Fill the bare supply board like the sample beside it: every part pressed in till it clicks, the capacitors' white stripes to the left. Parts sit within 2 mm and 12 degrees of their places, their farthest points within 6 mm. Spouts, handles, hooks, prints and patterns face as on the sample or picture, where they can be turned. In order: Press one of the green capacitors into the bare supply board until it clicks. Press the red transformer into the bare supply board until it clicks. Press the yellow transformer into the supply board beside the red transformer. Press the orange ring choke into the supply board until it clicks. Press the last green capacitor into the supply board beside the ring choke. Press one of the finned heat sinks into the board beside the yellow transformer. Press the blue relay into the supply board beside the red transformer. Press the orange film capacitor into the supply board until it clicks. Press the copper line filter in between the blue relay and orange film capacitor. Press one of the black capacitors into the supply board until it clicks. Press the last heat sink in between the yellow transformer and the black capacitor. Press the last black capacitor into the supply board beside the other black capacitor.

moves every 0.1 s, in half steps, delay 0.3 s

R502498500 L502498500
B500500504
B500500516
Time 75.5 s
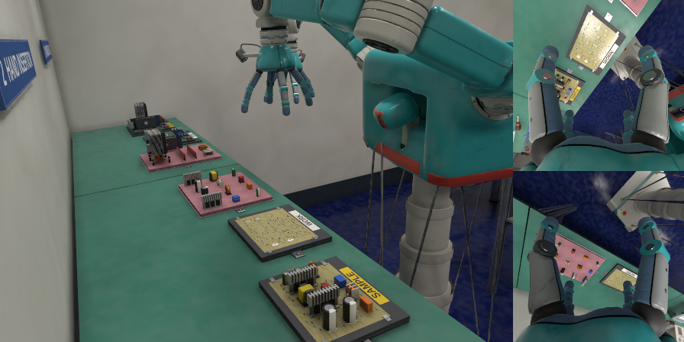C520 R522552554500600500521500402126t500427623i572500623m500572623r428500623e551483619 L508542467500600500479500598126t500573623i573500623m500427623r427500623e552501411

B500500533
L504496498 B500501548
R500496498 B500502557
B500504564
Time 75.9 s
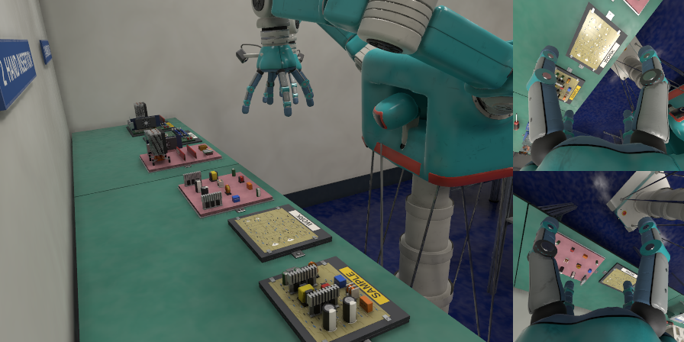C520 R521553552500600500523499403126t500427623i572500623m500572623r428500623e549483618 L510542465500600500476500597126t500573623i573500623m500427623r427500623e553501410

B500505569
R500498498 B500507567
B500510561
R500498500 B500512551
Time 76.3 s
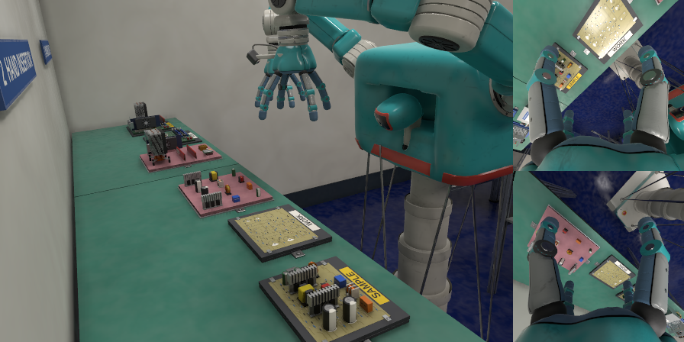C520 R514552535500600500540500408126t500427623i572500623m500572623r428500623e532483607 L519542448500600500460500591126t500573623i573500623m500427623r427500623e570501402

L500498500 B500514539
R501498502 B500516525
B500517512
hold
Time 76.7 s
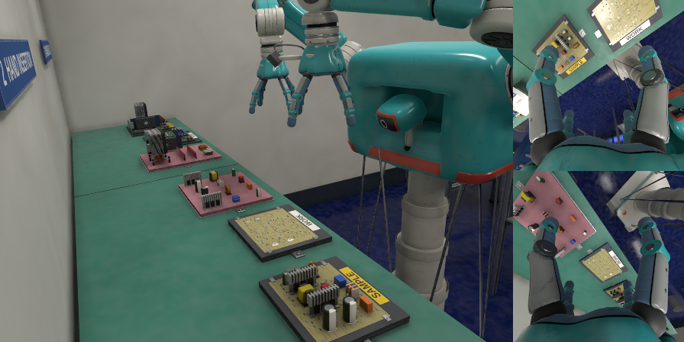C520 R510552520500600500554500416126t500427623i572500623m500572623r428500623e513483591 L528542434500600501445499584126t500573623i573500623m500427623r427500623e589501397

L502496505
R501498503
hold
hold
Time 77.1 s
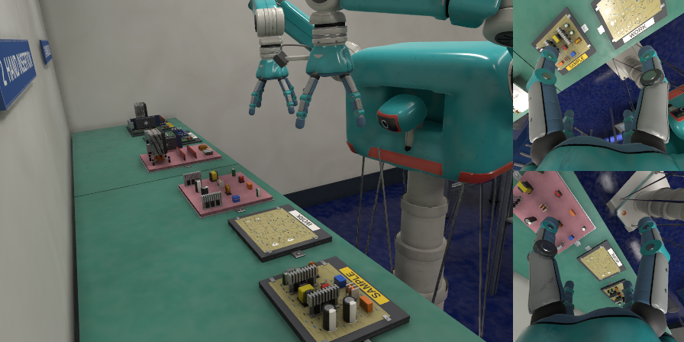C520 R509552517500600500558500418126t500427623i572500623m500572623r428500623e510483588 L532542432500600500442500581126t500573623i573500623m500427623r427500623e594501397

hold
hold
hold
hold
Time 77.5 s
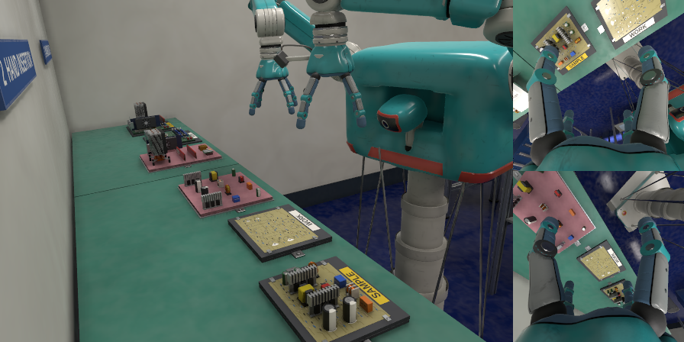C520 R509553516500600500558500419126t500427623i572500623m500572623r428500623e510483588 L532542432500600500442500581126t500573623i573500623m500427623r427500623e594501397

B500500500 E492500
E469500
E443500
R501498503 L499498504 E429500
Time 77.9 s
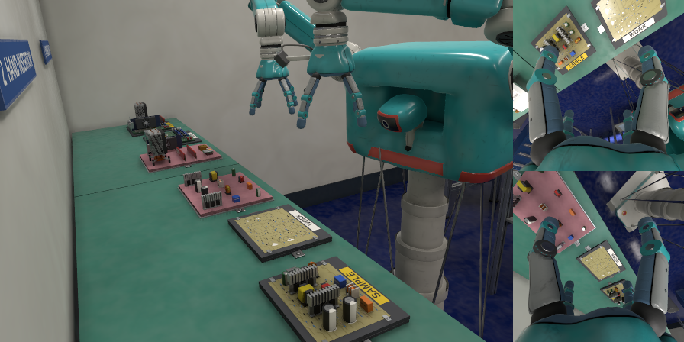C520 R509553516500600500558500419126t500427623i572500623m500572623r428500623e510483588 L532542432500600501442500581126t500573623i573500623m500427623r427500623e594501397

E439500
R501498504
R504496504
hold
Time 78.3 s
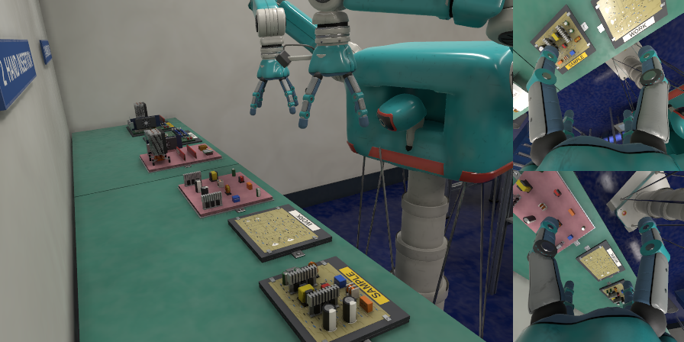C520 R510553516500600500559500419126t500427623i572500623m500572623r428500623e510483588 L532542432500600501441500581126t500573623i573500623m500427623r427500623e595501398

hold
R500498498
hold
L504496500
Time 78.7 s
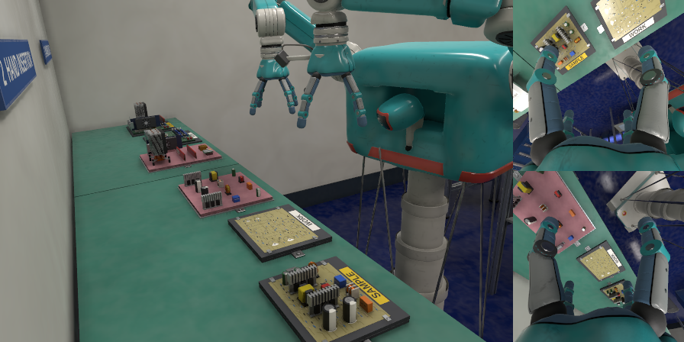C520 R510552517500600500558500419126t500427623i572500623m500572623r428500623e510483588 L532542432500600500441500581126t500573623i573500623m500427623r427500623e594501398

R500496504t500507500i493500500m500493500r507500500 L504496498
R492498512500498500500t500512500i488500500m500488500r512500500 L504498498
R484500522500496500500t500511500i489500500m500489500r511500500 L506498498
R475500533500494500500t500509499i490500499m500490499r510500499 L510498496
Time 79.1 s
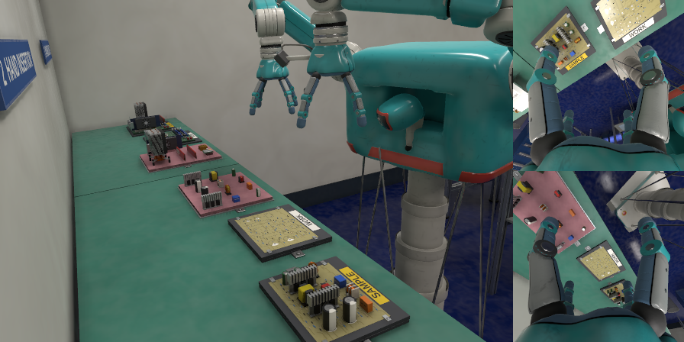C520 R509553517500600500558500419126t500428623i572500623m500572623r428500623e510483588 L532542432500600500442500581126t500573623i573500623m500427623r427500623e594501397

R469502543500492500500t500506500i490500500m500490500r510500500 L516498492
R465508547500488500500t500505500i489500500m500489500r511500500 L520498488
R463512549500486500500t500505500i488500500m500488500r512500500 L522496487
R461516551500486500500t500506500i489500500m500489500r511500500 L524498485
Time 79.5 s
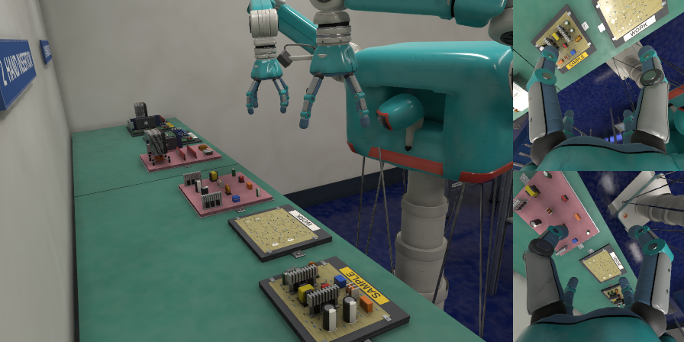C520 R505553522500600500561499421103t500441623i558500623m500558623r442500623e510486593 L533542431500600500442500581126t500573623i573500623m500427623r427500623e595501396

R463520549500486502500t500508500i489500500m500489500r511500500 L528498483
R465524547500486502500t500508500i488500500m500488500r512500500 L530496483
R465526545502486500500t500509500i488500500m500488500r512500500 L532496481
R467530545502486500500t500508500i488500500m500488500r512500500 L534498479
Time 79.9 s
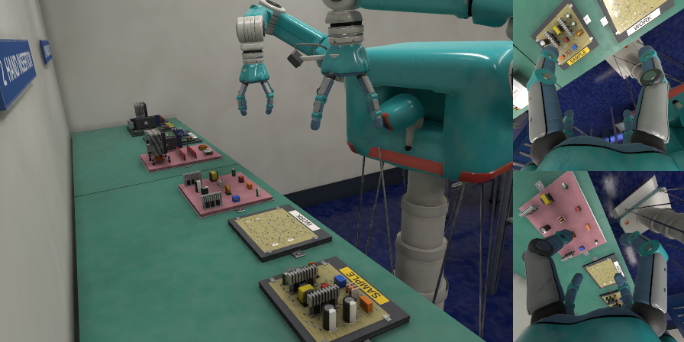C520 R496556533501600499569499428084t500448623i545500623m500545623r455500623e510494603 L538542427500600500442500581126t500573623i573500623m500427623r427500623e600501393

R469536543500486500500t500511500i487500500m500487500r513500500 L535498477
R471538539500486502500t500512500i487500500m500487500r513500500 L534496479
R471542537500486502500t500512500i487500500m500487500r513500500 L534496479
R473544535500484500500t500513500i494500500m500494500r506500500 L535498477
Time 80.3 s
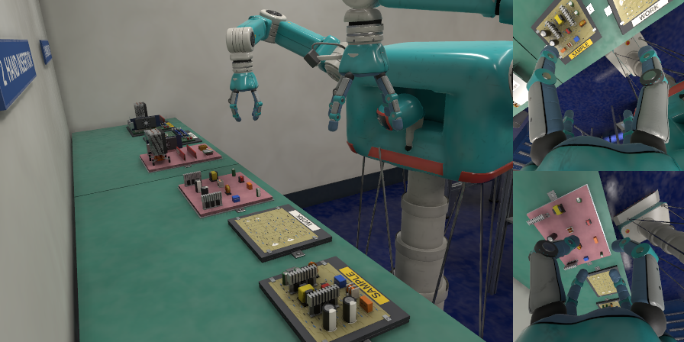C520 R489562542501600500576500435063t500457623i533500624m500533624r467500624e512501611 L544542423500600500442499581126t500573623i573500623m500427623r427500623e606501388

R475548533500484500500t500513499i495500499m500495499r505500499 L535498477
R479550530500486502500t500507499i494500498m500494498r506500498 L534498479
R481552526500486500500t500511495i479500490m500479490r521500490 L532498481
R483554524500486500500t500504500i499500500m500499500r501500500 L528496483
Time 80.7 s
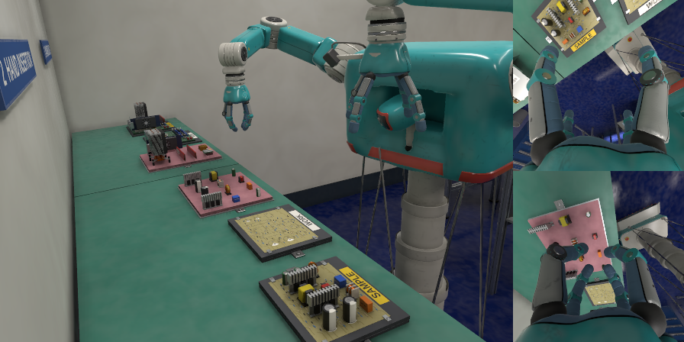C520 R481573551500600500584499445033t500474623i520500624m500520624r480500624e514507615 L553542418500600500442499581126t500573623i573500623m500427623r427500623e614502384

R486556520500486502500t500510496i488500494m500488494r512500494e492514500 L524496485
R490558516500486500500t500497503i509500504m500509504r491500504e488516496 L522498487
R492558514500488500500t500498502 L520498488
R494554510500490502500 L518498488
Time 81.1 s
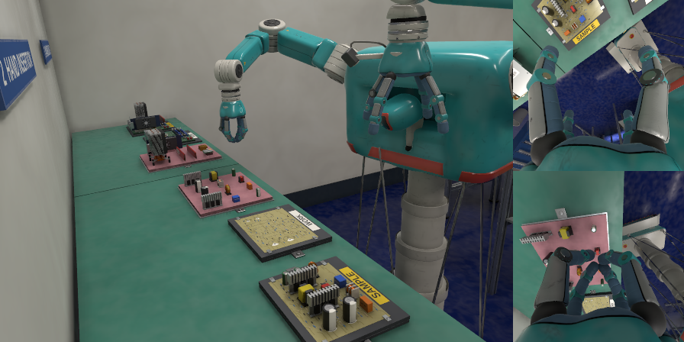C520 R477586556500600500589500455013t500484621i510500620m500510620r490500620e513509616 L559542413500600500442499581126t500573623i573500623m500427623r427500623e621503380

R498546506500492500500 L512498492
R500534502500496500500 L508498496
R500520502500498500500
L504496500
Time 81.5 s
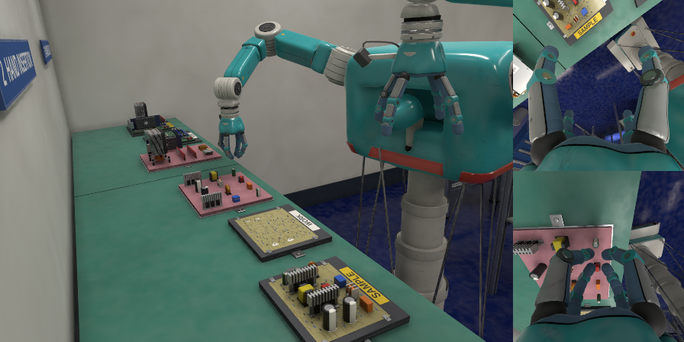C520 R475599558500600500593500463020t500483623i516500623m500516623r484500623e510512614 L563542411500600501442499581126t500573623i573500623m500427623r427500623e626503379

R502498500
hold
R502498500
hold
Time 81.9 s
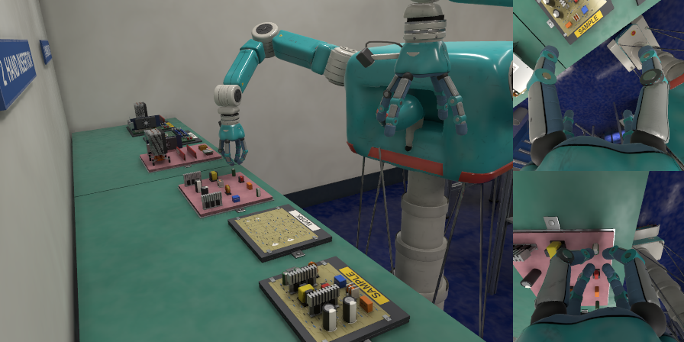C520 R475603559500600500593499464021t500482623i517500623m500517623r483500623e508512612 L564542410500600500442500581126t500573623i573500623m500427623r427500623e627503378

hold
R502496502 L502496502
hold
hold
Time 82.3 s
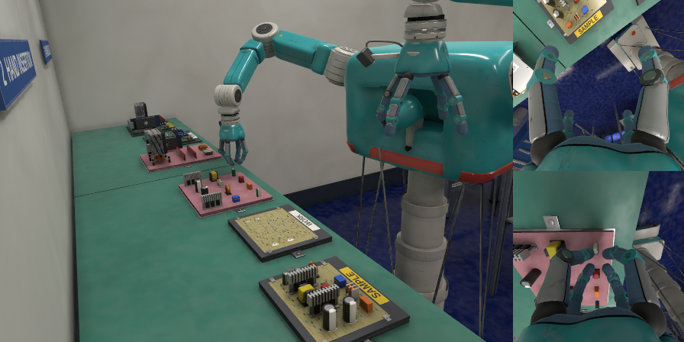C520 R475603558500600500593499464021t500482623i517500623m500517623r483500623e508512612 L564542410500600500442500581126t500573623i573500623m500427623r427500623e627503378

hold
R496498498
R492504498498498502500
R494512500
R498518500
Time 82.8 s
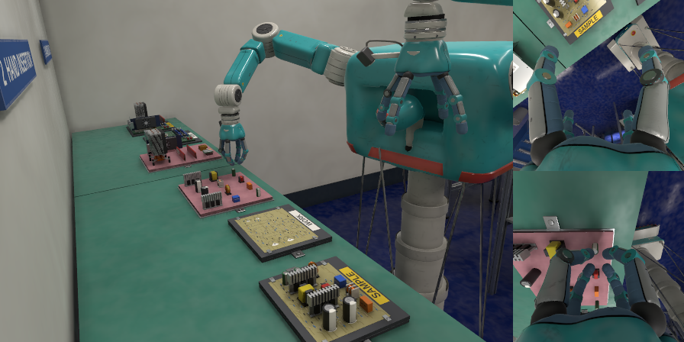C520 R475603559500600500593499464021t500482623i517500623m500517623r483500623e509512612 L564542410500600500442500581126t500573623i573500623m500427623r427500623e627503379

R500522500
R500524500
R502518502
R502510502t500504500i496500500m500496500r504500500
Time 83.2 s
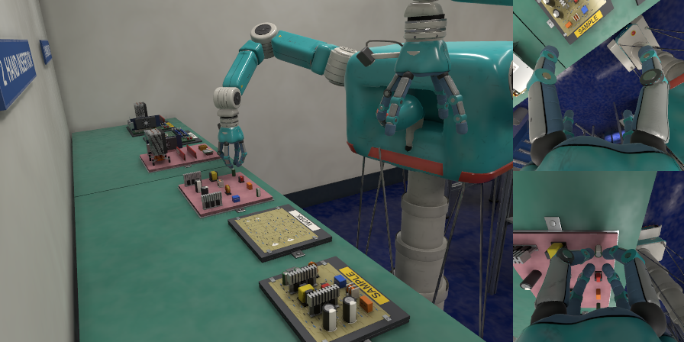C520 R474606558500600499594500465021t500482623i517500623m500517623r483500623e507513611 L564542410500600500442500581126t500573623i573500623m500427623r427500623e627503379

Rt500505500i495500500m500495500r505500500
Rt500505500m500495500
Rt500505500i495500500m500495500r505500500
hold
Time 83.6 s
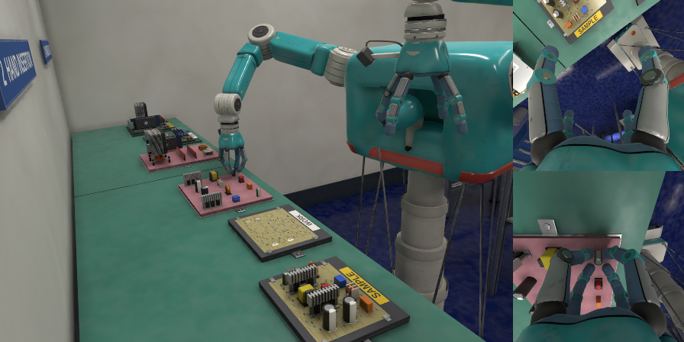C520 R474610558500600499594500465020t500483623i516500623m500517623r483500623e505514609 L564542410500600500442500581126t500573623i573500623m500427623r427500623e627503379

Rt500513493i481500489m500481489r519500489
Rt500523482i467500472m500467472r533500472
Rt500526479i465500467m500465467r535500467
R502494500t500522482i468500472m500468472r532500472
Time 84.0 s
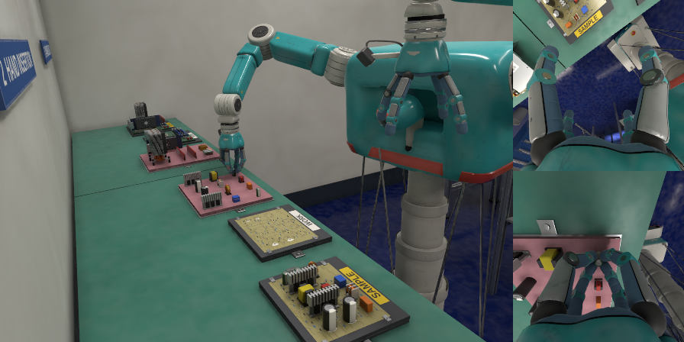C520 R474610558500600499594500465009t500489624i512500624m500512624r489500624e505514609 L564542410500600500442500581126t500573623i573500623m500427623r427500623e627503379

R502480498t500522483i468500472m500468472r532500472
R502464492500498500500t500524481i466500469m500466469r533500469
R504462478500490500500t500525480i465500467m500465467r535500467
R507468464500482500500t500526479i464500465m500464465r535500465
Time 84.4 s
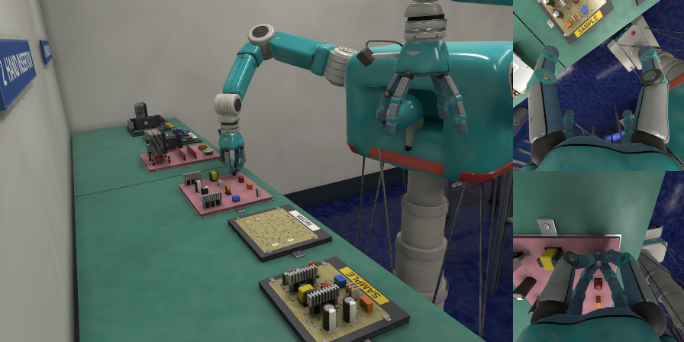C520 R474610558500600499594500465005t500491622i510500622m500510622r491500622e505514609 L564542410500600500442500581126t500573623i573500623m500427623r427500623e627503379

R507474452500472500500
R507480450500460500500
R509486450500448500500
R509490450500440500500
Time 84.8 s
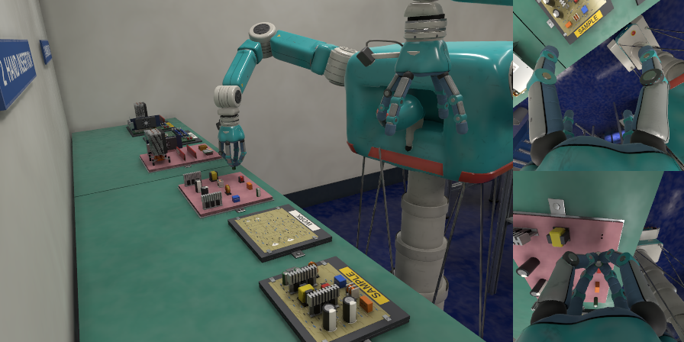C520 R475602552500600499597500474005t500491622i509500622m500510622r491500622e506512609 L564542410500600500442500581126t500573623i573500623m500427623r427500623e627503379

R509492448500436500500
R509494448500434500500
R509494448500434500500
R509496448500432500500
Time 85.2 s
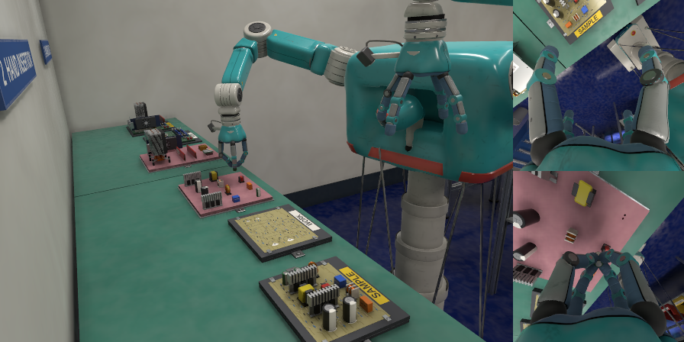C520 R477600541500600499599500515005t500491622i509500622m500510622r491500622e501511602 L564542410500600500442500581126t500573623i573500623m500427623r427500623e627503379

R509496448500432500500
R507498448500432500500
R507498448500432502500
R509498448498432502500
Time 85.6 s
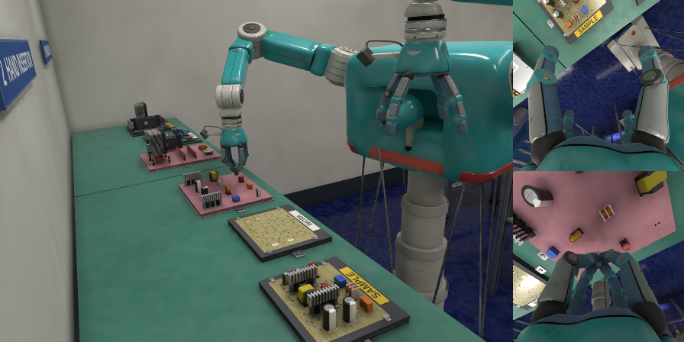C520 R479600529500600499578500562005t500491622i509500622m500510622r491500622e496511593 L564542410500600500442500581126t500573623i573500623m500427623r427500623e627503379

R509496448498432500500e485502452
R509496448500432500500
R509498448500432500500
R509498450500432500500
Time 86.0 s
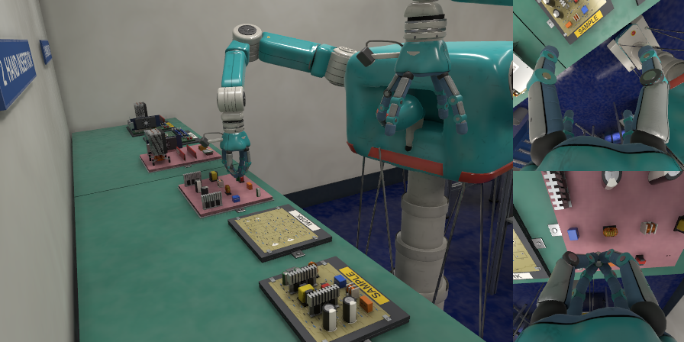C520 R480600517500600499537501593005t500491622i509500622m500510622r491500622e492513583 L564542410500600500442500581126t500573623i573500623m500427623r427500623e627503379

R509496448500432500500
R509498448500432500500
R509498448500432500500
R509496448500432502500e497504452
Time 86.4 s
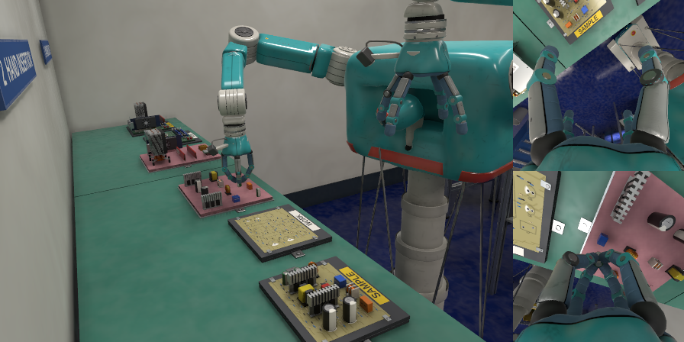C520 R482600506500600499486501599005t500491622i509500622m500510622r491500622e489514573 L564542410500600500442500581126t500573623i573500623m500427623r427500623e627503378

R509498448500432502500e499504450
R509498448500434500500 Le502494502
R509502450500440500500
R509504450498448500500
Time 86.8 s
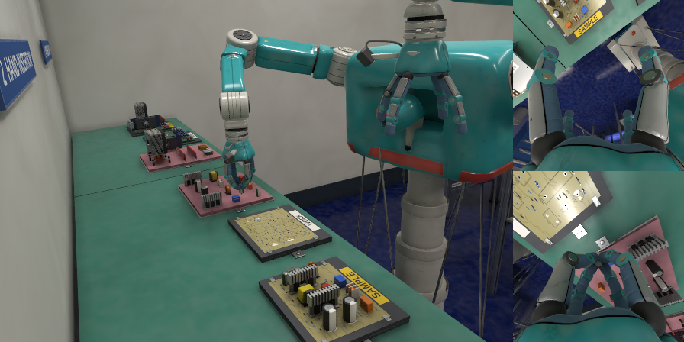C520 R484600494500600499438500579005t500491622i509500622m500510622r491500622e488516562 L564542410500600500442500581126t500573623i573500623m500427623r427500623e627503378

R509508450500460500500
R509512450500472500500
R507520462500482500500
R505526476500490500500
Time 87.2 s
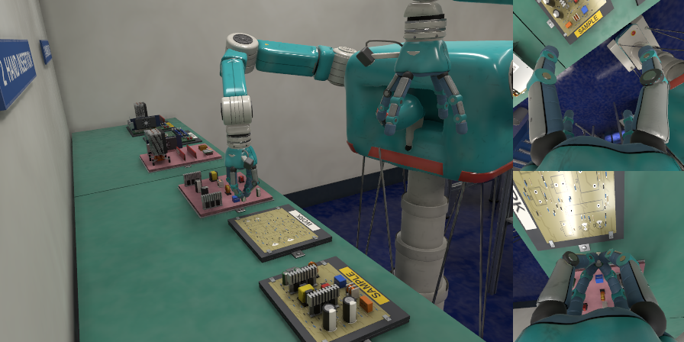C520 R486601482500600499411501546005t500491622i509500622m500510622r491500622e488518552 L564542410500600500442500581126t500573623i573500623m500427623r427500623e628502379

R502516488
hold
hold
L502496502
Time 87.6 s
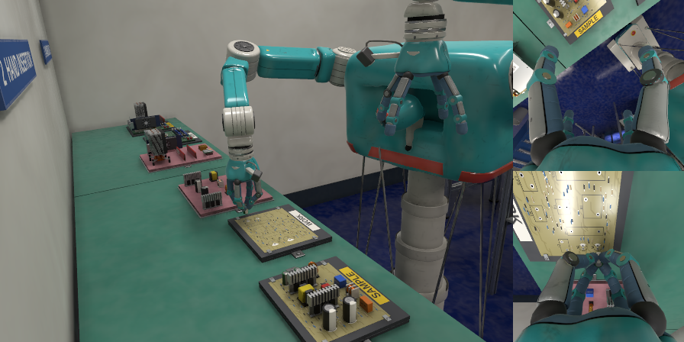C520 R488606475501600500406501534005t500491622i509500622m500510622r491500622e488523543 L564542410500600500442500581126t500573623i573500623m500427623r427500623e628502379

hold
hold
R504502502498500502500
R508506502496500502500
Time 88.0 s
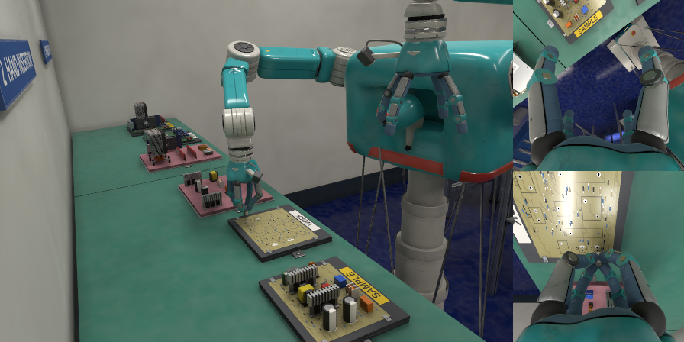C520 R487606475501600499406501535005t500491622i509500622m500510622r491500622e488524542 L564542410500600500442500581126t500573623i573500623m500427623r427500623e628502379

R506508502t500525480i464500464m500464464
R502508502
R500510502
R500512502
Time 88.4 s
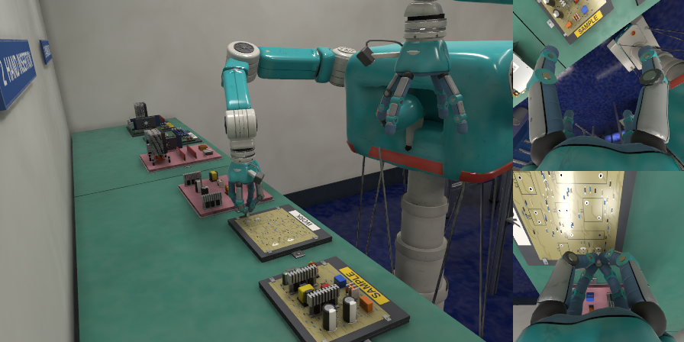C520 R488607475500600498406501534005t500491622i509500622m500510622r491500622e488524543 L564542410500600500442500581126t500573623i573500623m500427623r427500623e628502379

R502514502
R502514502
R502512504t500526479i463500463m500463463r536500465 L500498500
hold
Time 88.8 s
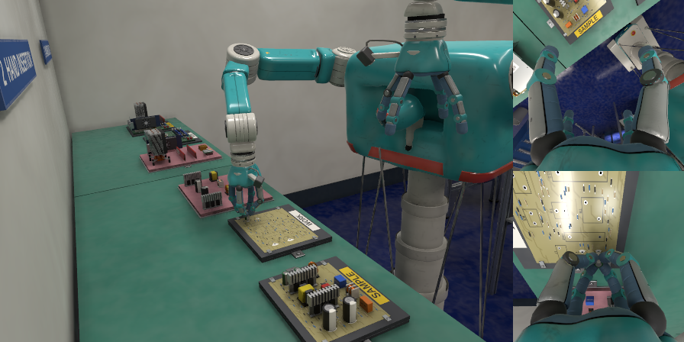C520 R488610475500600497406501535005t500491622i509500622m500509622r491500622e488525543 L564542410500600500442500581126t500573623i573500623m500427623r427500623e628502379

hold
R504520506
R504530508
R504536510t500527477r536500463
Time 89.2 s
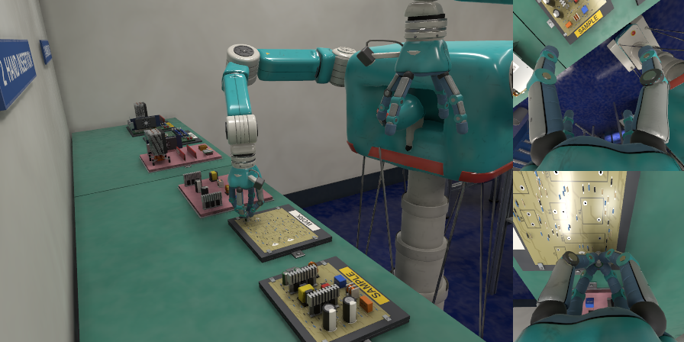C520 R488610475500600497406501535005t500491622i509500622m500509622r491500621e488526543 L564542410500600500442500581126t500573623i573500623m500427623r427500623e628502379

R504540512
R504542512t500527476i462500461m500462461r537500462
hold
hold
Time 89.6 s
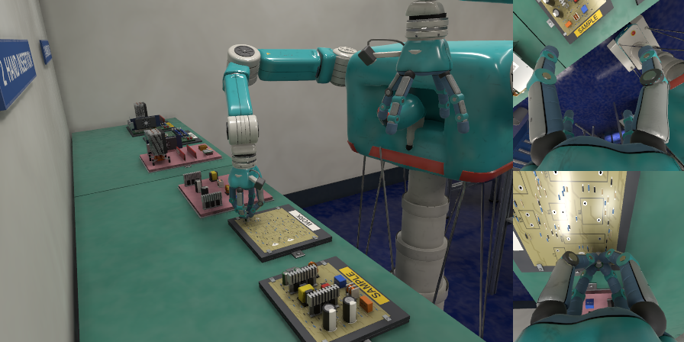C520 R488611475499600496406500535005t500491621i509500621m500509621r491500621e488527543 L565542410500600500442499581126t500573623i573500623m500427623r427500623e628502379

R504518506t500526478i463500463m500463463r536500465
R502500502t500520486i470500476m500470476r529500477
R502498500t500507496i488500494m500488494r511500494
Rt500499500i501500500m500501500r500500499
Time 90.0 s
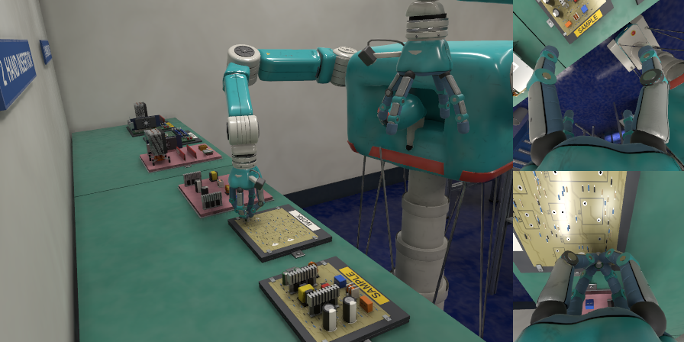C520 R488611475499600496406500535005t500491620i509500621m500509621r491500620e488527543 L565542410500600500442499581126t500573623i573500623m500427623r427500623e628502379

Rt500498500i501500500m500501500r499500500
R502500502t500499499r500500499
hold
R502496502t500501499m500499499
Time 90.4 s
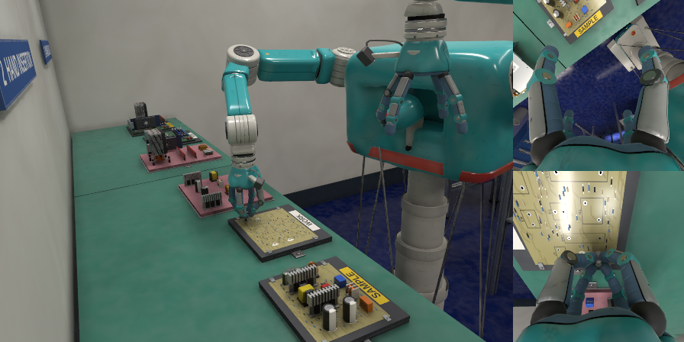C520 R488610475500600497406501535009t500489621i511500622m500511622r489500621e488526543 L564542410500600500442500581126t500573623i573500623m500427623r427500623e628502379

R502478500i499500499
R502458508t500498500i502500499m500502499r499500499
R499448542500494500500
R494452582500484500500t500497501i505500500m500505500r496500501e494458580
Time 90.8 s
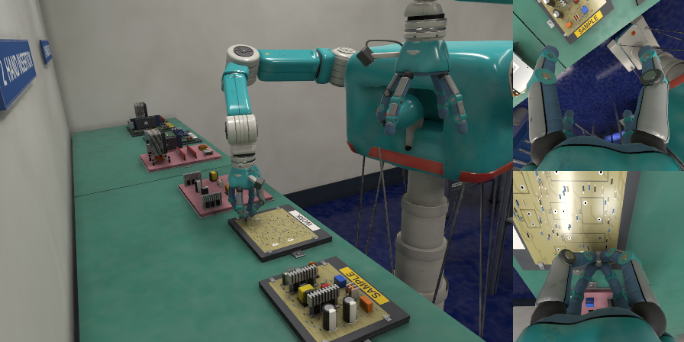C520 R488610475500600498406501535011t500488621i512500622m500512622r488500621e488526543 L564542410500600500442500581126t500573623i573500623m500427623r427500623e628502379

R492470608500472500500t500496501i505500501m500505501r495500502
R491486620500462500500t500496502i504500502m500504502r495500503
R489494624502458500500m500503502r496500502
R489496626502458500500t500498501i502500501r497500501
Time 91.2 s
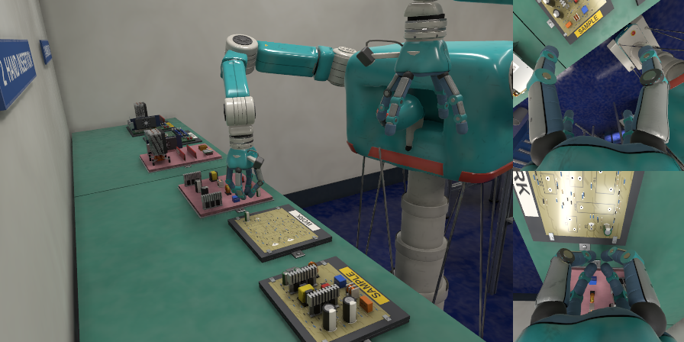C520 R487600487500600497404500526015t500486621i515500621m500514621r487500621e487519553 L564542410500600501442500581126t500573623i573500623m500427623r427500623e628502379

R491498626502458500500
R491500624502458498500
R489506618502458500500e544492597
R492512608502460500500
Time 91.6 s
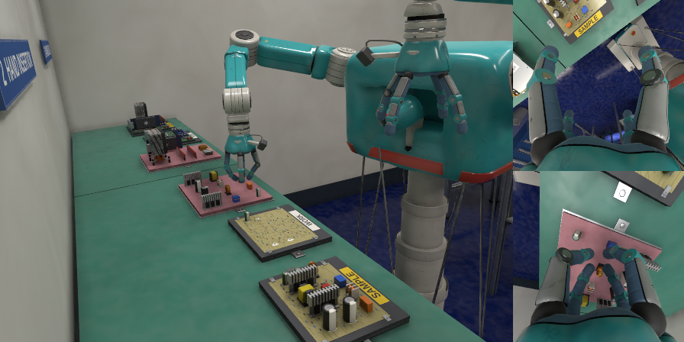C520 R484600514500600498400500495023t500482623i518500623m500518623r482500623e489516579 L564542410500600501442499581126t500573623i573500623m500427623r427500623e628502379

R494516578502468500500
R497522550502478500500
R499514522
R500502506
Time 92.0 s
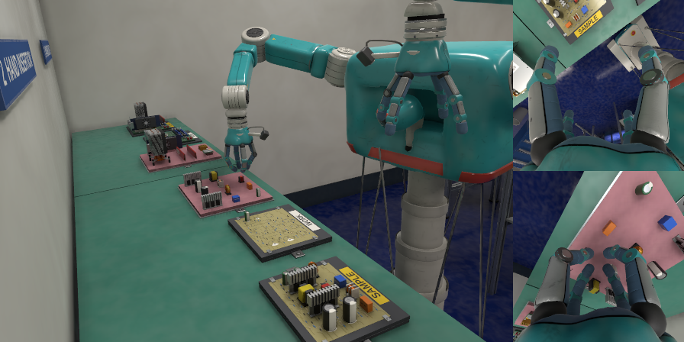C520 R482602539500600498406500466023t500482623i518500623m500518623r482500623e499515601 L564542410500600501442500581126t500573623i573500623m500427623r427500623e628502379

hold
hold
R498512500500498500500
R498524500
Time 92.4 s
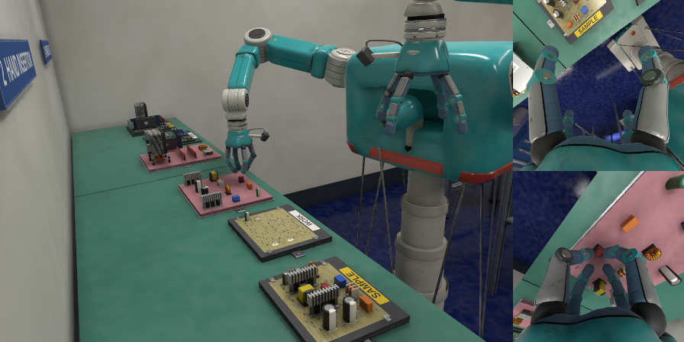C520 R481605543500600499409500459023t500482623i519500623m500518623r482500623e501516605 L564542410500600500442500581126t500573623i573500623m500427623r427500623e628502379

R498528502
R500526502
R502518500
R502510500t500503500i496500500m500496500r504500500
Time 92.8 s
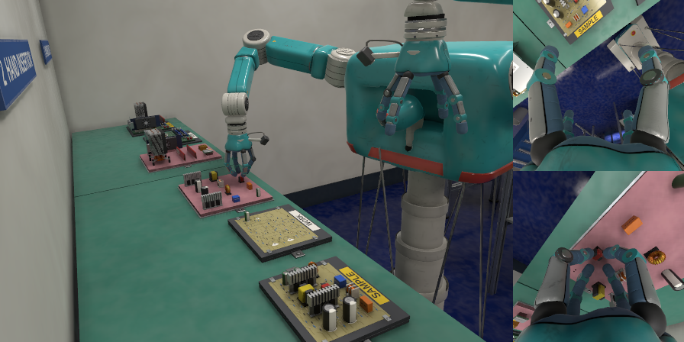C520 R481608543500600499409500458023t500482623i519500623m500518623r482500623e500517604 L564542410500600500442500581126t500573623i573500623m500427623r427500623e628502379

Rt500504500i495500500m500495500r505500500
Rt500504500i495500500m500495500
Rt500504501i495500500m500494500r505500500
Rt500504501i495500500r505500500
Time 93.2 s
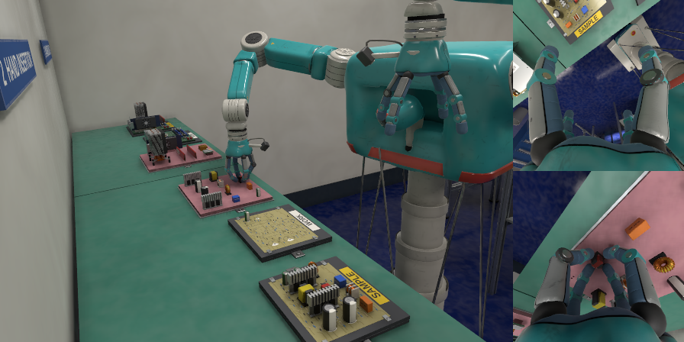C520 R481612543500600499409500458020t500483623i517500623m500517623r483500623e499519602 L564542410500600500442500581126t500573623i573500623m500427623r427500623e628502379

Rt500504498i493500496m500492496r508500496
Rt500515490i478500485m500477484r523500485
Rt500523482i468500473m500467472r533500472
R502494500t500518488i475500482m500475481r526500481
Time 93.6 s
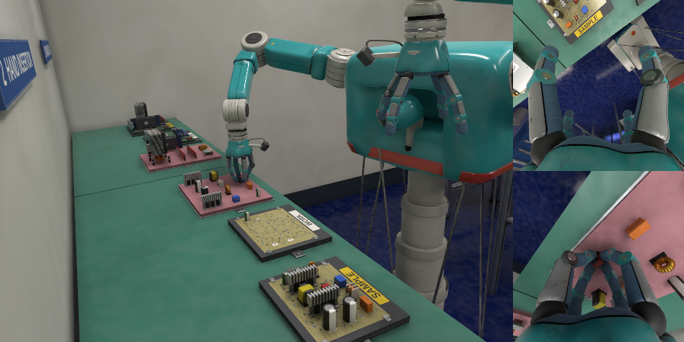C520 R481612543500600499409500458013t500486624i513500624m500513624r486500624e499519602 L564542410500600500442500581126t500573623i573500623m500427623r427500623e628502379

R502476496500502500500t500518488i475500482m500474481r527500481
R506458484500506500500t500520486i472500479m500471478r529500478
R515454452500522500500t500521485i471500477m500470476r530500476
R526458417500538500500e471486443
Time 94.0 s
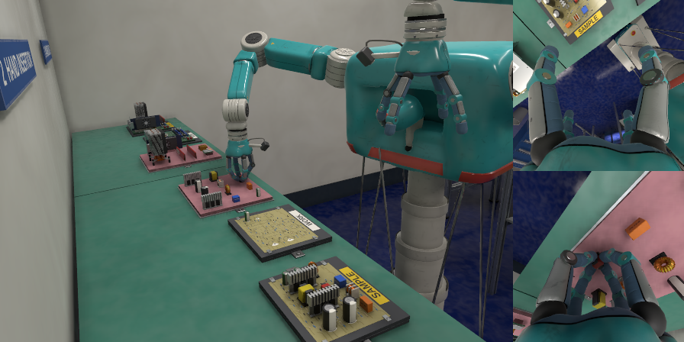C520 R481612543500600499409500459010t500488622i511500622m500511622r488500622e499519603 L564542410500600500442500581126t500573623i573500623m500427623r427500623e628502379

R532470395500554500500r531500476e460490415
R535482387500568500500i470500477e458500401
R535492387500574500500t500523484i468500474m500468473r533500473e464502393
R537496387498574500500t500525481i465500470m500464468r536500468
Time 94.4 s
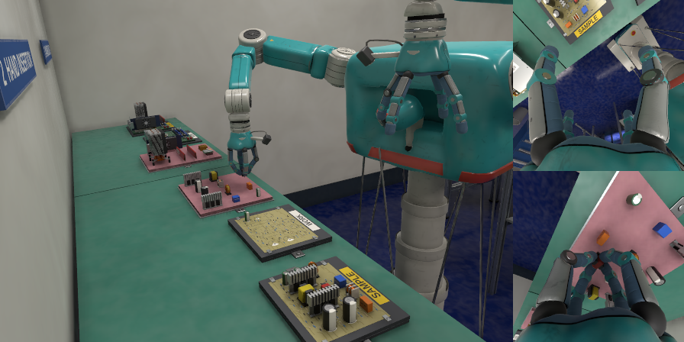C520 R485603529500600499402500479009t500488622i511500622m500511622r488500622e496516597 L564542410500600500442500581126t500573623i573500623m500427623r427500623e628502379

R537496387498574500500t500528477i463500464m500462462r538500462
R535496387500572500500t500529476i462500462m500461460r539500460
R535498387500572500500
R537500387498572502500e509506386
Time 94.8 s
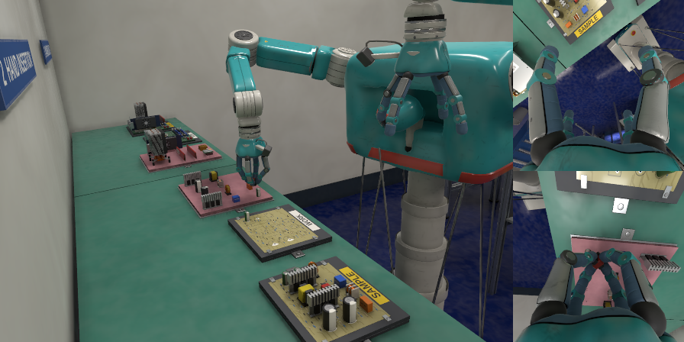C520 R493601504501600499406501533009t500488622i511500622m500511622r488500622e489516574 L564542410500600500442500581126t500573623i573500623m500427623r427500623e628503379

R537506391498568502500e517510390
R532514401498560500500e522518398
R524526431498540500500e520524424
R513528460500520500500t500525481i466500471m500465469r535500469e513524454
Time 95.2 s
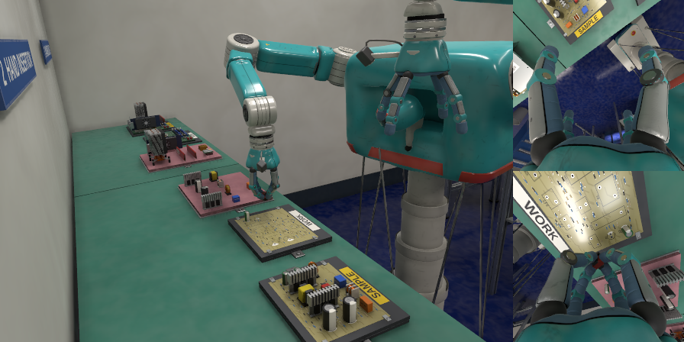C520 R501602479500600500436501577009t500488622i511500622m500511622r488500622e488519548 L564542410500600500442500581126t500573623i573500623m500427623r427500623e628502379

R504518484500508500500t500521485i470500477m500469475r531500475e504520482
R502504498e500510496
Re500498500
hold
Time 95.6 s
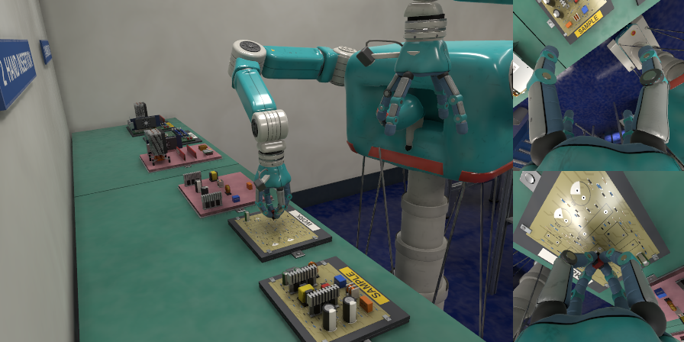C520 R505608465501600500458500591009t500488622i511500622m500511622r488500622e492523531 L564542410500600500442500581126t500573623i573500623m500427623r427500623e628502379

hold
R500506502502500498500
R500514502504500498500
R502516502
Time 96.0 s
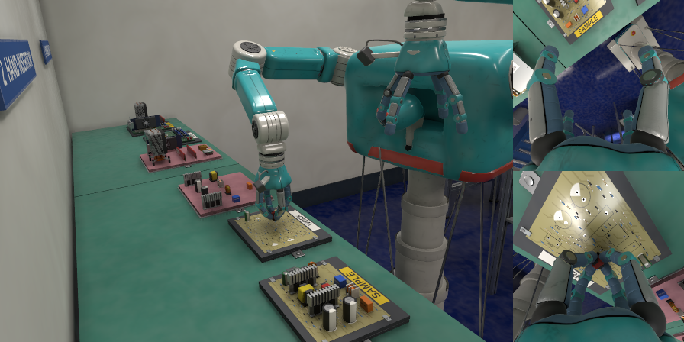C520 R505608465501600500458501591009t500488622i511500622m500511622r488500622e492524531 L564542410500600500442500581126t500573623i573500623m500427623r427500623e628502379

R502516502
R502514502
R502510502
R502508502t500523483i468500474m500467472r533500472
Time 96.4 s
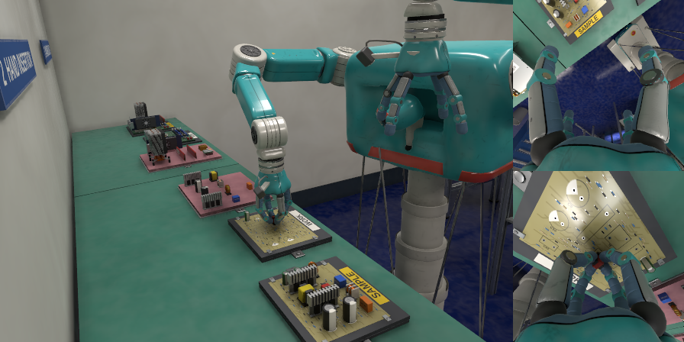C520 R505611466502600501458499591009t500488622i511500622m500511622r488500622e492526530 L564542410500600500442500581126t500573623i573500623m500427623r427500623e628502379

Rt500526480i465500469m500464467r536500467
Rt500528477i463500464m500462462r538500462
Rt500529475i462500462m500461459r539500460
R502510502
R502520506m500461460
R502528508
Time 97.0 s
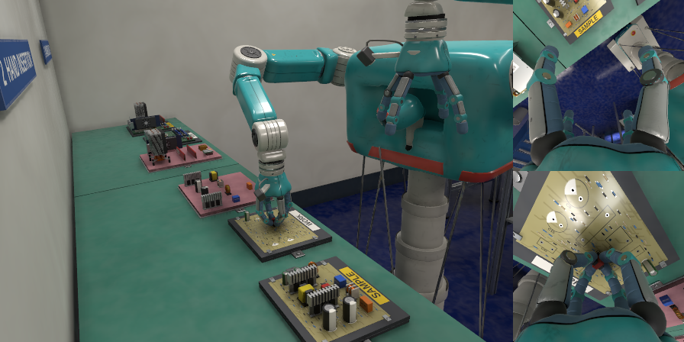C520 R505612465501600501458500591009t500489621i511500622m500511622r488500622e492527530 L564542410500600500442500581126t500573623i573500623m500427623r427500623e628502379

R502534510502500498500t500528477i462500461
R502538510
R502538510
hold
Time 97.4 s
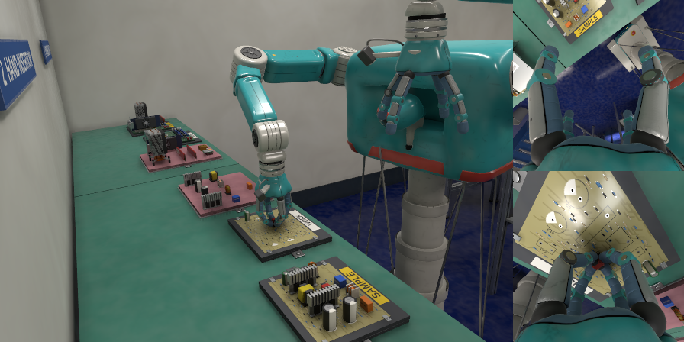C520 R505613465501600500458500591008t500489621i511500621m500511622r489500621e492527530 L564542410500600500442499581126t500573623i573500623m500427623r427500623e628502379

R502538510
hold
R502536510t500527478i463500464m500462463r538500464
R502518506t500525481i465500469m500464467r536500468
R502502502t500519487i472500479m500471478r529500479
R502498500t500507496i489500494m500489494r511500494
Rt500499500i500500499m500500499r500500499
Rt500498500i501500500m500501500r499500500
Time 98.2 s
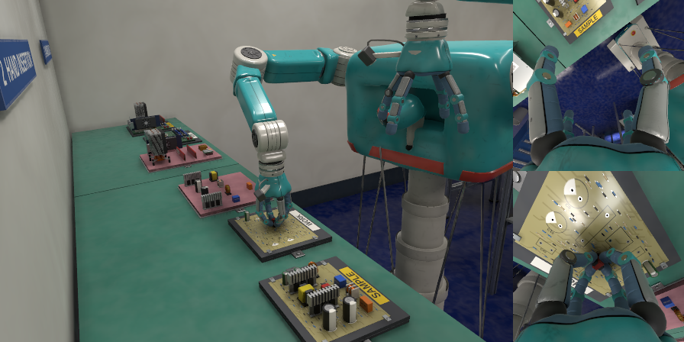C520 R505613465501600500458500591009t500488621i511500621m500511621r489500621e492527530 L564542410500600500442500581126t500573623i573500623m500427623r427500623e628502379

R502496500r500500499
R502478502
R498456508t500497500i503500500m500503500r497500500
R483440534t500491501i509500500m500510500r491500500
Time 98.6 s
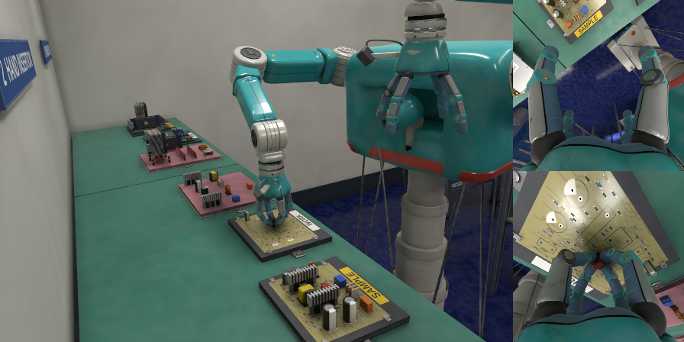C520 R505612465502600502458499591013t500486621i513500622m500513622r486500622e492527530 L564542410500600500442500581126t500573623i573500623m500427623r427500623e628502379

R466440567498500502500i510500501r491500501
R452456593496502506500m500508501r493500501
R446474607496500508500t500498501
R443486613498500508500
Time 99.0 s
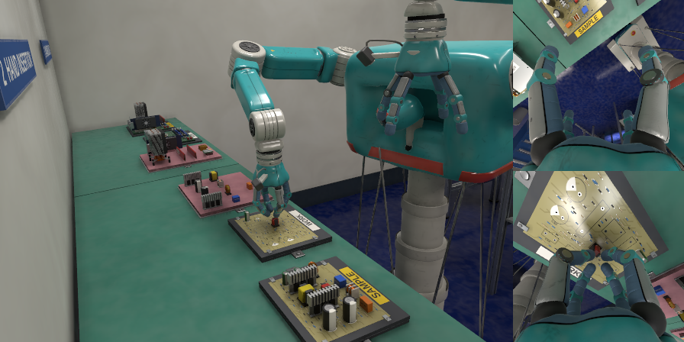C520 R504605468502600502458499591020t500482622i515500622m500516622r484500622e491522534 L564542410500600501442499581126t500573623i573500623m500427623r427500623e628502379

R443496615498500508500e501482612
R441498613496500508500
R441498613496500508500
R443498615496500508500
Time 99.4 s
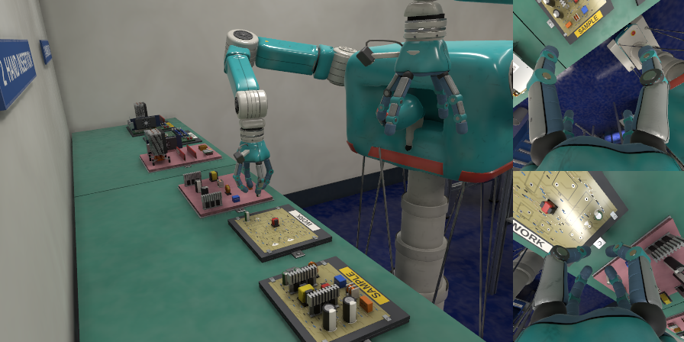C520 R491598490497600499459500591033t500476623i523500623m500523623r477500623e488516558 L564542410500600501442499581126t500573623i573500623m500427623r427500623e628502379

R443498613496500508500
R441498611498500508500
R441500611498500508500e544496587
R445504609496500508500e544498573
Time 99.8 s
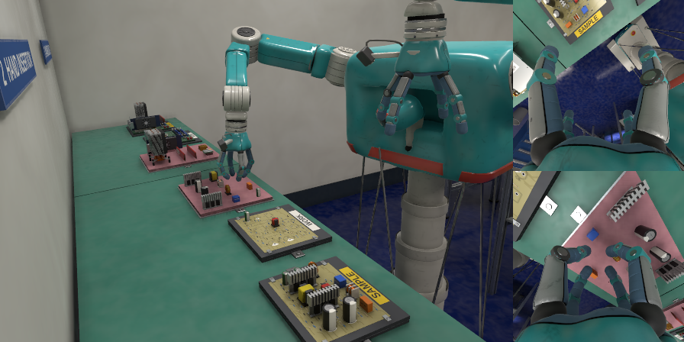C520 R478598515490599495459501591033t500477623i523500623m500523623r477500623e492514584 L564542410500600501442499581126t500573623i573500623m500427623r427500623e628502379

R450506599496500508500
R464514573498502506500
R477518545
R487512522500500502500
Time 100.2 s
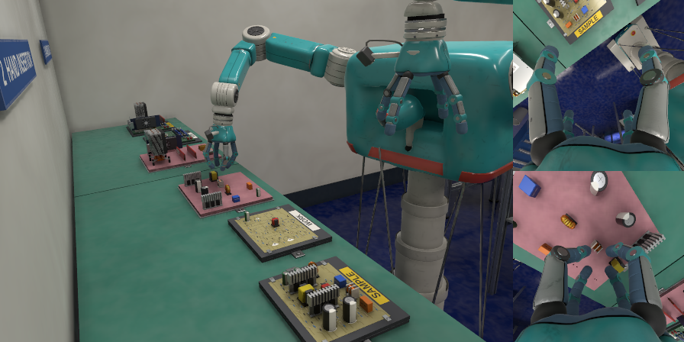C520 R464599539484598491458501591033t500477623i523500623m500523623r477500623e501514604 L564542410500600501442500581126t500573623i573500623m500427623r427500623e628502379

hold
R502498500
hold
hold
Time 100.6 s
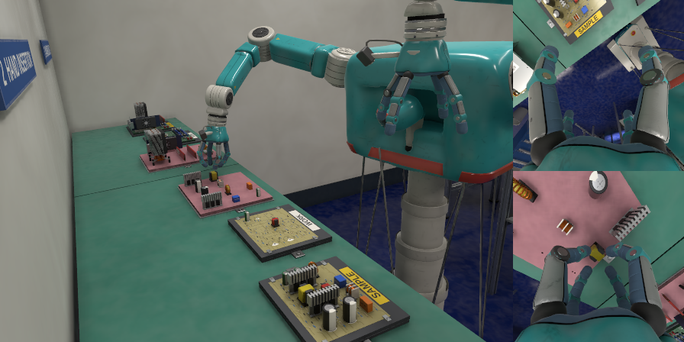C520 R458602551481598490459501591033t500477623i523500623m500523623r477500623e505515609 L564542410500600500442500581126t500573623i573500623m500427623r427500623e628502379

hold
R500510502
R500522502
R500528502
R502526502
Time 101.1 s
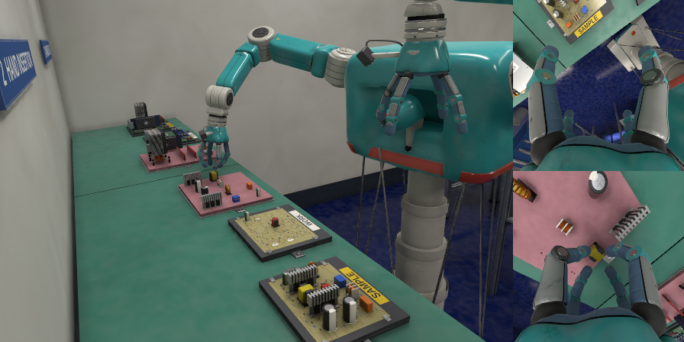C520 R458602551481598490459501591033t500477623i523500623m500523623r477500623e505515609 L564542410500600500442500581126t500573623i573500623m500427623r427500623e628502379

R502518502
R502508500t500504500i497500500m500496500r503500500
R502502500t500505500i491500500m500495500r509500500
Rt500505500
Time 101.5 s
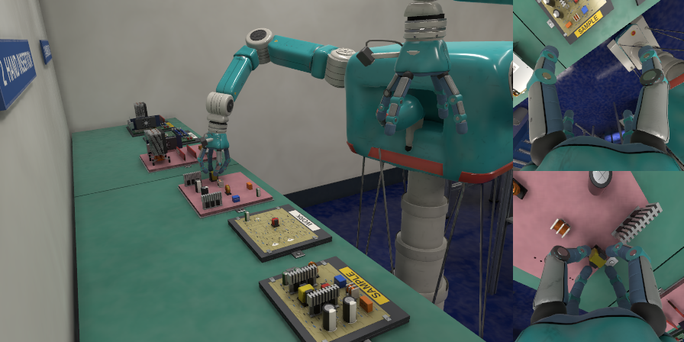C520 R458608551481598490459501591033t500477623i523500623m500523623r477500623e503517608 L564542410500600500442500581126t500573623i573500623m500427623r427500623e628502379

Rt500505500i496500500m500495500r504500500
Rt500505500i501500500m500495500r499500500
Rt500504500m500497500
Rt500510494i481500491m500484491r519500491
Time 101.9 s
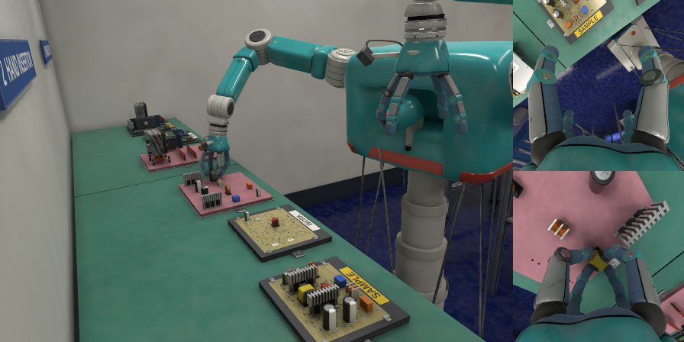C520 R458610551481598490459501591025t500481623i519500623m500520623r481500623e502518607 L564542410500600500442500581126t500573623i573500623m500427623r427500623e628502379

Rt500520486i467500478m500470479r533500478
R500496500t500524482i463500473m500465472r536500473
R502478496m500466474
R506458486500504500500t500525482i462500470m500463470r538500470
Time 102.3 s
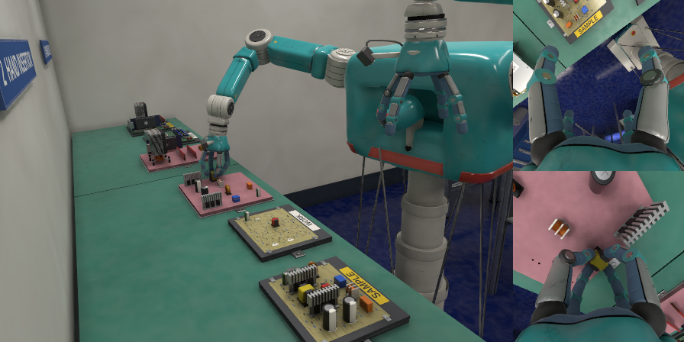C520 R458610551481598490459501591020t500484623i518500623m500518624r482500623e502518607 L564542410500600500442500581126t500573623i573500623m500427623r427500623e628502379

R521452452500516500500t500526480i461500467m500462467r539500467
R534456417500530500500t500527480m500462466r539500466
R542470395500546498500e458488429
R547482387500558496500e450490405
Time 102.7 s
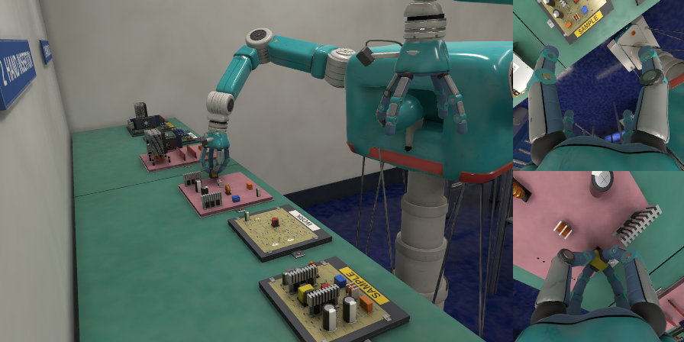C520 R459606549481598491460501592017t500486622i516500622m500516622r483500622e503516608 L564542410500600500442500581126t500573623i573500623m500427623r427500623e628502379

R549490385500562496500e451498387
R549496383500564498500e459500381
R549498383498564498500e469502375
R549496385498566498500
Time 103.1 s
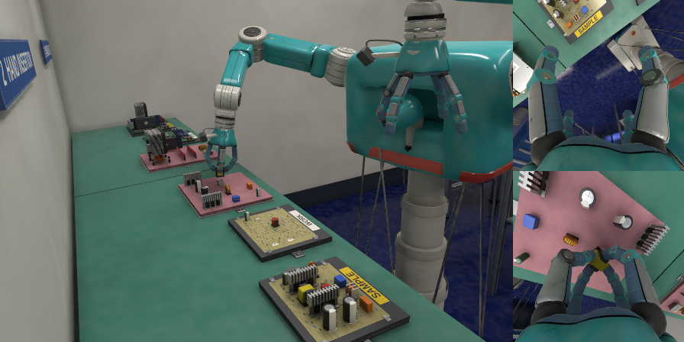C520 R468599528481598497491501600017t500486622i516500622m500516622r484500622e495514593 L564542410500600500442500581126t500573623i573500623m500427623r427500623e628502379

R549496385498566498500
R549498383498564498500
R547498383496564498500
R549498385496562498500e521518386
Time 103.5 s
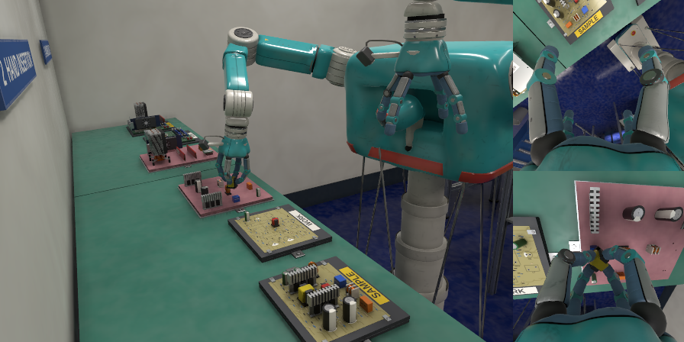C520 R479599503485599506539501592017t500486622i516500622m500516622r484500622e488515566 L564542410500600500442500581126t500573623i573500623m500427623r427500623e628502379

R547506391496556498500e529522391
R542516403498548498500e532528405
R530524433498532500500e528526429
R517528462498516500500e517524460
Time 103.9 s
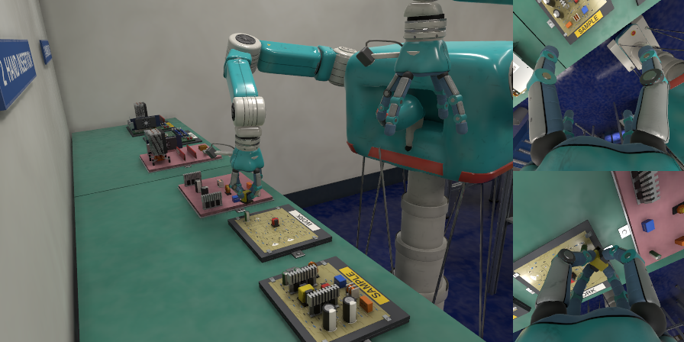C520 R490599477491599511577500564017t500486622i516500622m500516622r484500622e490519539 L564542410500600500442500581126t500573623i573500623m500427623r427500623e628502379

R508518486
hold
hold
hold
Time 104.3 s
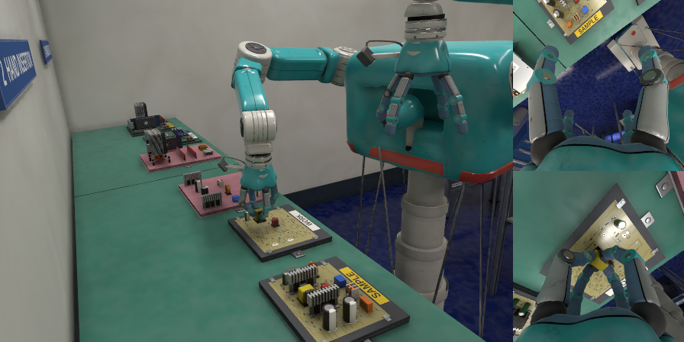C520 R496605461495599512591499542017t500486622i516500622m500516622r484500622e496525523 L564542410500600500442500581126t500573623i573500623m500427623r427500623e628502379

hold
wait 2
R500494502
hold
hold
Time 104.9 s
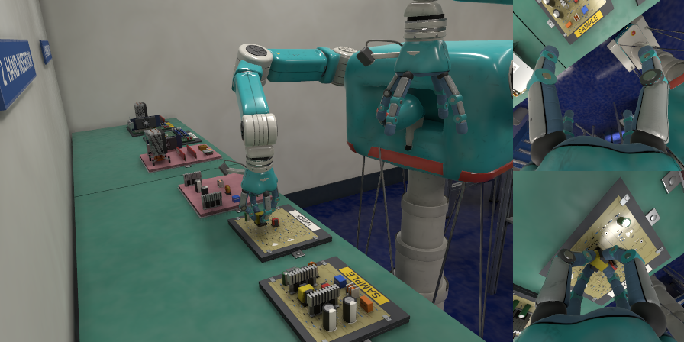C520 R497606461496599511591499542017t500486622i516500622m500516622r484500622e496525523 L564542410500600500442500581126t500573623i573500623m500427623r427500623e628502379

hold
R500506500502502496500
R500516500504502492500
R500518500
R500514500
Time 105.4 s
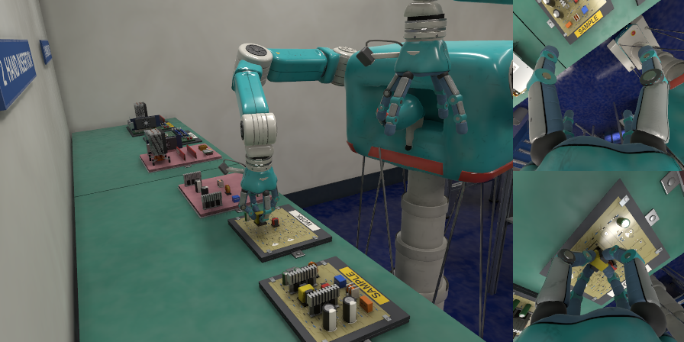C520 R496605461496599511591499542017t500486622i516500622m500516622r484500622e496525523 L564542410500600500442500581126t500573623i573500623m500427623r427500623e628502379

R502512502
R502516504i461501467m500461466r540501465
R500518504
Rt500527479i460500465r540500464
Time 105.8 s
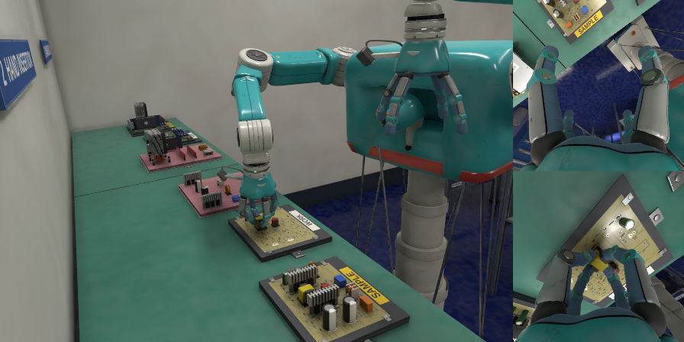C520 R496609461499599513591495541017t500486622i516500622m500516622r484500622e496528522 L564542410500600500442500581126t500573623i573500623m500427623r427500623e628502379

hold
Rt500528478i460500464m500461465
R502512502i459500463m500460464r541500462
R502522504m500460463
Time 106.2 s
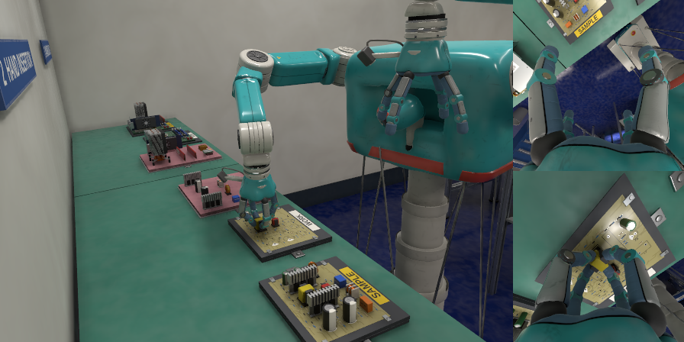C520 R496610461499599513591496541017t500486621i516500622m500516622r484500622e496529522 L564542410500600500442500581126t500573623i573500623m500427623r427500623e628502379

R504532506
R504538508t500528477i459500462
R504542508
hold
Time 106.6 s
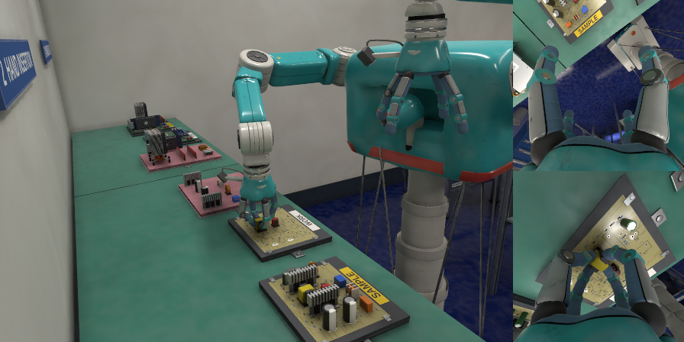C520 R496610461499599513591496541017t500486621i516500622m500516622r484500622e496529522 L564542410500600500442500581126t500573623i573500623m500427623r427500623e628502379

hold
R502520504t500527480i460500465m500461466r540500465
R502500502t500521487i468500478m500469478r532500478
R502498500t500508496i487500494m500488494r513500494
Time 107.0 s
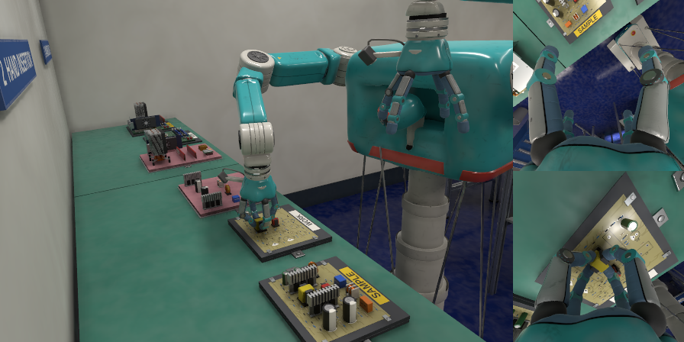C520 R496610461498599512591497541016t500486620i516500621m500516621r484500621e496530522 L565542411500600500442500581126t500573623i573500623m500427623r427500623e628502379

Rt500499500i499500500m500500499r501500500
Rt500498500i501500500m500501500r499500500
hold
Rt500500499
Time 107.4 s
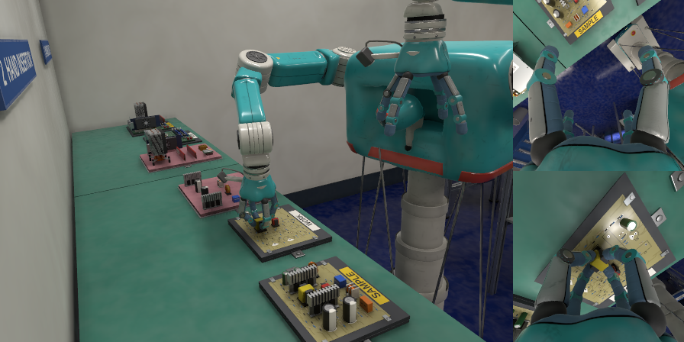C520 R496610461499599513591495541019t500485621i517500622m500517622r483500622e496529522 L564542410500600500442500581126t500573623i573500623m500427623r427500623e628502379

R502496502i499500499r501500499
R502476502m500499499
R500454504500498500500t500499499i500500499m500500499r499500499
R489442528500492500500m500501499r500500499
R481446556500480500500t500498501i502500500m500503500r498500500
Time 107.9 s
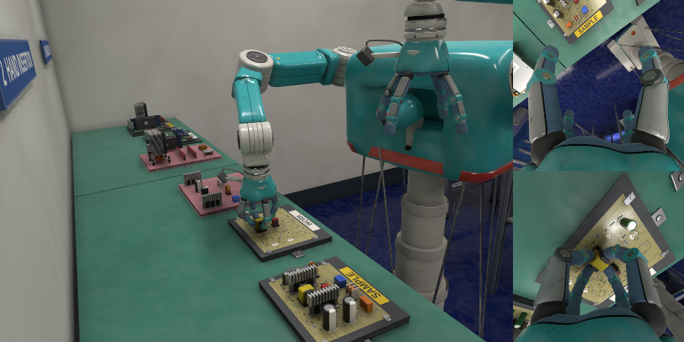C520 R496610461499599513591495541022t500483621i519500622m500519622r481500622e496529522 L564542410500600500442500581126t500573623i573500623m500427623r427500623e628502379

R472462575496460498500t500497502i503500501m500504501r497500501
R468480587494442498500t500496502i503500501r497500501
R466492591494432498500i503500501r497500501
R468496591496426496500t500497501m500502501
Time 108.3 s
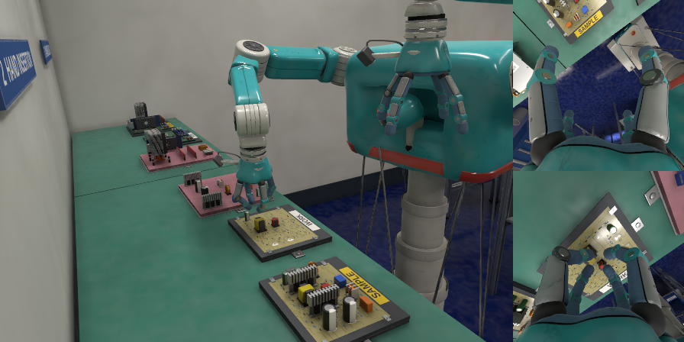C520 R494599467498599513588496548024t500482620i519500622m500519621r481500622e493522529 L564542410500600501442499581126t500573623i573500623m500427623r427500623e628502379

R468498591496424496500
R466498589496426496500
R466498591496426494500
R466500591498424494500
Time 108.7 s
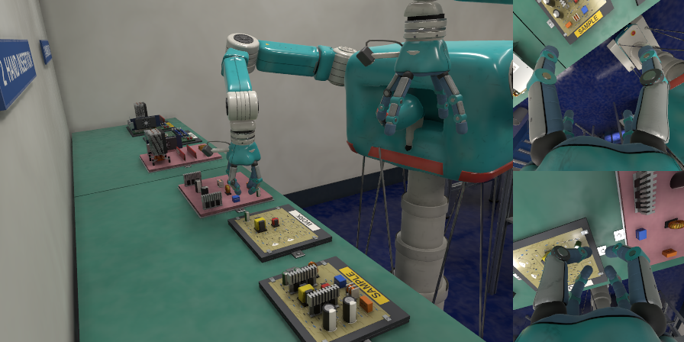C520 R486597486495600506554497584031t500478622i522500623m500522622r478500623e488518551 L564542410500600501442499581126t500573623i573500623m500427623r427500623e628502379

R466508589500426494500
R468516585500430494500
R474522565500446494500e513504550
R485526544500466496500
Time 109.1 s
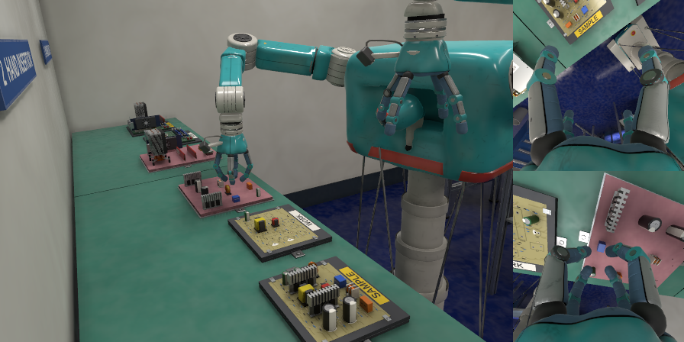C520 R478597506496600500501500600032t500477623i523500623m500523623r478500623e488518574 L564542410500600501442499581126t500573623i573500623m500427623r427500623e628502379

R491516522500482498500
hold
hold
hold
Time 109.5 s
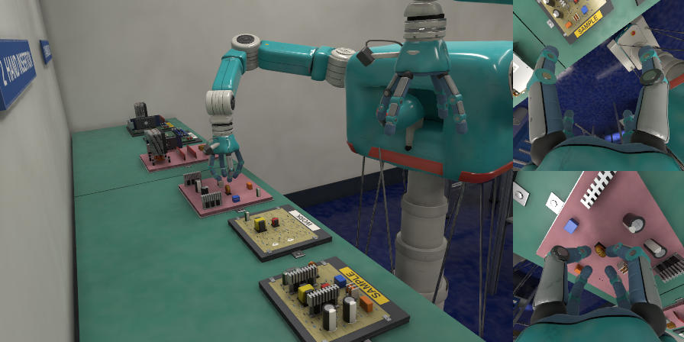C520 R472602520500600499461501592033t500477623i523500623m500523623r478500623e491520585 L564542410500600500442500581126t500573623i573500623m500427623r427500623e628502379

hold
hold
R502498498
hold
hold
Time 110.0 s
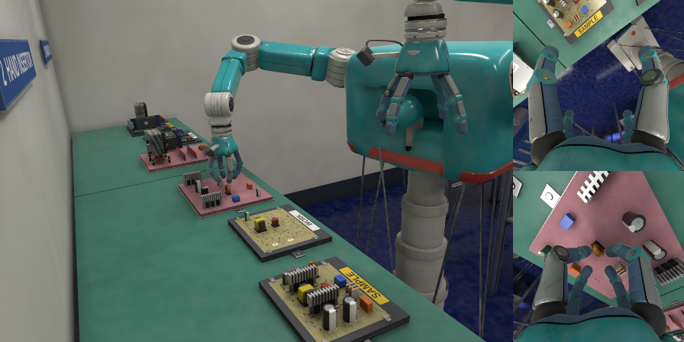C520 R472603521501600499459501591033t500477623i523500623m500523623r478500623e491520586 L564542410500600500442500581126t500573623i573500623m500427623r427500623e628502379

hold
R502510502
R502522502
R502528502
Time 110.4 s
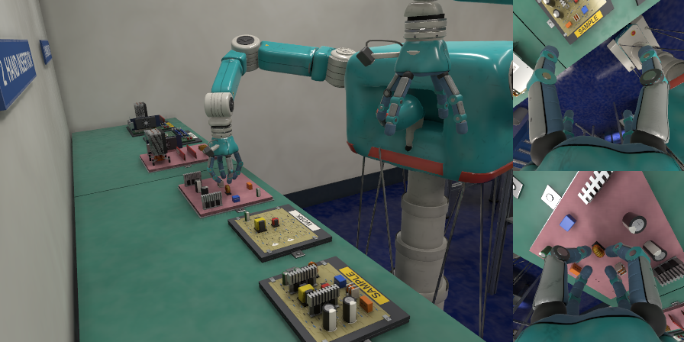C520 R472603520501600499459501591033t500477623i523500623m500523623r478500623e490521586 L564542410500600500442500581126t500573623i573500623m500427623r427500623e628502379

R502526502
R502518502
R500510502
hold
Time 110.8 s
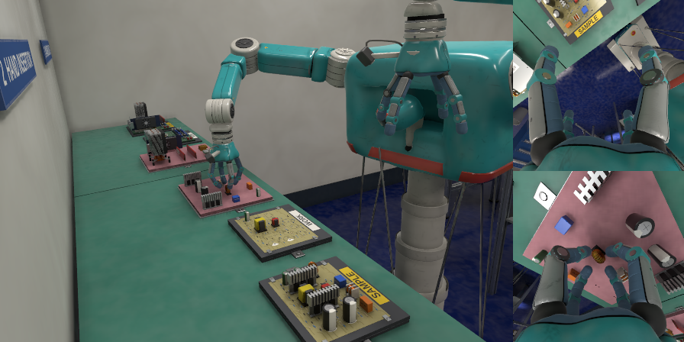C520 R472608521501600499459501591033t500477623i523500623m500523623r478500623e490523585 L564542410500600500442500581126t500573623i573500623m500427623r427500623e628502379

R502498500
Rt500503500i497500500m500496500r503500500
Rt500504500i496500500m500495500r504500500
Rt500504500
Rt500504500i496500500m500495500r504500500
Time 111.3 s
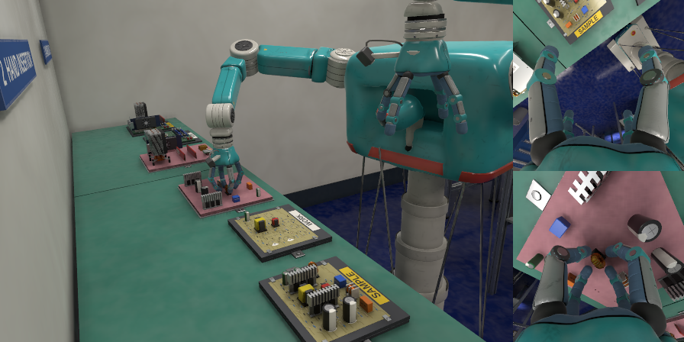C520 R472611521501600499459501591033t500477623i523500623m500523623r478500623e489524584 L564542410500600500442500581126t500573623i573500623m500427623r427500623e628502379

Rt500504500i496500500m500495500r504500500
Rt500504500i496500500m500495500r504500500
Rt500499500i496500500m500500499r504500500
Ri496500500m500500499r504500500
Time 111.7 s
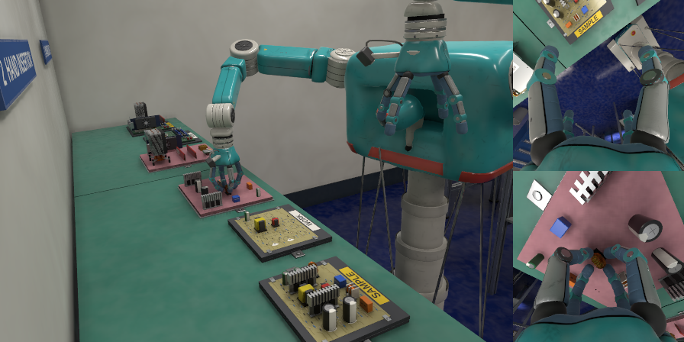C520 R472611521501600499459501591024t500481623i519500623m500518623r481500623e489524584 L564542410500600500442500581126t500573623i573500623m500427623r427500623e628502379

Ri496500500r504500500
Ri496500500r505500500
Ri495500500r505500500
Rt500507497i491500495m500489495r509500495
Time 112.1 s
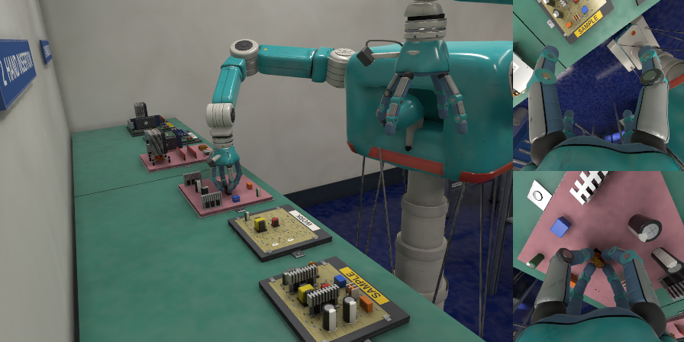C520 R472611521501600499459501591022t500482623i515500623m500518623r486500623e489524584 L564542410500600500442500581126t500573623i573500623m500427623r427500623e628502379

Rt500520489i475500482m500473483r525500481
Rt500525484i469500473m500466475r531500472
R502494500
R504476496i470500474r530500474
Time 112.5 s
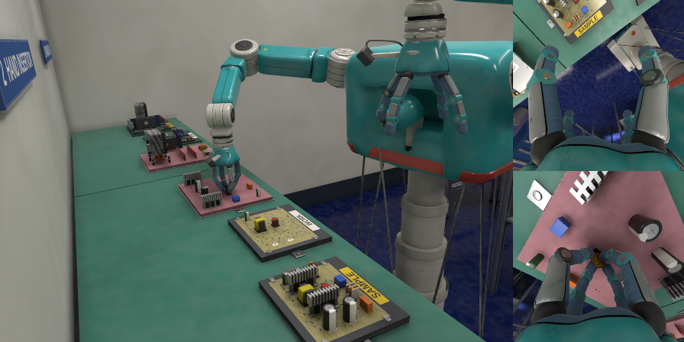C520 R472611521501600499459501591021t500482623i510500623m500517623r490500623e489524584 L564542410500600500442500581126t500573623i573500623m500427623r427500623e628502379

R510456486t500523485i469500473m500467475r530500474
R531452461t500524484i469500472m500467474r531500472
R550460435t500524483i468500471m500466473r532500471
R558472419t500525483i468500470m500465472r532500470e487488436
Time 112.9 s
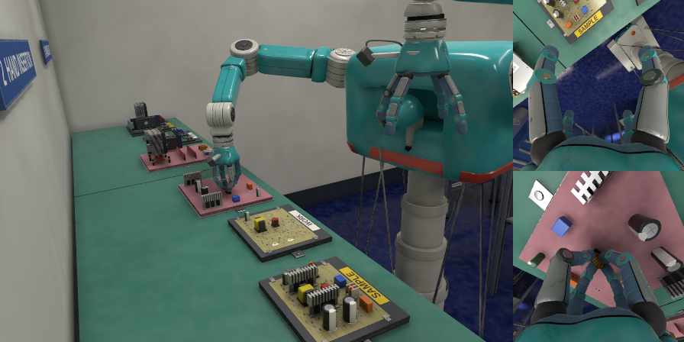C520 R472609520501600499459501591016t500485621i509500621m500514621r492500621e490523584 L564542410500600500442500581126t500573623i573500623m500427623r427500623e628502379

R560484415t500525482i467500469m500465471r533500469e488490422
R562492415t500526482i467500468m500464470
R562496415t500526481i466500467m500464469r534500467
R560506417t500527481i466500466m500463468
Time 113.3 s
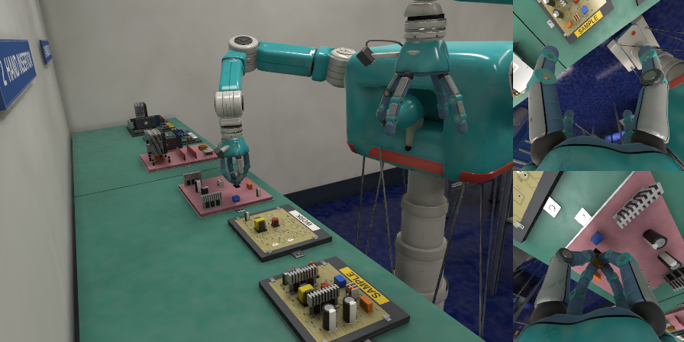C520 R481601508501600499459501591016t500485621i509500621m500514621r492500621e488520576 L564542410500600500442500581126t500573623i573500623m500427623r427500623e628502379

R558516421t500527480i465500465m500463467r535500466
R543524441t500528479i465500464m500462466r535500464
R527528467i464500463m500462465
R512518488t500529478i464500462m500461464r536500463
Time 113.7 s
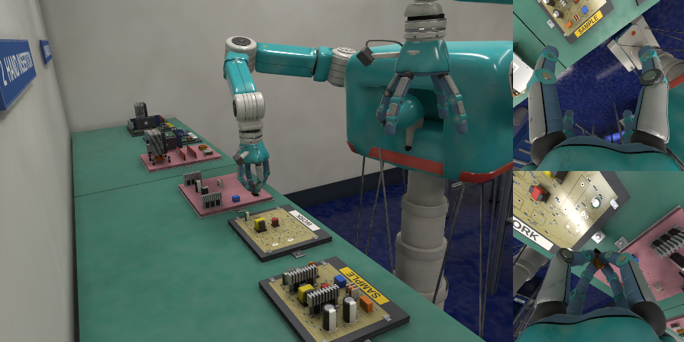C520 R495601489501600500459501591016t500485621i508500621m500514621r492500621e487521557 L564542410500600500442500581126t500573623i573500623m500427623r427500623e628502379

R504506498i464500461m500461463r536500462
hold
hold
R500504502
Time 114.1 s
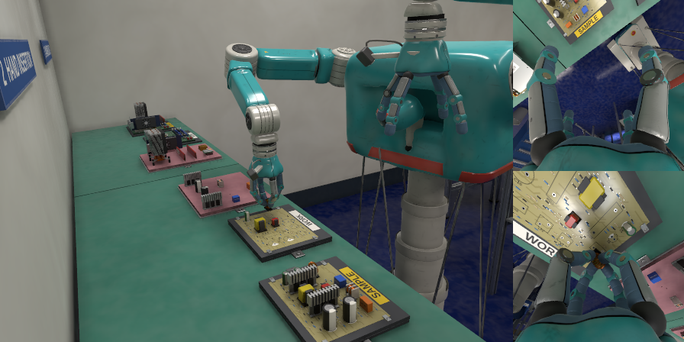C520 R502606480501600500459501591016t500485621i508500621m500514621r492500621e487525547 L564542410500600500442500581126t500573623i573500623m500427623r427500623e628502379

R500512502500500498500
R502514502
R502514502
R500512502
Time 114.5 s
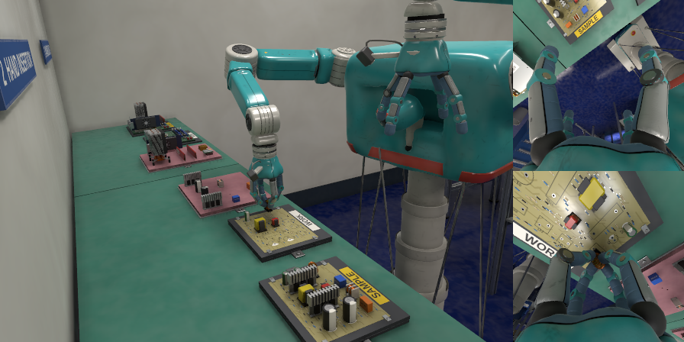C520 R502607480501600500459501591016t500485621i508500621m500514621r492500621e487526547 L564542410500600500442500581126t500573623i573500623m500427623r427500623e628502379

R500510504
R500510504
hold
hold
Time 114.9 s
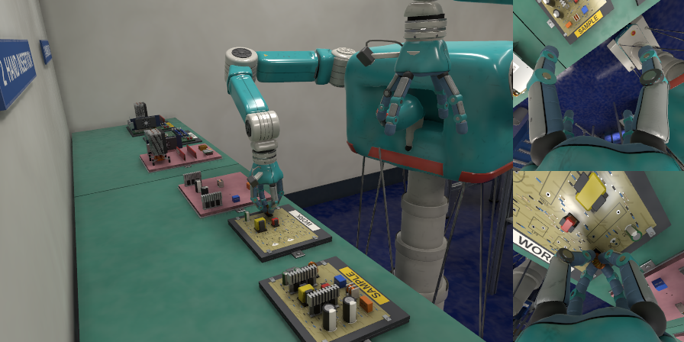C520 R502610480502600500459501591016t500485621i508500621m500514621r492500621e487528547 L564542410500600500442500581126t500573623i573500623m500427623r427500623e628502379

R502518506
R502530508
R502536510
R502540512502500498500
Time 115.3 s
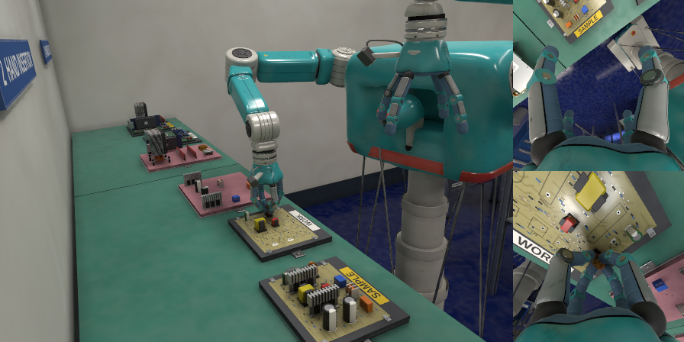C520 R502611480502600499459502591016t500485621i508500621m500514621r492500621e487528547 L564542410500600500442500581126t500573623i573500623m500427623r427500623e628502379

R502542512
hold
R496500500500500500500
hold
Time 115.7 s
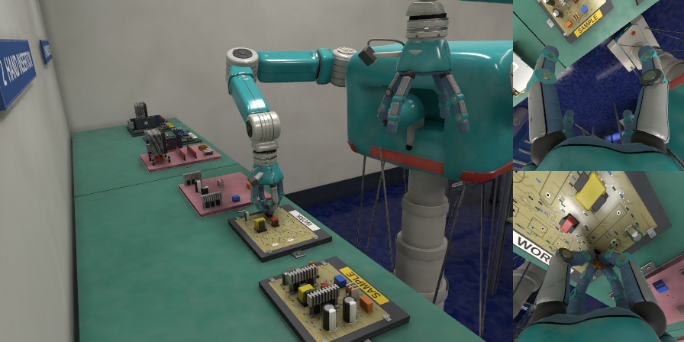C520 R502611480501600497459503591016t500485621i508500620m500514620r492500620e487529547 L565542410500600500442499581126t500573623i573500623m500427623r427500623e628502379

Rt500529478m500461465r537500461
R498502500
hold
hold
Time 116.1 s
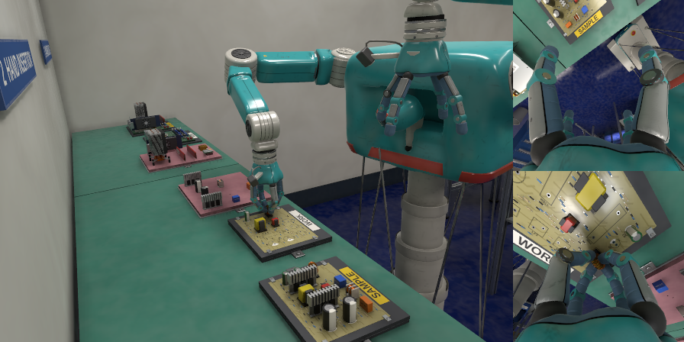C520 R502611480501600497458503591016t500485621i508500621m500514620r492500621e487528548 L564542410500600500442500581126t500573623i573500623m500427623r427500623e628502379

R498502500502500500500 L500500500
R498500498504500498500t500528479i465500464m500462466r536500463
R498500498504500498500t500515492i480500486m500478487r521500485
Rt500499500i499500500m500499500r501500500
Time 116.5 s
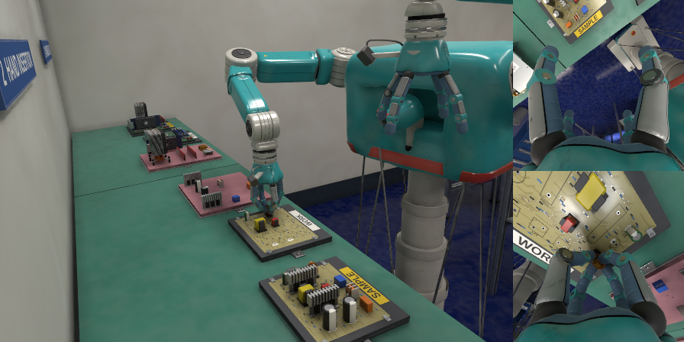C520 R502611480501600497459503591016t500485621i508500621m500514621r492500621e487528548 L564542410500600500442500581126t500573623i573500623m500427623r427500623e628502379

Rt500498500i501500500m500501500r499500500
R500500500t500497500i502500500m500502500r498500500
R500500500t500498500i503500499m500502499r498500499
Rt500498500
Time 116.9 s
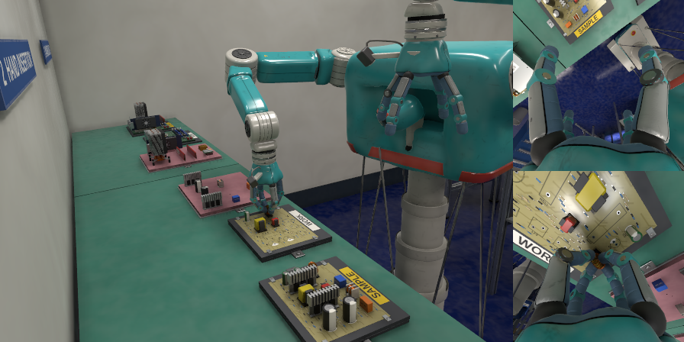C520 R502611480502600499459502591019t500483621i509500621m500516622r490500622e487529547 L564542410500600500442500581126t500573623i573500623m500427623r427500623e628502379

hold
Rt500500499
R500484500t500503500
R500462502t500499501i504500502m500504502r496500501
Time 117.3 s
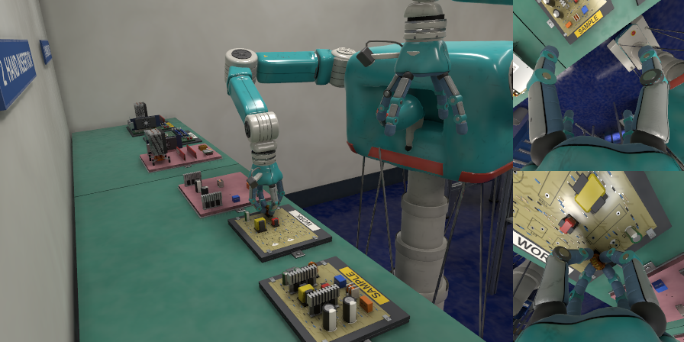C520 R501611480502600499459501591024t500481621i512500621m500518621r488500621e487529547 L564542410500600500442500581126t500573623i573500623m500427623r427500623e628502379

R497446522500486500500t500500503i505500503m500500503r495500502
R493442552500466500500t500500502i505500502
R486452580500450500500t500501500i499500500m500498500r501500500
R484468596500436502500t500508497i489500495m500489495r511500495
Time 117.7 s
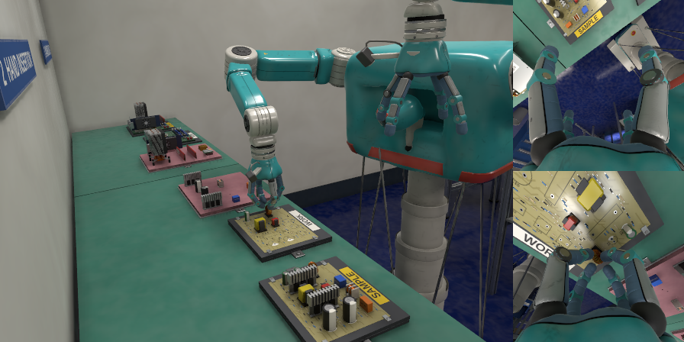C520 R501606481502600499457502590025t500481622i514500621m500520622r486500622e487527547 L564542410500600501442500581126t500573623i573500623m500427623r427500623e628502379

R482488602500430502500t500501500i501500500m500499500r499500500
R482504602500430500500t500499501
R486518580502444500500
R493530546502468500500e505508534
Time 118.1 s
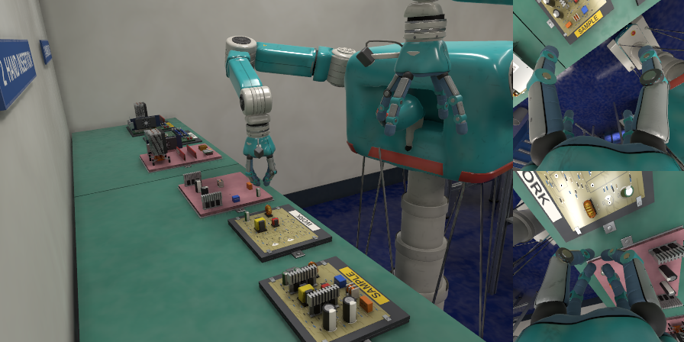C520 R498597498501600499424501565016t500485622i512500621m500515621r488500621e487520564 L564542410500600501442499581126t500573623i573500623m500427623r427500623e628502379

R498526520500486500500e502504510
Re500504504
hold
hold
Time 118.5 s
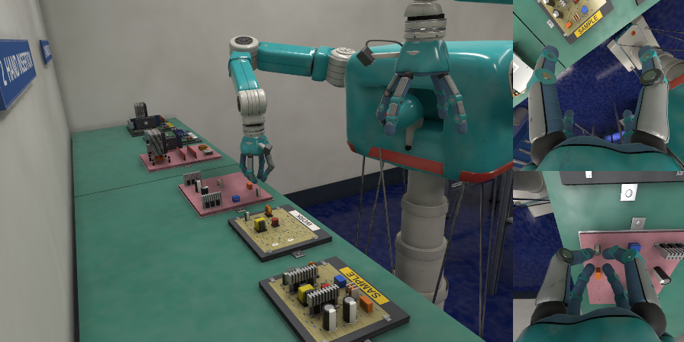C520 R495602513501600500407501536022t500482623i517500623m500517623r483500623e489521580 L564542410500600500442500581126t500573623i573500623m500427623r427500623e628502379

R502500500
R502510500
R504522502500502500500
R504528502
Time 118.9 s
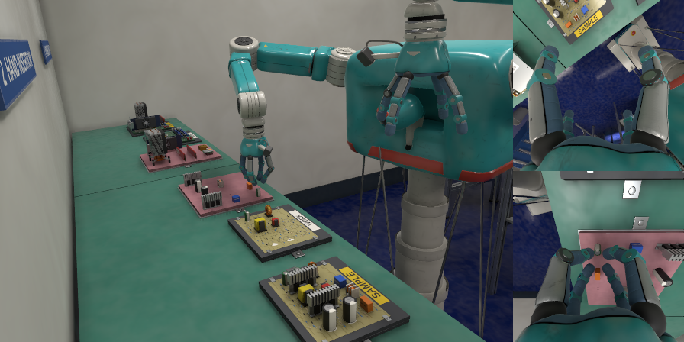C520 R494603513501600500406501535022t500482623i517500623m500518623r483500623e489521581 L564542410500600500442500581126t500573623i573500623m500427623r427500623e628502379

R502526500
R500518500
R502510502
R502502502
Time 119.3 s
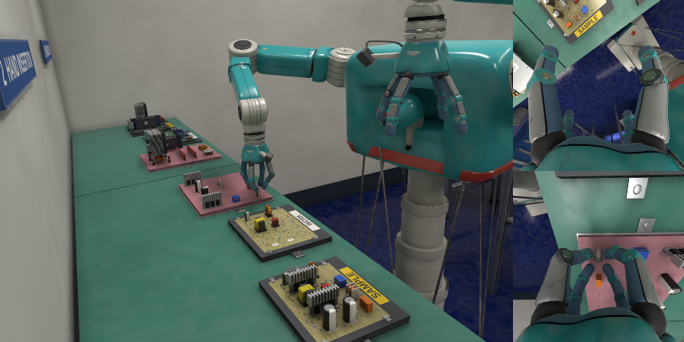C520 R495608513501600500407501536022t500482623i517500623m500518623r483500623e488524580 L564542410500600500442500581126t500573623i573500623m500427623r427500623e628502379

hold
Rt500504500i497500500m500495500r503500500
Rt500505500i496500500r504500500
Rt500505500m500494500
Rt500505500i496500500m500494500r504500500
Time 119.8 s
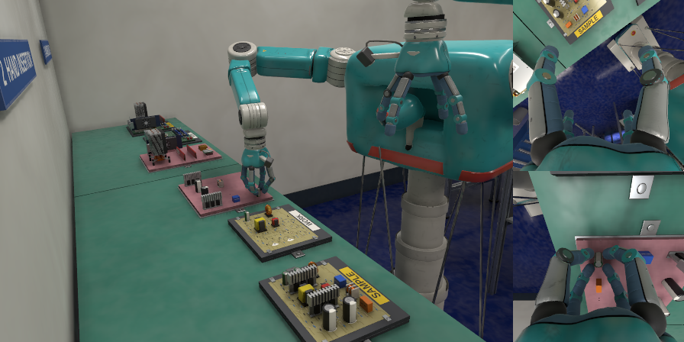C520 R495611513501600500407501536022t500482623i517500623m500518623r483500623e488525579 L564542410500600500442500581126t500573623i573500623m500427623r427500623e628502379

Rt500505500i496500500m500495500r504500500
Ri496500500r504500500
Rt500501499m500497499
Rt500513492i484500490m500480487r517500490
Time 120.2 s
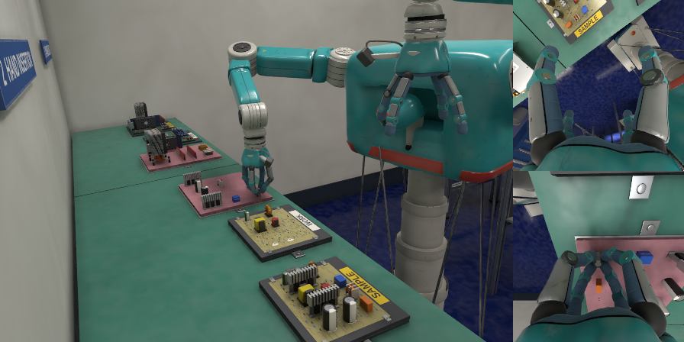C520 R495611513501600500407501536010t500488623i513500623m500512624r487500623e488525579 L564542410500600500442500581126t500573623i573500623m500427623r427500623e628502379

R500496500t500522484i472500478m500467474r529500477
R500478496t500524483i471500476m500466472r530500475
R500458486t500520487i476500482m500471478r526500481
R501452456t500516490i480500487m500475483r521500486
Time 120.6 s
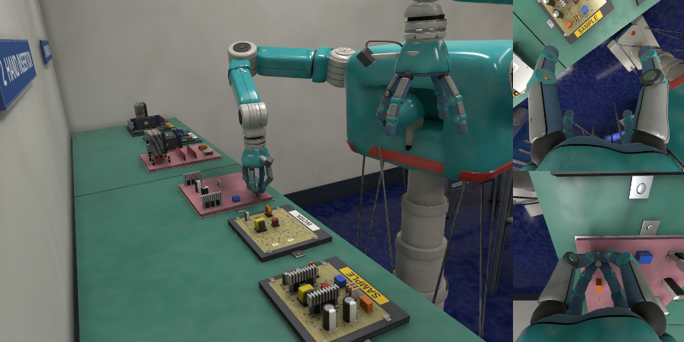C520 R495611513501600500407501536007t500490623i510500622m500510623r489500623e488525579 L564542410500600500442500581126t500573623i573500623m500427623r427500623e628502379

R500458424t500517489i480500486m500474482r522500485e492482432
R496470406i479500486
R496484402
R498500402
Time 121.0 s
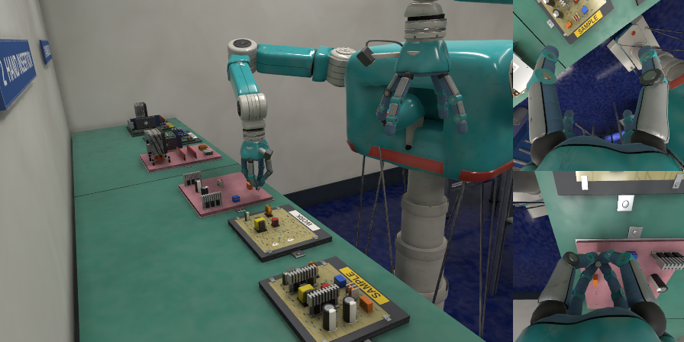C520 R495603506501600499407501536006t500490623i509500622m500510623r490500622e488523576 L564542410500600500442500581126t500573623i573500623m500427623r427500623e628502379

R498514408
R500526432498498500500
R501530462
R500520488
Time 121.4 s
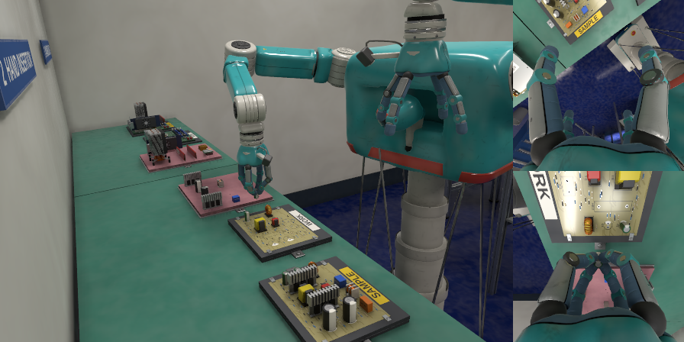C520 R494601485501600500407501536006t500490622i509500622m500510623r490500622e486523556 L564542410500600500442500581126t500573623i573500623m500427623r427500623e628503379

R500504498500500502500
hold
R502496502
hold
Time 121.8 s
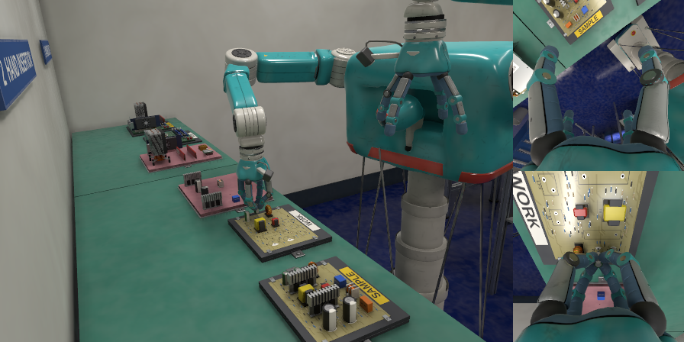C520 R494607477501600499406501535006t500490622i509500622m500510623r490500622e487528546 L564542410500600500442500581126t500573623i573500623m500427623r427500623e628503379

R500500502
R502506502
R502512502
R502514502
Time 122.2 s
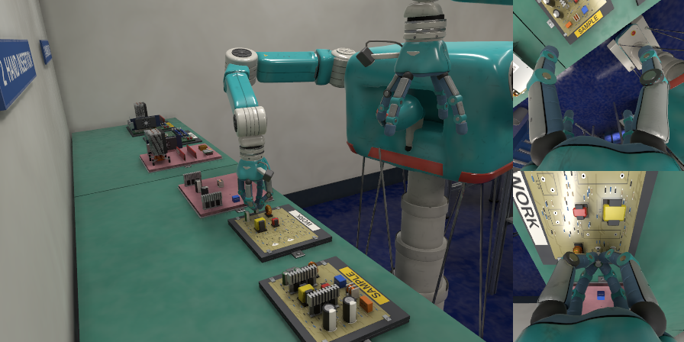C520 R494606477501600499407501535006t500490622i509500622m500510623r490500622e487528546 L564542410500600500442500581126t500573623i573500623m500427623r427500623e628503379

R502514502
R502514502
R502516504502500500500t500519487i477500483m500471478r525500481
R502514504t500521485i474500480m500468474r528500478
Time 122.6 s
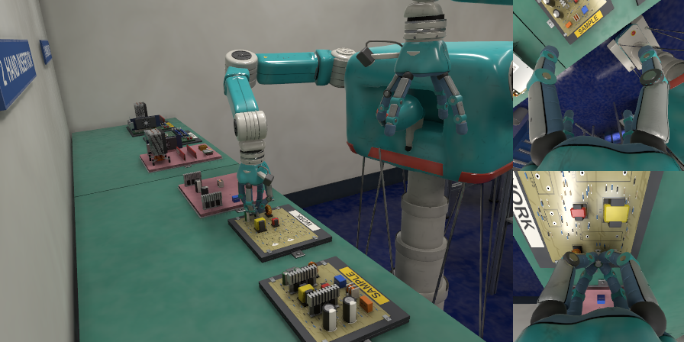C520 R494609477501600499407501535006t500490622i509500622m500510623r490500622e487530546 L564542410500600500442500581126t500573623i573500623m500427623r427500623e628503379

Rt500523483i471500477m500466471r530500475
Rt500524483i470500476m500465470r531500474
Rt500524482i470500475m500465469r531500473
R502510504
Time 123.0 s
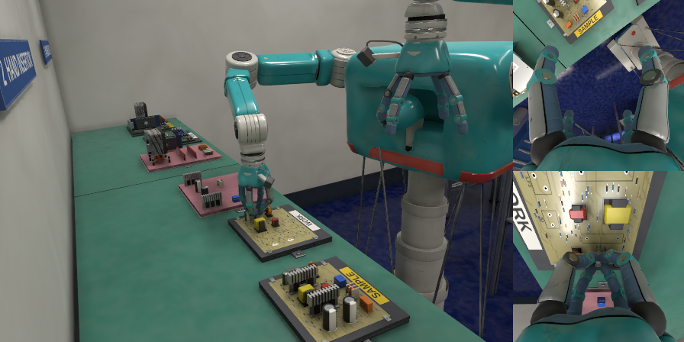C520 R494611477500600500407500536005t500491622i509500621m500509623r490500622e487531545 L564542410500600500442500581126t500573623i573500623m500427623r427500623e628503379

R502520506
R502530508
R502536510t500525481i468500472m500464468r532500472
R502540512t500526480i467500471m500463466r533500471
R504540512t500527479i466500469m500462464r534500469
R502540512504500498500t500527478i466500468m500462463r535500468
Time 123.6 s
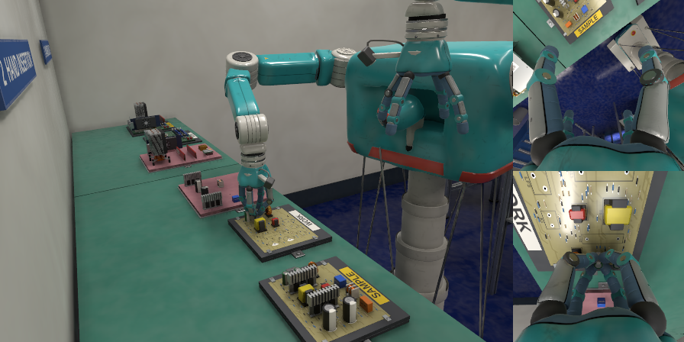C520 R494611477500600499407500536005t500491622i509500621m500509623r490500621e487531546 L565542410500600500442499581126t500573623i573500623m500427623r427500623e628503379

hold
hold
R502518506t500524483i470500475m500466471r531500475
R502502502t500517490i478500485m500474482r523500485
R502498500t500506497i491500496m500490495r509500496
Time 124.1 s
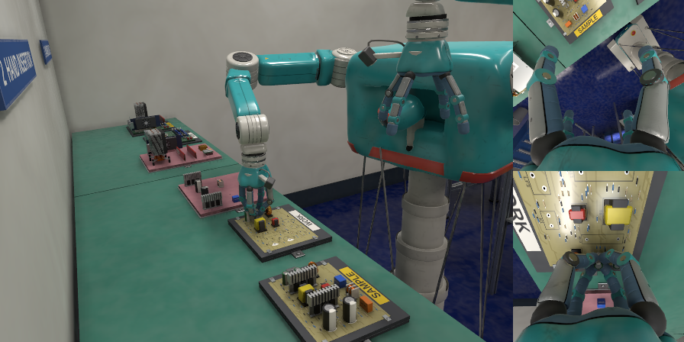C520 R494611477499600498406500535005t500491622i509500621m500509622r490500621e487531546 L565542410500600500442499581126t500573623i573500623m500427623r427500623e628503379

R502500502t500500499i500500499m500500499r500500499
Rt500498499i501500499m500501499r499500499
Rt500498499i502500499m500502499r498500499
hold
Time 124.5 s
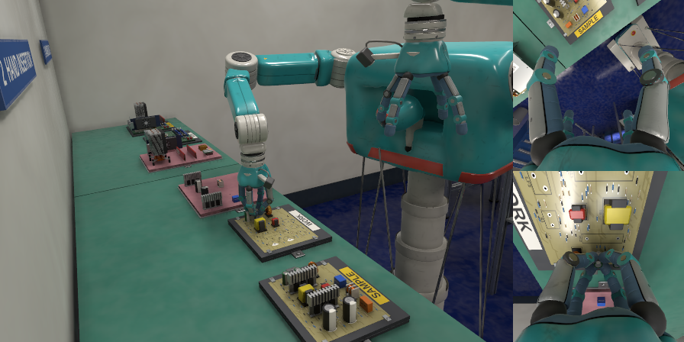C520 R494611477500600500407500536007t500490623i510500622m500510623r489500622e487531545 L564542410500600500442500581126t500573623i573500623m500427623r427500623e628503379

R502496502
R502474500
R496452504t500495500i504500500m500506500r496500500
R472444521t500491501i510500501m500510500r492500501
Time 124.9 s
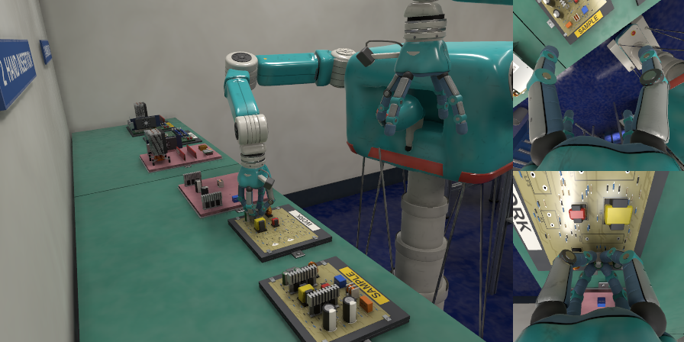C520 R494611477500600500407500536012t500487622i512500621m500512622r487500621e487531545 L564542410500600500442500581126t500573623i573500623m500427623r427500623e628503379

R445446541t500491502i509500502m500510501r491500502e497464546
R427460554t500494501i507500502r493500502
R419476560
R419490560500500498500
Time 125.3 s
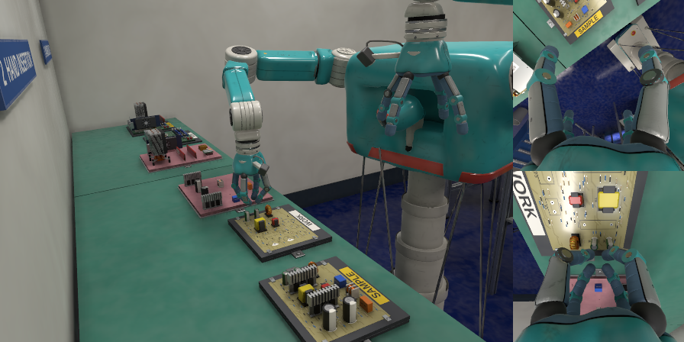C520 R490602480500600500406500535023t500481622i518500621m500518622r483500621e487527549 L564542410500600501442499581126t500573623i573500623m500427623r427500623e628503379

R421496558t500499500i501500500r498500500
R435502549498500500500i501500500r499500500
R455506533
R478506517
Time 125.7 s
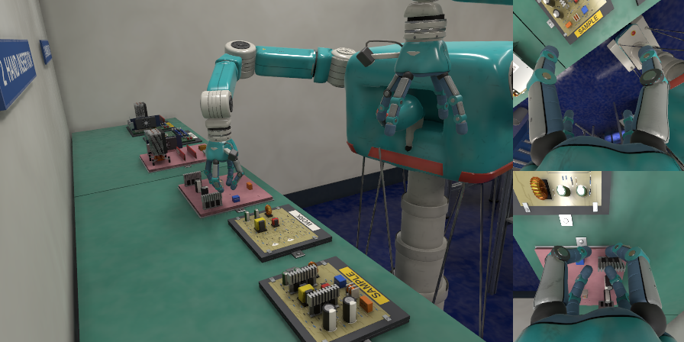C520 R472598493501600500406501535032t500477623i522500623m500523623r478500623e486523561 L564542410500600500442500581126t500573623i573500623m500427623r427500623e628502379

R494500506
hold
hold
R502510500
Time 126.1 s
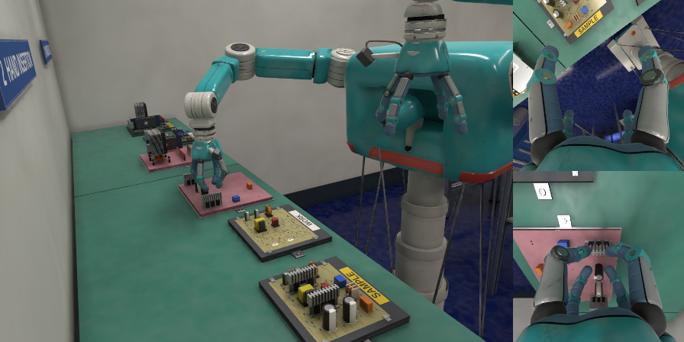C520 R463599499501600499406501535033t500477623i523500623m500523623r477500623e486525566 L564542410500600500442500581126t500573623i573500623m500427623r427500623e628502379

R502522500
R502526500
R502524500
R502518500
R502510500
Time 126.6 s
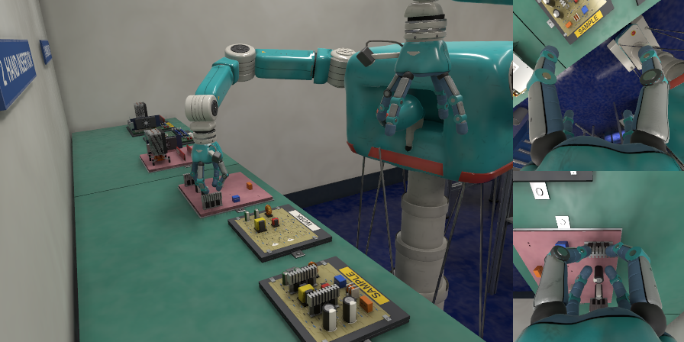C520 R463602499501600499406501535033t500477623i523500623m500523623r477500623e486526566 L564542410500600500442500581126t500573623i573500623m500427623r427500623e628502379

hold
hold
Rt500504500i496500500m500496500r504500500
Ri495500500m500495500r505500500
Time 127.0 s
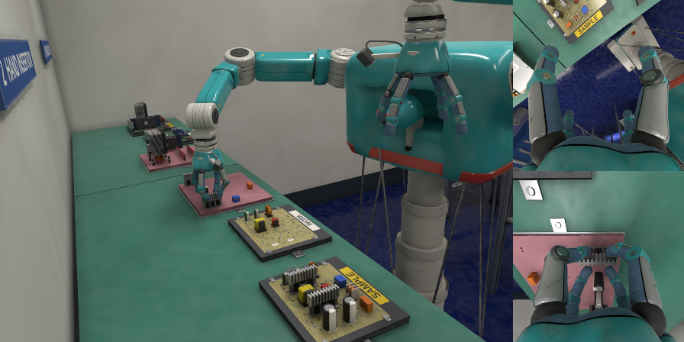C520 R463606498501600499406501535033t500477623i523500623m500523623r477500623e486529565 L564542410500600500442500581126t500573623i573500623m500427623r427500623e628502379

Rt500504500m500495500
Rt500504500i495500500m500495500r505500500
R502498502t500504500i495500500m500495500r505500500
Rt500504500i495500500m500495500r505500500
Rt500505500i497500500m500497500r501500500
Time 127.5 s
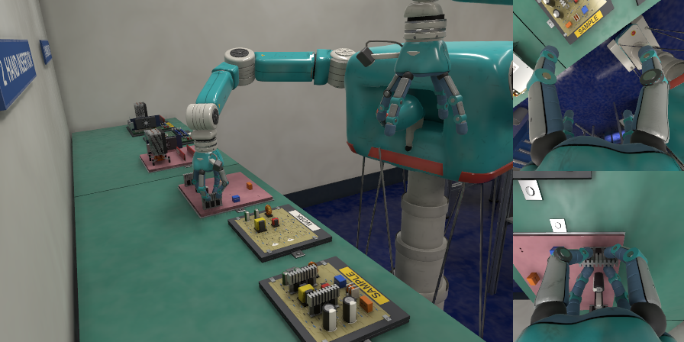C520 R463606498501600499406501535025t500480623i519500623m500519623r481500623e486529565 L564542410500600500442500581126t500573623i573500623m500427623r427500623e628502379

Rt500506497i489500495m500489495r511500495
Rt500519488i472500480m500471480r529500480
Rt500528477i461500463m500460462r540500463
R500494500t500529475i460500459m500459458r540500459
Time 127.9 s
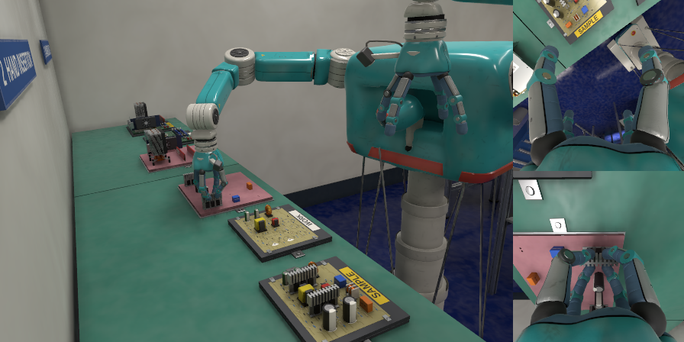C520 R463606498501600499406501535019t500484623i516500624m500516624r484500624e486529565 L564542410500600500442500581126t500573623i573500623m500427623r427500623e628502379

R500472500t500528477i460500460m500460459r540500460
R506450496
R526438481t500527478
R547436459502500502500
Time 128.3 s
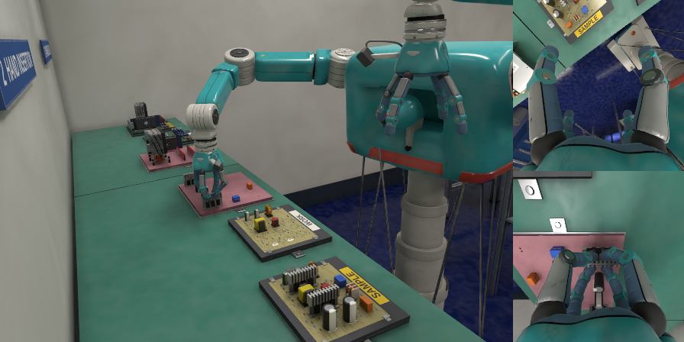C520 R463606499501600499406501535013t500487621i514500622m500514623r486500622e486529565 L564542410500600500442500581126t500573623i573500623m500427623r427500623e628502379

R565452441e503470454
R576472434502500502500e505476446
R580490432502500502500
R580504432502500502500
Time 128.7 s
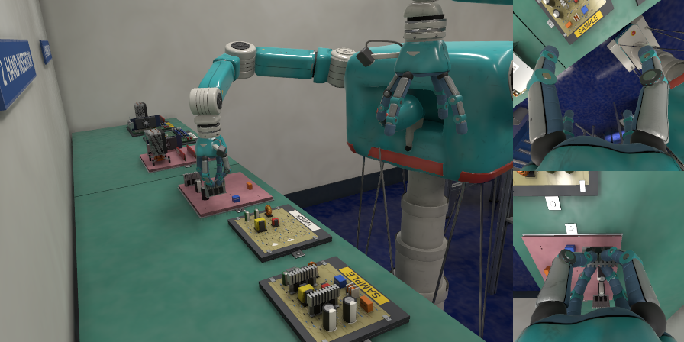C520 R468594494500600499406500535013t500488621i514500622m500514623r486500622e486523563 L564542410500600500442500581126t500573623i573500623m500427623r427500623e628502379

R576516432502500502500
R569532440502500502500
R547542461
R520544484
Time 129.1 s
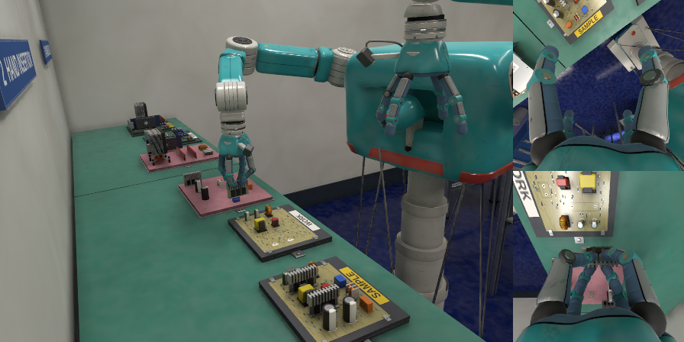C520 R485592479499600501406498535013t500488621i514500622m500514623r486500622e487520550 L564542410500600500442500581126t500573623i573500623m500427623r427500623e628503379

R506526496
R502506500
hold
hold
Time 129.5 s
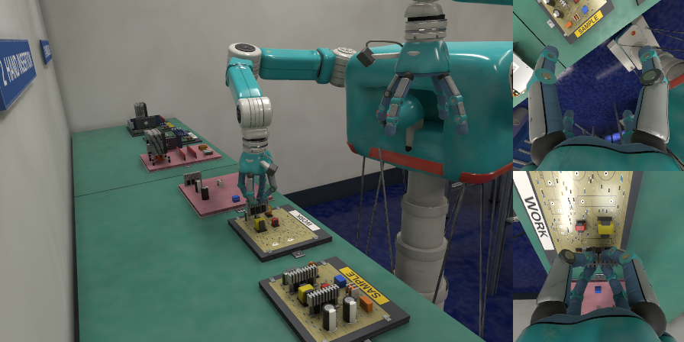C520 R496601470498600502407497535013t500488621i514500622m500514623r486500622e489525539 L564542410500600500442500581126t500573623i573500623m500427623r427500623e628503379

Rt500526479i460501460m500459458r540501460
R502498502
R502502502
R502510502500498498500
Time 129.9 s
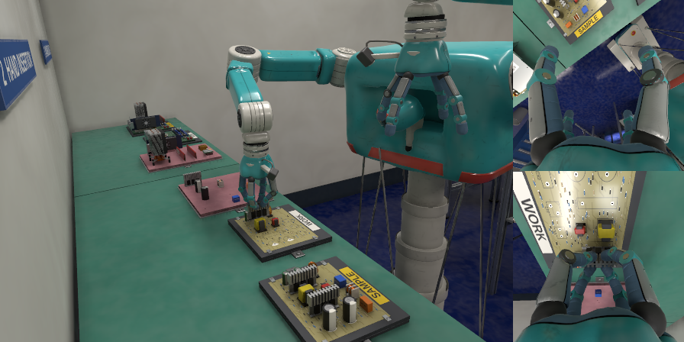C520 R496602470498600502406497535013t500488621i514500622m500514623r486500622e489526538 L564542410500600500442500581126t500573623i573500623m500427623r427500623e628503379

R502514502
R502514502
R502514502
R502512502
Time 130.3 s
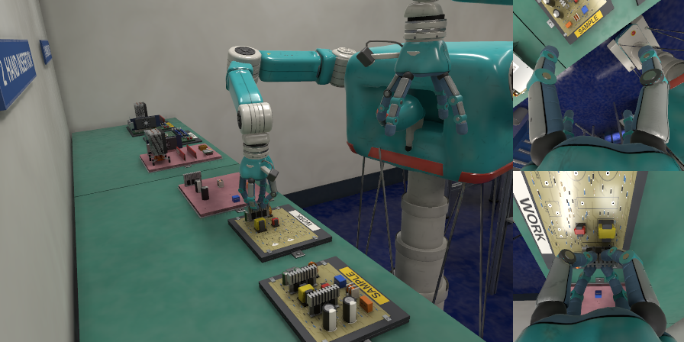C520 R496603470498600502406498535013t500488621i514500622m500514623r486500622e489527538 L564542410500600500442500581126t500573623i573500623m500427623r427500623e628503379

R502510502
Rt500526480i460501461r540501461
Ri460501461r540501461
Ri460501461r540501461
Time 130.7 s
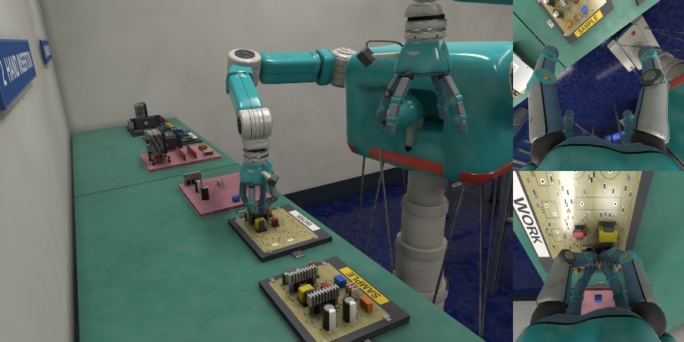C520 R496606470499600502406498535013t500488621i514500622m500514623r486500622e489529538 L564542410500600500442500581126t500573623i573500623m500427623r427500623e628503379

Ri460501460r540501460
R502516504i460501460r540501460
R502526506i460502460r540502460
R502532508t500527478m500460460r540500461
R502538510
R502540510
hold
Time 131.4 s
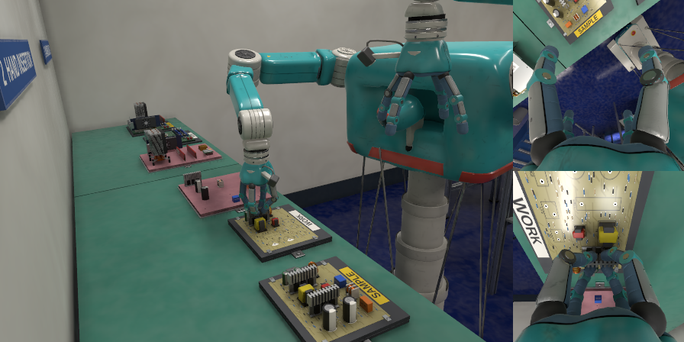C520 R496606470498600501406498535013t500488621i514500622m500514622r486500622e489529538 L564542410500600500442500581126t500573623i573500623m500427623r427500623e628503379

R502540510504500496500
hold
hold
R502518506
R502500502t500522484i467500473m500466472r533500473
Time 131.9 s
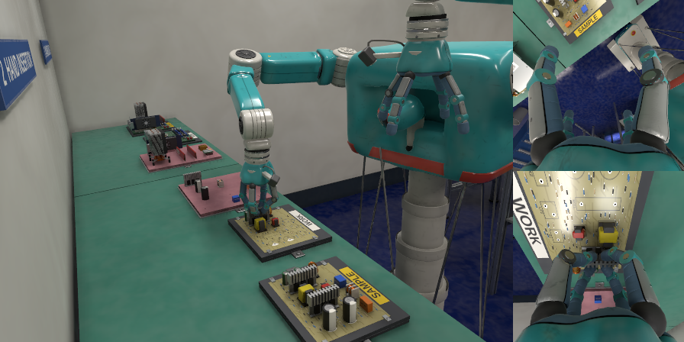C520 R496606470497600501406497534013t500488621i514500622m500514622r486500622e489529538 L565542410500600500442499581126t500573623i573500623m500427623r427500623e628503379

R502498500t500508496i487500493m500486493r513500493
R502496502t500499500i501500500m500501500r499500500
Rt500498500i502500500m500502500r498500500
Rt500497500i503500500m500503500r497500500
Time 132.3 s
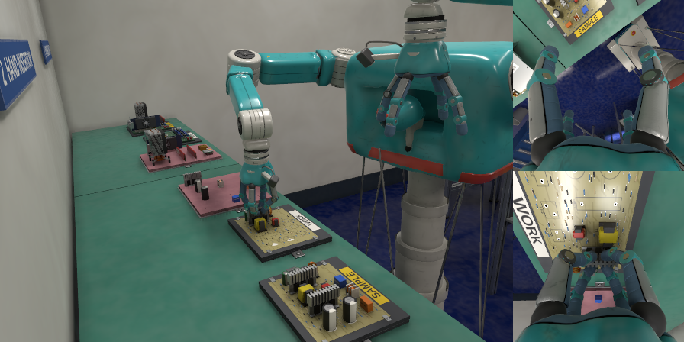C520 R496606470498600502406498534013t500488621i514500622m500514622r486500622e489529538 L564542410500600501442500581126t500573623i573500623m500427623r427500623e628503379

hold
Ri502500500
hold
R500494500t500500499
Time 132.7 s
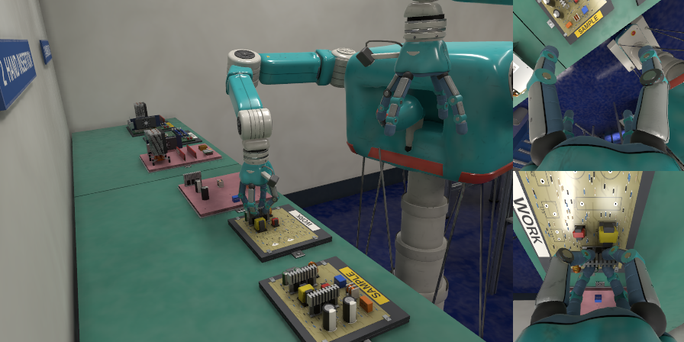C520 R496606470499600503406498534020t500484622i516500622m500517623r483500623e489529538 L564542410500600500442500581126t500573623i573500623m500427623r427500623e628503379

R502476500
R500456506500502500500t500501499i499500500e500472510
R483448540498516498500t500501500i501500500m500501500e493460546
R466454577496534494500t500499501m500502500r499500500e484470590
R456474603492550492500t500498502i502500501r498500501e485482614
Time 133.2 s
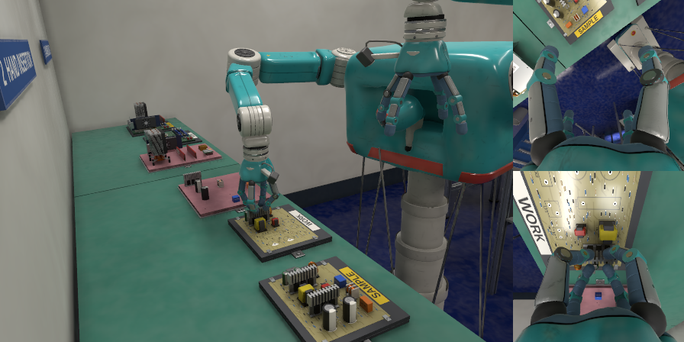C520 R496603470499600503406498535021t500483621i518500622m500518623r482500623e489528538 L564542410500600501442500581126t500573623i573500623m500427623r427500623e628503379

R449494613490560490500t500497502
R453518609490564490500
R458530597490564492500i501500500r499500500
R470538569490554496500t500499500
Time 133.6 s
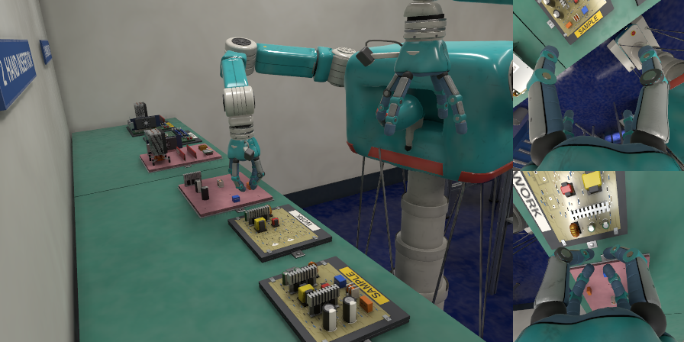C520 R488596487504600498420504560024t500482622i519500623m500519623r481500623e487521555 L564542410500600500442500581126t500573623i573500623m500427623r427500623e628502379

R485536538492540498500
R496520514496522498500
R500504504
hold
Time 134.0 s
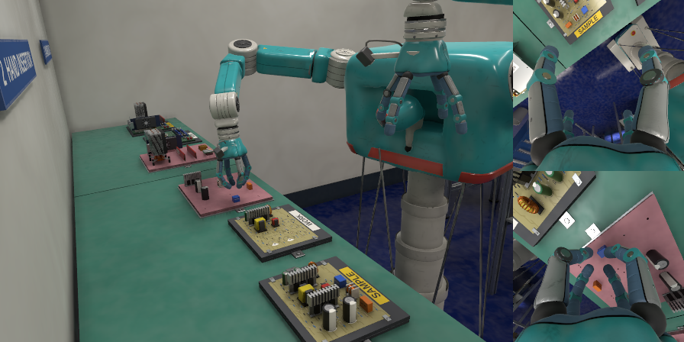C520 R479603505506599488454514588026t500480623i520500623m500520623r480500623e488523578 L564542410500600500442500581126t500573623i573500623m500427623r427500623e628503379

hold
R500510500
R500524500
R500528500
R502526500
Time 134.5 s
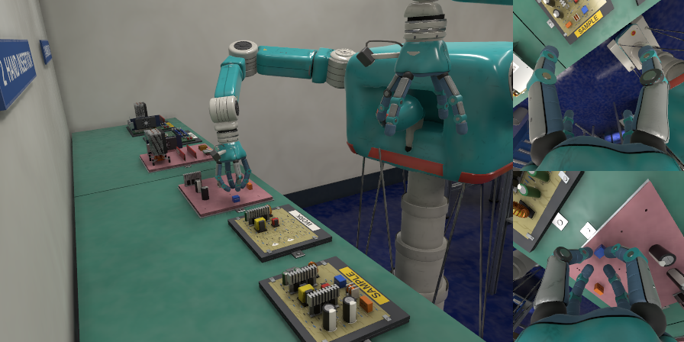C520 R479604506507599486460515590026t500480623i520500623m500520623r480500623e488524580 L564542410500600500442500581126t500573623i573500623m500427623r427500623e628503379

R502518502
R500508502t500504500i496500500m500496500r504500500
R500502500t500511500i489500500m500490500r511500500
R502500500t500508496i488500494m500488494r513500494
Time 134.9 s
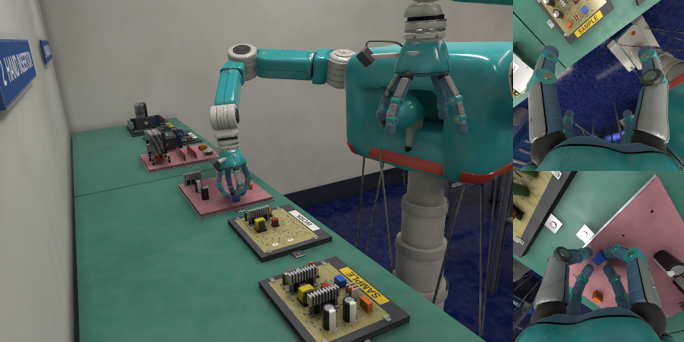C520 R479611506507599487459515590026t500480623i520500623m500520623r480500623e488527579 L564542410500600500442500581126t500573623i573500623m500427623r427500623e628503379

Rt500502500i498500500m500498500r503500500
Rt500503499i493500497m500495498r507500497
Rt500517492i475500486m500478487r525500485
Rt500528480i461500467m500463468r539500466
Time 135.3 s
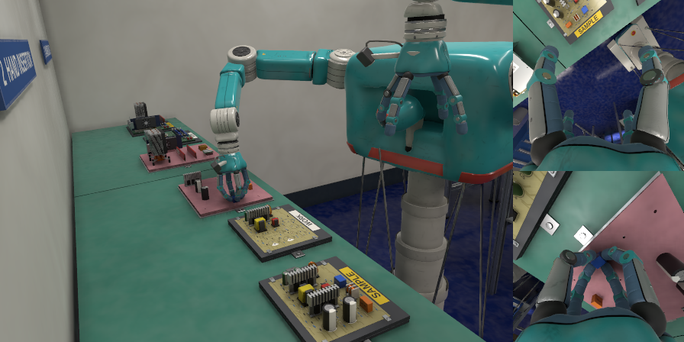C520 R479612506506599486459515590013t500487623i515500623m500513623r486500624e487528579 L564542410500600500442500581126t500573623i573500623m500427623r427500623e628503379

Rt500530474i458500457m500460459r542500456
R502494500i459500458m500461460r541500457
R504476498500502500500t500529475i459500459m500461461r541500458
R508456492500506500500
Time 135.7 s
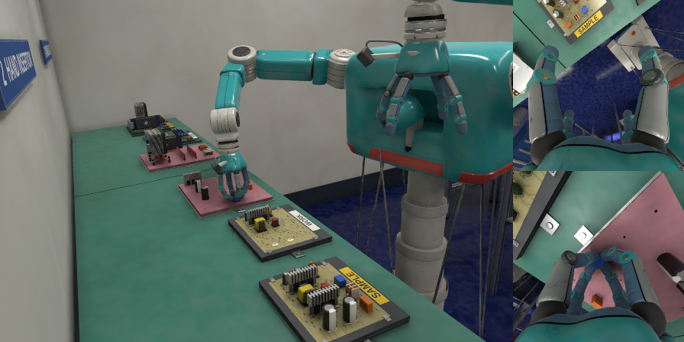C520 R479612506507599487459515590009t500489622i513500622m500511622r487500623e487528579 L564542410500600500442500581126t500573623i573500623m500427623r427500623e628503379

R522450479500522502500e502468492
R537456465502540502500
R545466455502556500500
R549476451502566500500
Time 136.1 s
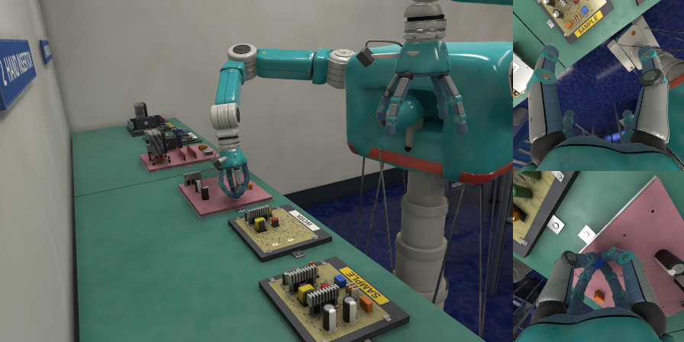C520 R479608505506599486461515591008t500490621i513500622m500511622r488500622e488526579 L564542410500600500442500581126t500573623i573500623m500427623r427500623e628503379

R551482451502572500500
R551486449502574500500
R551492449502574500500e498490434
R551496449502572498500e502494426
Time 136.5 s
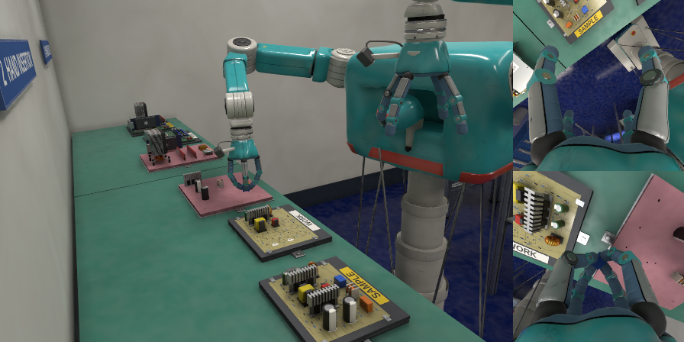C520 R489601496501599487499513599008t500490621i513500622m500511622r488500622e487521572 L564542410500600500442500581126t500573623i573500623m500427623r427500623e628503379

R551502449500574498500e506498424
R551508449500574500500
R547512449500568500500
R545522455500560498500
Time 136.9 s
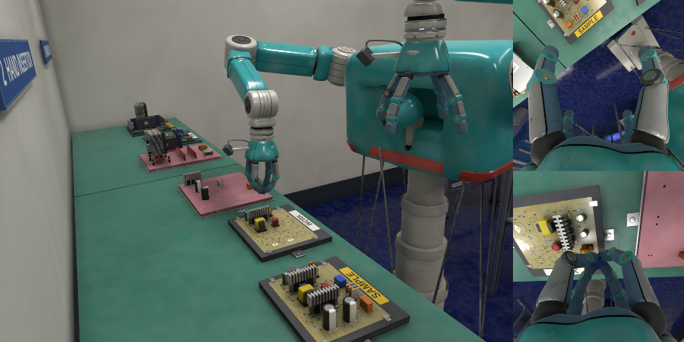C520 R500599485495599491551511585008t500490621i513500622m500511622r488500622e487519557 L564542410500600500442500581126t500573623i573500623m500427623r427500623e628502379

R535532467500540498500
R522534479500520498500
R510522490500508500500
R504506500
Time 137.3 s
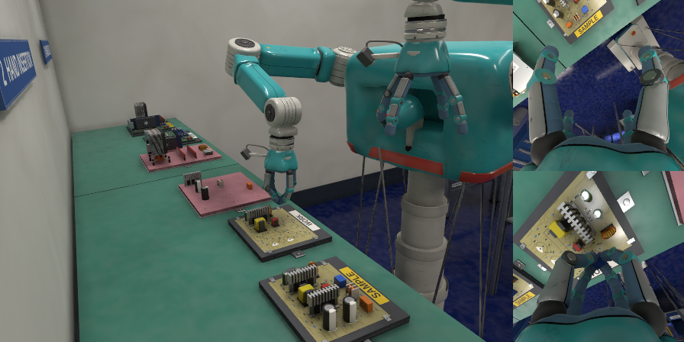C520 R510603474492600495586509549008t500490621i513500622m500511622r488500622e489522540 L564542410500600500442500581126t500573623i573500623m500427623r427500623e628502379

hold
hold
hold
hold
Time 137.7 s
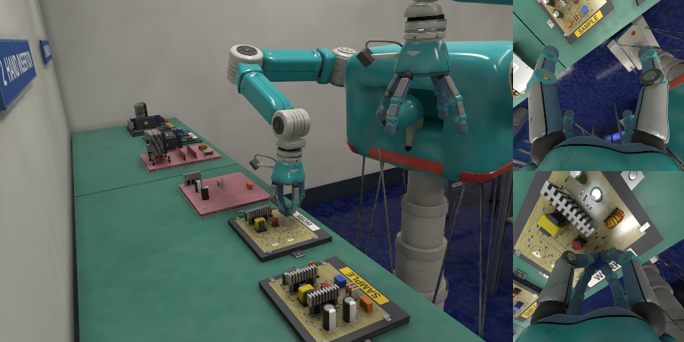C520 R513608471492600496591508541008t500490621i513500622m500511622r488500622e490526535 L564542410500600500442500581126t500573623i573500623m500427623r427500623e628502379

R502504500
R500512500500500498500
R500516500
R502516500
R502514502
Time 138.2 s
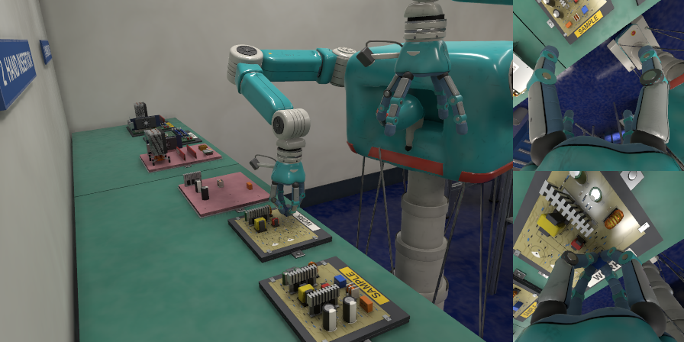C520 R513609471493600496591508541008t500490621i513500622m500511622r488500622e490526535 L564542410500600500442500581126t500573623i573500623m500427623r427500623e628502379

R500514504
R500516504
hold
hold
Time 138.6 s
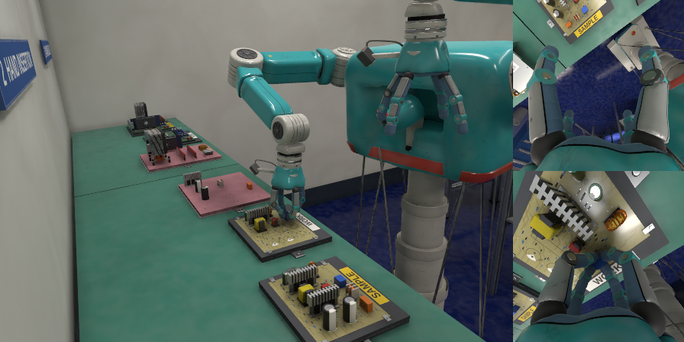C520 R513611471493600496591508541008t500490621i513500622m500511621r488500622e490528535 L564542410500600500442500581126t500573623i573500623m500427623r427500623e628502379

R500524504
R500534506
R502536508
R502536510
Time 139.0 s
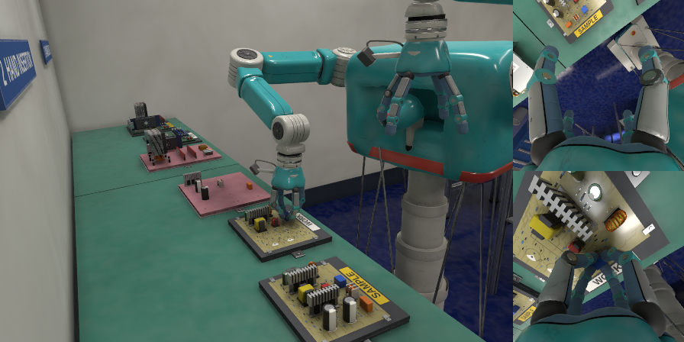C520 R513611471493600495591508541008t500490621i513500622m500511621r488500622e490528535 L564542410500600500442500581126t500573623i573500623m500427623r427500623e628502379

hold
R500536508
hold
hold
R502520504
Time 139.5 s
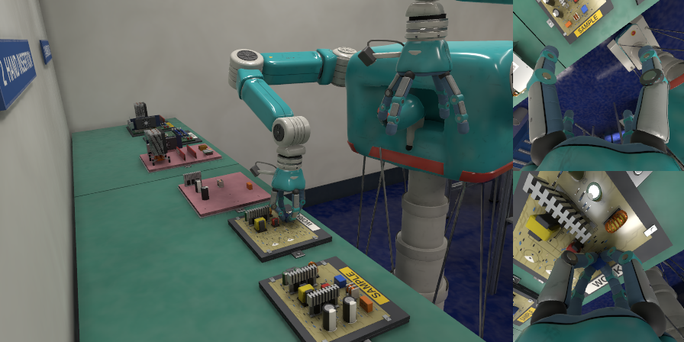C520 R513613471493600494591509541008t500490621i513500622m500511621r488500622e490529535 L565542410500600500442499581126t500573623i573500623m500427623r427500623e628502379

R502506500
R502496500
R502488500
R502488500
hold
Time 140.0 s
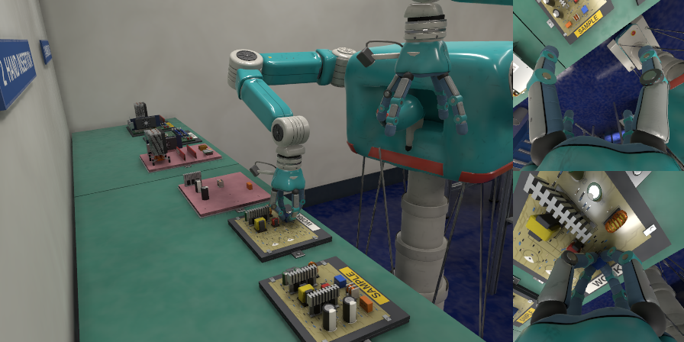C520 R513612471493600496591508541008t500490621i513500622m500511621r488500622e490529535 L564542410500600500442500581126t500573623i573500623m500427623r427500623e628503379

hold
R502494500t500526480i462500466m500464467r538500465
R502498500t500519487i470500478m500472479r530500478e502494494
R502500500t500507496i488500494m500489494r512500494
Rt500499500i501500500m500501500r499500500
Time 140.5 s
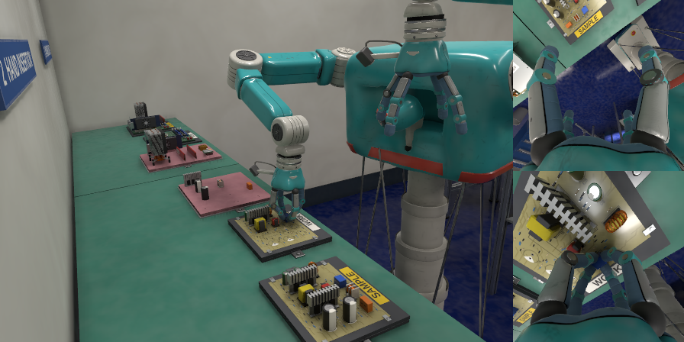C520 R513612471494600496591507541008t500490621i513500622m500511621r488500622e490529535 L564542410500600501442500581126t500573623i573500623m500427623r427500623e628502379

Rt500498500i501500500m500502500r498500500
Rt500497500i502500500m500502500r497500500
Rm500502499
Rm500501500
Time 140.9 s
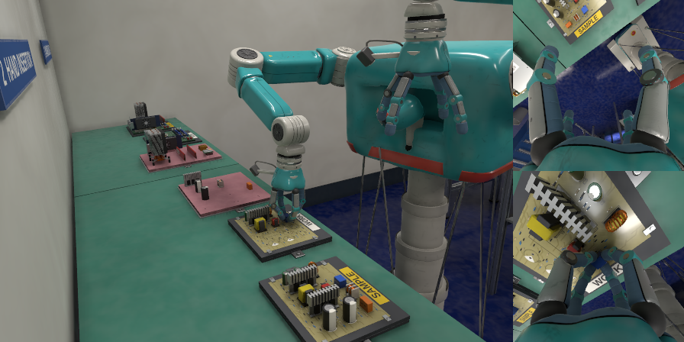C520 R513612471493600496591508541012t500488622i515500623m500513622r486500623e490528534 L564542410500600500442500581126t500573623i573500623m500427623r427500623e628502379

Ri501500499m500501500
R500494502
R500474506
R496454516t500496500i503500500m500504500r496500500
R481448552t500495501i504500501m500505501r495500500
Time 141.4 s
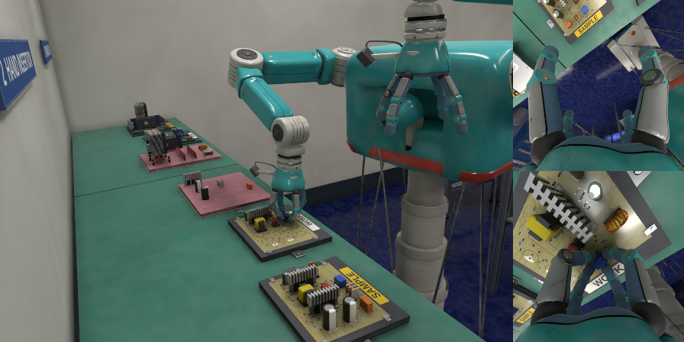C520 R513612471493600496591508541016t500485622i517500623m500515622r484500623e490528534 L564542410500600500442500581126t500573623i573500623m500427623r427500623e628502379

R462454591502502498500t500495501m500505501
R453468615502502494500t500496501m500504501
R449482623502500494500
R449492623504500496500i501500500e505486630
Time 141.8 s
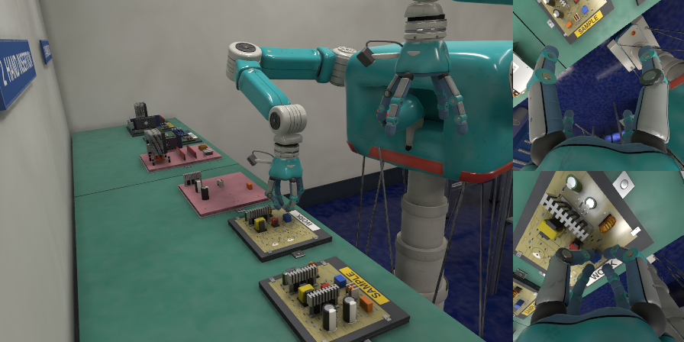C520 R511605476493600496591508541022t500482622i519500622m500517622r481500623e489523541 L564542410500600501442499581126t500573623i573500623m500427623r427500623e628502379

R449498623504500496500e517486624
R451502621502500494500e527490619
R455508613502500496500
R466514585502500498500
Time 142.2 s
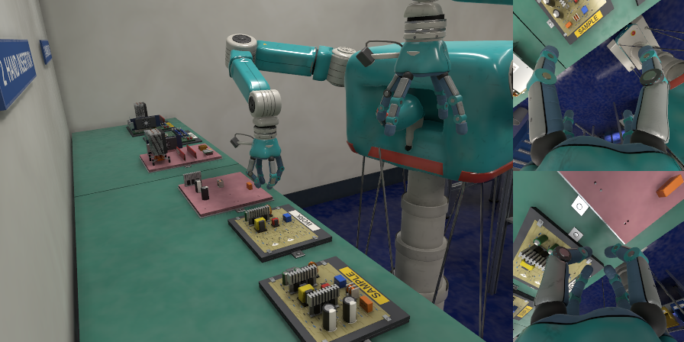C520 R499600502497600497591504541029t500479623i521500623m500521623r479500623e487519570 L564542410500600501442499581126t500573623i573500623m500427623r427500623e628502379

R479520554502500498500
R487512524502500498500
R496502508
hold
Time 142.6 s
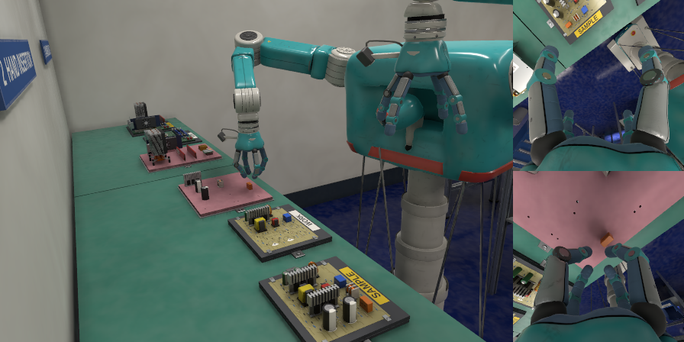C520 R490603525500600498591501541029t500479623i521500623m500521623r479500623e494518592 L564542410500600500442500581126t500573623i573500623m500427623r427500623e628502379

hold
R500510498
R500522498
R500528500
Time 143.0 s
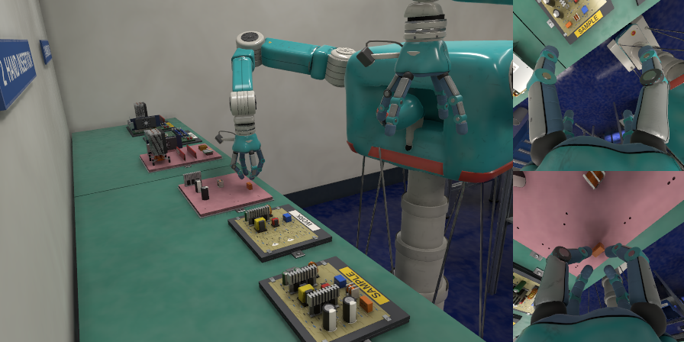C520 R488605529501600499591500541029t500479623i521500623m500521623r479500623e494518594 L564542410500600500442500581126t500573623i573500623m500427623r427500623e628502379

R502526500
R502518500
R502510502t500504500i496500500m500497500r504500500
Rt500505500m500496500
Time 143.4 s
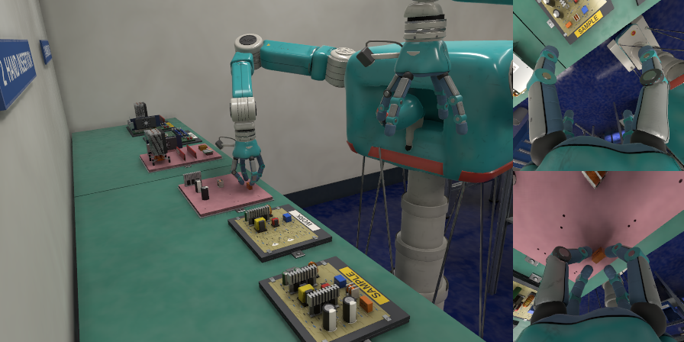C520 R488610528501600499591500541029t500479623i521500623m500521623r479500623e493520593 L564542410500600500442500581126t500573623i573500623m500427623r427500623e628502379

Rt500505500i495500500m500496500r505500500
Rt500505500i495500500m500496500r505500500
R500498500t500505500i495500500m500496500r505500500
Rt500505500i499500500m500496500r501500500
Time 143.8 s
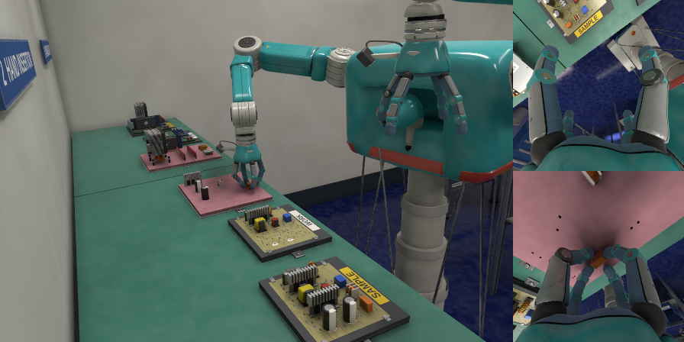C520 R488612528501600499591500541023t500482623i519500623m500519623r481500623e493522592 L564542410500600500442500581126t500573623i573500623m500427623r427500623e628502379

Rt500505500m500495500r500500499
Rt500504500i500500499m500495500r500500499
Rt500500499m500495500
Rt500506497i490500496m500492496r509500496
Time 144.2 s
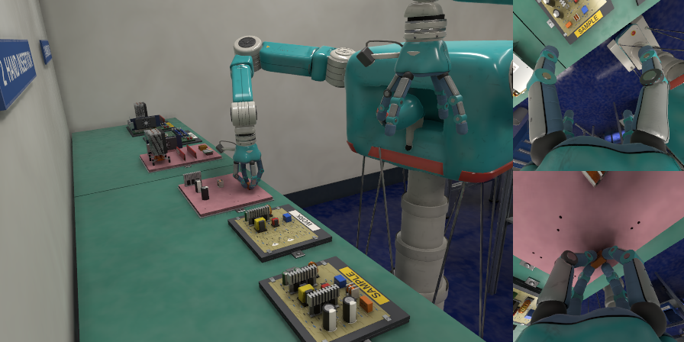C520 R488612528501600499591500541013t500488623i517500624m500515623r484500624e493522592 L564542410500600500442500581126t500573623i573500623m500427623r427500623e628502379

Rt500519488i472500483m500475482r527500483
Rt500529477i460500466m500464465r539500467
R502494500t500531472i459500459m500462459r541500460
R504476496t500530473i459500460m500463460r540500461
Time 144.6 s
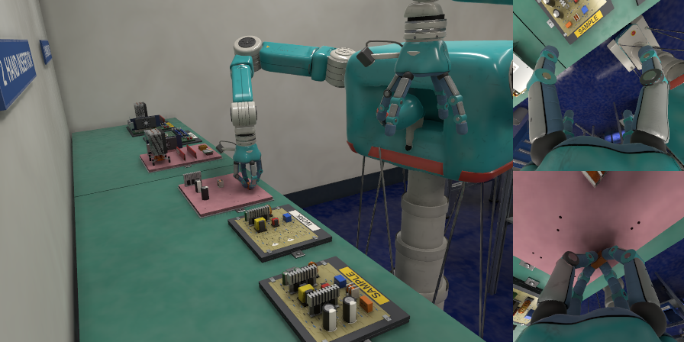C520 R488612528501600499591500541007t500490623i516500623m500510623r484500623e493522592 L564542410500600500442500581126t500573623i573500623m500427623r427500623e628502379

R506460488m500463461
R519454458t500529474i460500461e493480470
R534458425
R544470401
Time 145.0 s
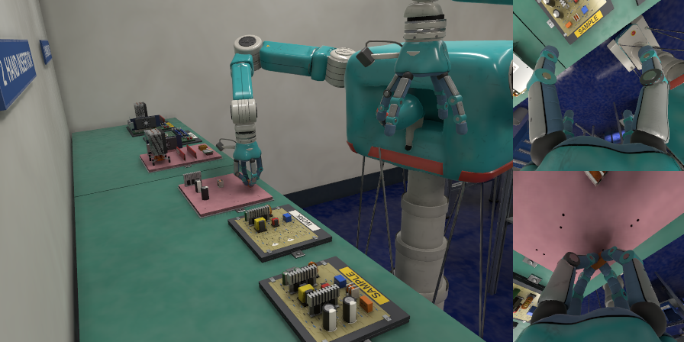C520 R488609527501600499591500541004t500492622i514500622m500509621r486500622e493521592 L564542410500600500442500581126t500573623i573500623m500427623r427500623e628502379

R549482391
R549490389e481506386
R549494389e491506380
R551498387e501508380
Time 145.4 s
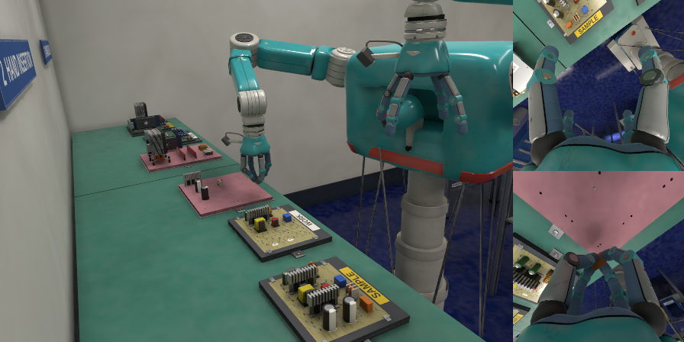C520 R496602510501600500591499541004t500492622i514500622m500509621r486500622e489518580 L564542410500600500442500581126t500573623i573500623m500427623r427500623e628502379

R551498389
R551498389
R549500389
R546508395
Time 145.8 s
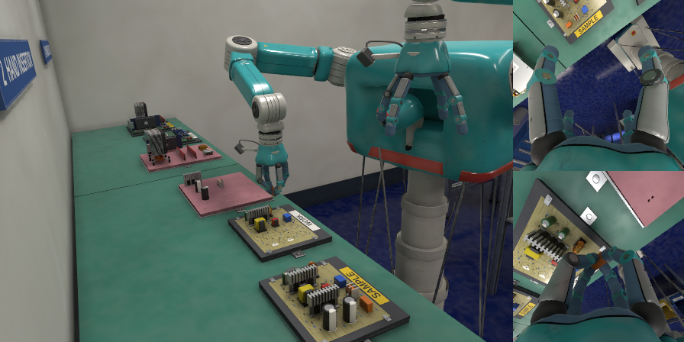C520 R507601485501600500591499541004t500492622i514500622m500509621r486500622e487520554 L564542410500600500442500581126t500573623i573500623m500427623r427500623e628502379

R542516407
R529524437
R517528466
R506518488
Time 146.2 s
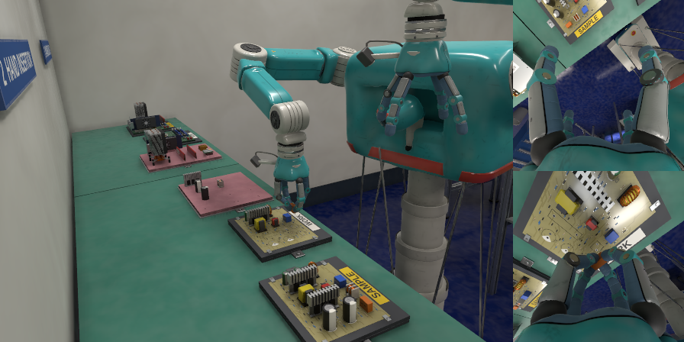C520 R518603462501600500591499541004t500492622i514500622m500509621r486500622e493524529 L564542410500600500442500581126t500573623i573500623m500427623r427500623e628502379

hold
hold
hold
hold
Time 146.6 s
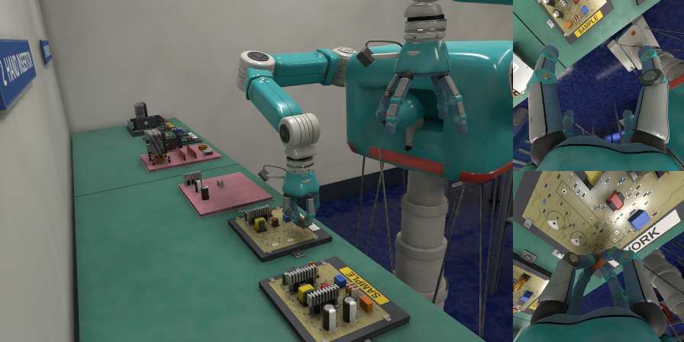C520 R521608454501600500591499541004t500492622i514500622m500509621r486500622e498529520 L564542410500600500442500581126t500573623i573500623m500427623r427500623e628502379

R502506502498498502500
R502512502498498504500
R502516502
R502514502
R502514504
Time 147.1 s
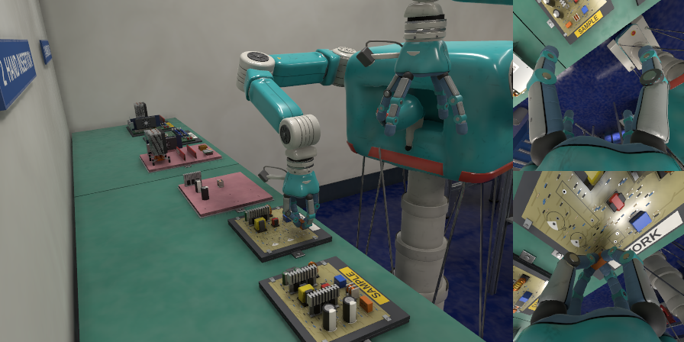C520 R521609455500600499591500541004t500492622i514500622m500509621r486500622e497530520 L564542410500600500442500581126t500573623i573500623m500427623r427500623e628502379

R502514504
R502512504
hold
hold
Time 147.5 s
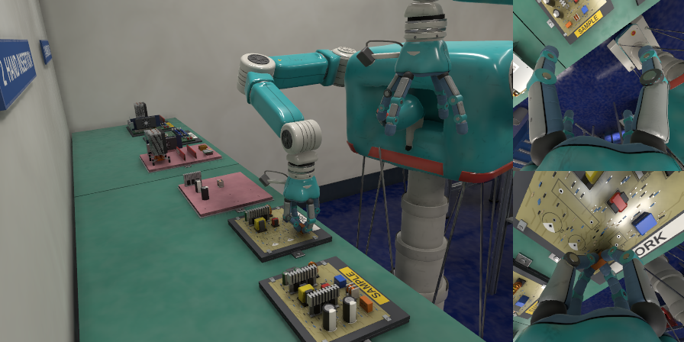C520 R521612455499600499591501541004t500492622i514500622m500509621r486500622e498531519 L564542410500600500442500581126t500573623i573500623m500427623r427500623e628502379

R502518506
R502526508
R502532510
R500536512
R500536512
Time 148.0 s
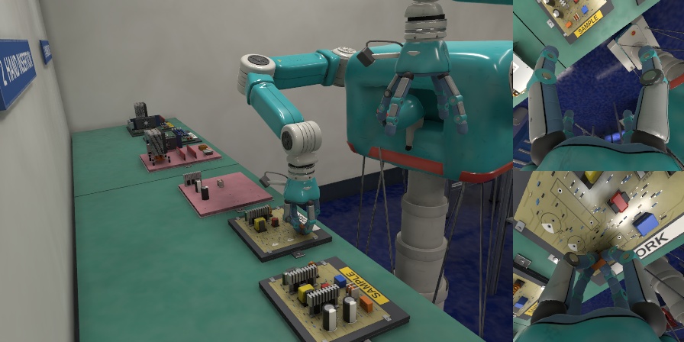C520 R521612455499600498591502541004t500492621i514500622m500509621r486500621e498532519 L564542410500600500442500581126t500573623i573500623m500427623r427500623e628502379

hold
hold
R502516506t500528477i462500466m500465466r538500466
R502500502t500521485i469500478m500472478r531500478
R502498500t500508496i488500494m500489494r512500494
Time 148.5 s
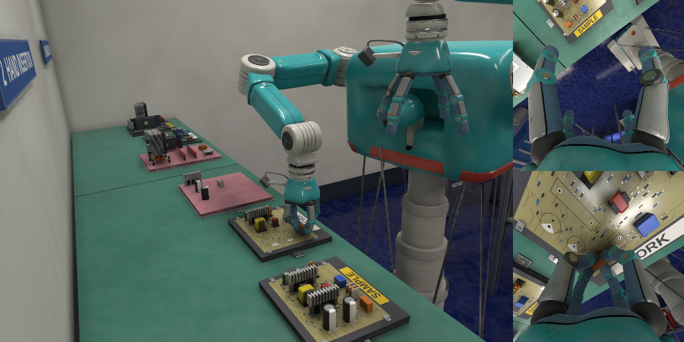C520 R521613455499600497591502541003t500492621i514500621m500509620r486500621e497532520 L565542410500600500442500581126t500573623i573500623m500427623r427500623e628502379

Rt500499500i499500500m500500499r499500500
Rt500498500i501500500m500501500r499500500
Rt500497499i502500499m500502499r498500499
Rt500497499i503500499m500503499r497500499
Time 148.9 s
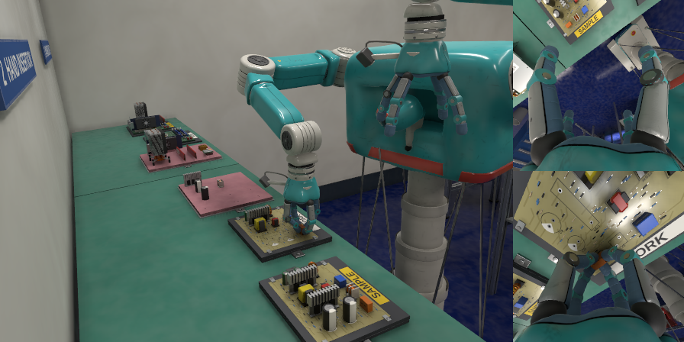C520 R521612455499600499591501541006t500491622i515500622m500510621r485500622e498532519 L564542410500600500442500581126t500573623i573500623m500427623r427500623e628502379

Rt500492501i505500500m500508501r494500501
Ri506500501m500508502r494500501
R500492502t500494501i503500501r497500501
R500474502i500500501r501500501
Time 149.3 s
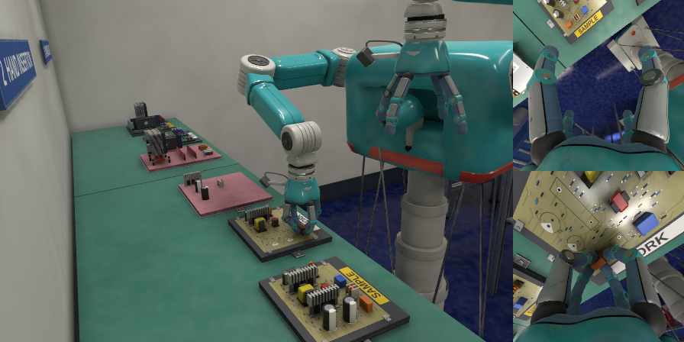C520 R521612455500600499591501542012t500487621i518500622m500512621r482500621e498532519 L564542410500600500442500581126t500573623i573500623m500427623r427500623e628502379

R498454506500498500500i498500501
R479444534500490500500t500503499i496500499m500496499r503500499
R456444567500480500500t500500501i499500500m500500501r501500500e468454569
R440460593500464500500t500504499i494500498m500494498r506500498
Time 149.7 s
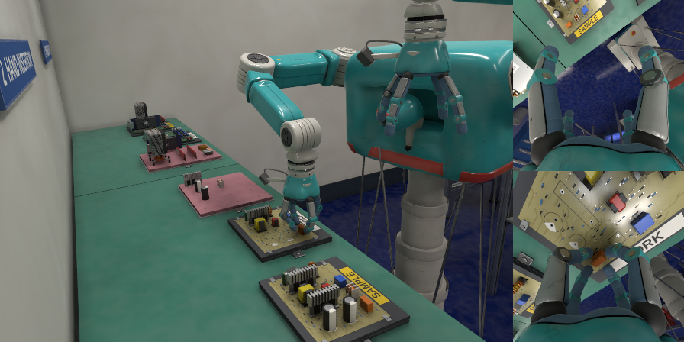C520 R521609455499600499591501542026t500480623i521500623m500519623r479500623e497531520 L564542410500600500442500581126t500573623i573500623m500427623r427500623e628502379

R434478603500450500500t500499501i500500501m500502501r500500501
R432490606502442500500
R432496606502438500500
R432498606502436498500
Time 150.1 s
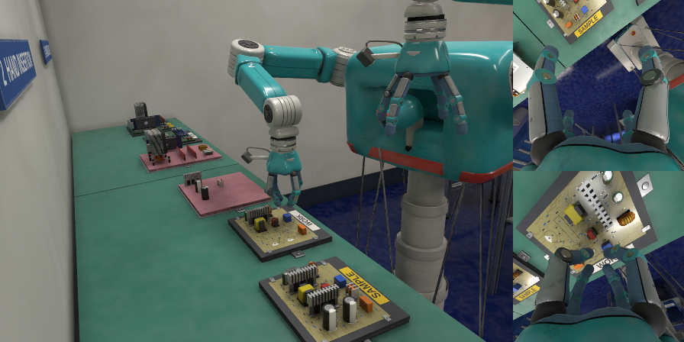C520 R510599470499600498580502560021t500482623i518500622m500517622r482500622e491522534 L564542410500600501442499581126t500573623i573500623m500427623r427500623e628502379

R431498608502436498500i501500500
R429496608502436500500
R430496606500436500500e516492598
R432498606500434500500e522492591
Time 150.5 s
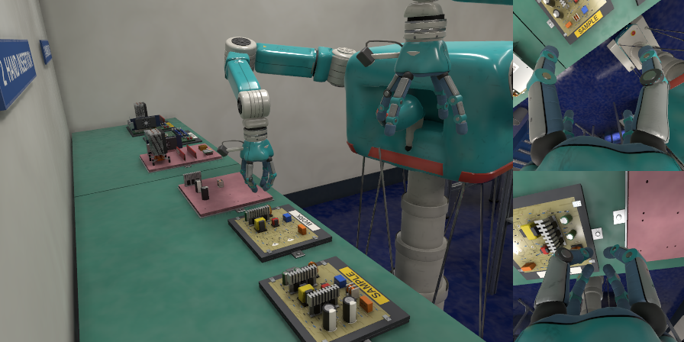C520 R494599493501600498544501590025t500481623i519500623m500519623r481500623e487521560 L564542410500600501442499581126t500573623i573500623m500427623r427500623e628502379

R432498606502436500500e526494585
R434504603502438500500
R438508593500444500500
R454516569500458500500
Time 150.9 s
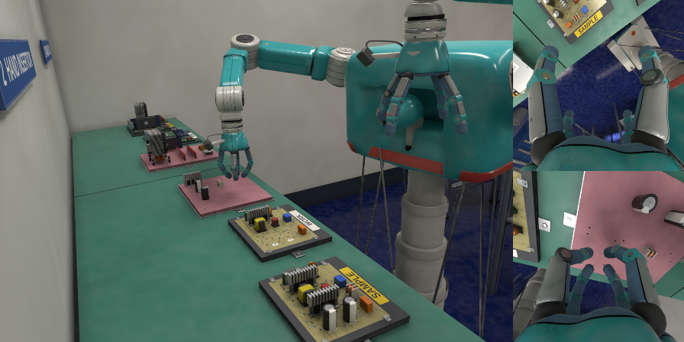C520 R478599517501600498497502600025t500481623i520500623m500519623r481500623e490519583 L564542410500600501442500581126t500573623i573500623m500427623r427500623e628502379

R473520543502472502500
R488514520502486502500
hold
hold
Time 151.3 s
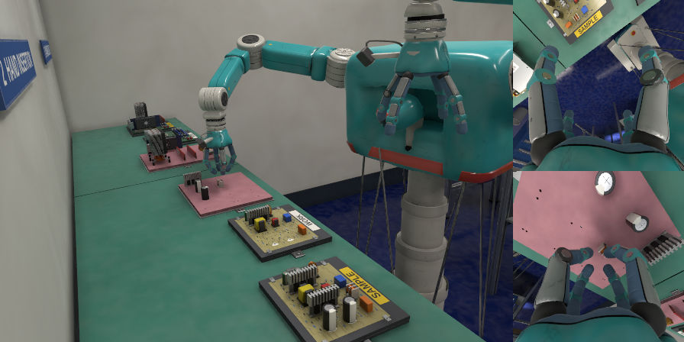C520 R466602534501600498462502593025t500481623i520500623m500519623r481500623e495520596 L564542410500600500442500581126t500573623i573500623m500427623r427500623e628502379

hold
R502510500
R502522500
R500528500
R502526500
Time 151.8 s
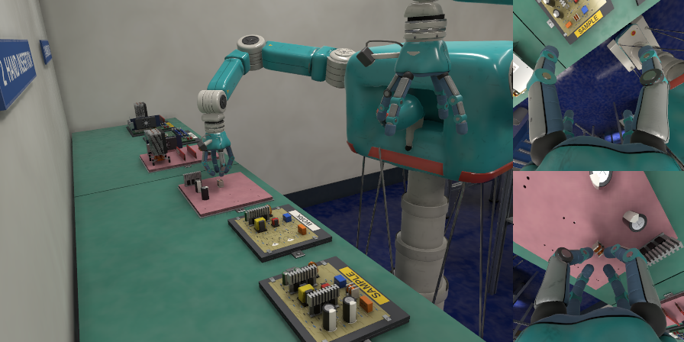C520 R465603536500600499459501591025t500481623i520500623m500519623r481500623e495521597 L564542410500600500442500581126t500573623i573500623m500427623r427500623e628502379

R502518500
R502510502t500505500i495500500m500496500r505500500
Rm500495500
Rt500506500i494500500m500495500r506500500
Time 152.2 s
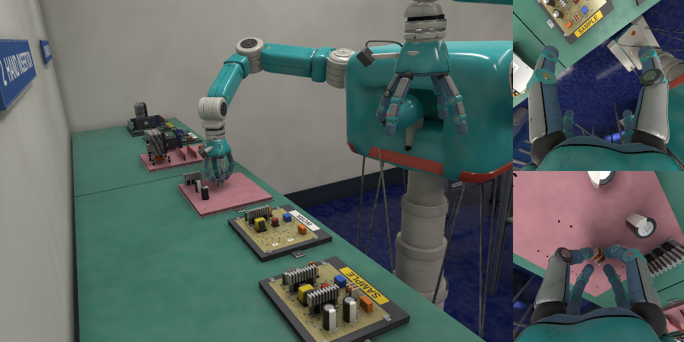C520 R465609536500600499459501591025t500481623i520500623m500519623r481500623e494524595 L564542410500600500442500581126t500573623i573500623m500427623r427500623e628502379

Rt500506500i494500500m500494500r506500500
Ri494500500m500494500r505500500
Rt500507496i489500494m500489494r510500494
Rt500518487i474500481m500473480r526500481
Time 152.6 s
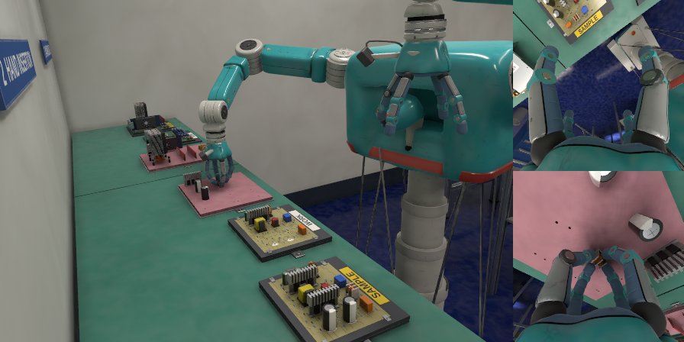C520 R465611536500600499459501591017t500485623i515500624m500516623r485500623e494524595 L564542410500600500442500581126t500573623i573500623m500427623r427500623e628502379

Rt500524482i468500473m500466472r532500473
R500494500t500521485i471500477m500470477r528500478
R504476496t500524482i467500472m500466471r532500473
R510454486t500520486i472500479m500471478r527500480
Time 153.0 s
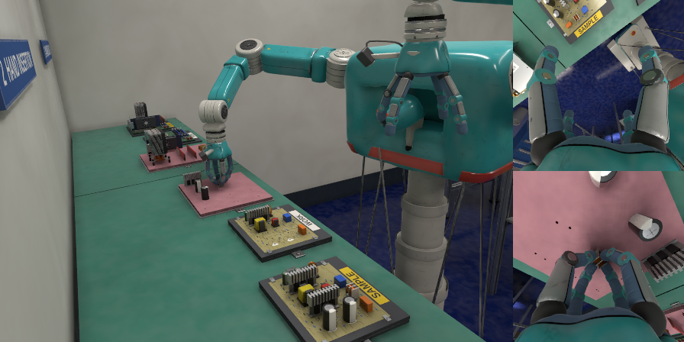C520 R465611536500600499459501591012t500488623i512500623m500514623r488500623e494524595 L564542410500600500442500581126t500573623i573500623m500427623r427500623e628502379

R533444455t500519487m500471479e496474482
R556448423t500520487m500471478
R568462402t500520486i472500478m500470477r528500479
R574476394
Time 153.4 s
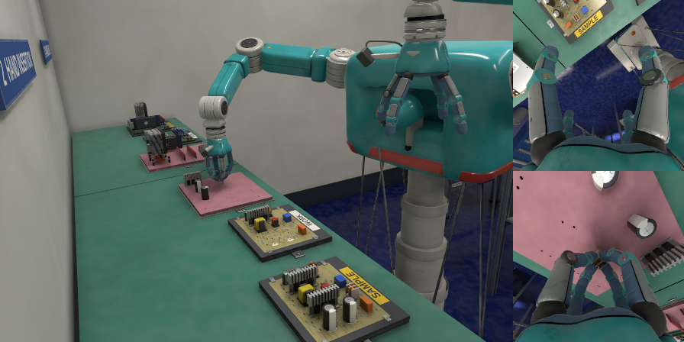C520 R466606534500600499459501591011t500488622i512500622m500513623r489500622e494522596 L564542410500600500442500581126t500573623i573500623m500427623r427500623e628502379

R577488392
R579494390e478502399
R579498390t500521486i471500478m500469477e484504392
R577498390i471500477m500469476r529500478e495504384
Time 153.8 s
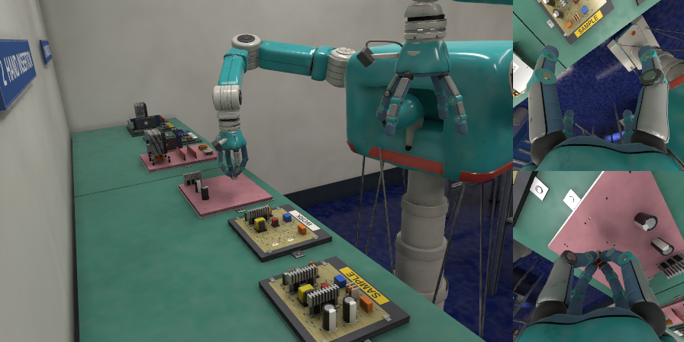C520 R480598515500600500459500591011t500488622i512500622m500513623r489500622e490520583 L564542410500600500442500581126t500573623i573500623m500427623r427500623e628502379

R577500392
R576502394
R574512396
R566526407498500500500
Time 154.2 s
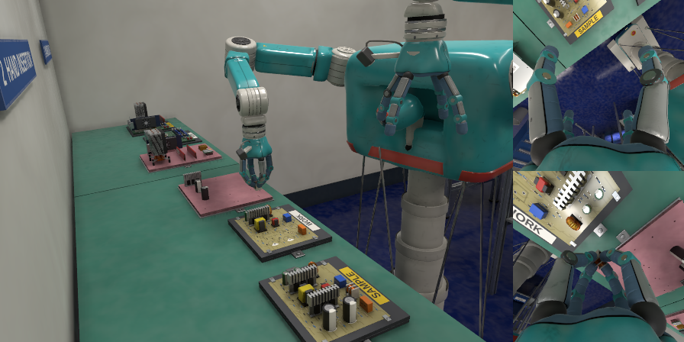C520 R497598490500600500459500591011t500488622i512500622m500513623r489500622e487521559 L564542410500600500442500581126t500573623i573500623m500427623r427500623e628502379

R548534435
R527536467
R510524488
hold
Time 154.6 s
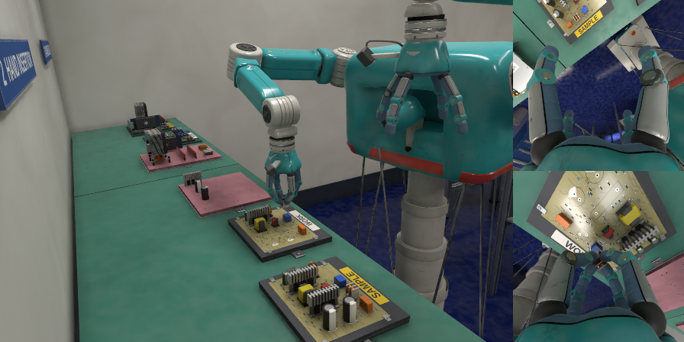C520 R514601468501600500459500591011t500488622i512500622m500513623r489500622e491525534 L564542410500600500442500581126t500573623i573500623m500427623r427500623e628503379

Rr528500479
hold
hold
hold
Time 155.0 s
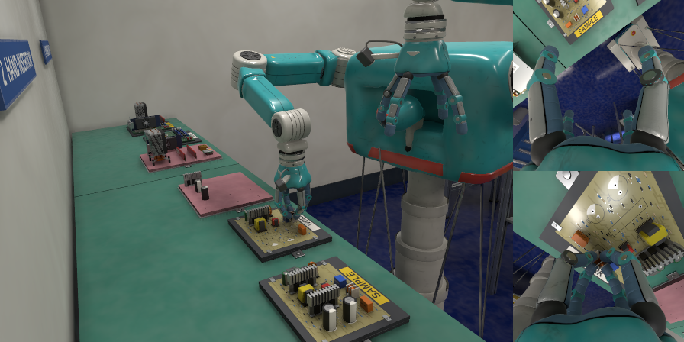C520 R517607463501600500459501591011t500488622i512500622m500513623r489500622e493529528 L564542410500600500442500581126t500573623i573500623m500427623r427500623e628503379

R502504502502500500500
R502512502
R502516502502500500500
R502516502
R500514502
R500514504
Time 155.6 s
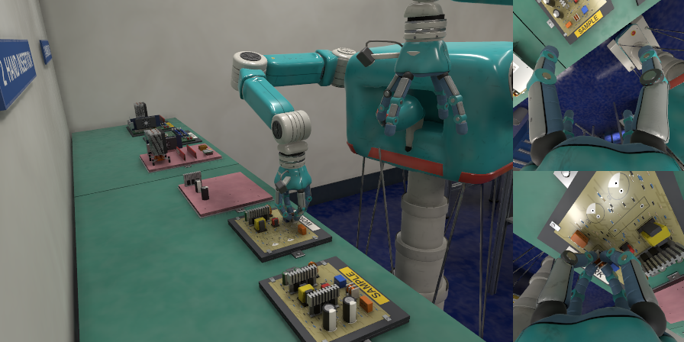C520 R517608463501600501459500591011t500488622i512500622m500513623r489500622e493530528 L564542410500600500442500581126t500573623i573500623m500427623r427500623e628503379

Rt500524483i467500473m500465471r532500474
R500510504t500527479i464500468m500463465r535500469
Rt500529476i462500463m500460460r537500464
hold
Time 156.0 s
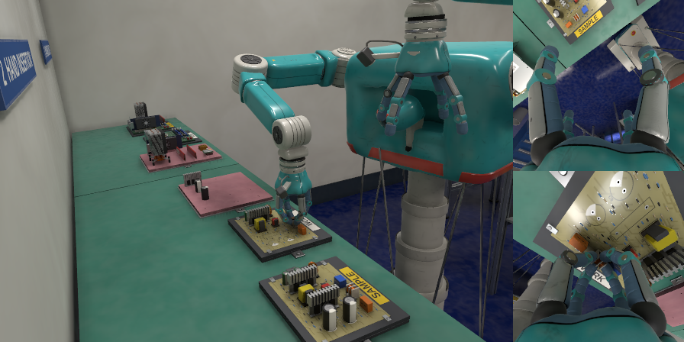C520 R517611463501600501459500591011t500488622i512500622m500513622r489500622e493532527 L564542410500600500442500581126t500573623i573500623m500427623r427500623e628503379

Rt500529476i462500462m500460460r538500464
R500518506t500529475i461500461m500460459r538500463
R502528508
R502534510m500460460r539500460
R500538510
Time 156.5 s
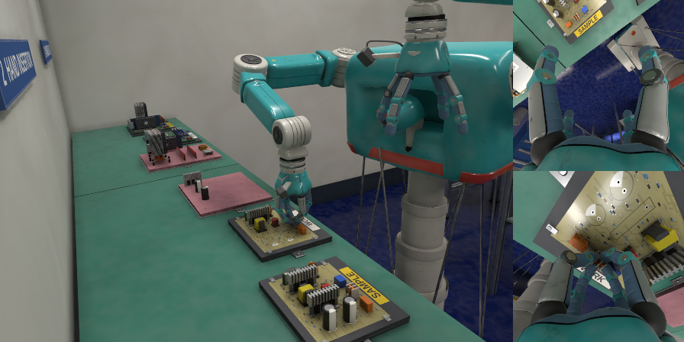C520 R517611463501600500459500591011t500489622i511500622m500513622r489500622e493532527 L564542410500600500442500581126t500573623i573500623m500427623r427500623e628503379

hold
hold
hold
R502516506t500527479i463500466m500462466r536500467
R502500502t500521486i471500478m500470478r529500478
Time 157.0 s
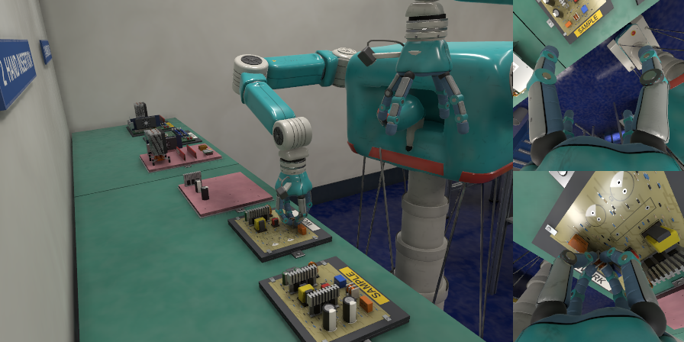C520 R517611463500600499459501591010t500489621i511500621m500513621r489500621e493532528 L565542410500600500442499581126t500573623i573500623m500427623r427500623e628503379

R502498502t500508496i488500494m500488494r511500494
R502498502t500499500i501500500m500500499r500500499
Rt500499500m500501500r499500500
hold
Rt500500499
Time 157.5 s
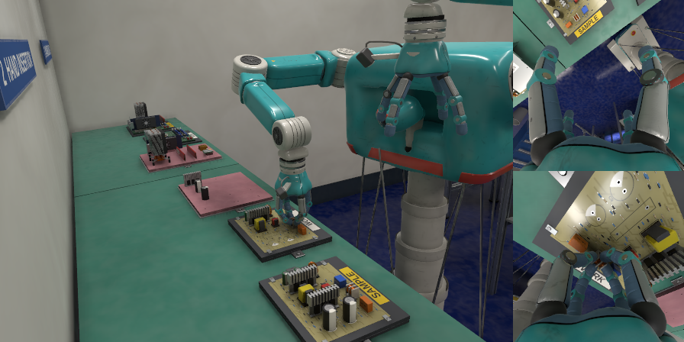C520 R517611463501600501459500591012t500488622i512500622m500513622r489500622e493532527 L564542410500600501442500581126t500573623i573500623m500427623r427500623e628503379

R502496502r501500499
R500480502t500501499e500484502
R494460506500502500500t500498499i502500499m500502499r498500499e498470508
R469448527500506500500t500494500i506500500m500505500r493500500
R445450551500510500500t500494502i507500501m500506501r492500502
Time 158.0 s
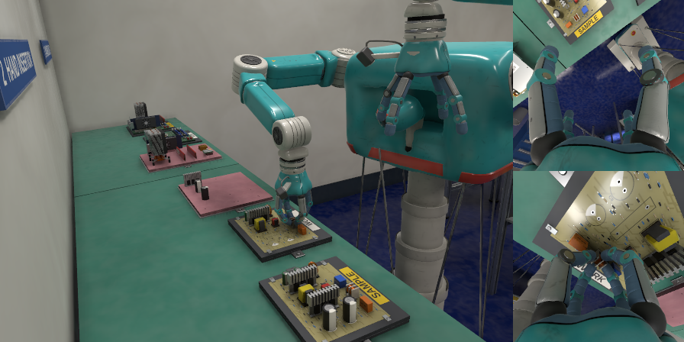C520 R517611463501600501459499591016t500486622i514500622m500515622r487500622e493532527 L564542410500600500442500581126t500573623i573500623m500427623r427500623e628503379

R424464566500516500500t500495502
R416476574500520500500i503500501m500503501
R412488578500522500500
R410494578498524500500r499500500
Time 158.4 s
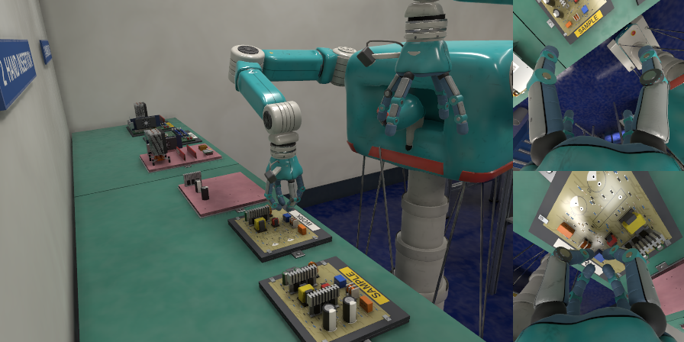C520 R510602469501600501463499593024t500481622i518500622m500519622r482500622e490525535 L564542410500600500442500581126t500573623i573500623m500427623r427500623e628502379

R410496578498524500500i501500500r499500500
R410496578500524500500
R412498578500524500500
R412498576500524502500e505494554
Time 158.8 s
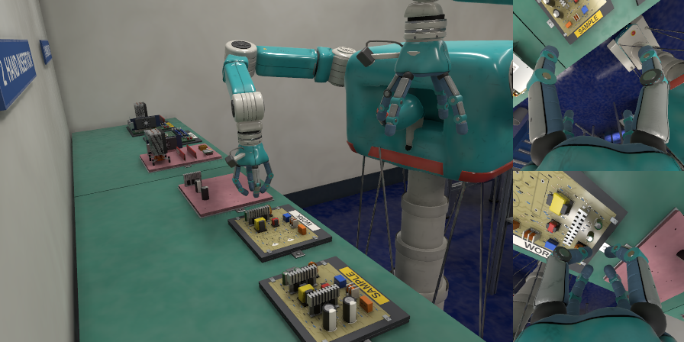C520 R491599485501600500479500598029t500479623i521500623m500521623r479500623e486523555 L564542410500600501442499581126t500573623i573500623m500427623r427500623e628502379

R416500574500522502500
R424500566500520500500
R443504551500516500500
R461506533500510502500
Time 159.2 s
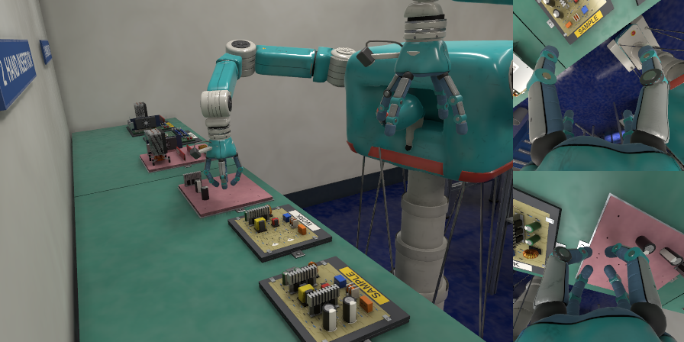C520 R470599502501600499497501600029t500479623i521500623m500521623r479500623e487523570 L564542410500600500442500581126t500573623i573500623m500427623r427500623e628502379

R482502518
R496498506
R502498500500500500500
hold
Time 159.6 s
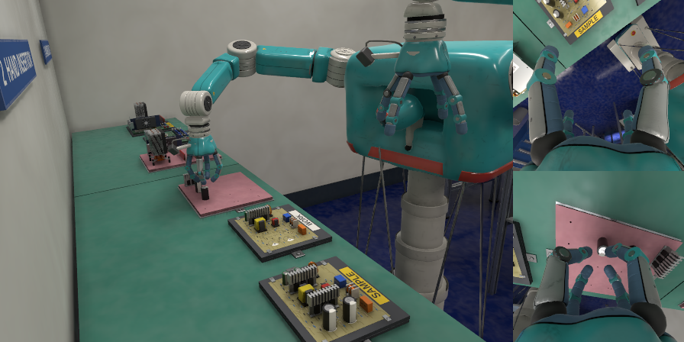C520 R457600513501600499509501600029t500479623i521500623m500521623r479500623e487524576 L564542410500600500442500581126t500573623i573500623m500427623r427500623e628502379

R502500500
R502510500
R502520500
R502526500
R500526500
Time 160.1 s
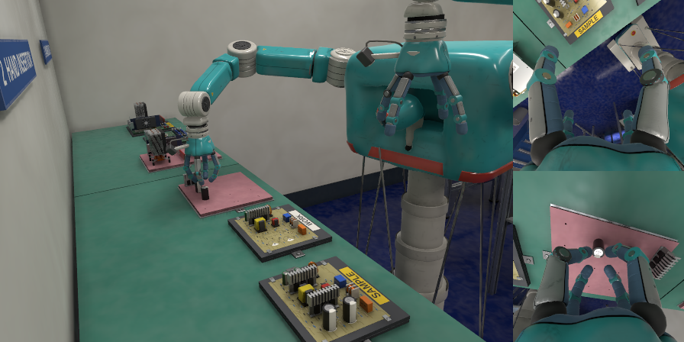C520 R456600514501600499510501600029t500479623i521500623m500521623r479500623e487524576 L564542410500600500442500581126t500573623i573500623m500427623r427500623e628502379

R500518500
R502510502t500504500i496500500m500496500r504500500
Rt500505500m500495500r505500500
Ri496500500m500495500
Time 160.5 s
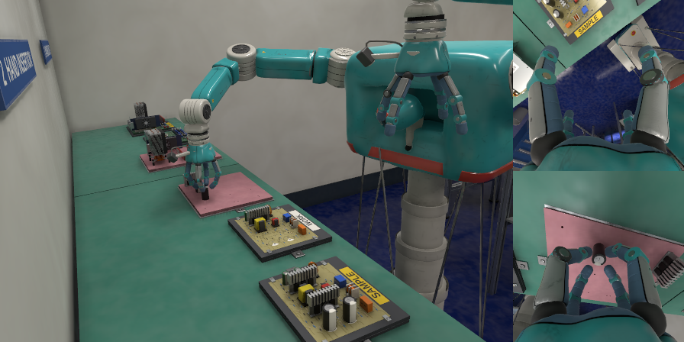C520 R456606513501600499510501600029t500479623i521500623m500521623r479500623e487527575 L564542410500600500442500581126t500573623i573500623m500427623r427500623e628502379

Rt500505500i495500500m500495500r505500500
Rt500504500i495500500m500495500r505500500
Rt500501500i497500500m500498500r502500500
Rt500512493i482500490m500481489r518500490
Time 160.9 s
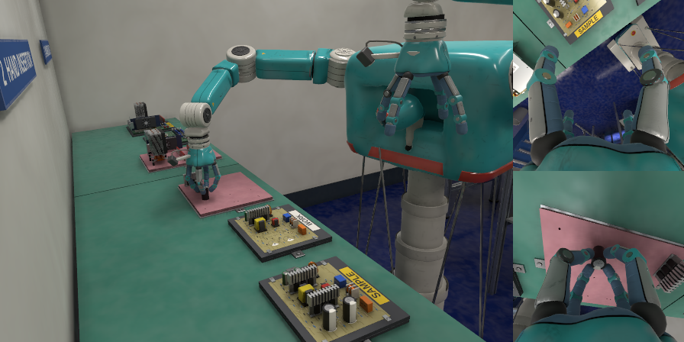C520 R456608513501600499510501600021t500483623i518500623m500518623r482500623e487528575 L564542410500600500442500581126t500573623i573500623m500427623r427500623e628502379

Rt500523485i469500477m500467476r531500477
R502494500t500523484i468500475m500466474r532500475
R502478498t500521486i470500478m500468476r530500478
R506458492500504500500t500521486i469500477m500467475r530500478
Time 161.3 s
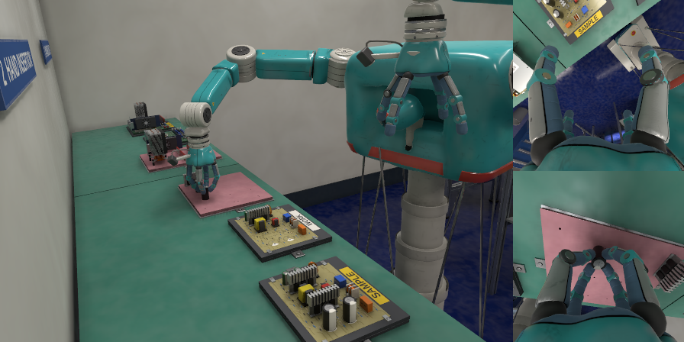C520 R456608513501600499510501600017t500485623i515500623m500515623r485500623e487528575 L564542410500600500442500581126t500573623i573500623m500427623r427500623e628502379

R525446469500518500500t500522485i467500474m500465472r531500476
R541444441500532500500t500523484i466500473m500464471r532500475
R554454421500548500500e497474448
R560466413500562500500e498478434
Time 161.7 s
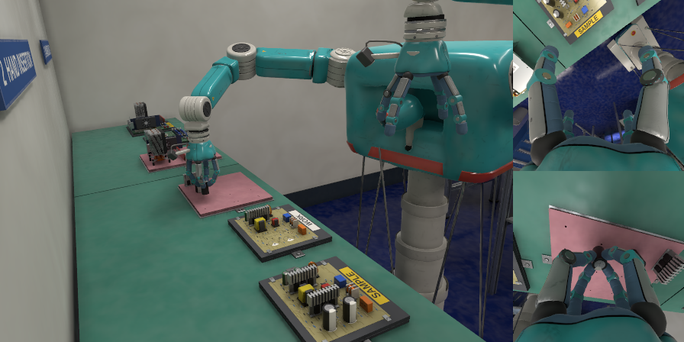C520 R457602512501600499513501599015t500487622i515500623m500515623r487500622e487526575 L564542410500600500442500581126t500573623i573500623m500427623r427500623e628502379

R564478409500566500500e500484426
R566486407500568500500
R566492405500568500500
R564496407500568500500
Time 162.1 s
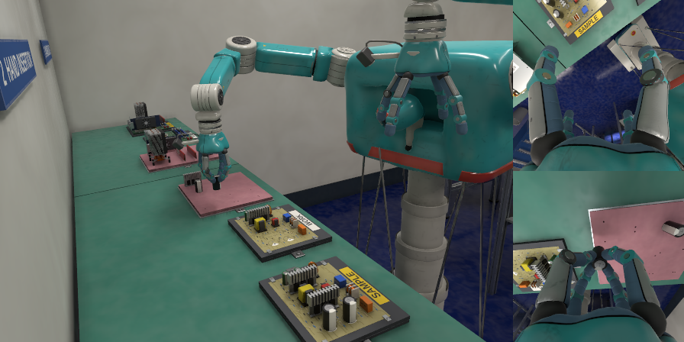C520 R469593494501600499550500587015t500487622i515500622m500515623r487500622e487520565 L564542410500600500442500581126t500573623i573500623m500427623r427500623e628502379

R564498407500568500500
R566498407498568500500
R566502407498568500500
R564508409500566500500
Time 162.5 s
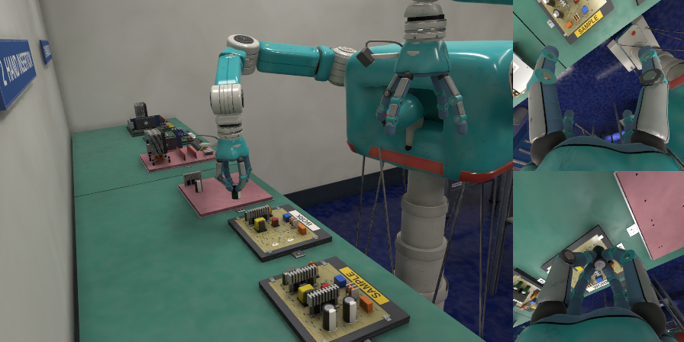C520 R484592474501600500586499551015t500487622i515500622m500515623r487500622e488519547 L564542410500600500442500581126t500573623i573500623m500427623r427500623e628502379

R558522415500554500500
R552534425500538500500
R533540455500522500500t500522485i466501472m501464470r531501476
R514538482
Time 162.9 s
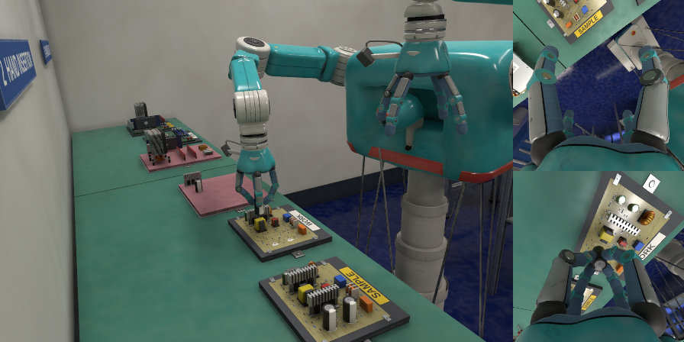C520 R498594453501600500600499504015t500487622i515500622m500515623r487500622e495521527 L564542410500600500442500581126t500573623i573500623m500427623r427500623e628502379

R504522498498502502500
R502506502i466501472m501464470r531501476
Ri466501472m501464470r532501476
Ri466501472m501464470r532501476
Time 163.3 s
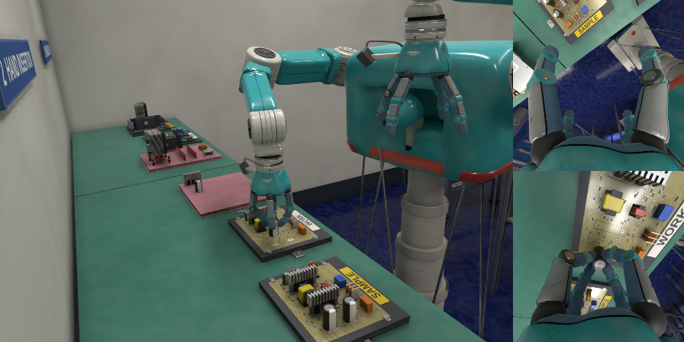C520 R504602445501600500600499490015t500487622i515500622m500515623r487500622e501527515 L564542410500600500442500581126t500573623i573500623m500427623r427500623e628502379

Ri466501472m501464470r531501476
Ri466501472m501464470r531501476
R500498502500500496500i466501472m501464470r531501476
R496502502502502492500i466501472m501464470r531502476
R496506502502502492500i466501472m501464470r531502476
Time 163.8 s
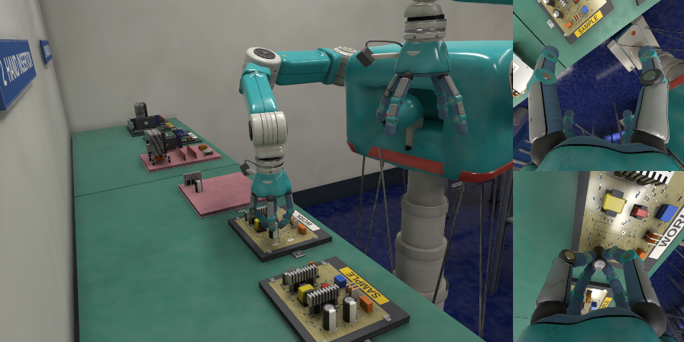C520 R504604445501600499600499490015t500487622i515500622m500515623r487500622e501527515 L564542410500600500442500581126t500573623i573500623m500427623r427500623e628502379

R500508500i466502472m501464470r531502476
R502508500i466502472m501464470r531502476
R502512500i466502471m501464469r531502476
R500514502i466502471m501464469r531502476
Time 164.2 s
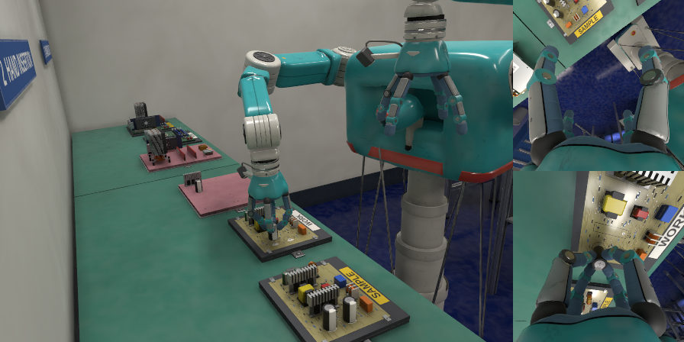C520 R503605445506600500599495489015t500487622i515500622m500515623r487500622e501529515 L564542410500600500442500581126t500573623i573500623m500427623r427500623e628502379

R500514502i466502471m501464470r531502476
R502512502i465502471m501464469r532502475
R502508502t500523484i465502470m501463468r532502474
Ri464502470m501463468r533502474
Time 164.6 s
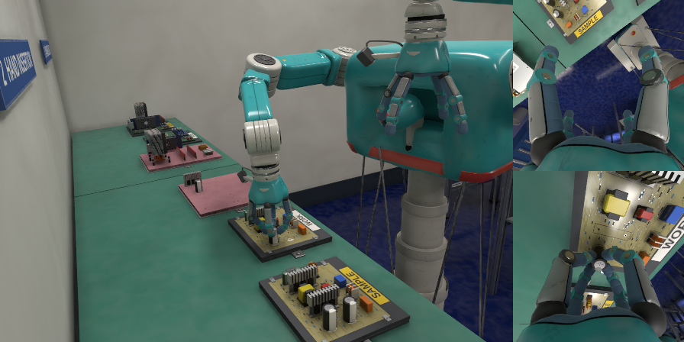C520 R503607445505600500599495489015t500487622i515500622m500515623r487500622e501531514 L564542410500600500442500581126t500573623i573500623m500427623r427500623e628502379

Ri464502469m501463467r533502473
Rt501523483i464502469m502462467r533502473
R502514504i464502469m502462467r533502473
R502524506i464502468m502462466r533502473
R502532506t501524483i463502467m502462465r534502472
R502538508t500526480i462500467m500461465r536500467
R502540508t500528478i461500464m500459462r538500464
Ri460500464m500459462r538500464
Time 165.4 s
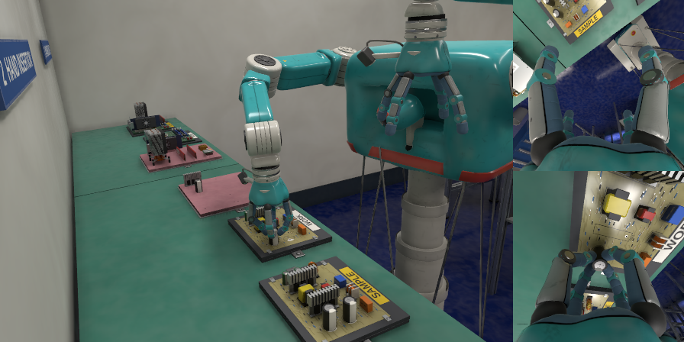C520 R504608445505600499599495489014t500487621i515500622m500515622r487500621e501532514 L564542410500600500442500581126t500573623i573500623m500427623r427500623e628502379

Rt500528478m500459461r538500464
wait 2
R502518504t500525482i463500470m500462468r535500470
R500500502t500518488i472500481m500470480r527500481
R500498500t500507497i489500495m500488495r511500495
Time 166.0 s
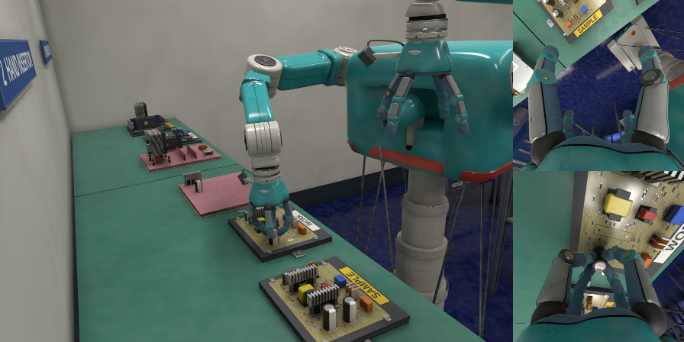C520 R503608445505600499599495489014t500488621i515500621m500515622r488500621e501532514 L565542411500600500442500581126t500573623i573500623m500427623r427500623e628502379

Rt500499500i499500500m500499500r500500499
Rt500498500i501500500m500501500r499500500
Rm500501499r499500499
Ri500500499
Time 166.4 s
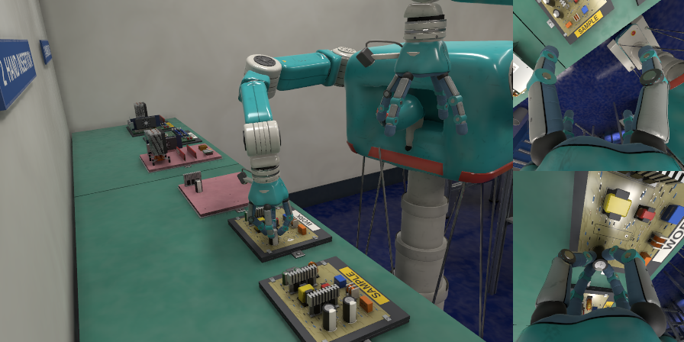C520 R503608445506600500599494489016t500487621i516500622m500516623r487500622e501532514 L564542410500600500442500581126t500573623i573500623m500427623r427500623e628502379

R502496502
R502476502i499500499
R498454508t500497500i502500500m500502500r498500500
R477446539500502500500i502500500r498500500e477456541
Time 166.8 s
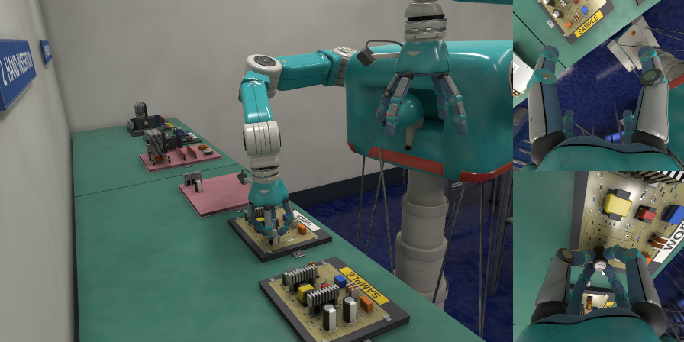C520 R503608445506600500599494489020t500485621i518500622m500518623r485500621e501532514 L564542410500600500442500581126t500573623i573500623m500427623r427500623e628502379

R456454577500504500500t500496501i503500501m500504500r495500501
R442472599500506500500t500496501i503500501r495500501
R435488609500506502500t500496501i503500501r495500501
R435496613500506502500t500496501m500502501r496500501
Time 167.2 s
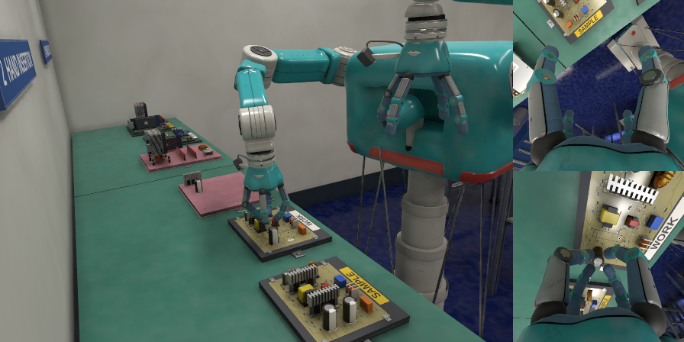C520 R500599450505600500599495488024t500482621i519500622m500520622r483500621e499526518 L564542410500600501442499581126t500573623i573500623m500427623r427500623e628502379

R435496613500508500500
R435498613500510500500
R435498611500510502500i501500500
R435498611502508502500
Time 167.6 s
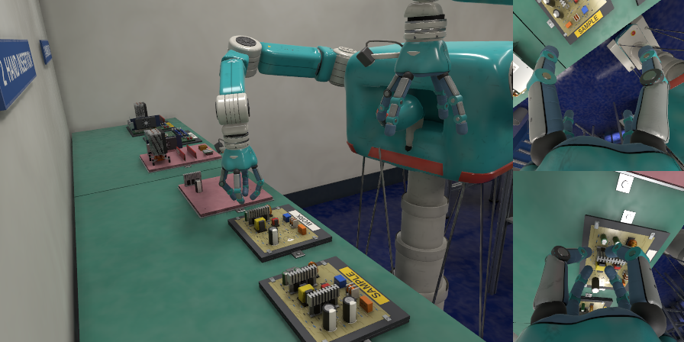C520 R485597474504600499599496483031t500478622i522500623m500523623r478500622e489520541 L564542410500600501442499581126t500573623i573500623m500427623r427500623e628502379

R435498611502508502500e504492588
R435498611500510502500e508494582
R435498613500510502500e512496578
R435496613500508502500
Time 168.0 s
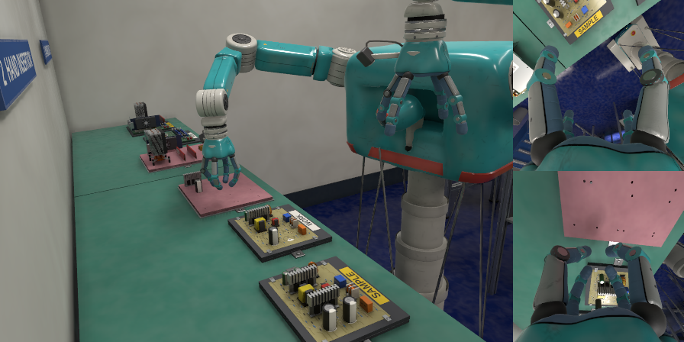C520 R470597498503600499597497476033t500477623i523500623m500523623r477500623e487519563 L564542410500600501442499581126t500573623i573500623m500427623r427500623e628502379

R435496611500508502500
R438498607502508502500
R442500599502508502500
R456504575
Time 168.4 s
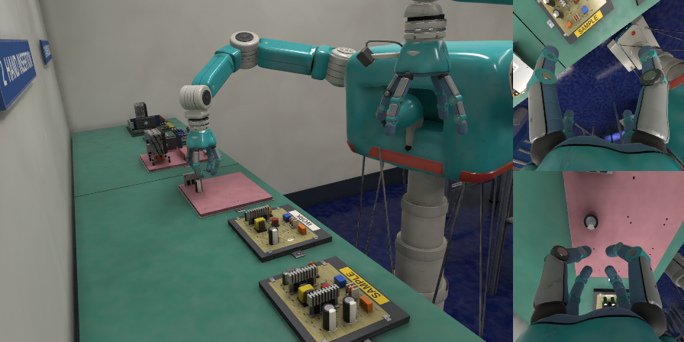C520 R455597523501600498595498470033t500477623i523500623m500523623r477500623e490518580 L564542410500600501442500581126t500573623i573500623m500427623r427500623e628502379

R471506551500502500500
R485504526
hold
hold
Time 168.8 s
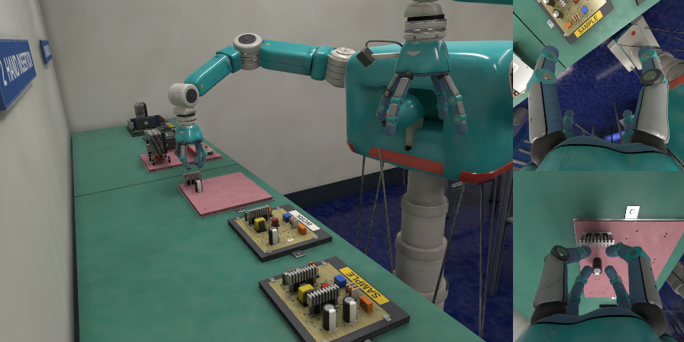C520 R443598542501600499594499465033t500477623i523500623m500523623r477500623e492520590 L564542410500600500442500581126t500573623i573500623m500427623r427500623e628502379

hold
hold
R502510500
R502522500
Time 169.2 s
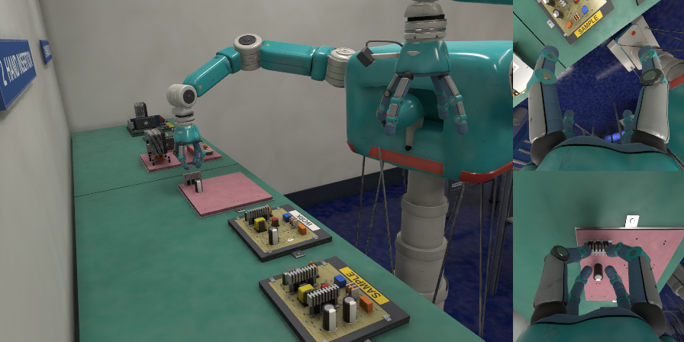C520 R442599543501600499594499465033t500477623i523500623m500523623r477500623e492520591 L564542410500600500442500581126t500573623i573500623m500427623r427500623e628502379

R500528500
R500526500
R502518502
R502508502500502502500t500503501i497500501m500495500r503500501
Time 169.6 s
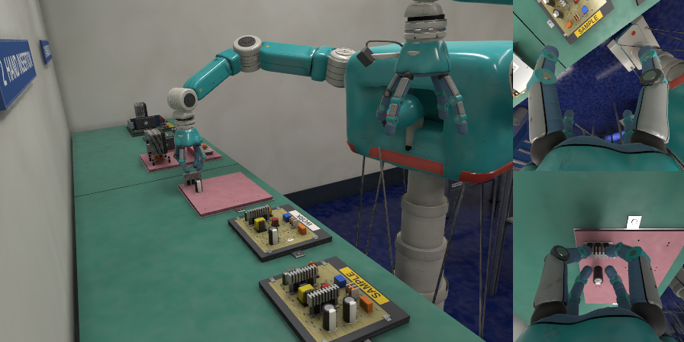C520 R442602543501600499594499465033t500477623i523500623m500523623r477500623e492521590 L564542410500600500442500581126t500573623i573500623m500427623r427500623e628502379

Rt500504501i496500501r504500501
R500498500500500500500t500505500i495500500m500494500r504500500
R500498500t500506500i494500500m500494500r506500500
Rt500506500i494500500m500494500r506500500
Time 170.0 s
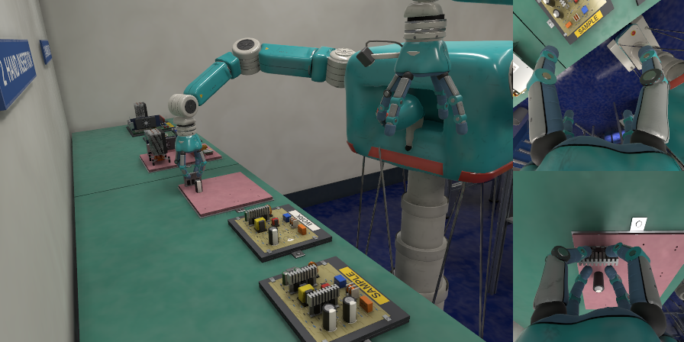C520 R442606543500600499593500464030t500478623i522500623m500522623r478500623e491523590 L564542410500600500442500581126t500573623i573500623m500427623r427500623e628502379

Rt500505500i494500500m500494500
Rt500500499i498500499m500499499
Rt500514492i480500489m500480488r520500489
Rt500526482i465500473m500465472r535500473
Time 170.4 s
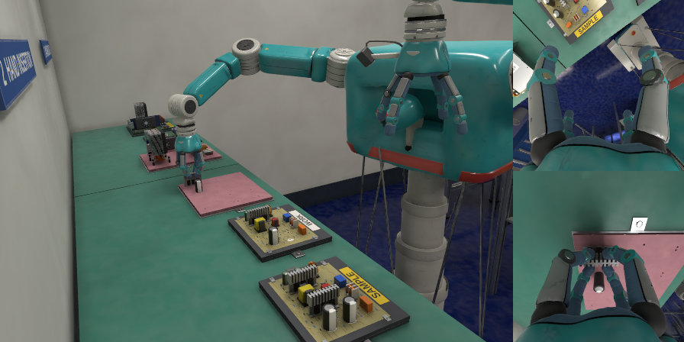C520 R442606543500600499593499464019t500484624i517500624m500516624r483500624e491524589 L564542410500600500442500581126t500573623i573500623m500427623r427500623e628502379

Rt500533473i458500458m500458458r541500458
R502494500t500531474m500459459
R504474498t500530475r540500460
R508452492
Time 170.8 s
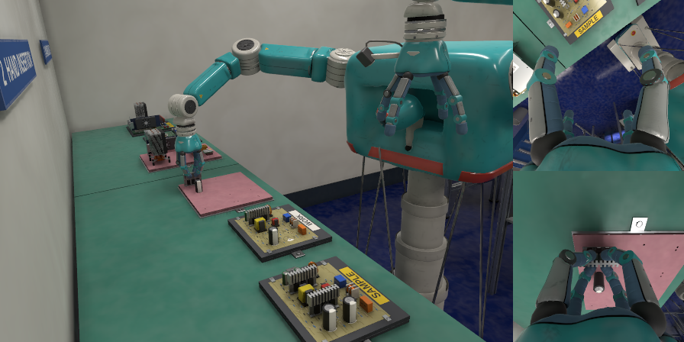C520 R442606543500600499593499464013t500487622i514500623m500514622r486500623e491524589 L564542410500600500442500581126t500573623i573500623m500427623r427500623e628502379

R527438465t500529476e504468496
R546434433e502462484
R560446409
R566462399498500498500
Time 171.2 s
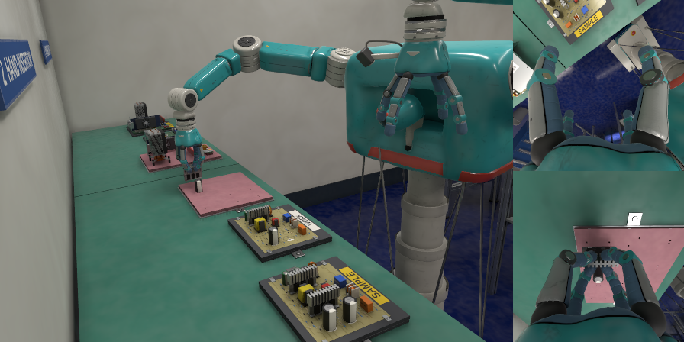C520 R443600541500600499593499464013t500487622i514500623m500514622r486500622e492521590 L564542410500600500442500581126t500573623i573500623m500427623r427500623e628502379

R570474396
R572484394
R572490394498500498500
R572496394e490492422
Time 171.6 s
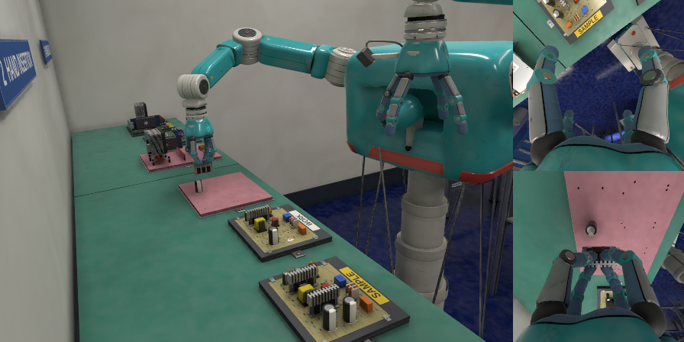C520 R457590521501600498594499465013t500487622i514500623m500514622r486500622e491515585 L564542410500600500442500581126t500573623i573500623m500427623r427500623e628502379

R572498394
R573496392498500498500
R572496394
R572498396
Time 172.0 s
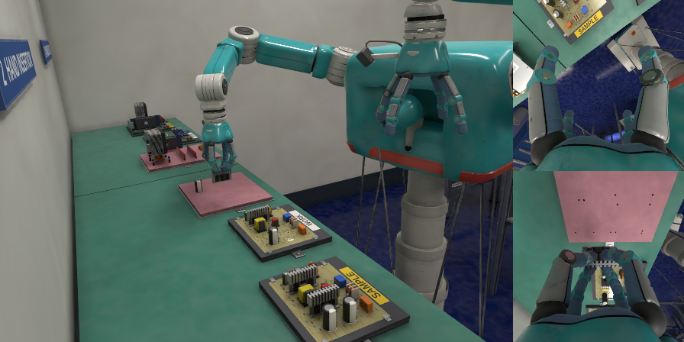C520 R473588498502600498594497465013t500487622i514500623m500514622r486500622e489513569 L564542410500600500442500581126t500573623i573500623m500427623r427500623e628502379

R572502394
R570510396498500498500
R566528405
R554546421
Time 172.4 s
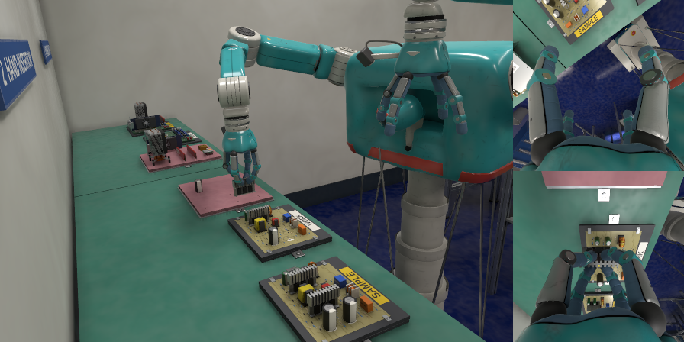C520 R489589474503600498593496465013t500487622i514500623m500514622r486500622e489514549 L564542410500600500442500581126t500573623i573500623m500427623r427500623e628502379

R531552455
R510548486
R502528502
Rt500529477r540500459
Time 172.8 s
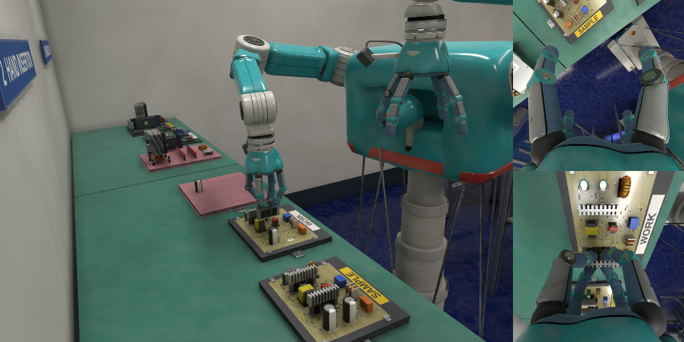C520 R503597455505600497593495465013t500487622i514500623m500514622r486500622e495520527 L564542410500600500442500581126t500573623i573500623m500427623r427500623e628502379

hold
hold
R500496502
hold
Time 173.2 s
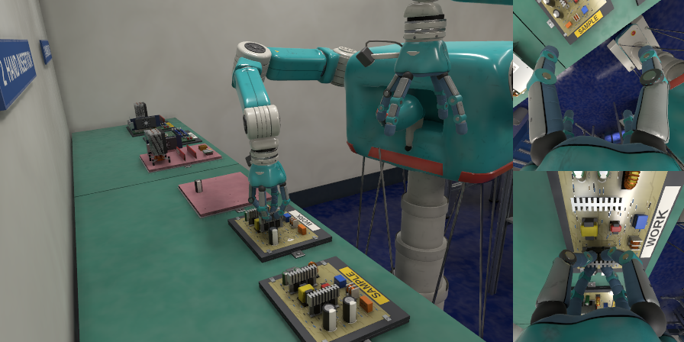C520 R503602454504600497593495465013t500487622i514500623m500514622r486500622e495524525 L564542410500600500442500581126t500573623i573500623m500427623r427500623e628502379

hold
R500496502
hold
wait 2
R502504502
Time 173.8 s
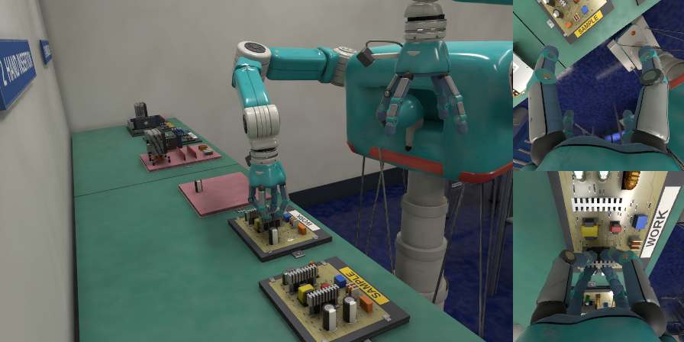C520 R503602454504600497593495465013t500487622i514500623m500514622r486500622e495524525 L564542410500600500442500581126t500573623i573500623m500427623r427500623e628502379

R502512502500498498500
R502516502t500528478i459501458r540501459
R502514500
R502512502e502502496
R502512504
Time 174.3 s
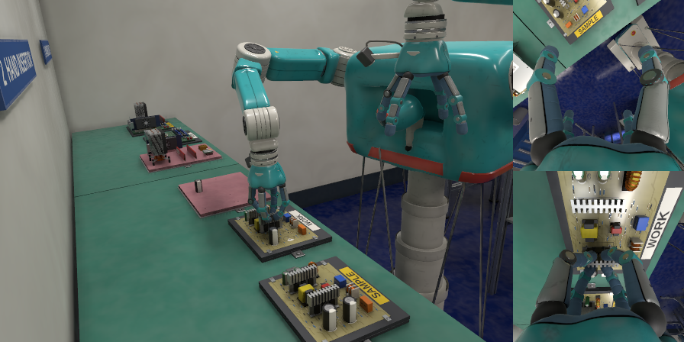C520 R503604455505600497594494465013t500487622i514500623m500514622r486500622e495525525 L564542410500600500442500581126t500573623i573500623m500427623r427500623e628502379

R502510504
R500510504500500500500
hold
hold
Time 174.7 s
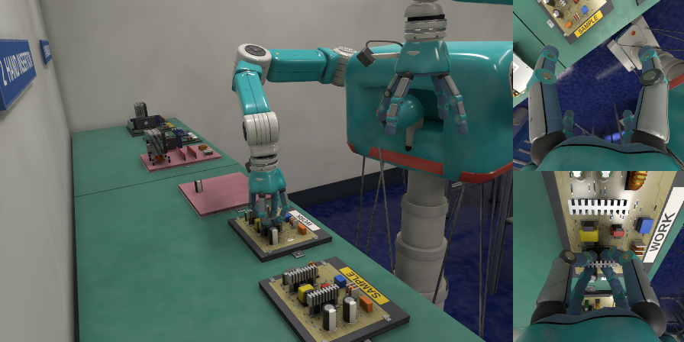C520 R503606455505600497594494465013t500487622i514500623m500514622r486500622e495526524 L564542410500600500442500581126t500573623i573500623m500427623r427500623e628502379

R502520506
R502528508
R502536510t500530475i459500459r540500460
R504538510
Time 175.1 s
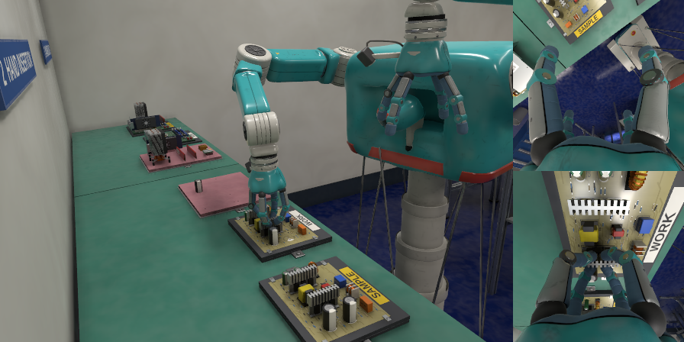C520 R503606455505600496594494465013t500487622i514500623m500514622r486500622e495526525 L564542410500600500442500581126t500573623i573500623m500427623r427500623e628503379

R504540512
hold
hold
R502518506
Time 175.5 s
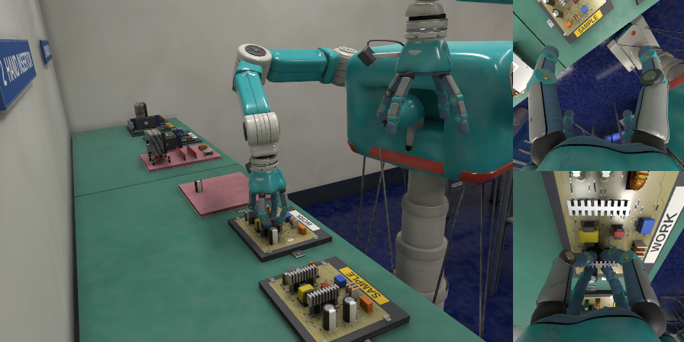C520 R503606455505600495594494465013t500488621i514500622m500514622r486500622e495526525 L565542410500600500442499581126t500573623i573500623m500427623r427500623e628502379

R502500502t500524483i466500472m500465472r534500472
R502496500t500509495i486500493m500486493r514500493
Rt500499500i501500500m500501500r499500500
Rt500498500i502500500m500502500r498500500
Rt500498500i503500500m500503500r497500500
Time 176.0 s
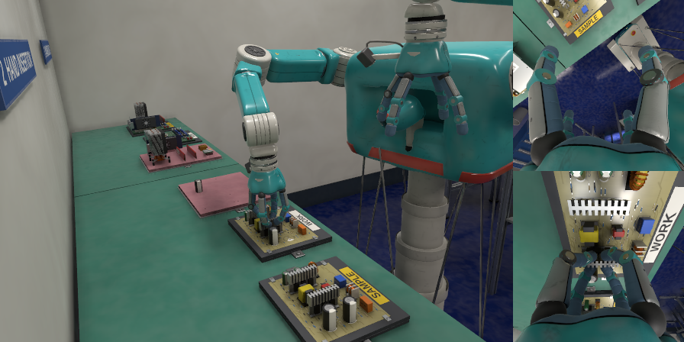C520 R503606455506600496594494465013t500487622i514500622m500514622r486500622e495526525 L564542410500600501442500581126t500573623i573500623m500427623r427500623e628503379

Rt500498500i503500500m500503500r497500500
Ri503500500
Rt500498499m500502499
hold
hold
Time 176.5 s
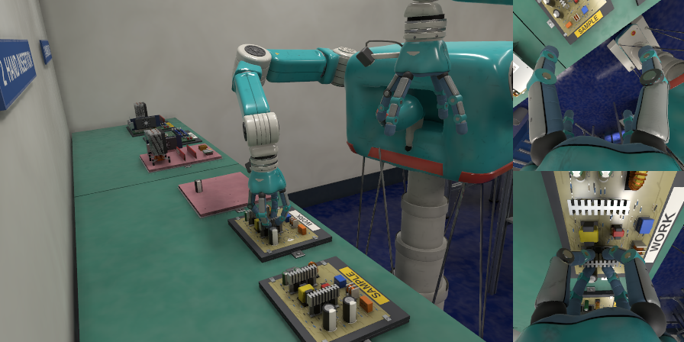C520 R503606455505600497594494465021t500483622i518500623m500518623r482500623e495526524 L564542410500600500442500581126t500573623i573500623m500427623r427500623e628502379

R502494502
R502476502t500501501
R498458506t500499501i502500500m500502501r498500500
R479452532t500498501
R459454561t500497501m500502501r497500500
R442468583
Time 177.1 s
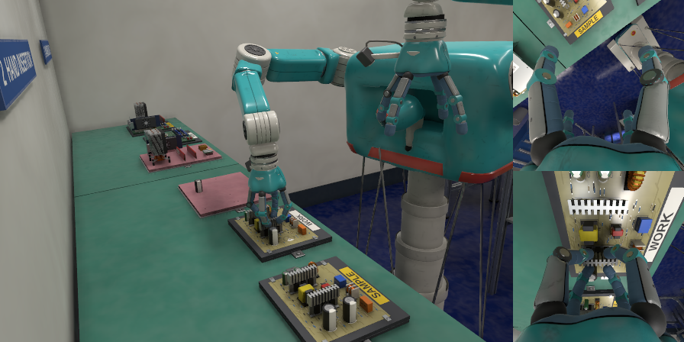C520 R503604455505600497594494465024t500482621i519500623m500519622r481500623e495524525 L564542410500600500442500581126t500573623i573500623m500427623r427500623e628502379

R436484595502500502500i501500500
R434494601t500499500m500501500
R434498599
R432498598502500502500
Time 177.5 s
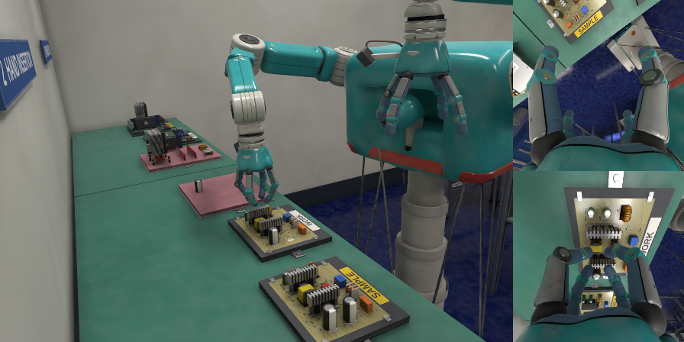C520 R494595466505600496594494466028t500480623i521500623m500521623r479500623e491518537 L564542410500600501442500581126t500573623i573500623m500427623r427500623e628502379

R432498598
R434498599e502494578
R434498601502500502500
R432496598
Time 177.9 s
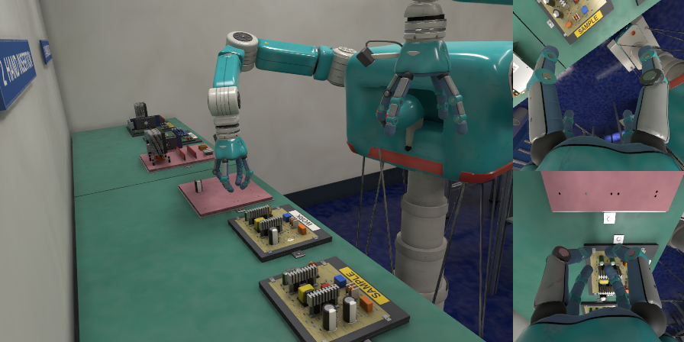C520 R479595488503600497594496465029t500479623i521500623m500521623r478500623e487517557 L564542410500600501442500581126t500573623i573500623m500427623r427500623e628503379

R432500596502502502500
R438506593
R444512585502500502500
R459518561
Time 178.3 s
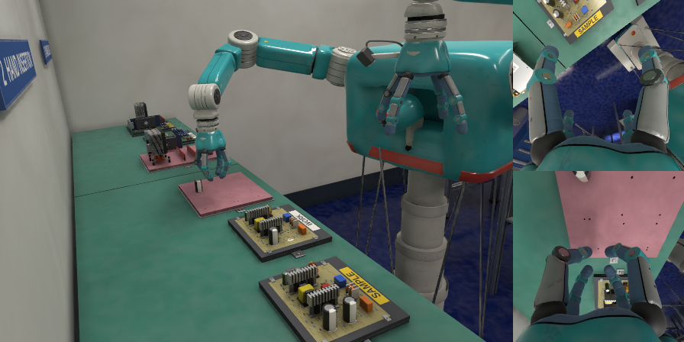C520 R463595509502600498594497465029t500479623i522500623m500522623r478500623e488517574 L564542410500600500442500581126t500573623i573500623m500427623r427500623e628502379

R475520535
R490512516
hold
hold
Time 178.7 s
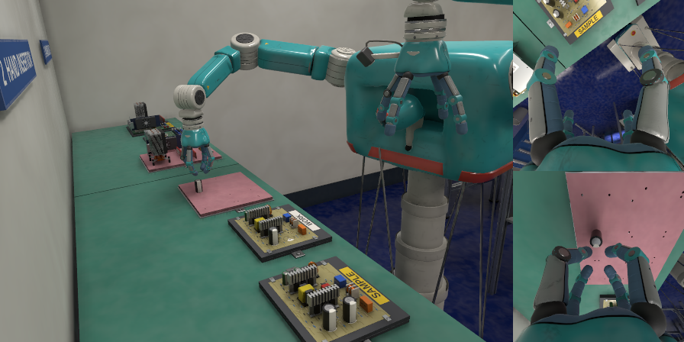C520 R451598527501600499594499465029t500479623i522500623m500522623r478500623e490519583 L564542410500600500442500581126t500573623i573500623m500427623r427500623e628502379

R502498500
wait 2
R502498500
hold
R502498500
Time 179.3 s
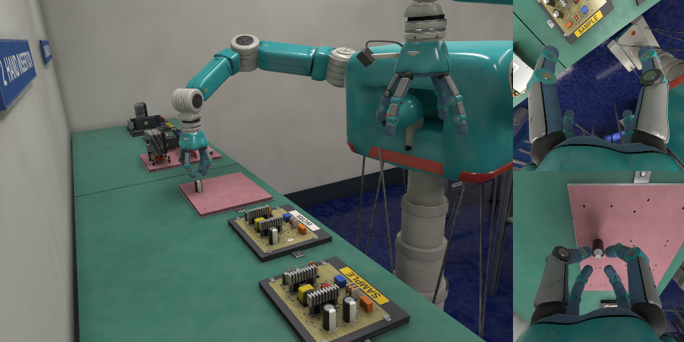C520 R449600529501600499594499465029t500479623i522500623m500522623r478500623e490520584 L564542410500600500442500581126t500573623i573500623m500427623r427500623e628502379

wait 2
R502510500
R500522500
R500528502
R500526502
R502518502
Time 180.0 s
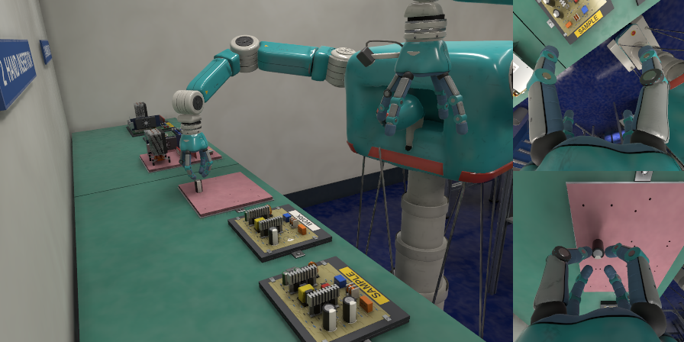C520 R449602528501600499594499465029t500479623i522500623m500522623r478500623e490521584 L564542410500600500442500581126t500573623i573500623m500427623r427500623e628502379

R502508502t500503500i496500500m500496500r504500500
Rt500504500r505500500
Rt500504500i496500500m500496500
R502498500t500504500i495500500m500495500r505500500
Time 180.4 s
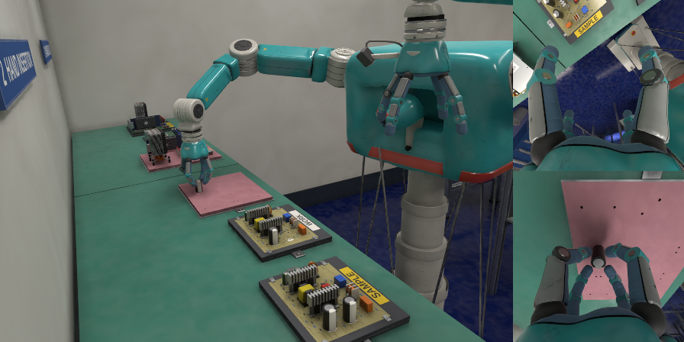C520 R449607528501600499594499465029t500479623i521500623m500522623r478500623e489524582 L564542410500600500442500581126t500573623i573500623m500427623r427500623e628502379

Rt500504500i495500500m500495500r505500500
Rt500504500m500495500
Rt500511494i483500490m500483490r518500490
Rt500522485i468500476m500468476r532500475
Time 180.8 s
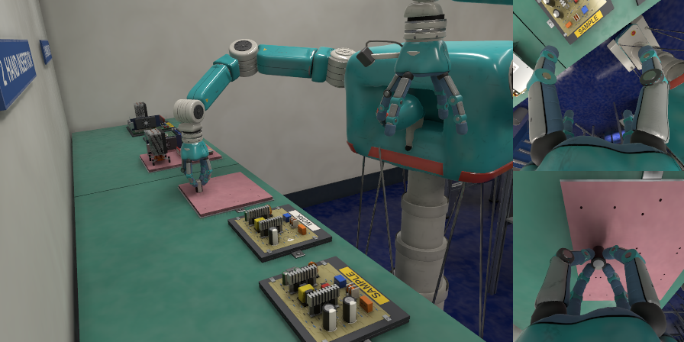C520 R449608528501600499594499465020t500483623i517500623m500517623r483500623e489524582 L564542410500600500442500581126t500573623i573500623m500427623r427500623e628502379

R502494500t500525481i465500470m500465470r536500469
R502476498t500523484i468500474m500468474r533500473
R506452492t500523484i467500473m500467473r533500473
R527434471t500524482i465500471m500465470r535500470e506462496
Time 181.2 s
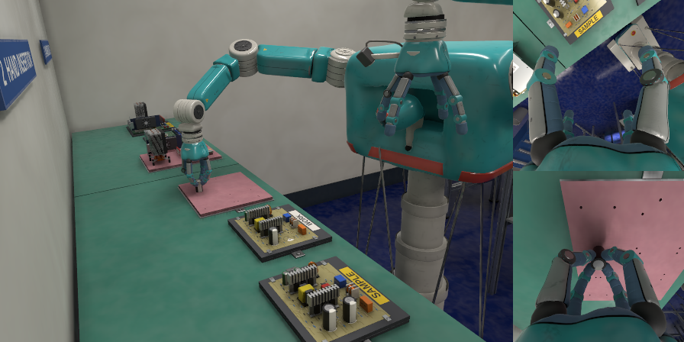C520 R449608528501600499594499465015t500486622i514500622m500514622r486500622e489524582 L564542410500600500442500581126t500573623i573500623m500427623r427500623e628502379

R547428443t500525481i465500469m500465469r536500468
R562438421
R572452410i464500469m500464468
R576466404t500526480i464500468m500463467r537500466
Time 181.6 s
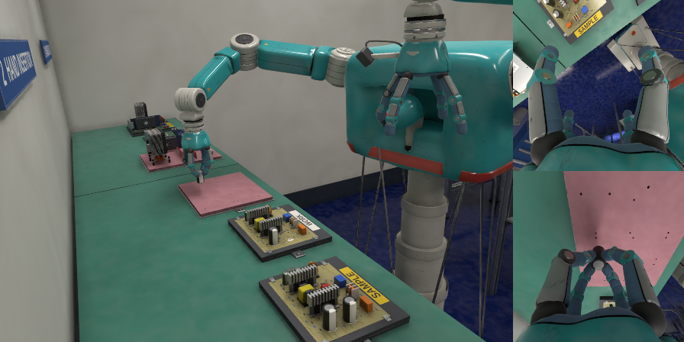C520 R453597524501600499594499465014t500486622i514500622m500514622r486500622e490519583 L564542410500600500442500581126t500573623i573500623m500427623r427500623e628502379

R578476400i463500467m500463466
R580486400e496488420
R580492402e500490414
R580494400e504496410
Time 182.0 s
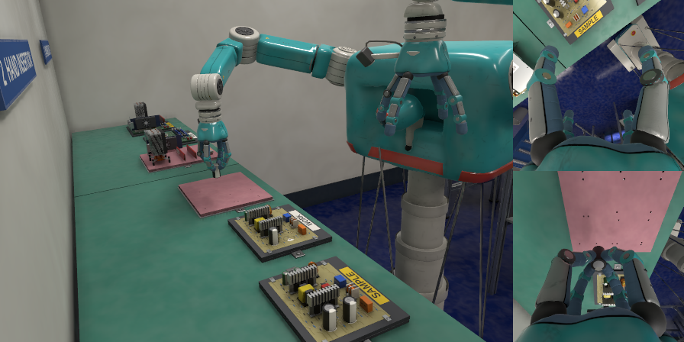C520 R469588504501600499594499465014t500486621i514500622m500514622r486500622e489514573 L564542410500600500442500581126t500573623i573500623m500427623r427500623e628502379

R580496400e510498404
R578498400
R578498400
R580506402
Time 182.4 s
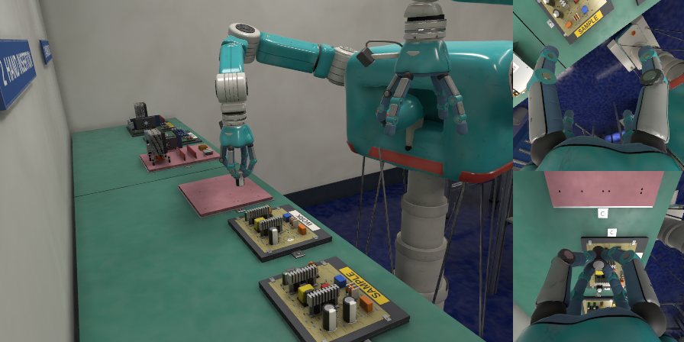C520 R487587482501600500594499465014t500486621i514500622m500514622r486500622e489512554 L564542410500600500442500581126t500573623i573500623m500427623r427500623e628502379

R576518406
R564540421
R547560443
R525562471
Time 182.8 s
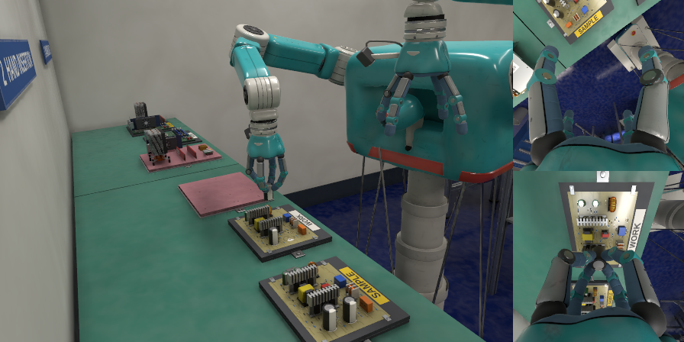C520 R505589460501600500594499465014t500486621i514500622m500514622r486500622e494513532 L564542410500600500442500581126t500573623i573500623m500427623r427500623e628502379

R506550492
R502528502
hold
hold
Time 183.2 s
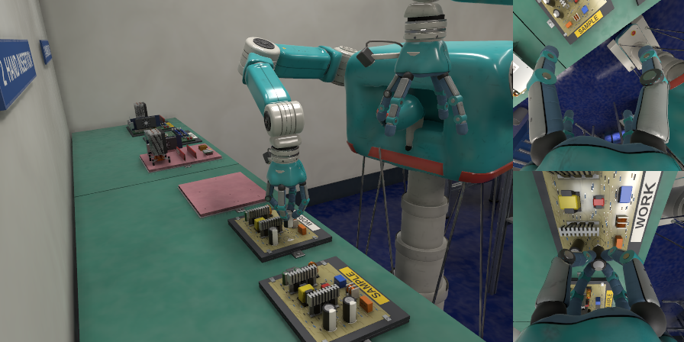C520 R513601449501600500594499465014t500486621i514500622m500514622r486500622e500521517 L564542410500600500442500581126t500573623i573500623m500427623r427500623e628502379

hold
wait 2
R500496500
hold
R500496502r538500465
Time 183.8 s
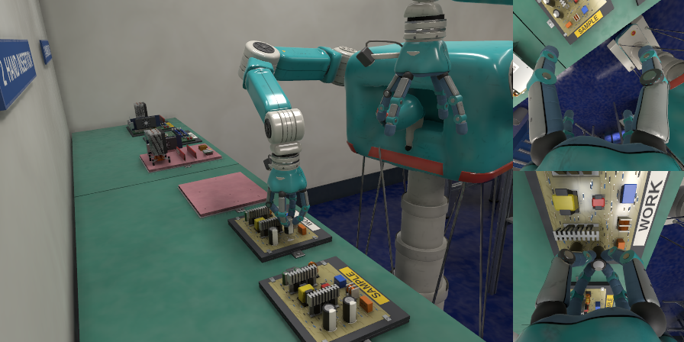C520 R513604449501600500594499465014t500486621i514500622m500514622r486500622e500524517 L564542410500600500442500581126t500573623i573500623m500427623r427500623e628502379

hold
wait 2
R502506502496500500500
R502514502494500500500
R500516502
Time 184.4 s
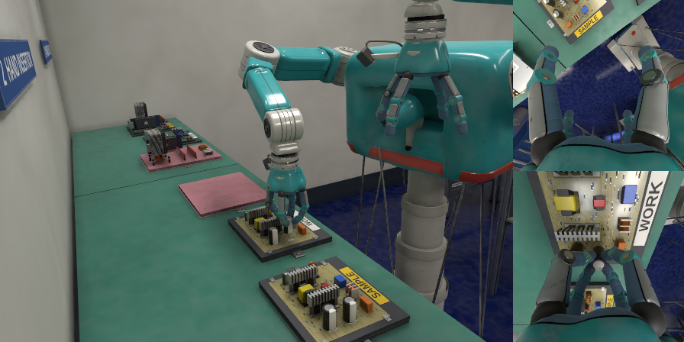C520 R513603449501600500594499465014t500486621i514500622m500514622r486500622e500524517 L564542410500600500442500581126t500573623i573500623m500427623r427500623e628502379

R500514500
R502514502
R502514504
R502512502500500498500t500527480m500462465
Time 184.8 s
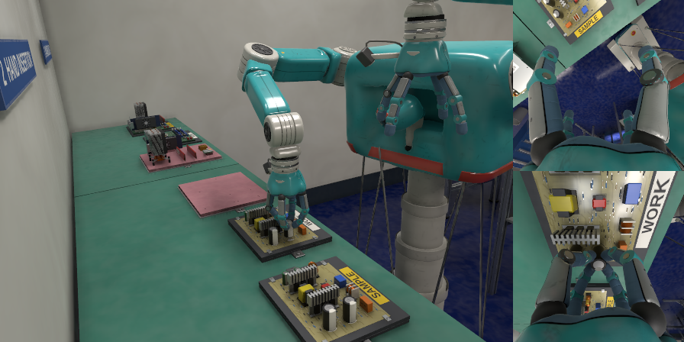C520 R513606449502600497594497465014t500486621i514500622m500514622r486500622e499525518 L564542410500600500442500581126t500573623i573500623m500427623r427500623e628502379

R502510502t500527479i462500465m500462464r538500463
hold
hold
R502518504
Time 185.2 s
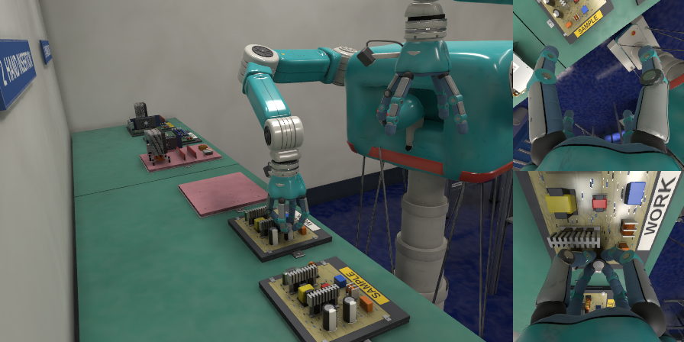C520 R513608449502600497594497465014t500486621i514500622m500514622r486500622e499526517 L564542410500600500442500581126t500573623i573500623m500427623r427500623e628502379

R502528506
R502536508t500528478i461500464m500461463r539500463
R500540510
R500540510
hold
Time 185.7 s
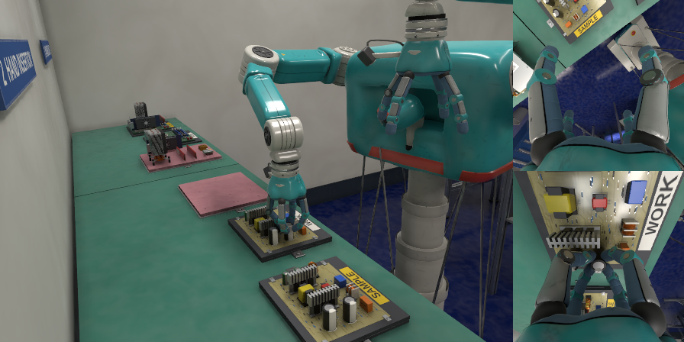C520 R513608449502600496594497465014t500486621i514500621m500514621r486500622e499527518 L565542411500600500442500581126t500573623i573500623m500427623r427500623e628502379

hold
R502518504t500525482i465500470m500464469r536500469
R502500502t500519488i472500481m500472480r528500480
R502498500t500507497i489500495m500489495r511500495
Rt500499500i499500500m500499500r500500501
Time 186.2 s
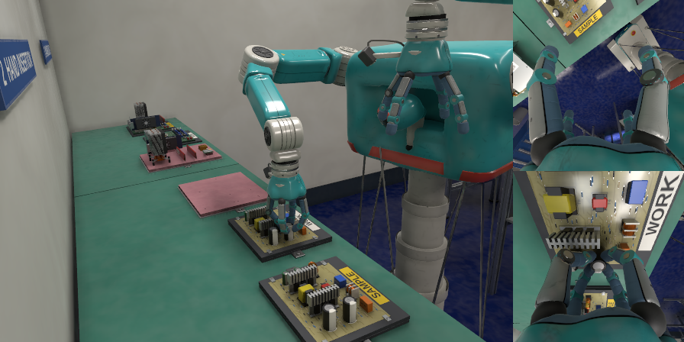C520 R513608449502600495594497465014t500487621i514500621m500514621r486500622e499527518 L565542411500600500442500581126t500573623i573500623m500427623r427500623e628502379

Rt500498500i501500500m500501500r499500500
Rt500499499m500501499r499500499
Ri500500499
R502496502
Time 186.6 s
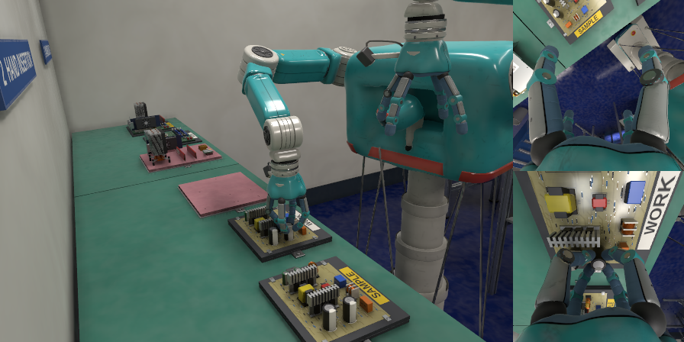C520 R513608449502600497593497465018t500484622i515500622m500515623r484500623e499526517 L564542410500600500442500581126t500573623i573500623m500427623r427500623e628502379

R502480502i499500499
R502460502t500496500i504500500m500504500r496500500
R502434504t500484501i515500501m500516501r484500500
R502418508t500475502i524500501m500524501r476500501
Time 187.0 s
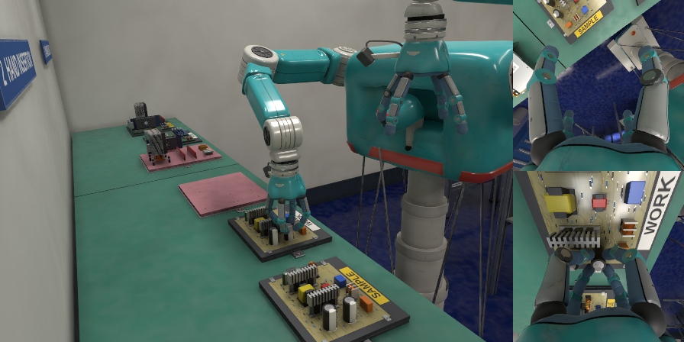C520 R513608449502600497594497465020t500483621i516500622m500517622r483500622e499526517 L564542410500600500442500581126t500573623i573500623m500427623r427500623e628502379

R500412520502500502500t500475502i526500501m500526501r474500501
R499416536
R499430552502500500500
R499446564502502500500i505500500
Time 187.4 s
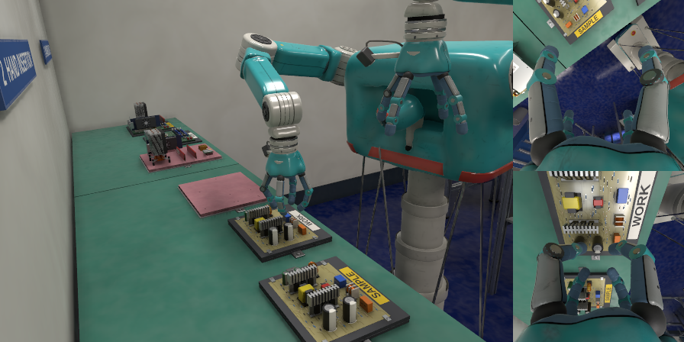C520 R513593451502600497594497465054t500465623i532500623m500532623r467500623e499519520 L564542410500600500442500581126t500573623i573500623m500427623r427500623e628502379

R499466560
R501484546502500500500
R501494524
R500498508502500500500
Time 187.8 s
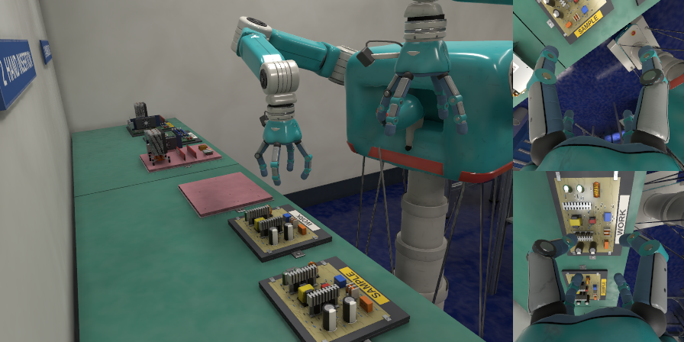C520 R512579462501600498593498464079t500454623i546500623m500546623r454500623e496508531 L564542410500600501442500581126t500573623i573500623m500427623r427500623e628502379

hold
R502498500
hold
hold
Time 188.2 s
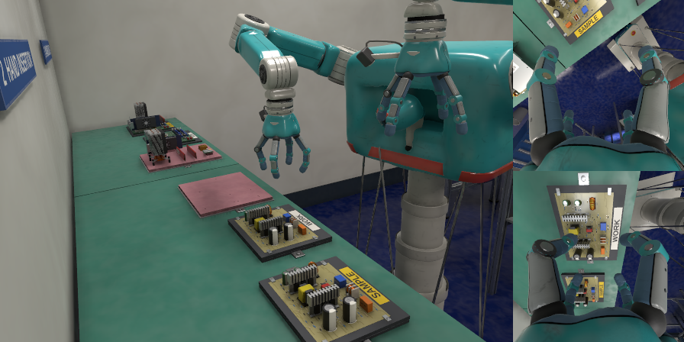C520 R512578467501600499593499464079t500454623i546500623m500546623r454500623e495506536 L564542410500600501442500581126t500573623i573500623m500427623r427500623e628502379

hold
hold
hold
hold
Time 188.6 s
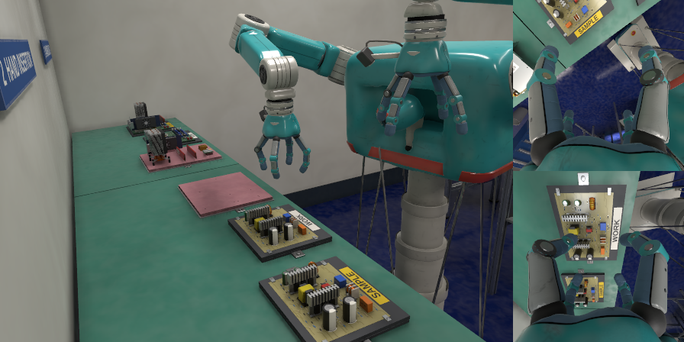C520 R512579467501600500593499464079t500454623i546500623m500546623r454500623e495506536 L564542410500600500442500581126t500573623i573500623m500427623r427500623e628502379

hold
hold
hold
hold
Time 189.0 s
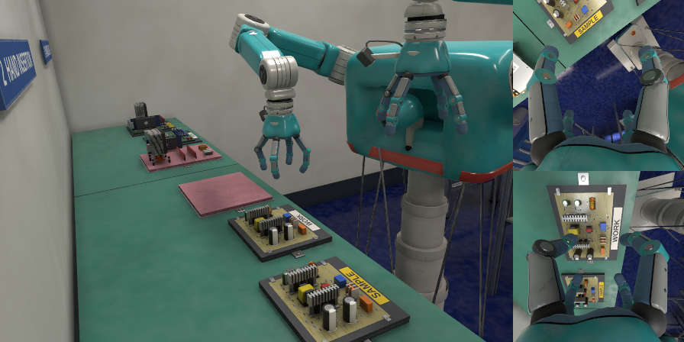C520 R512579467501600500593499464079t500454623i546500623m500546623r454500623e495506536 L564542410500600500442500581126t500573623i573500623m500427623r427500623e628502379

done
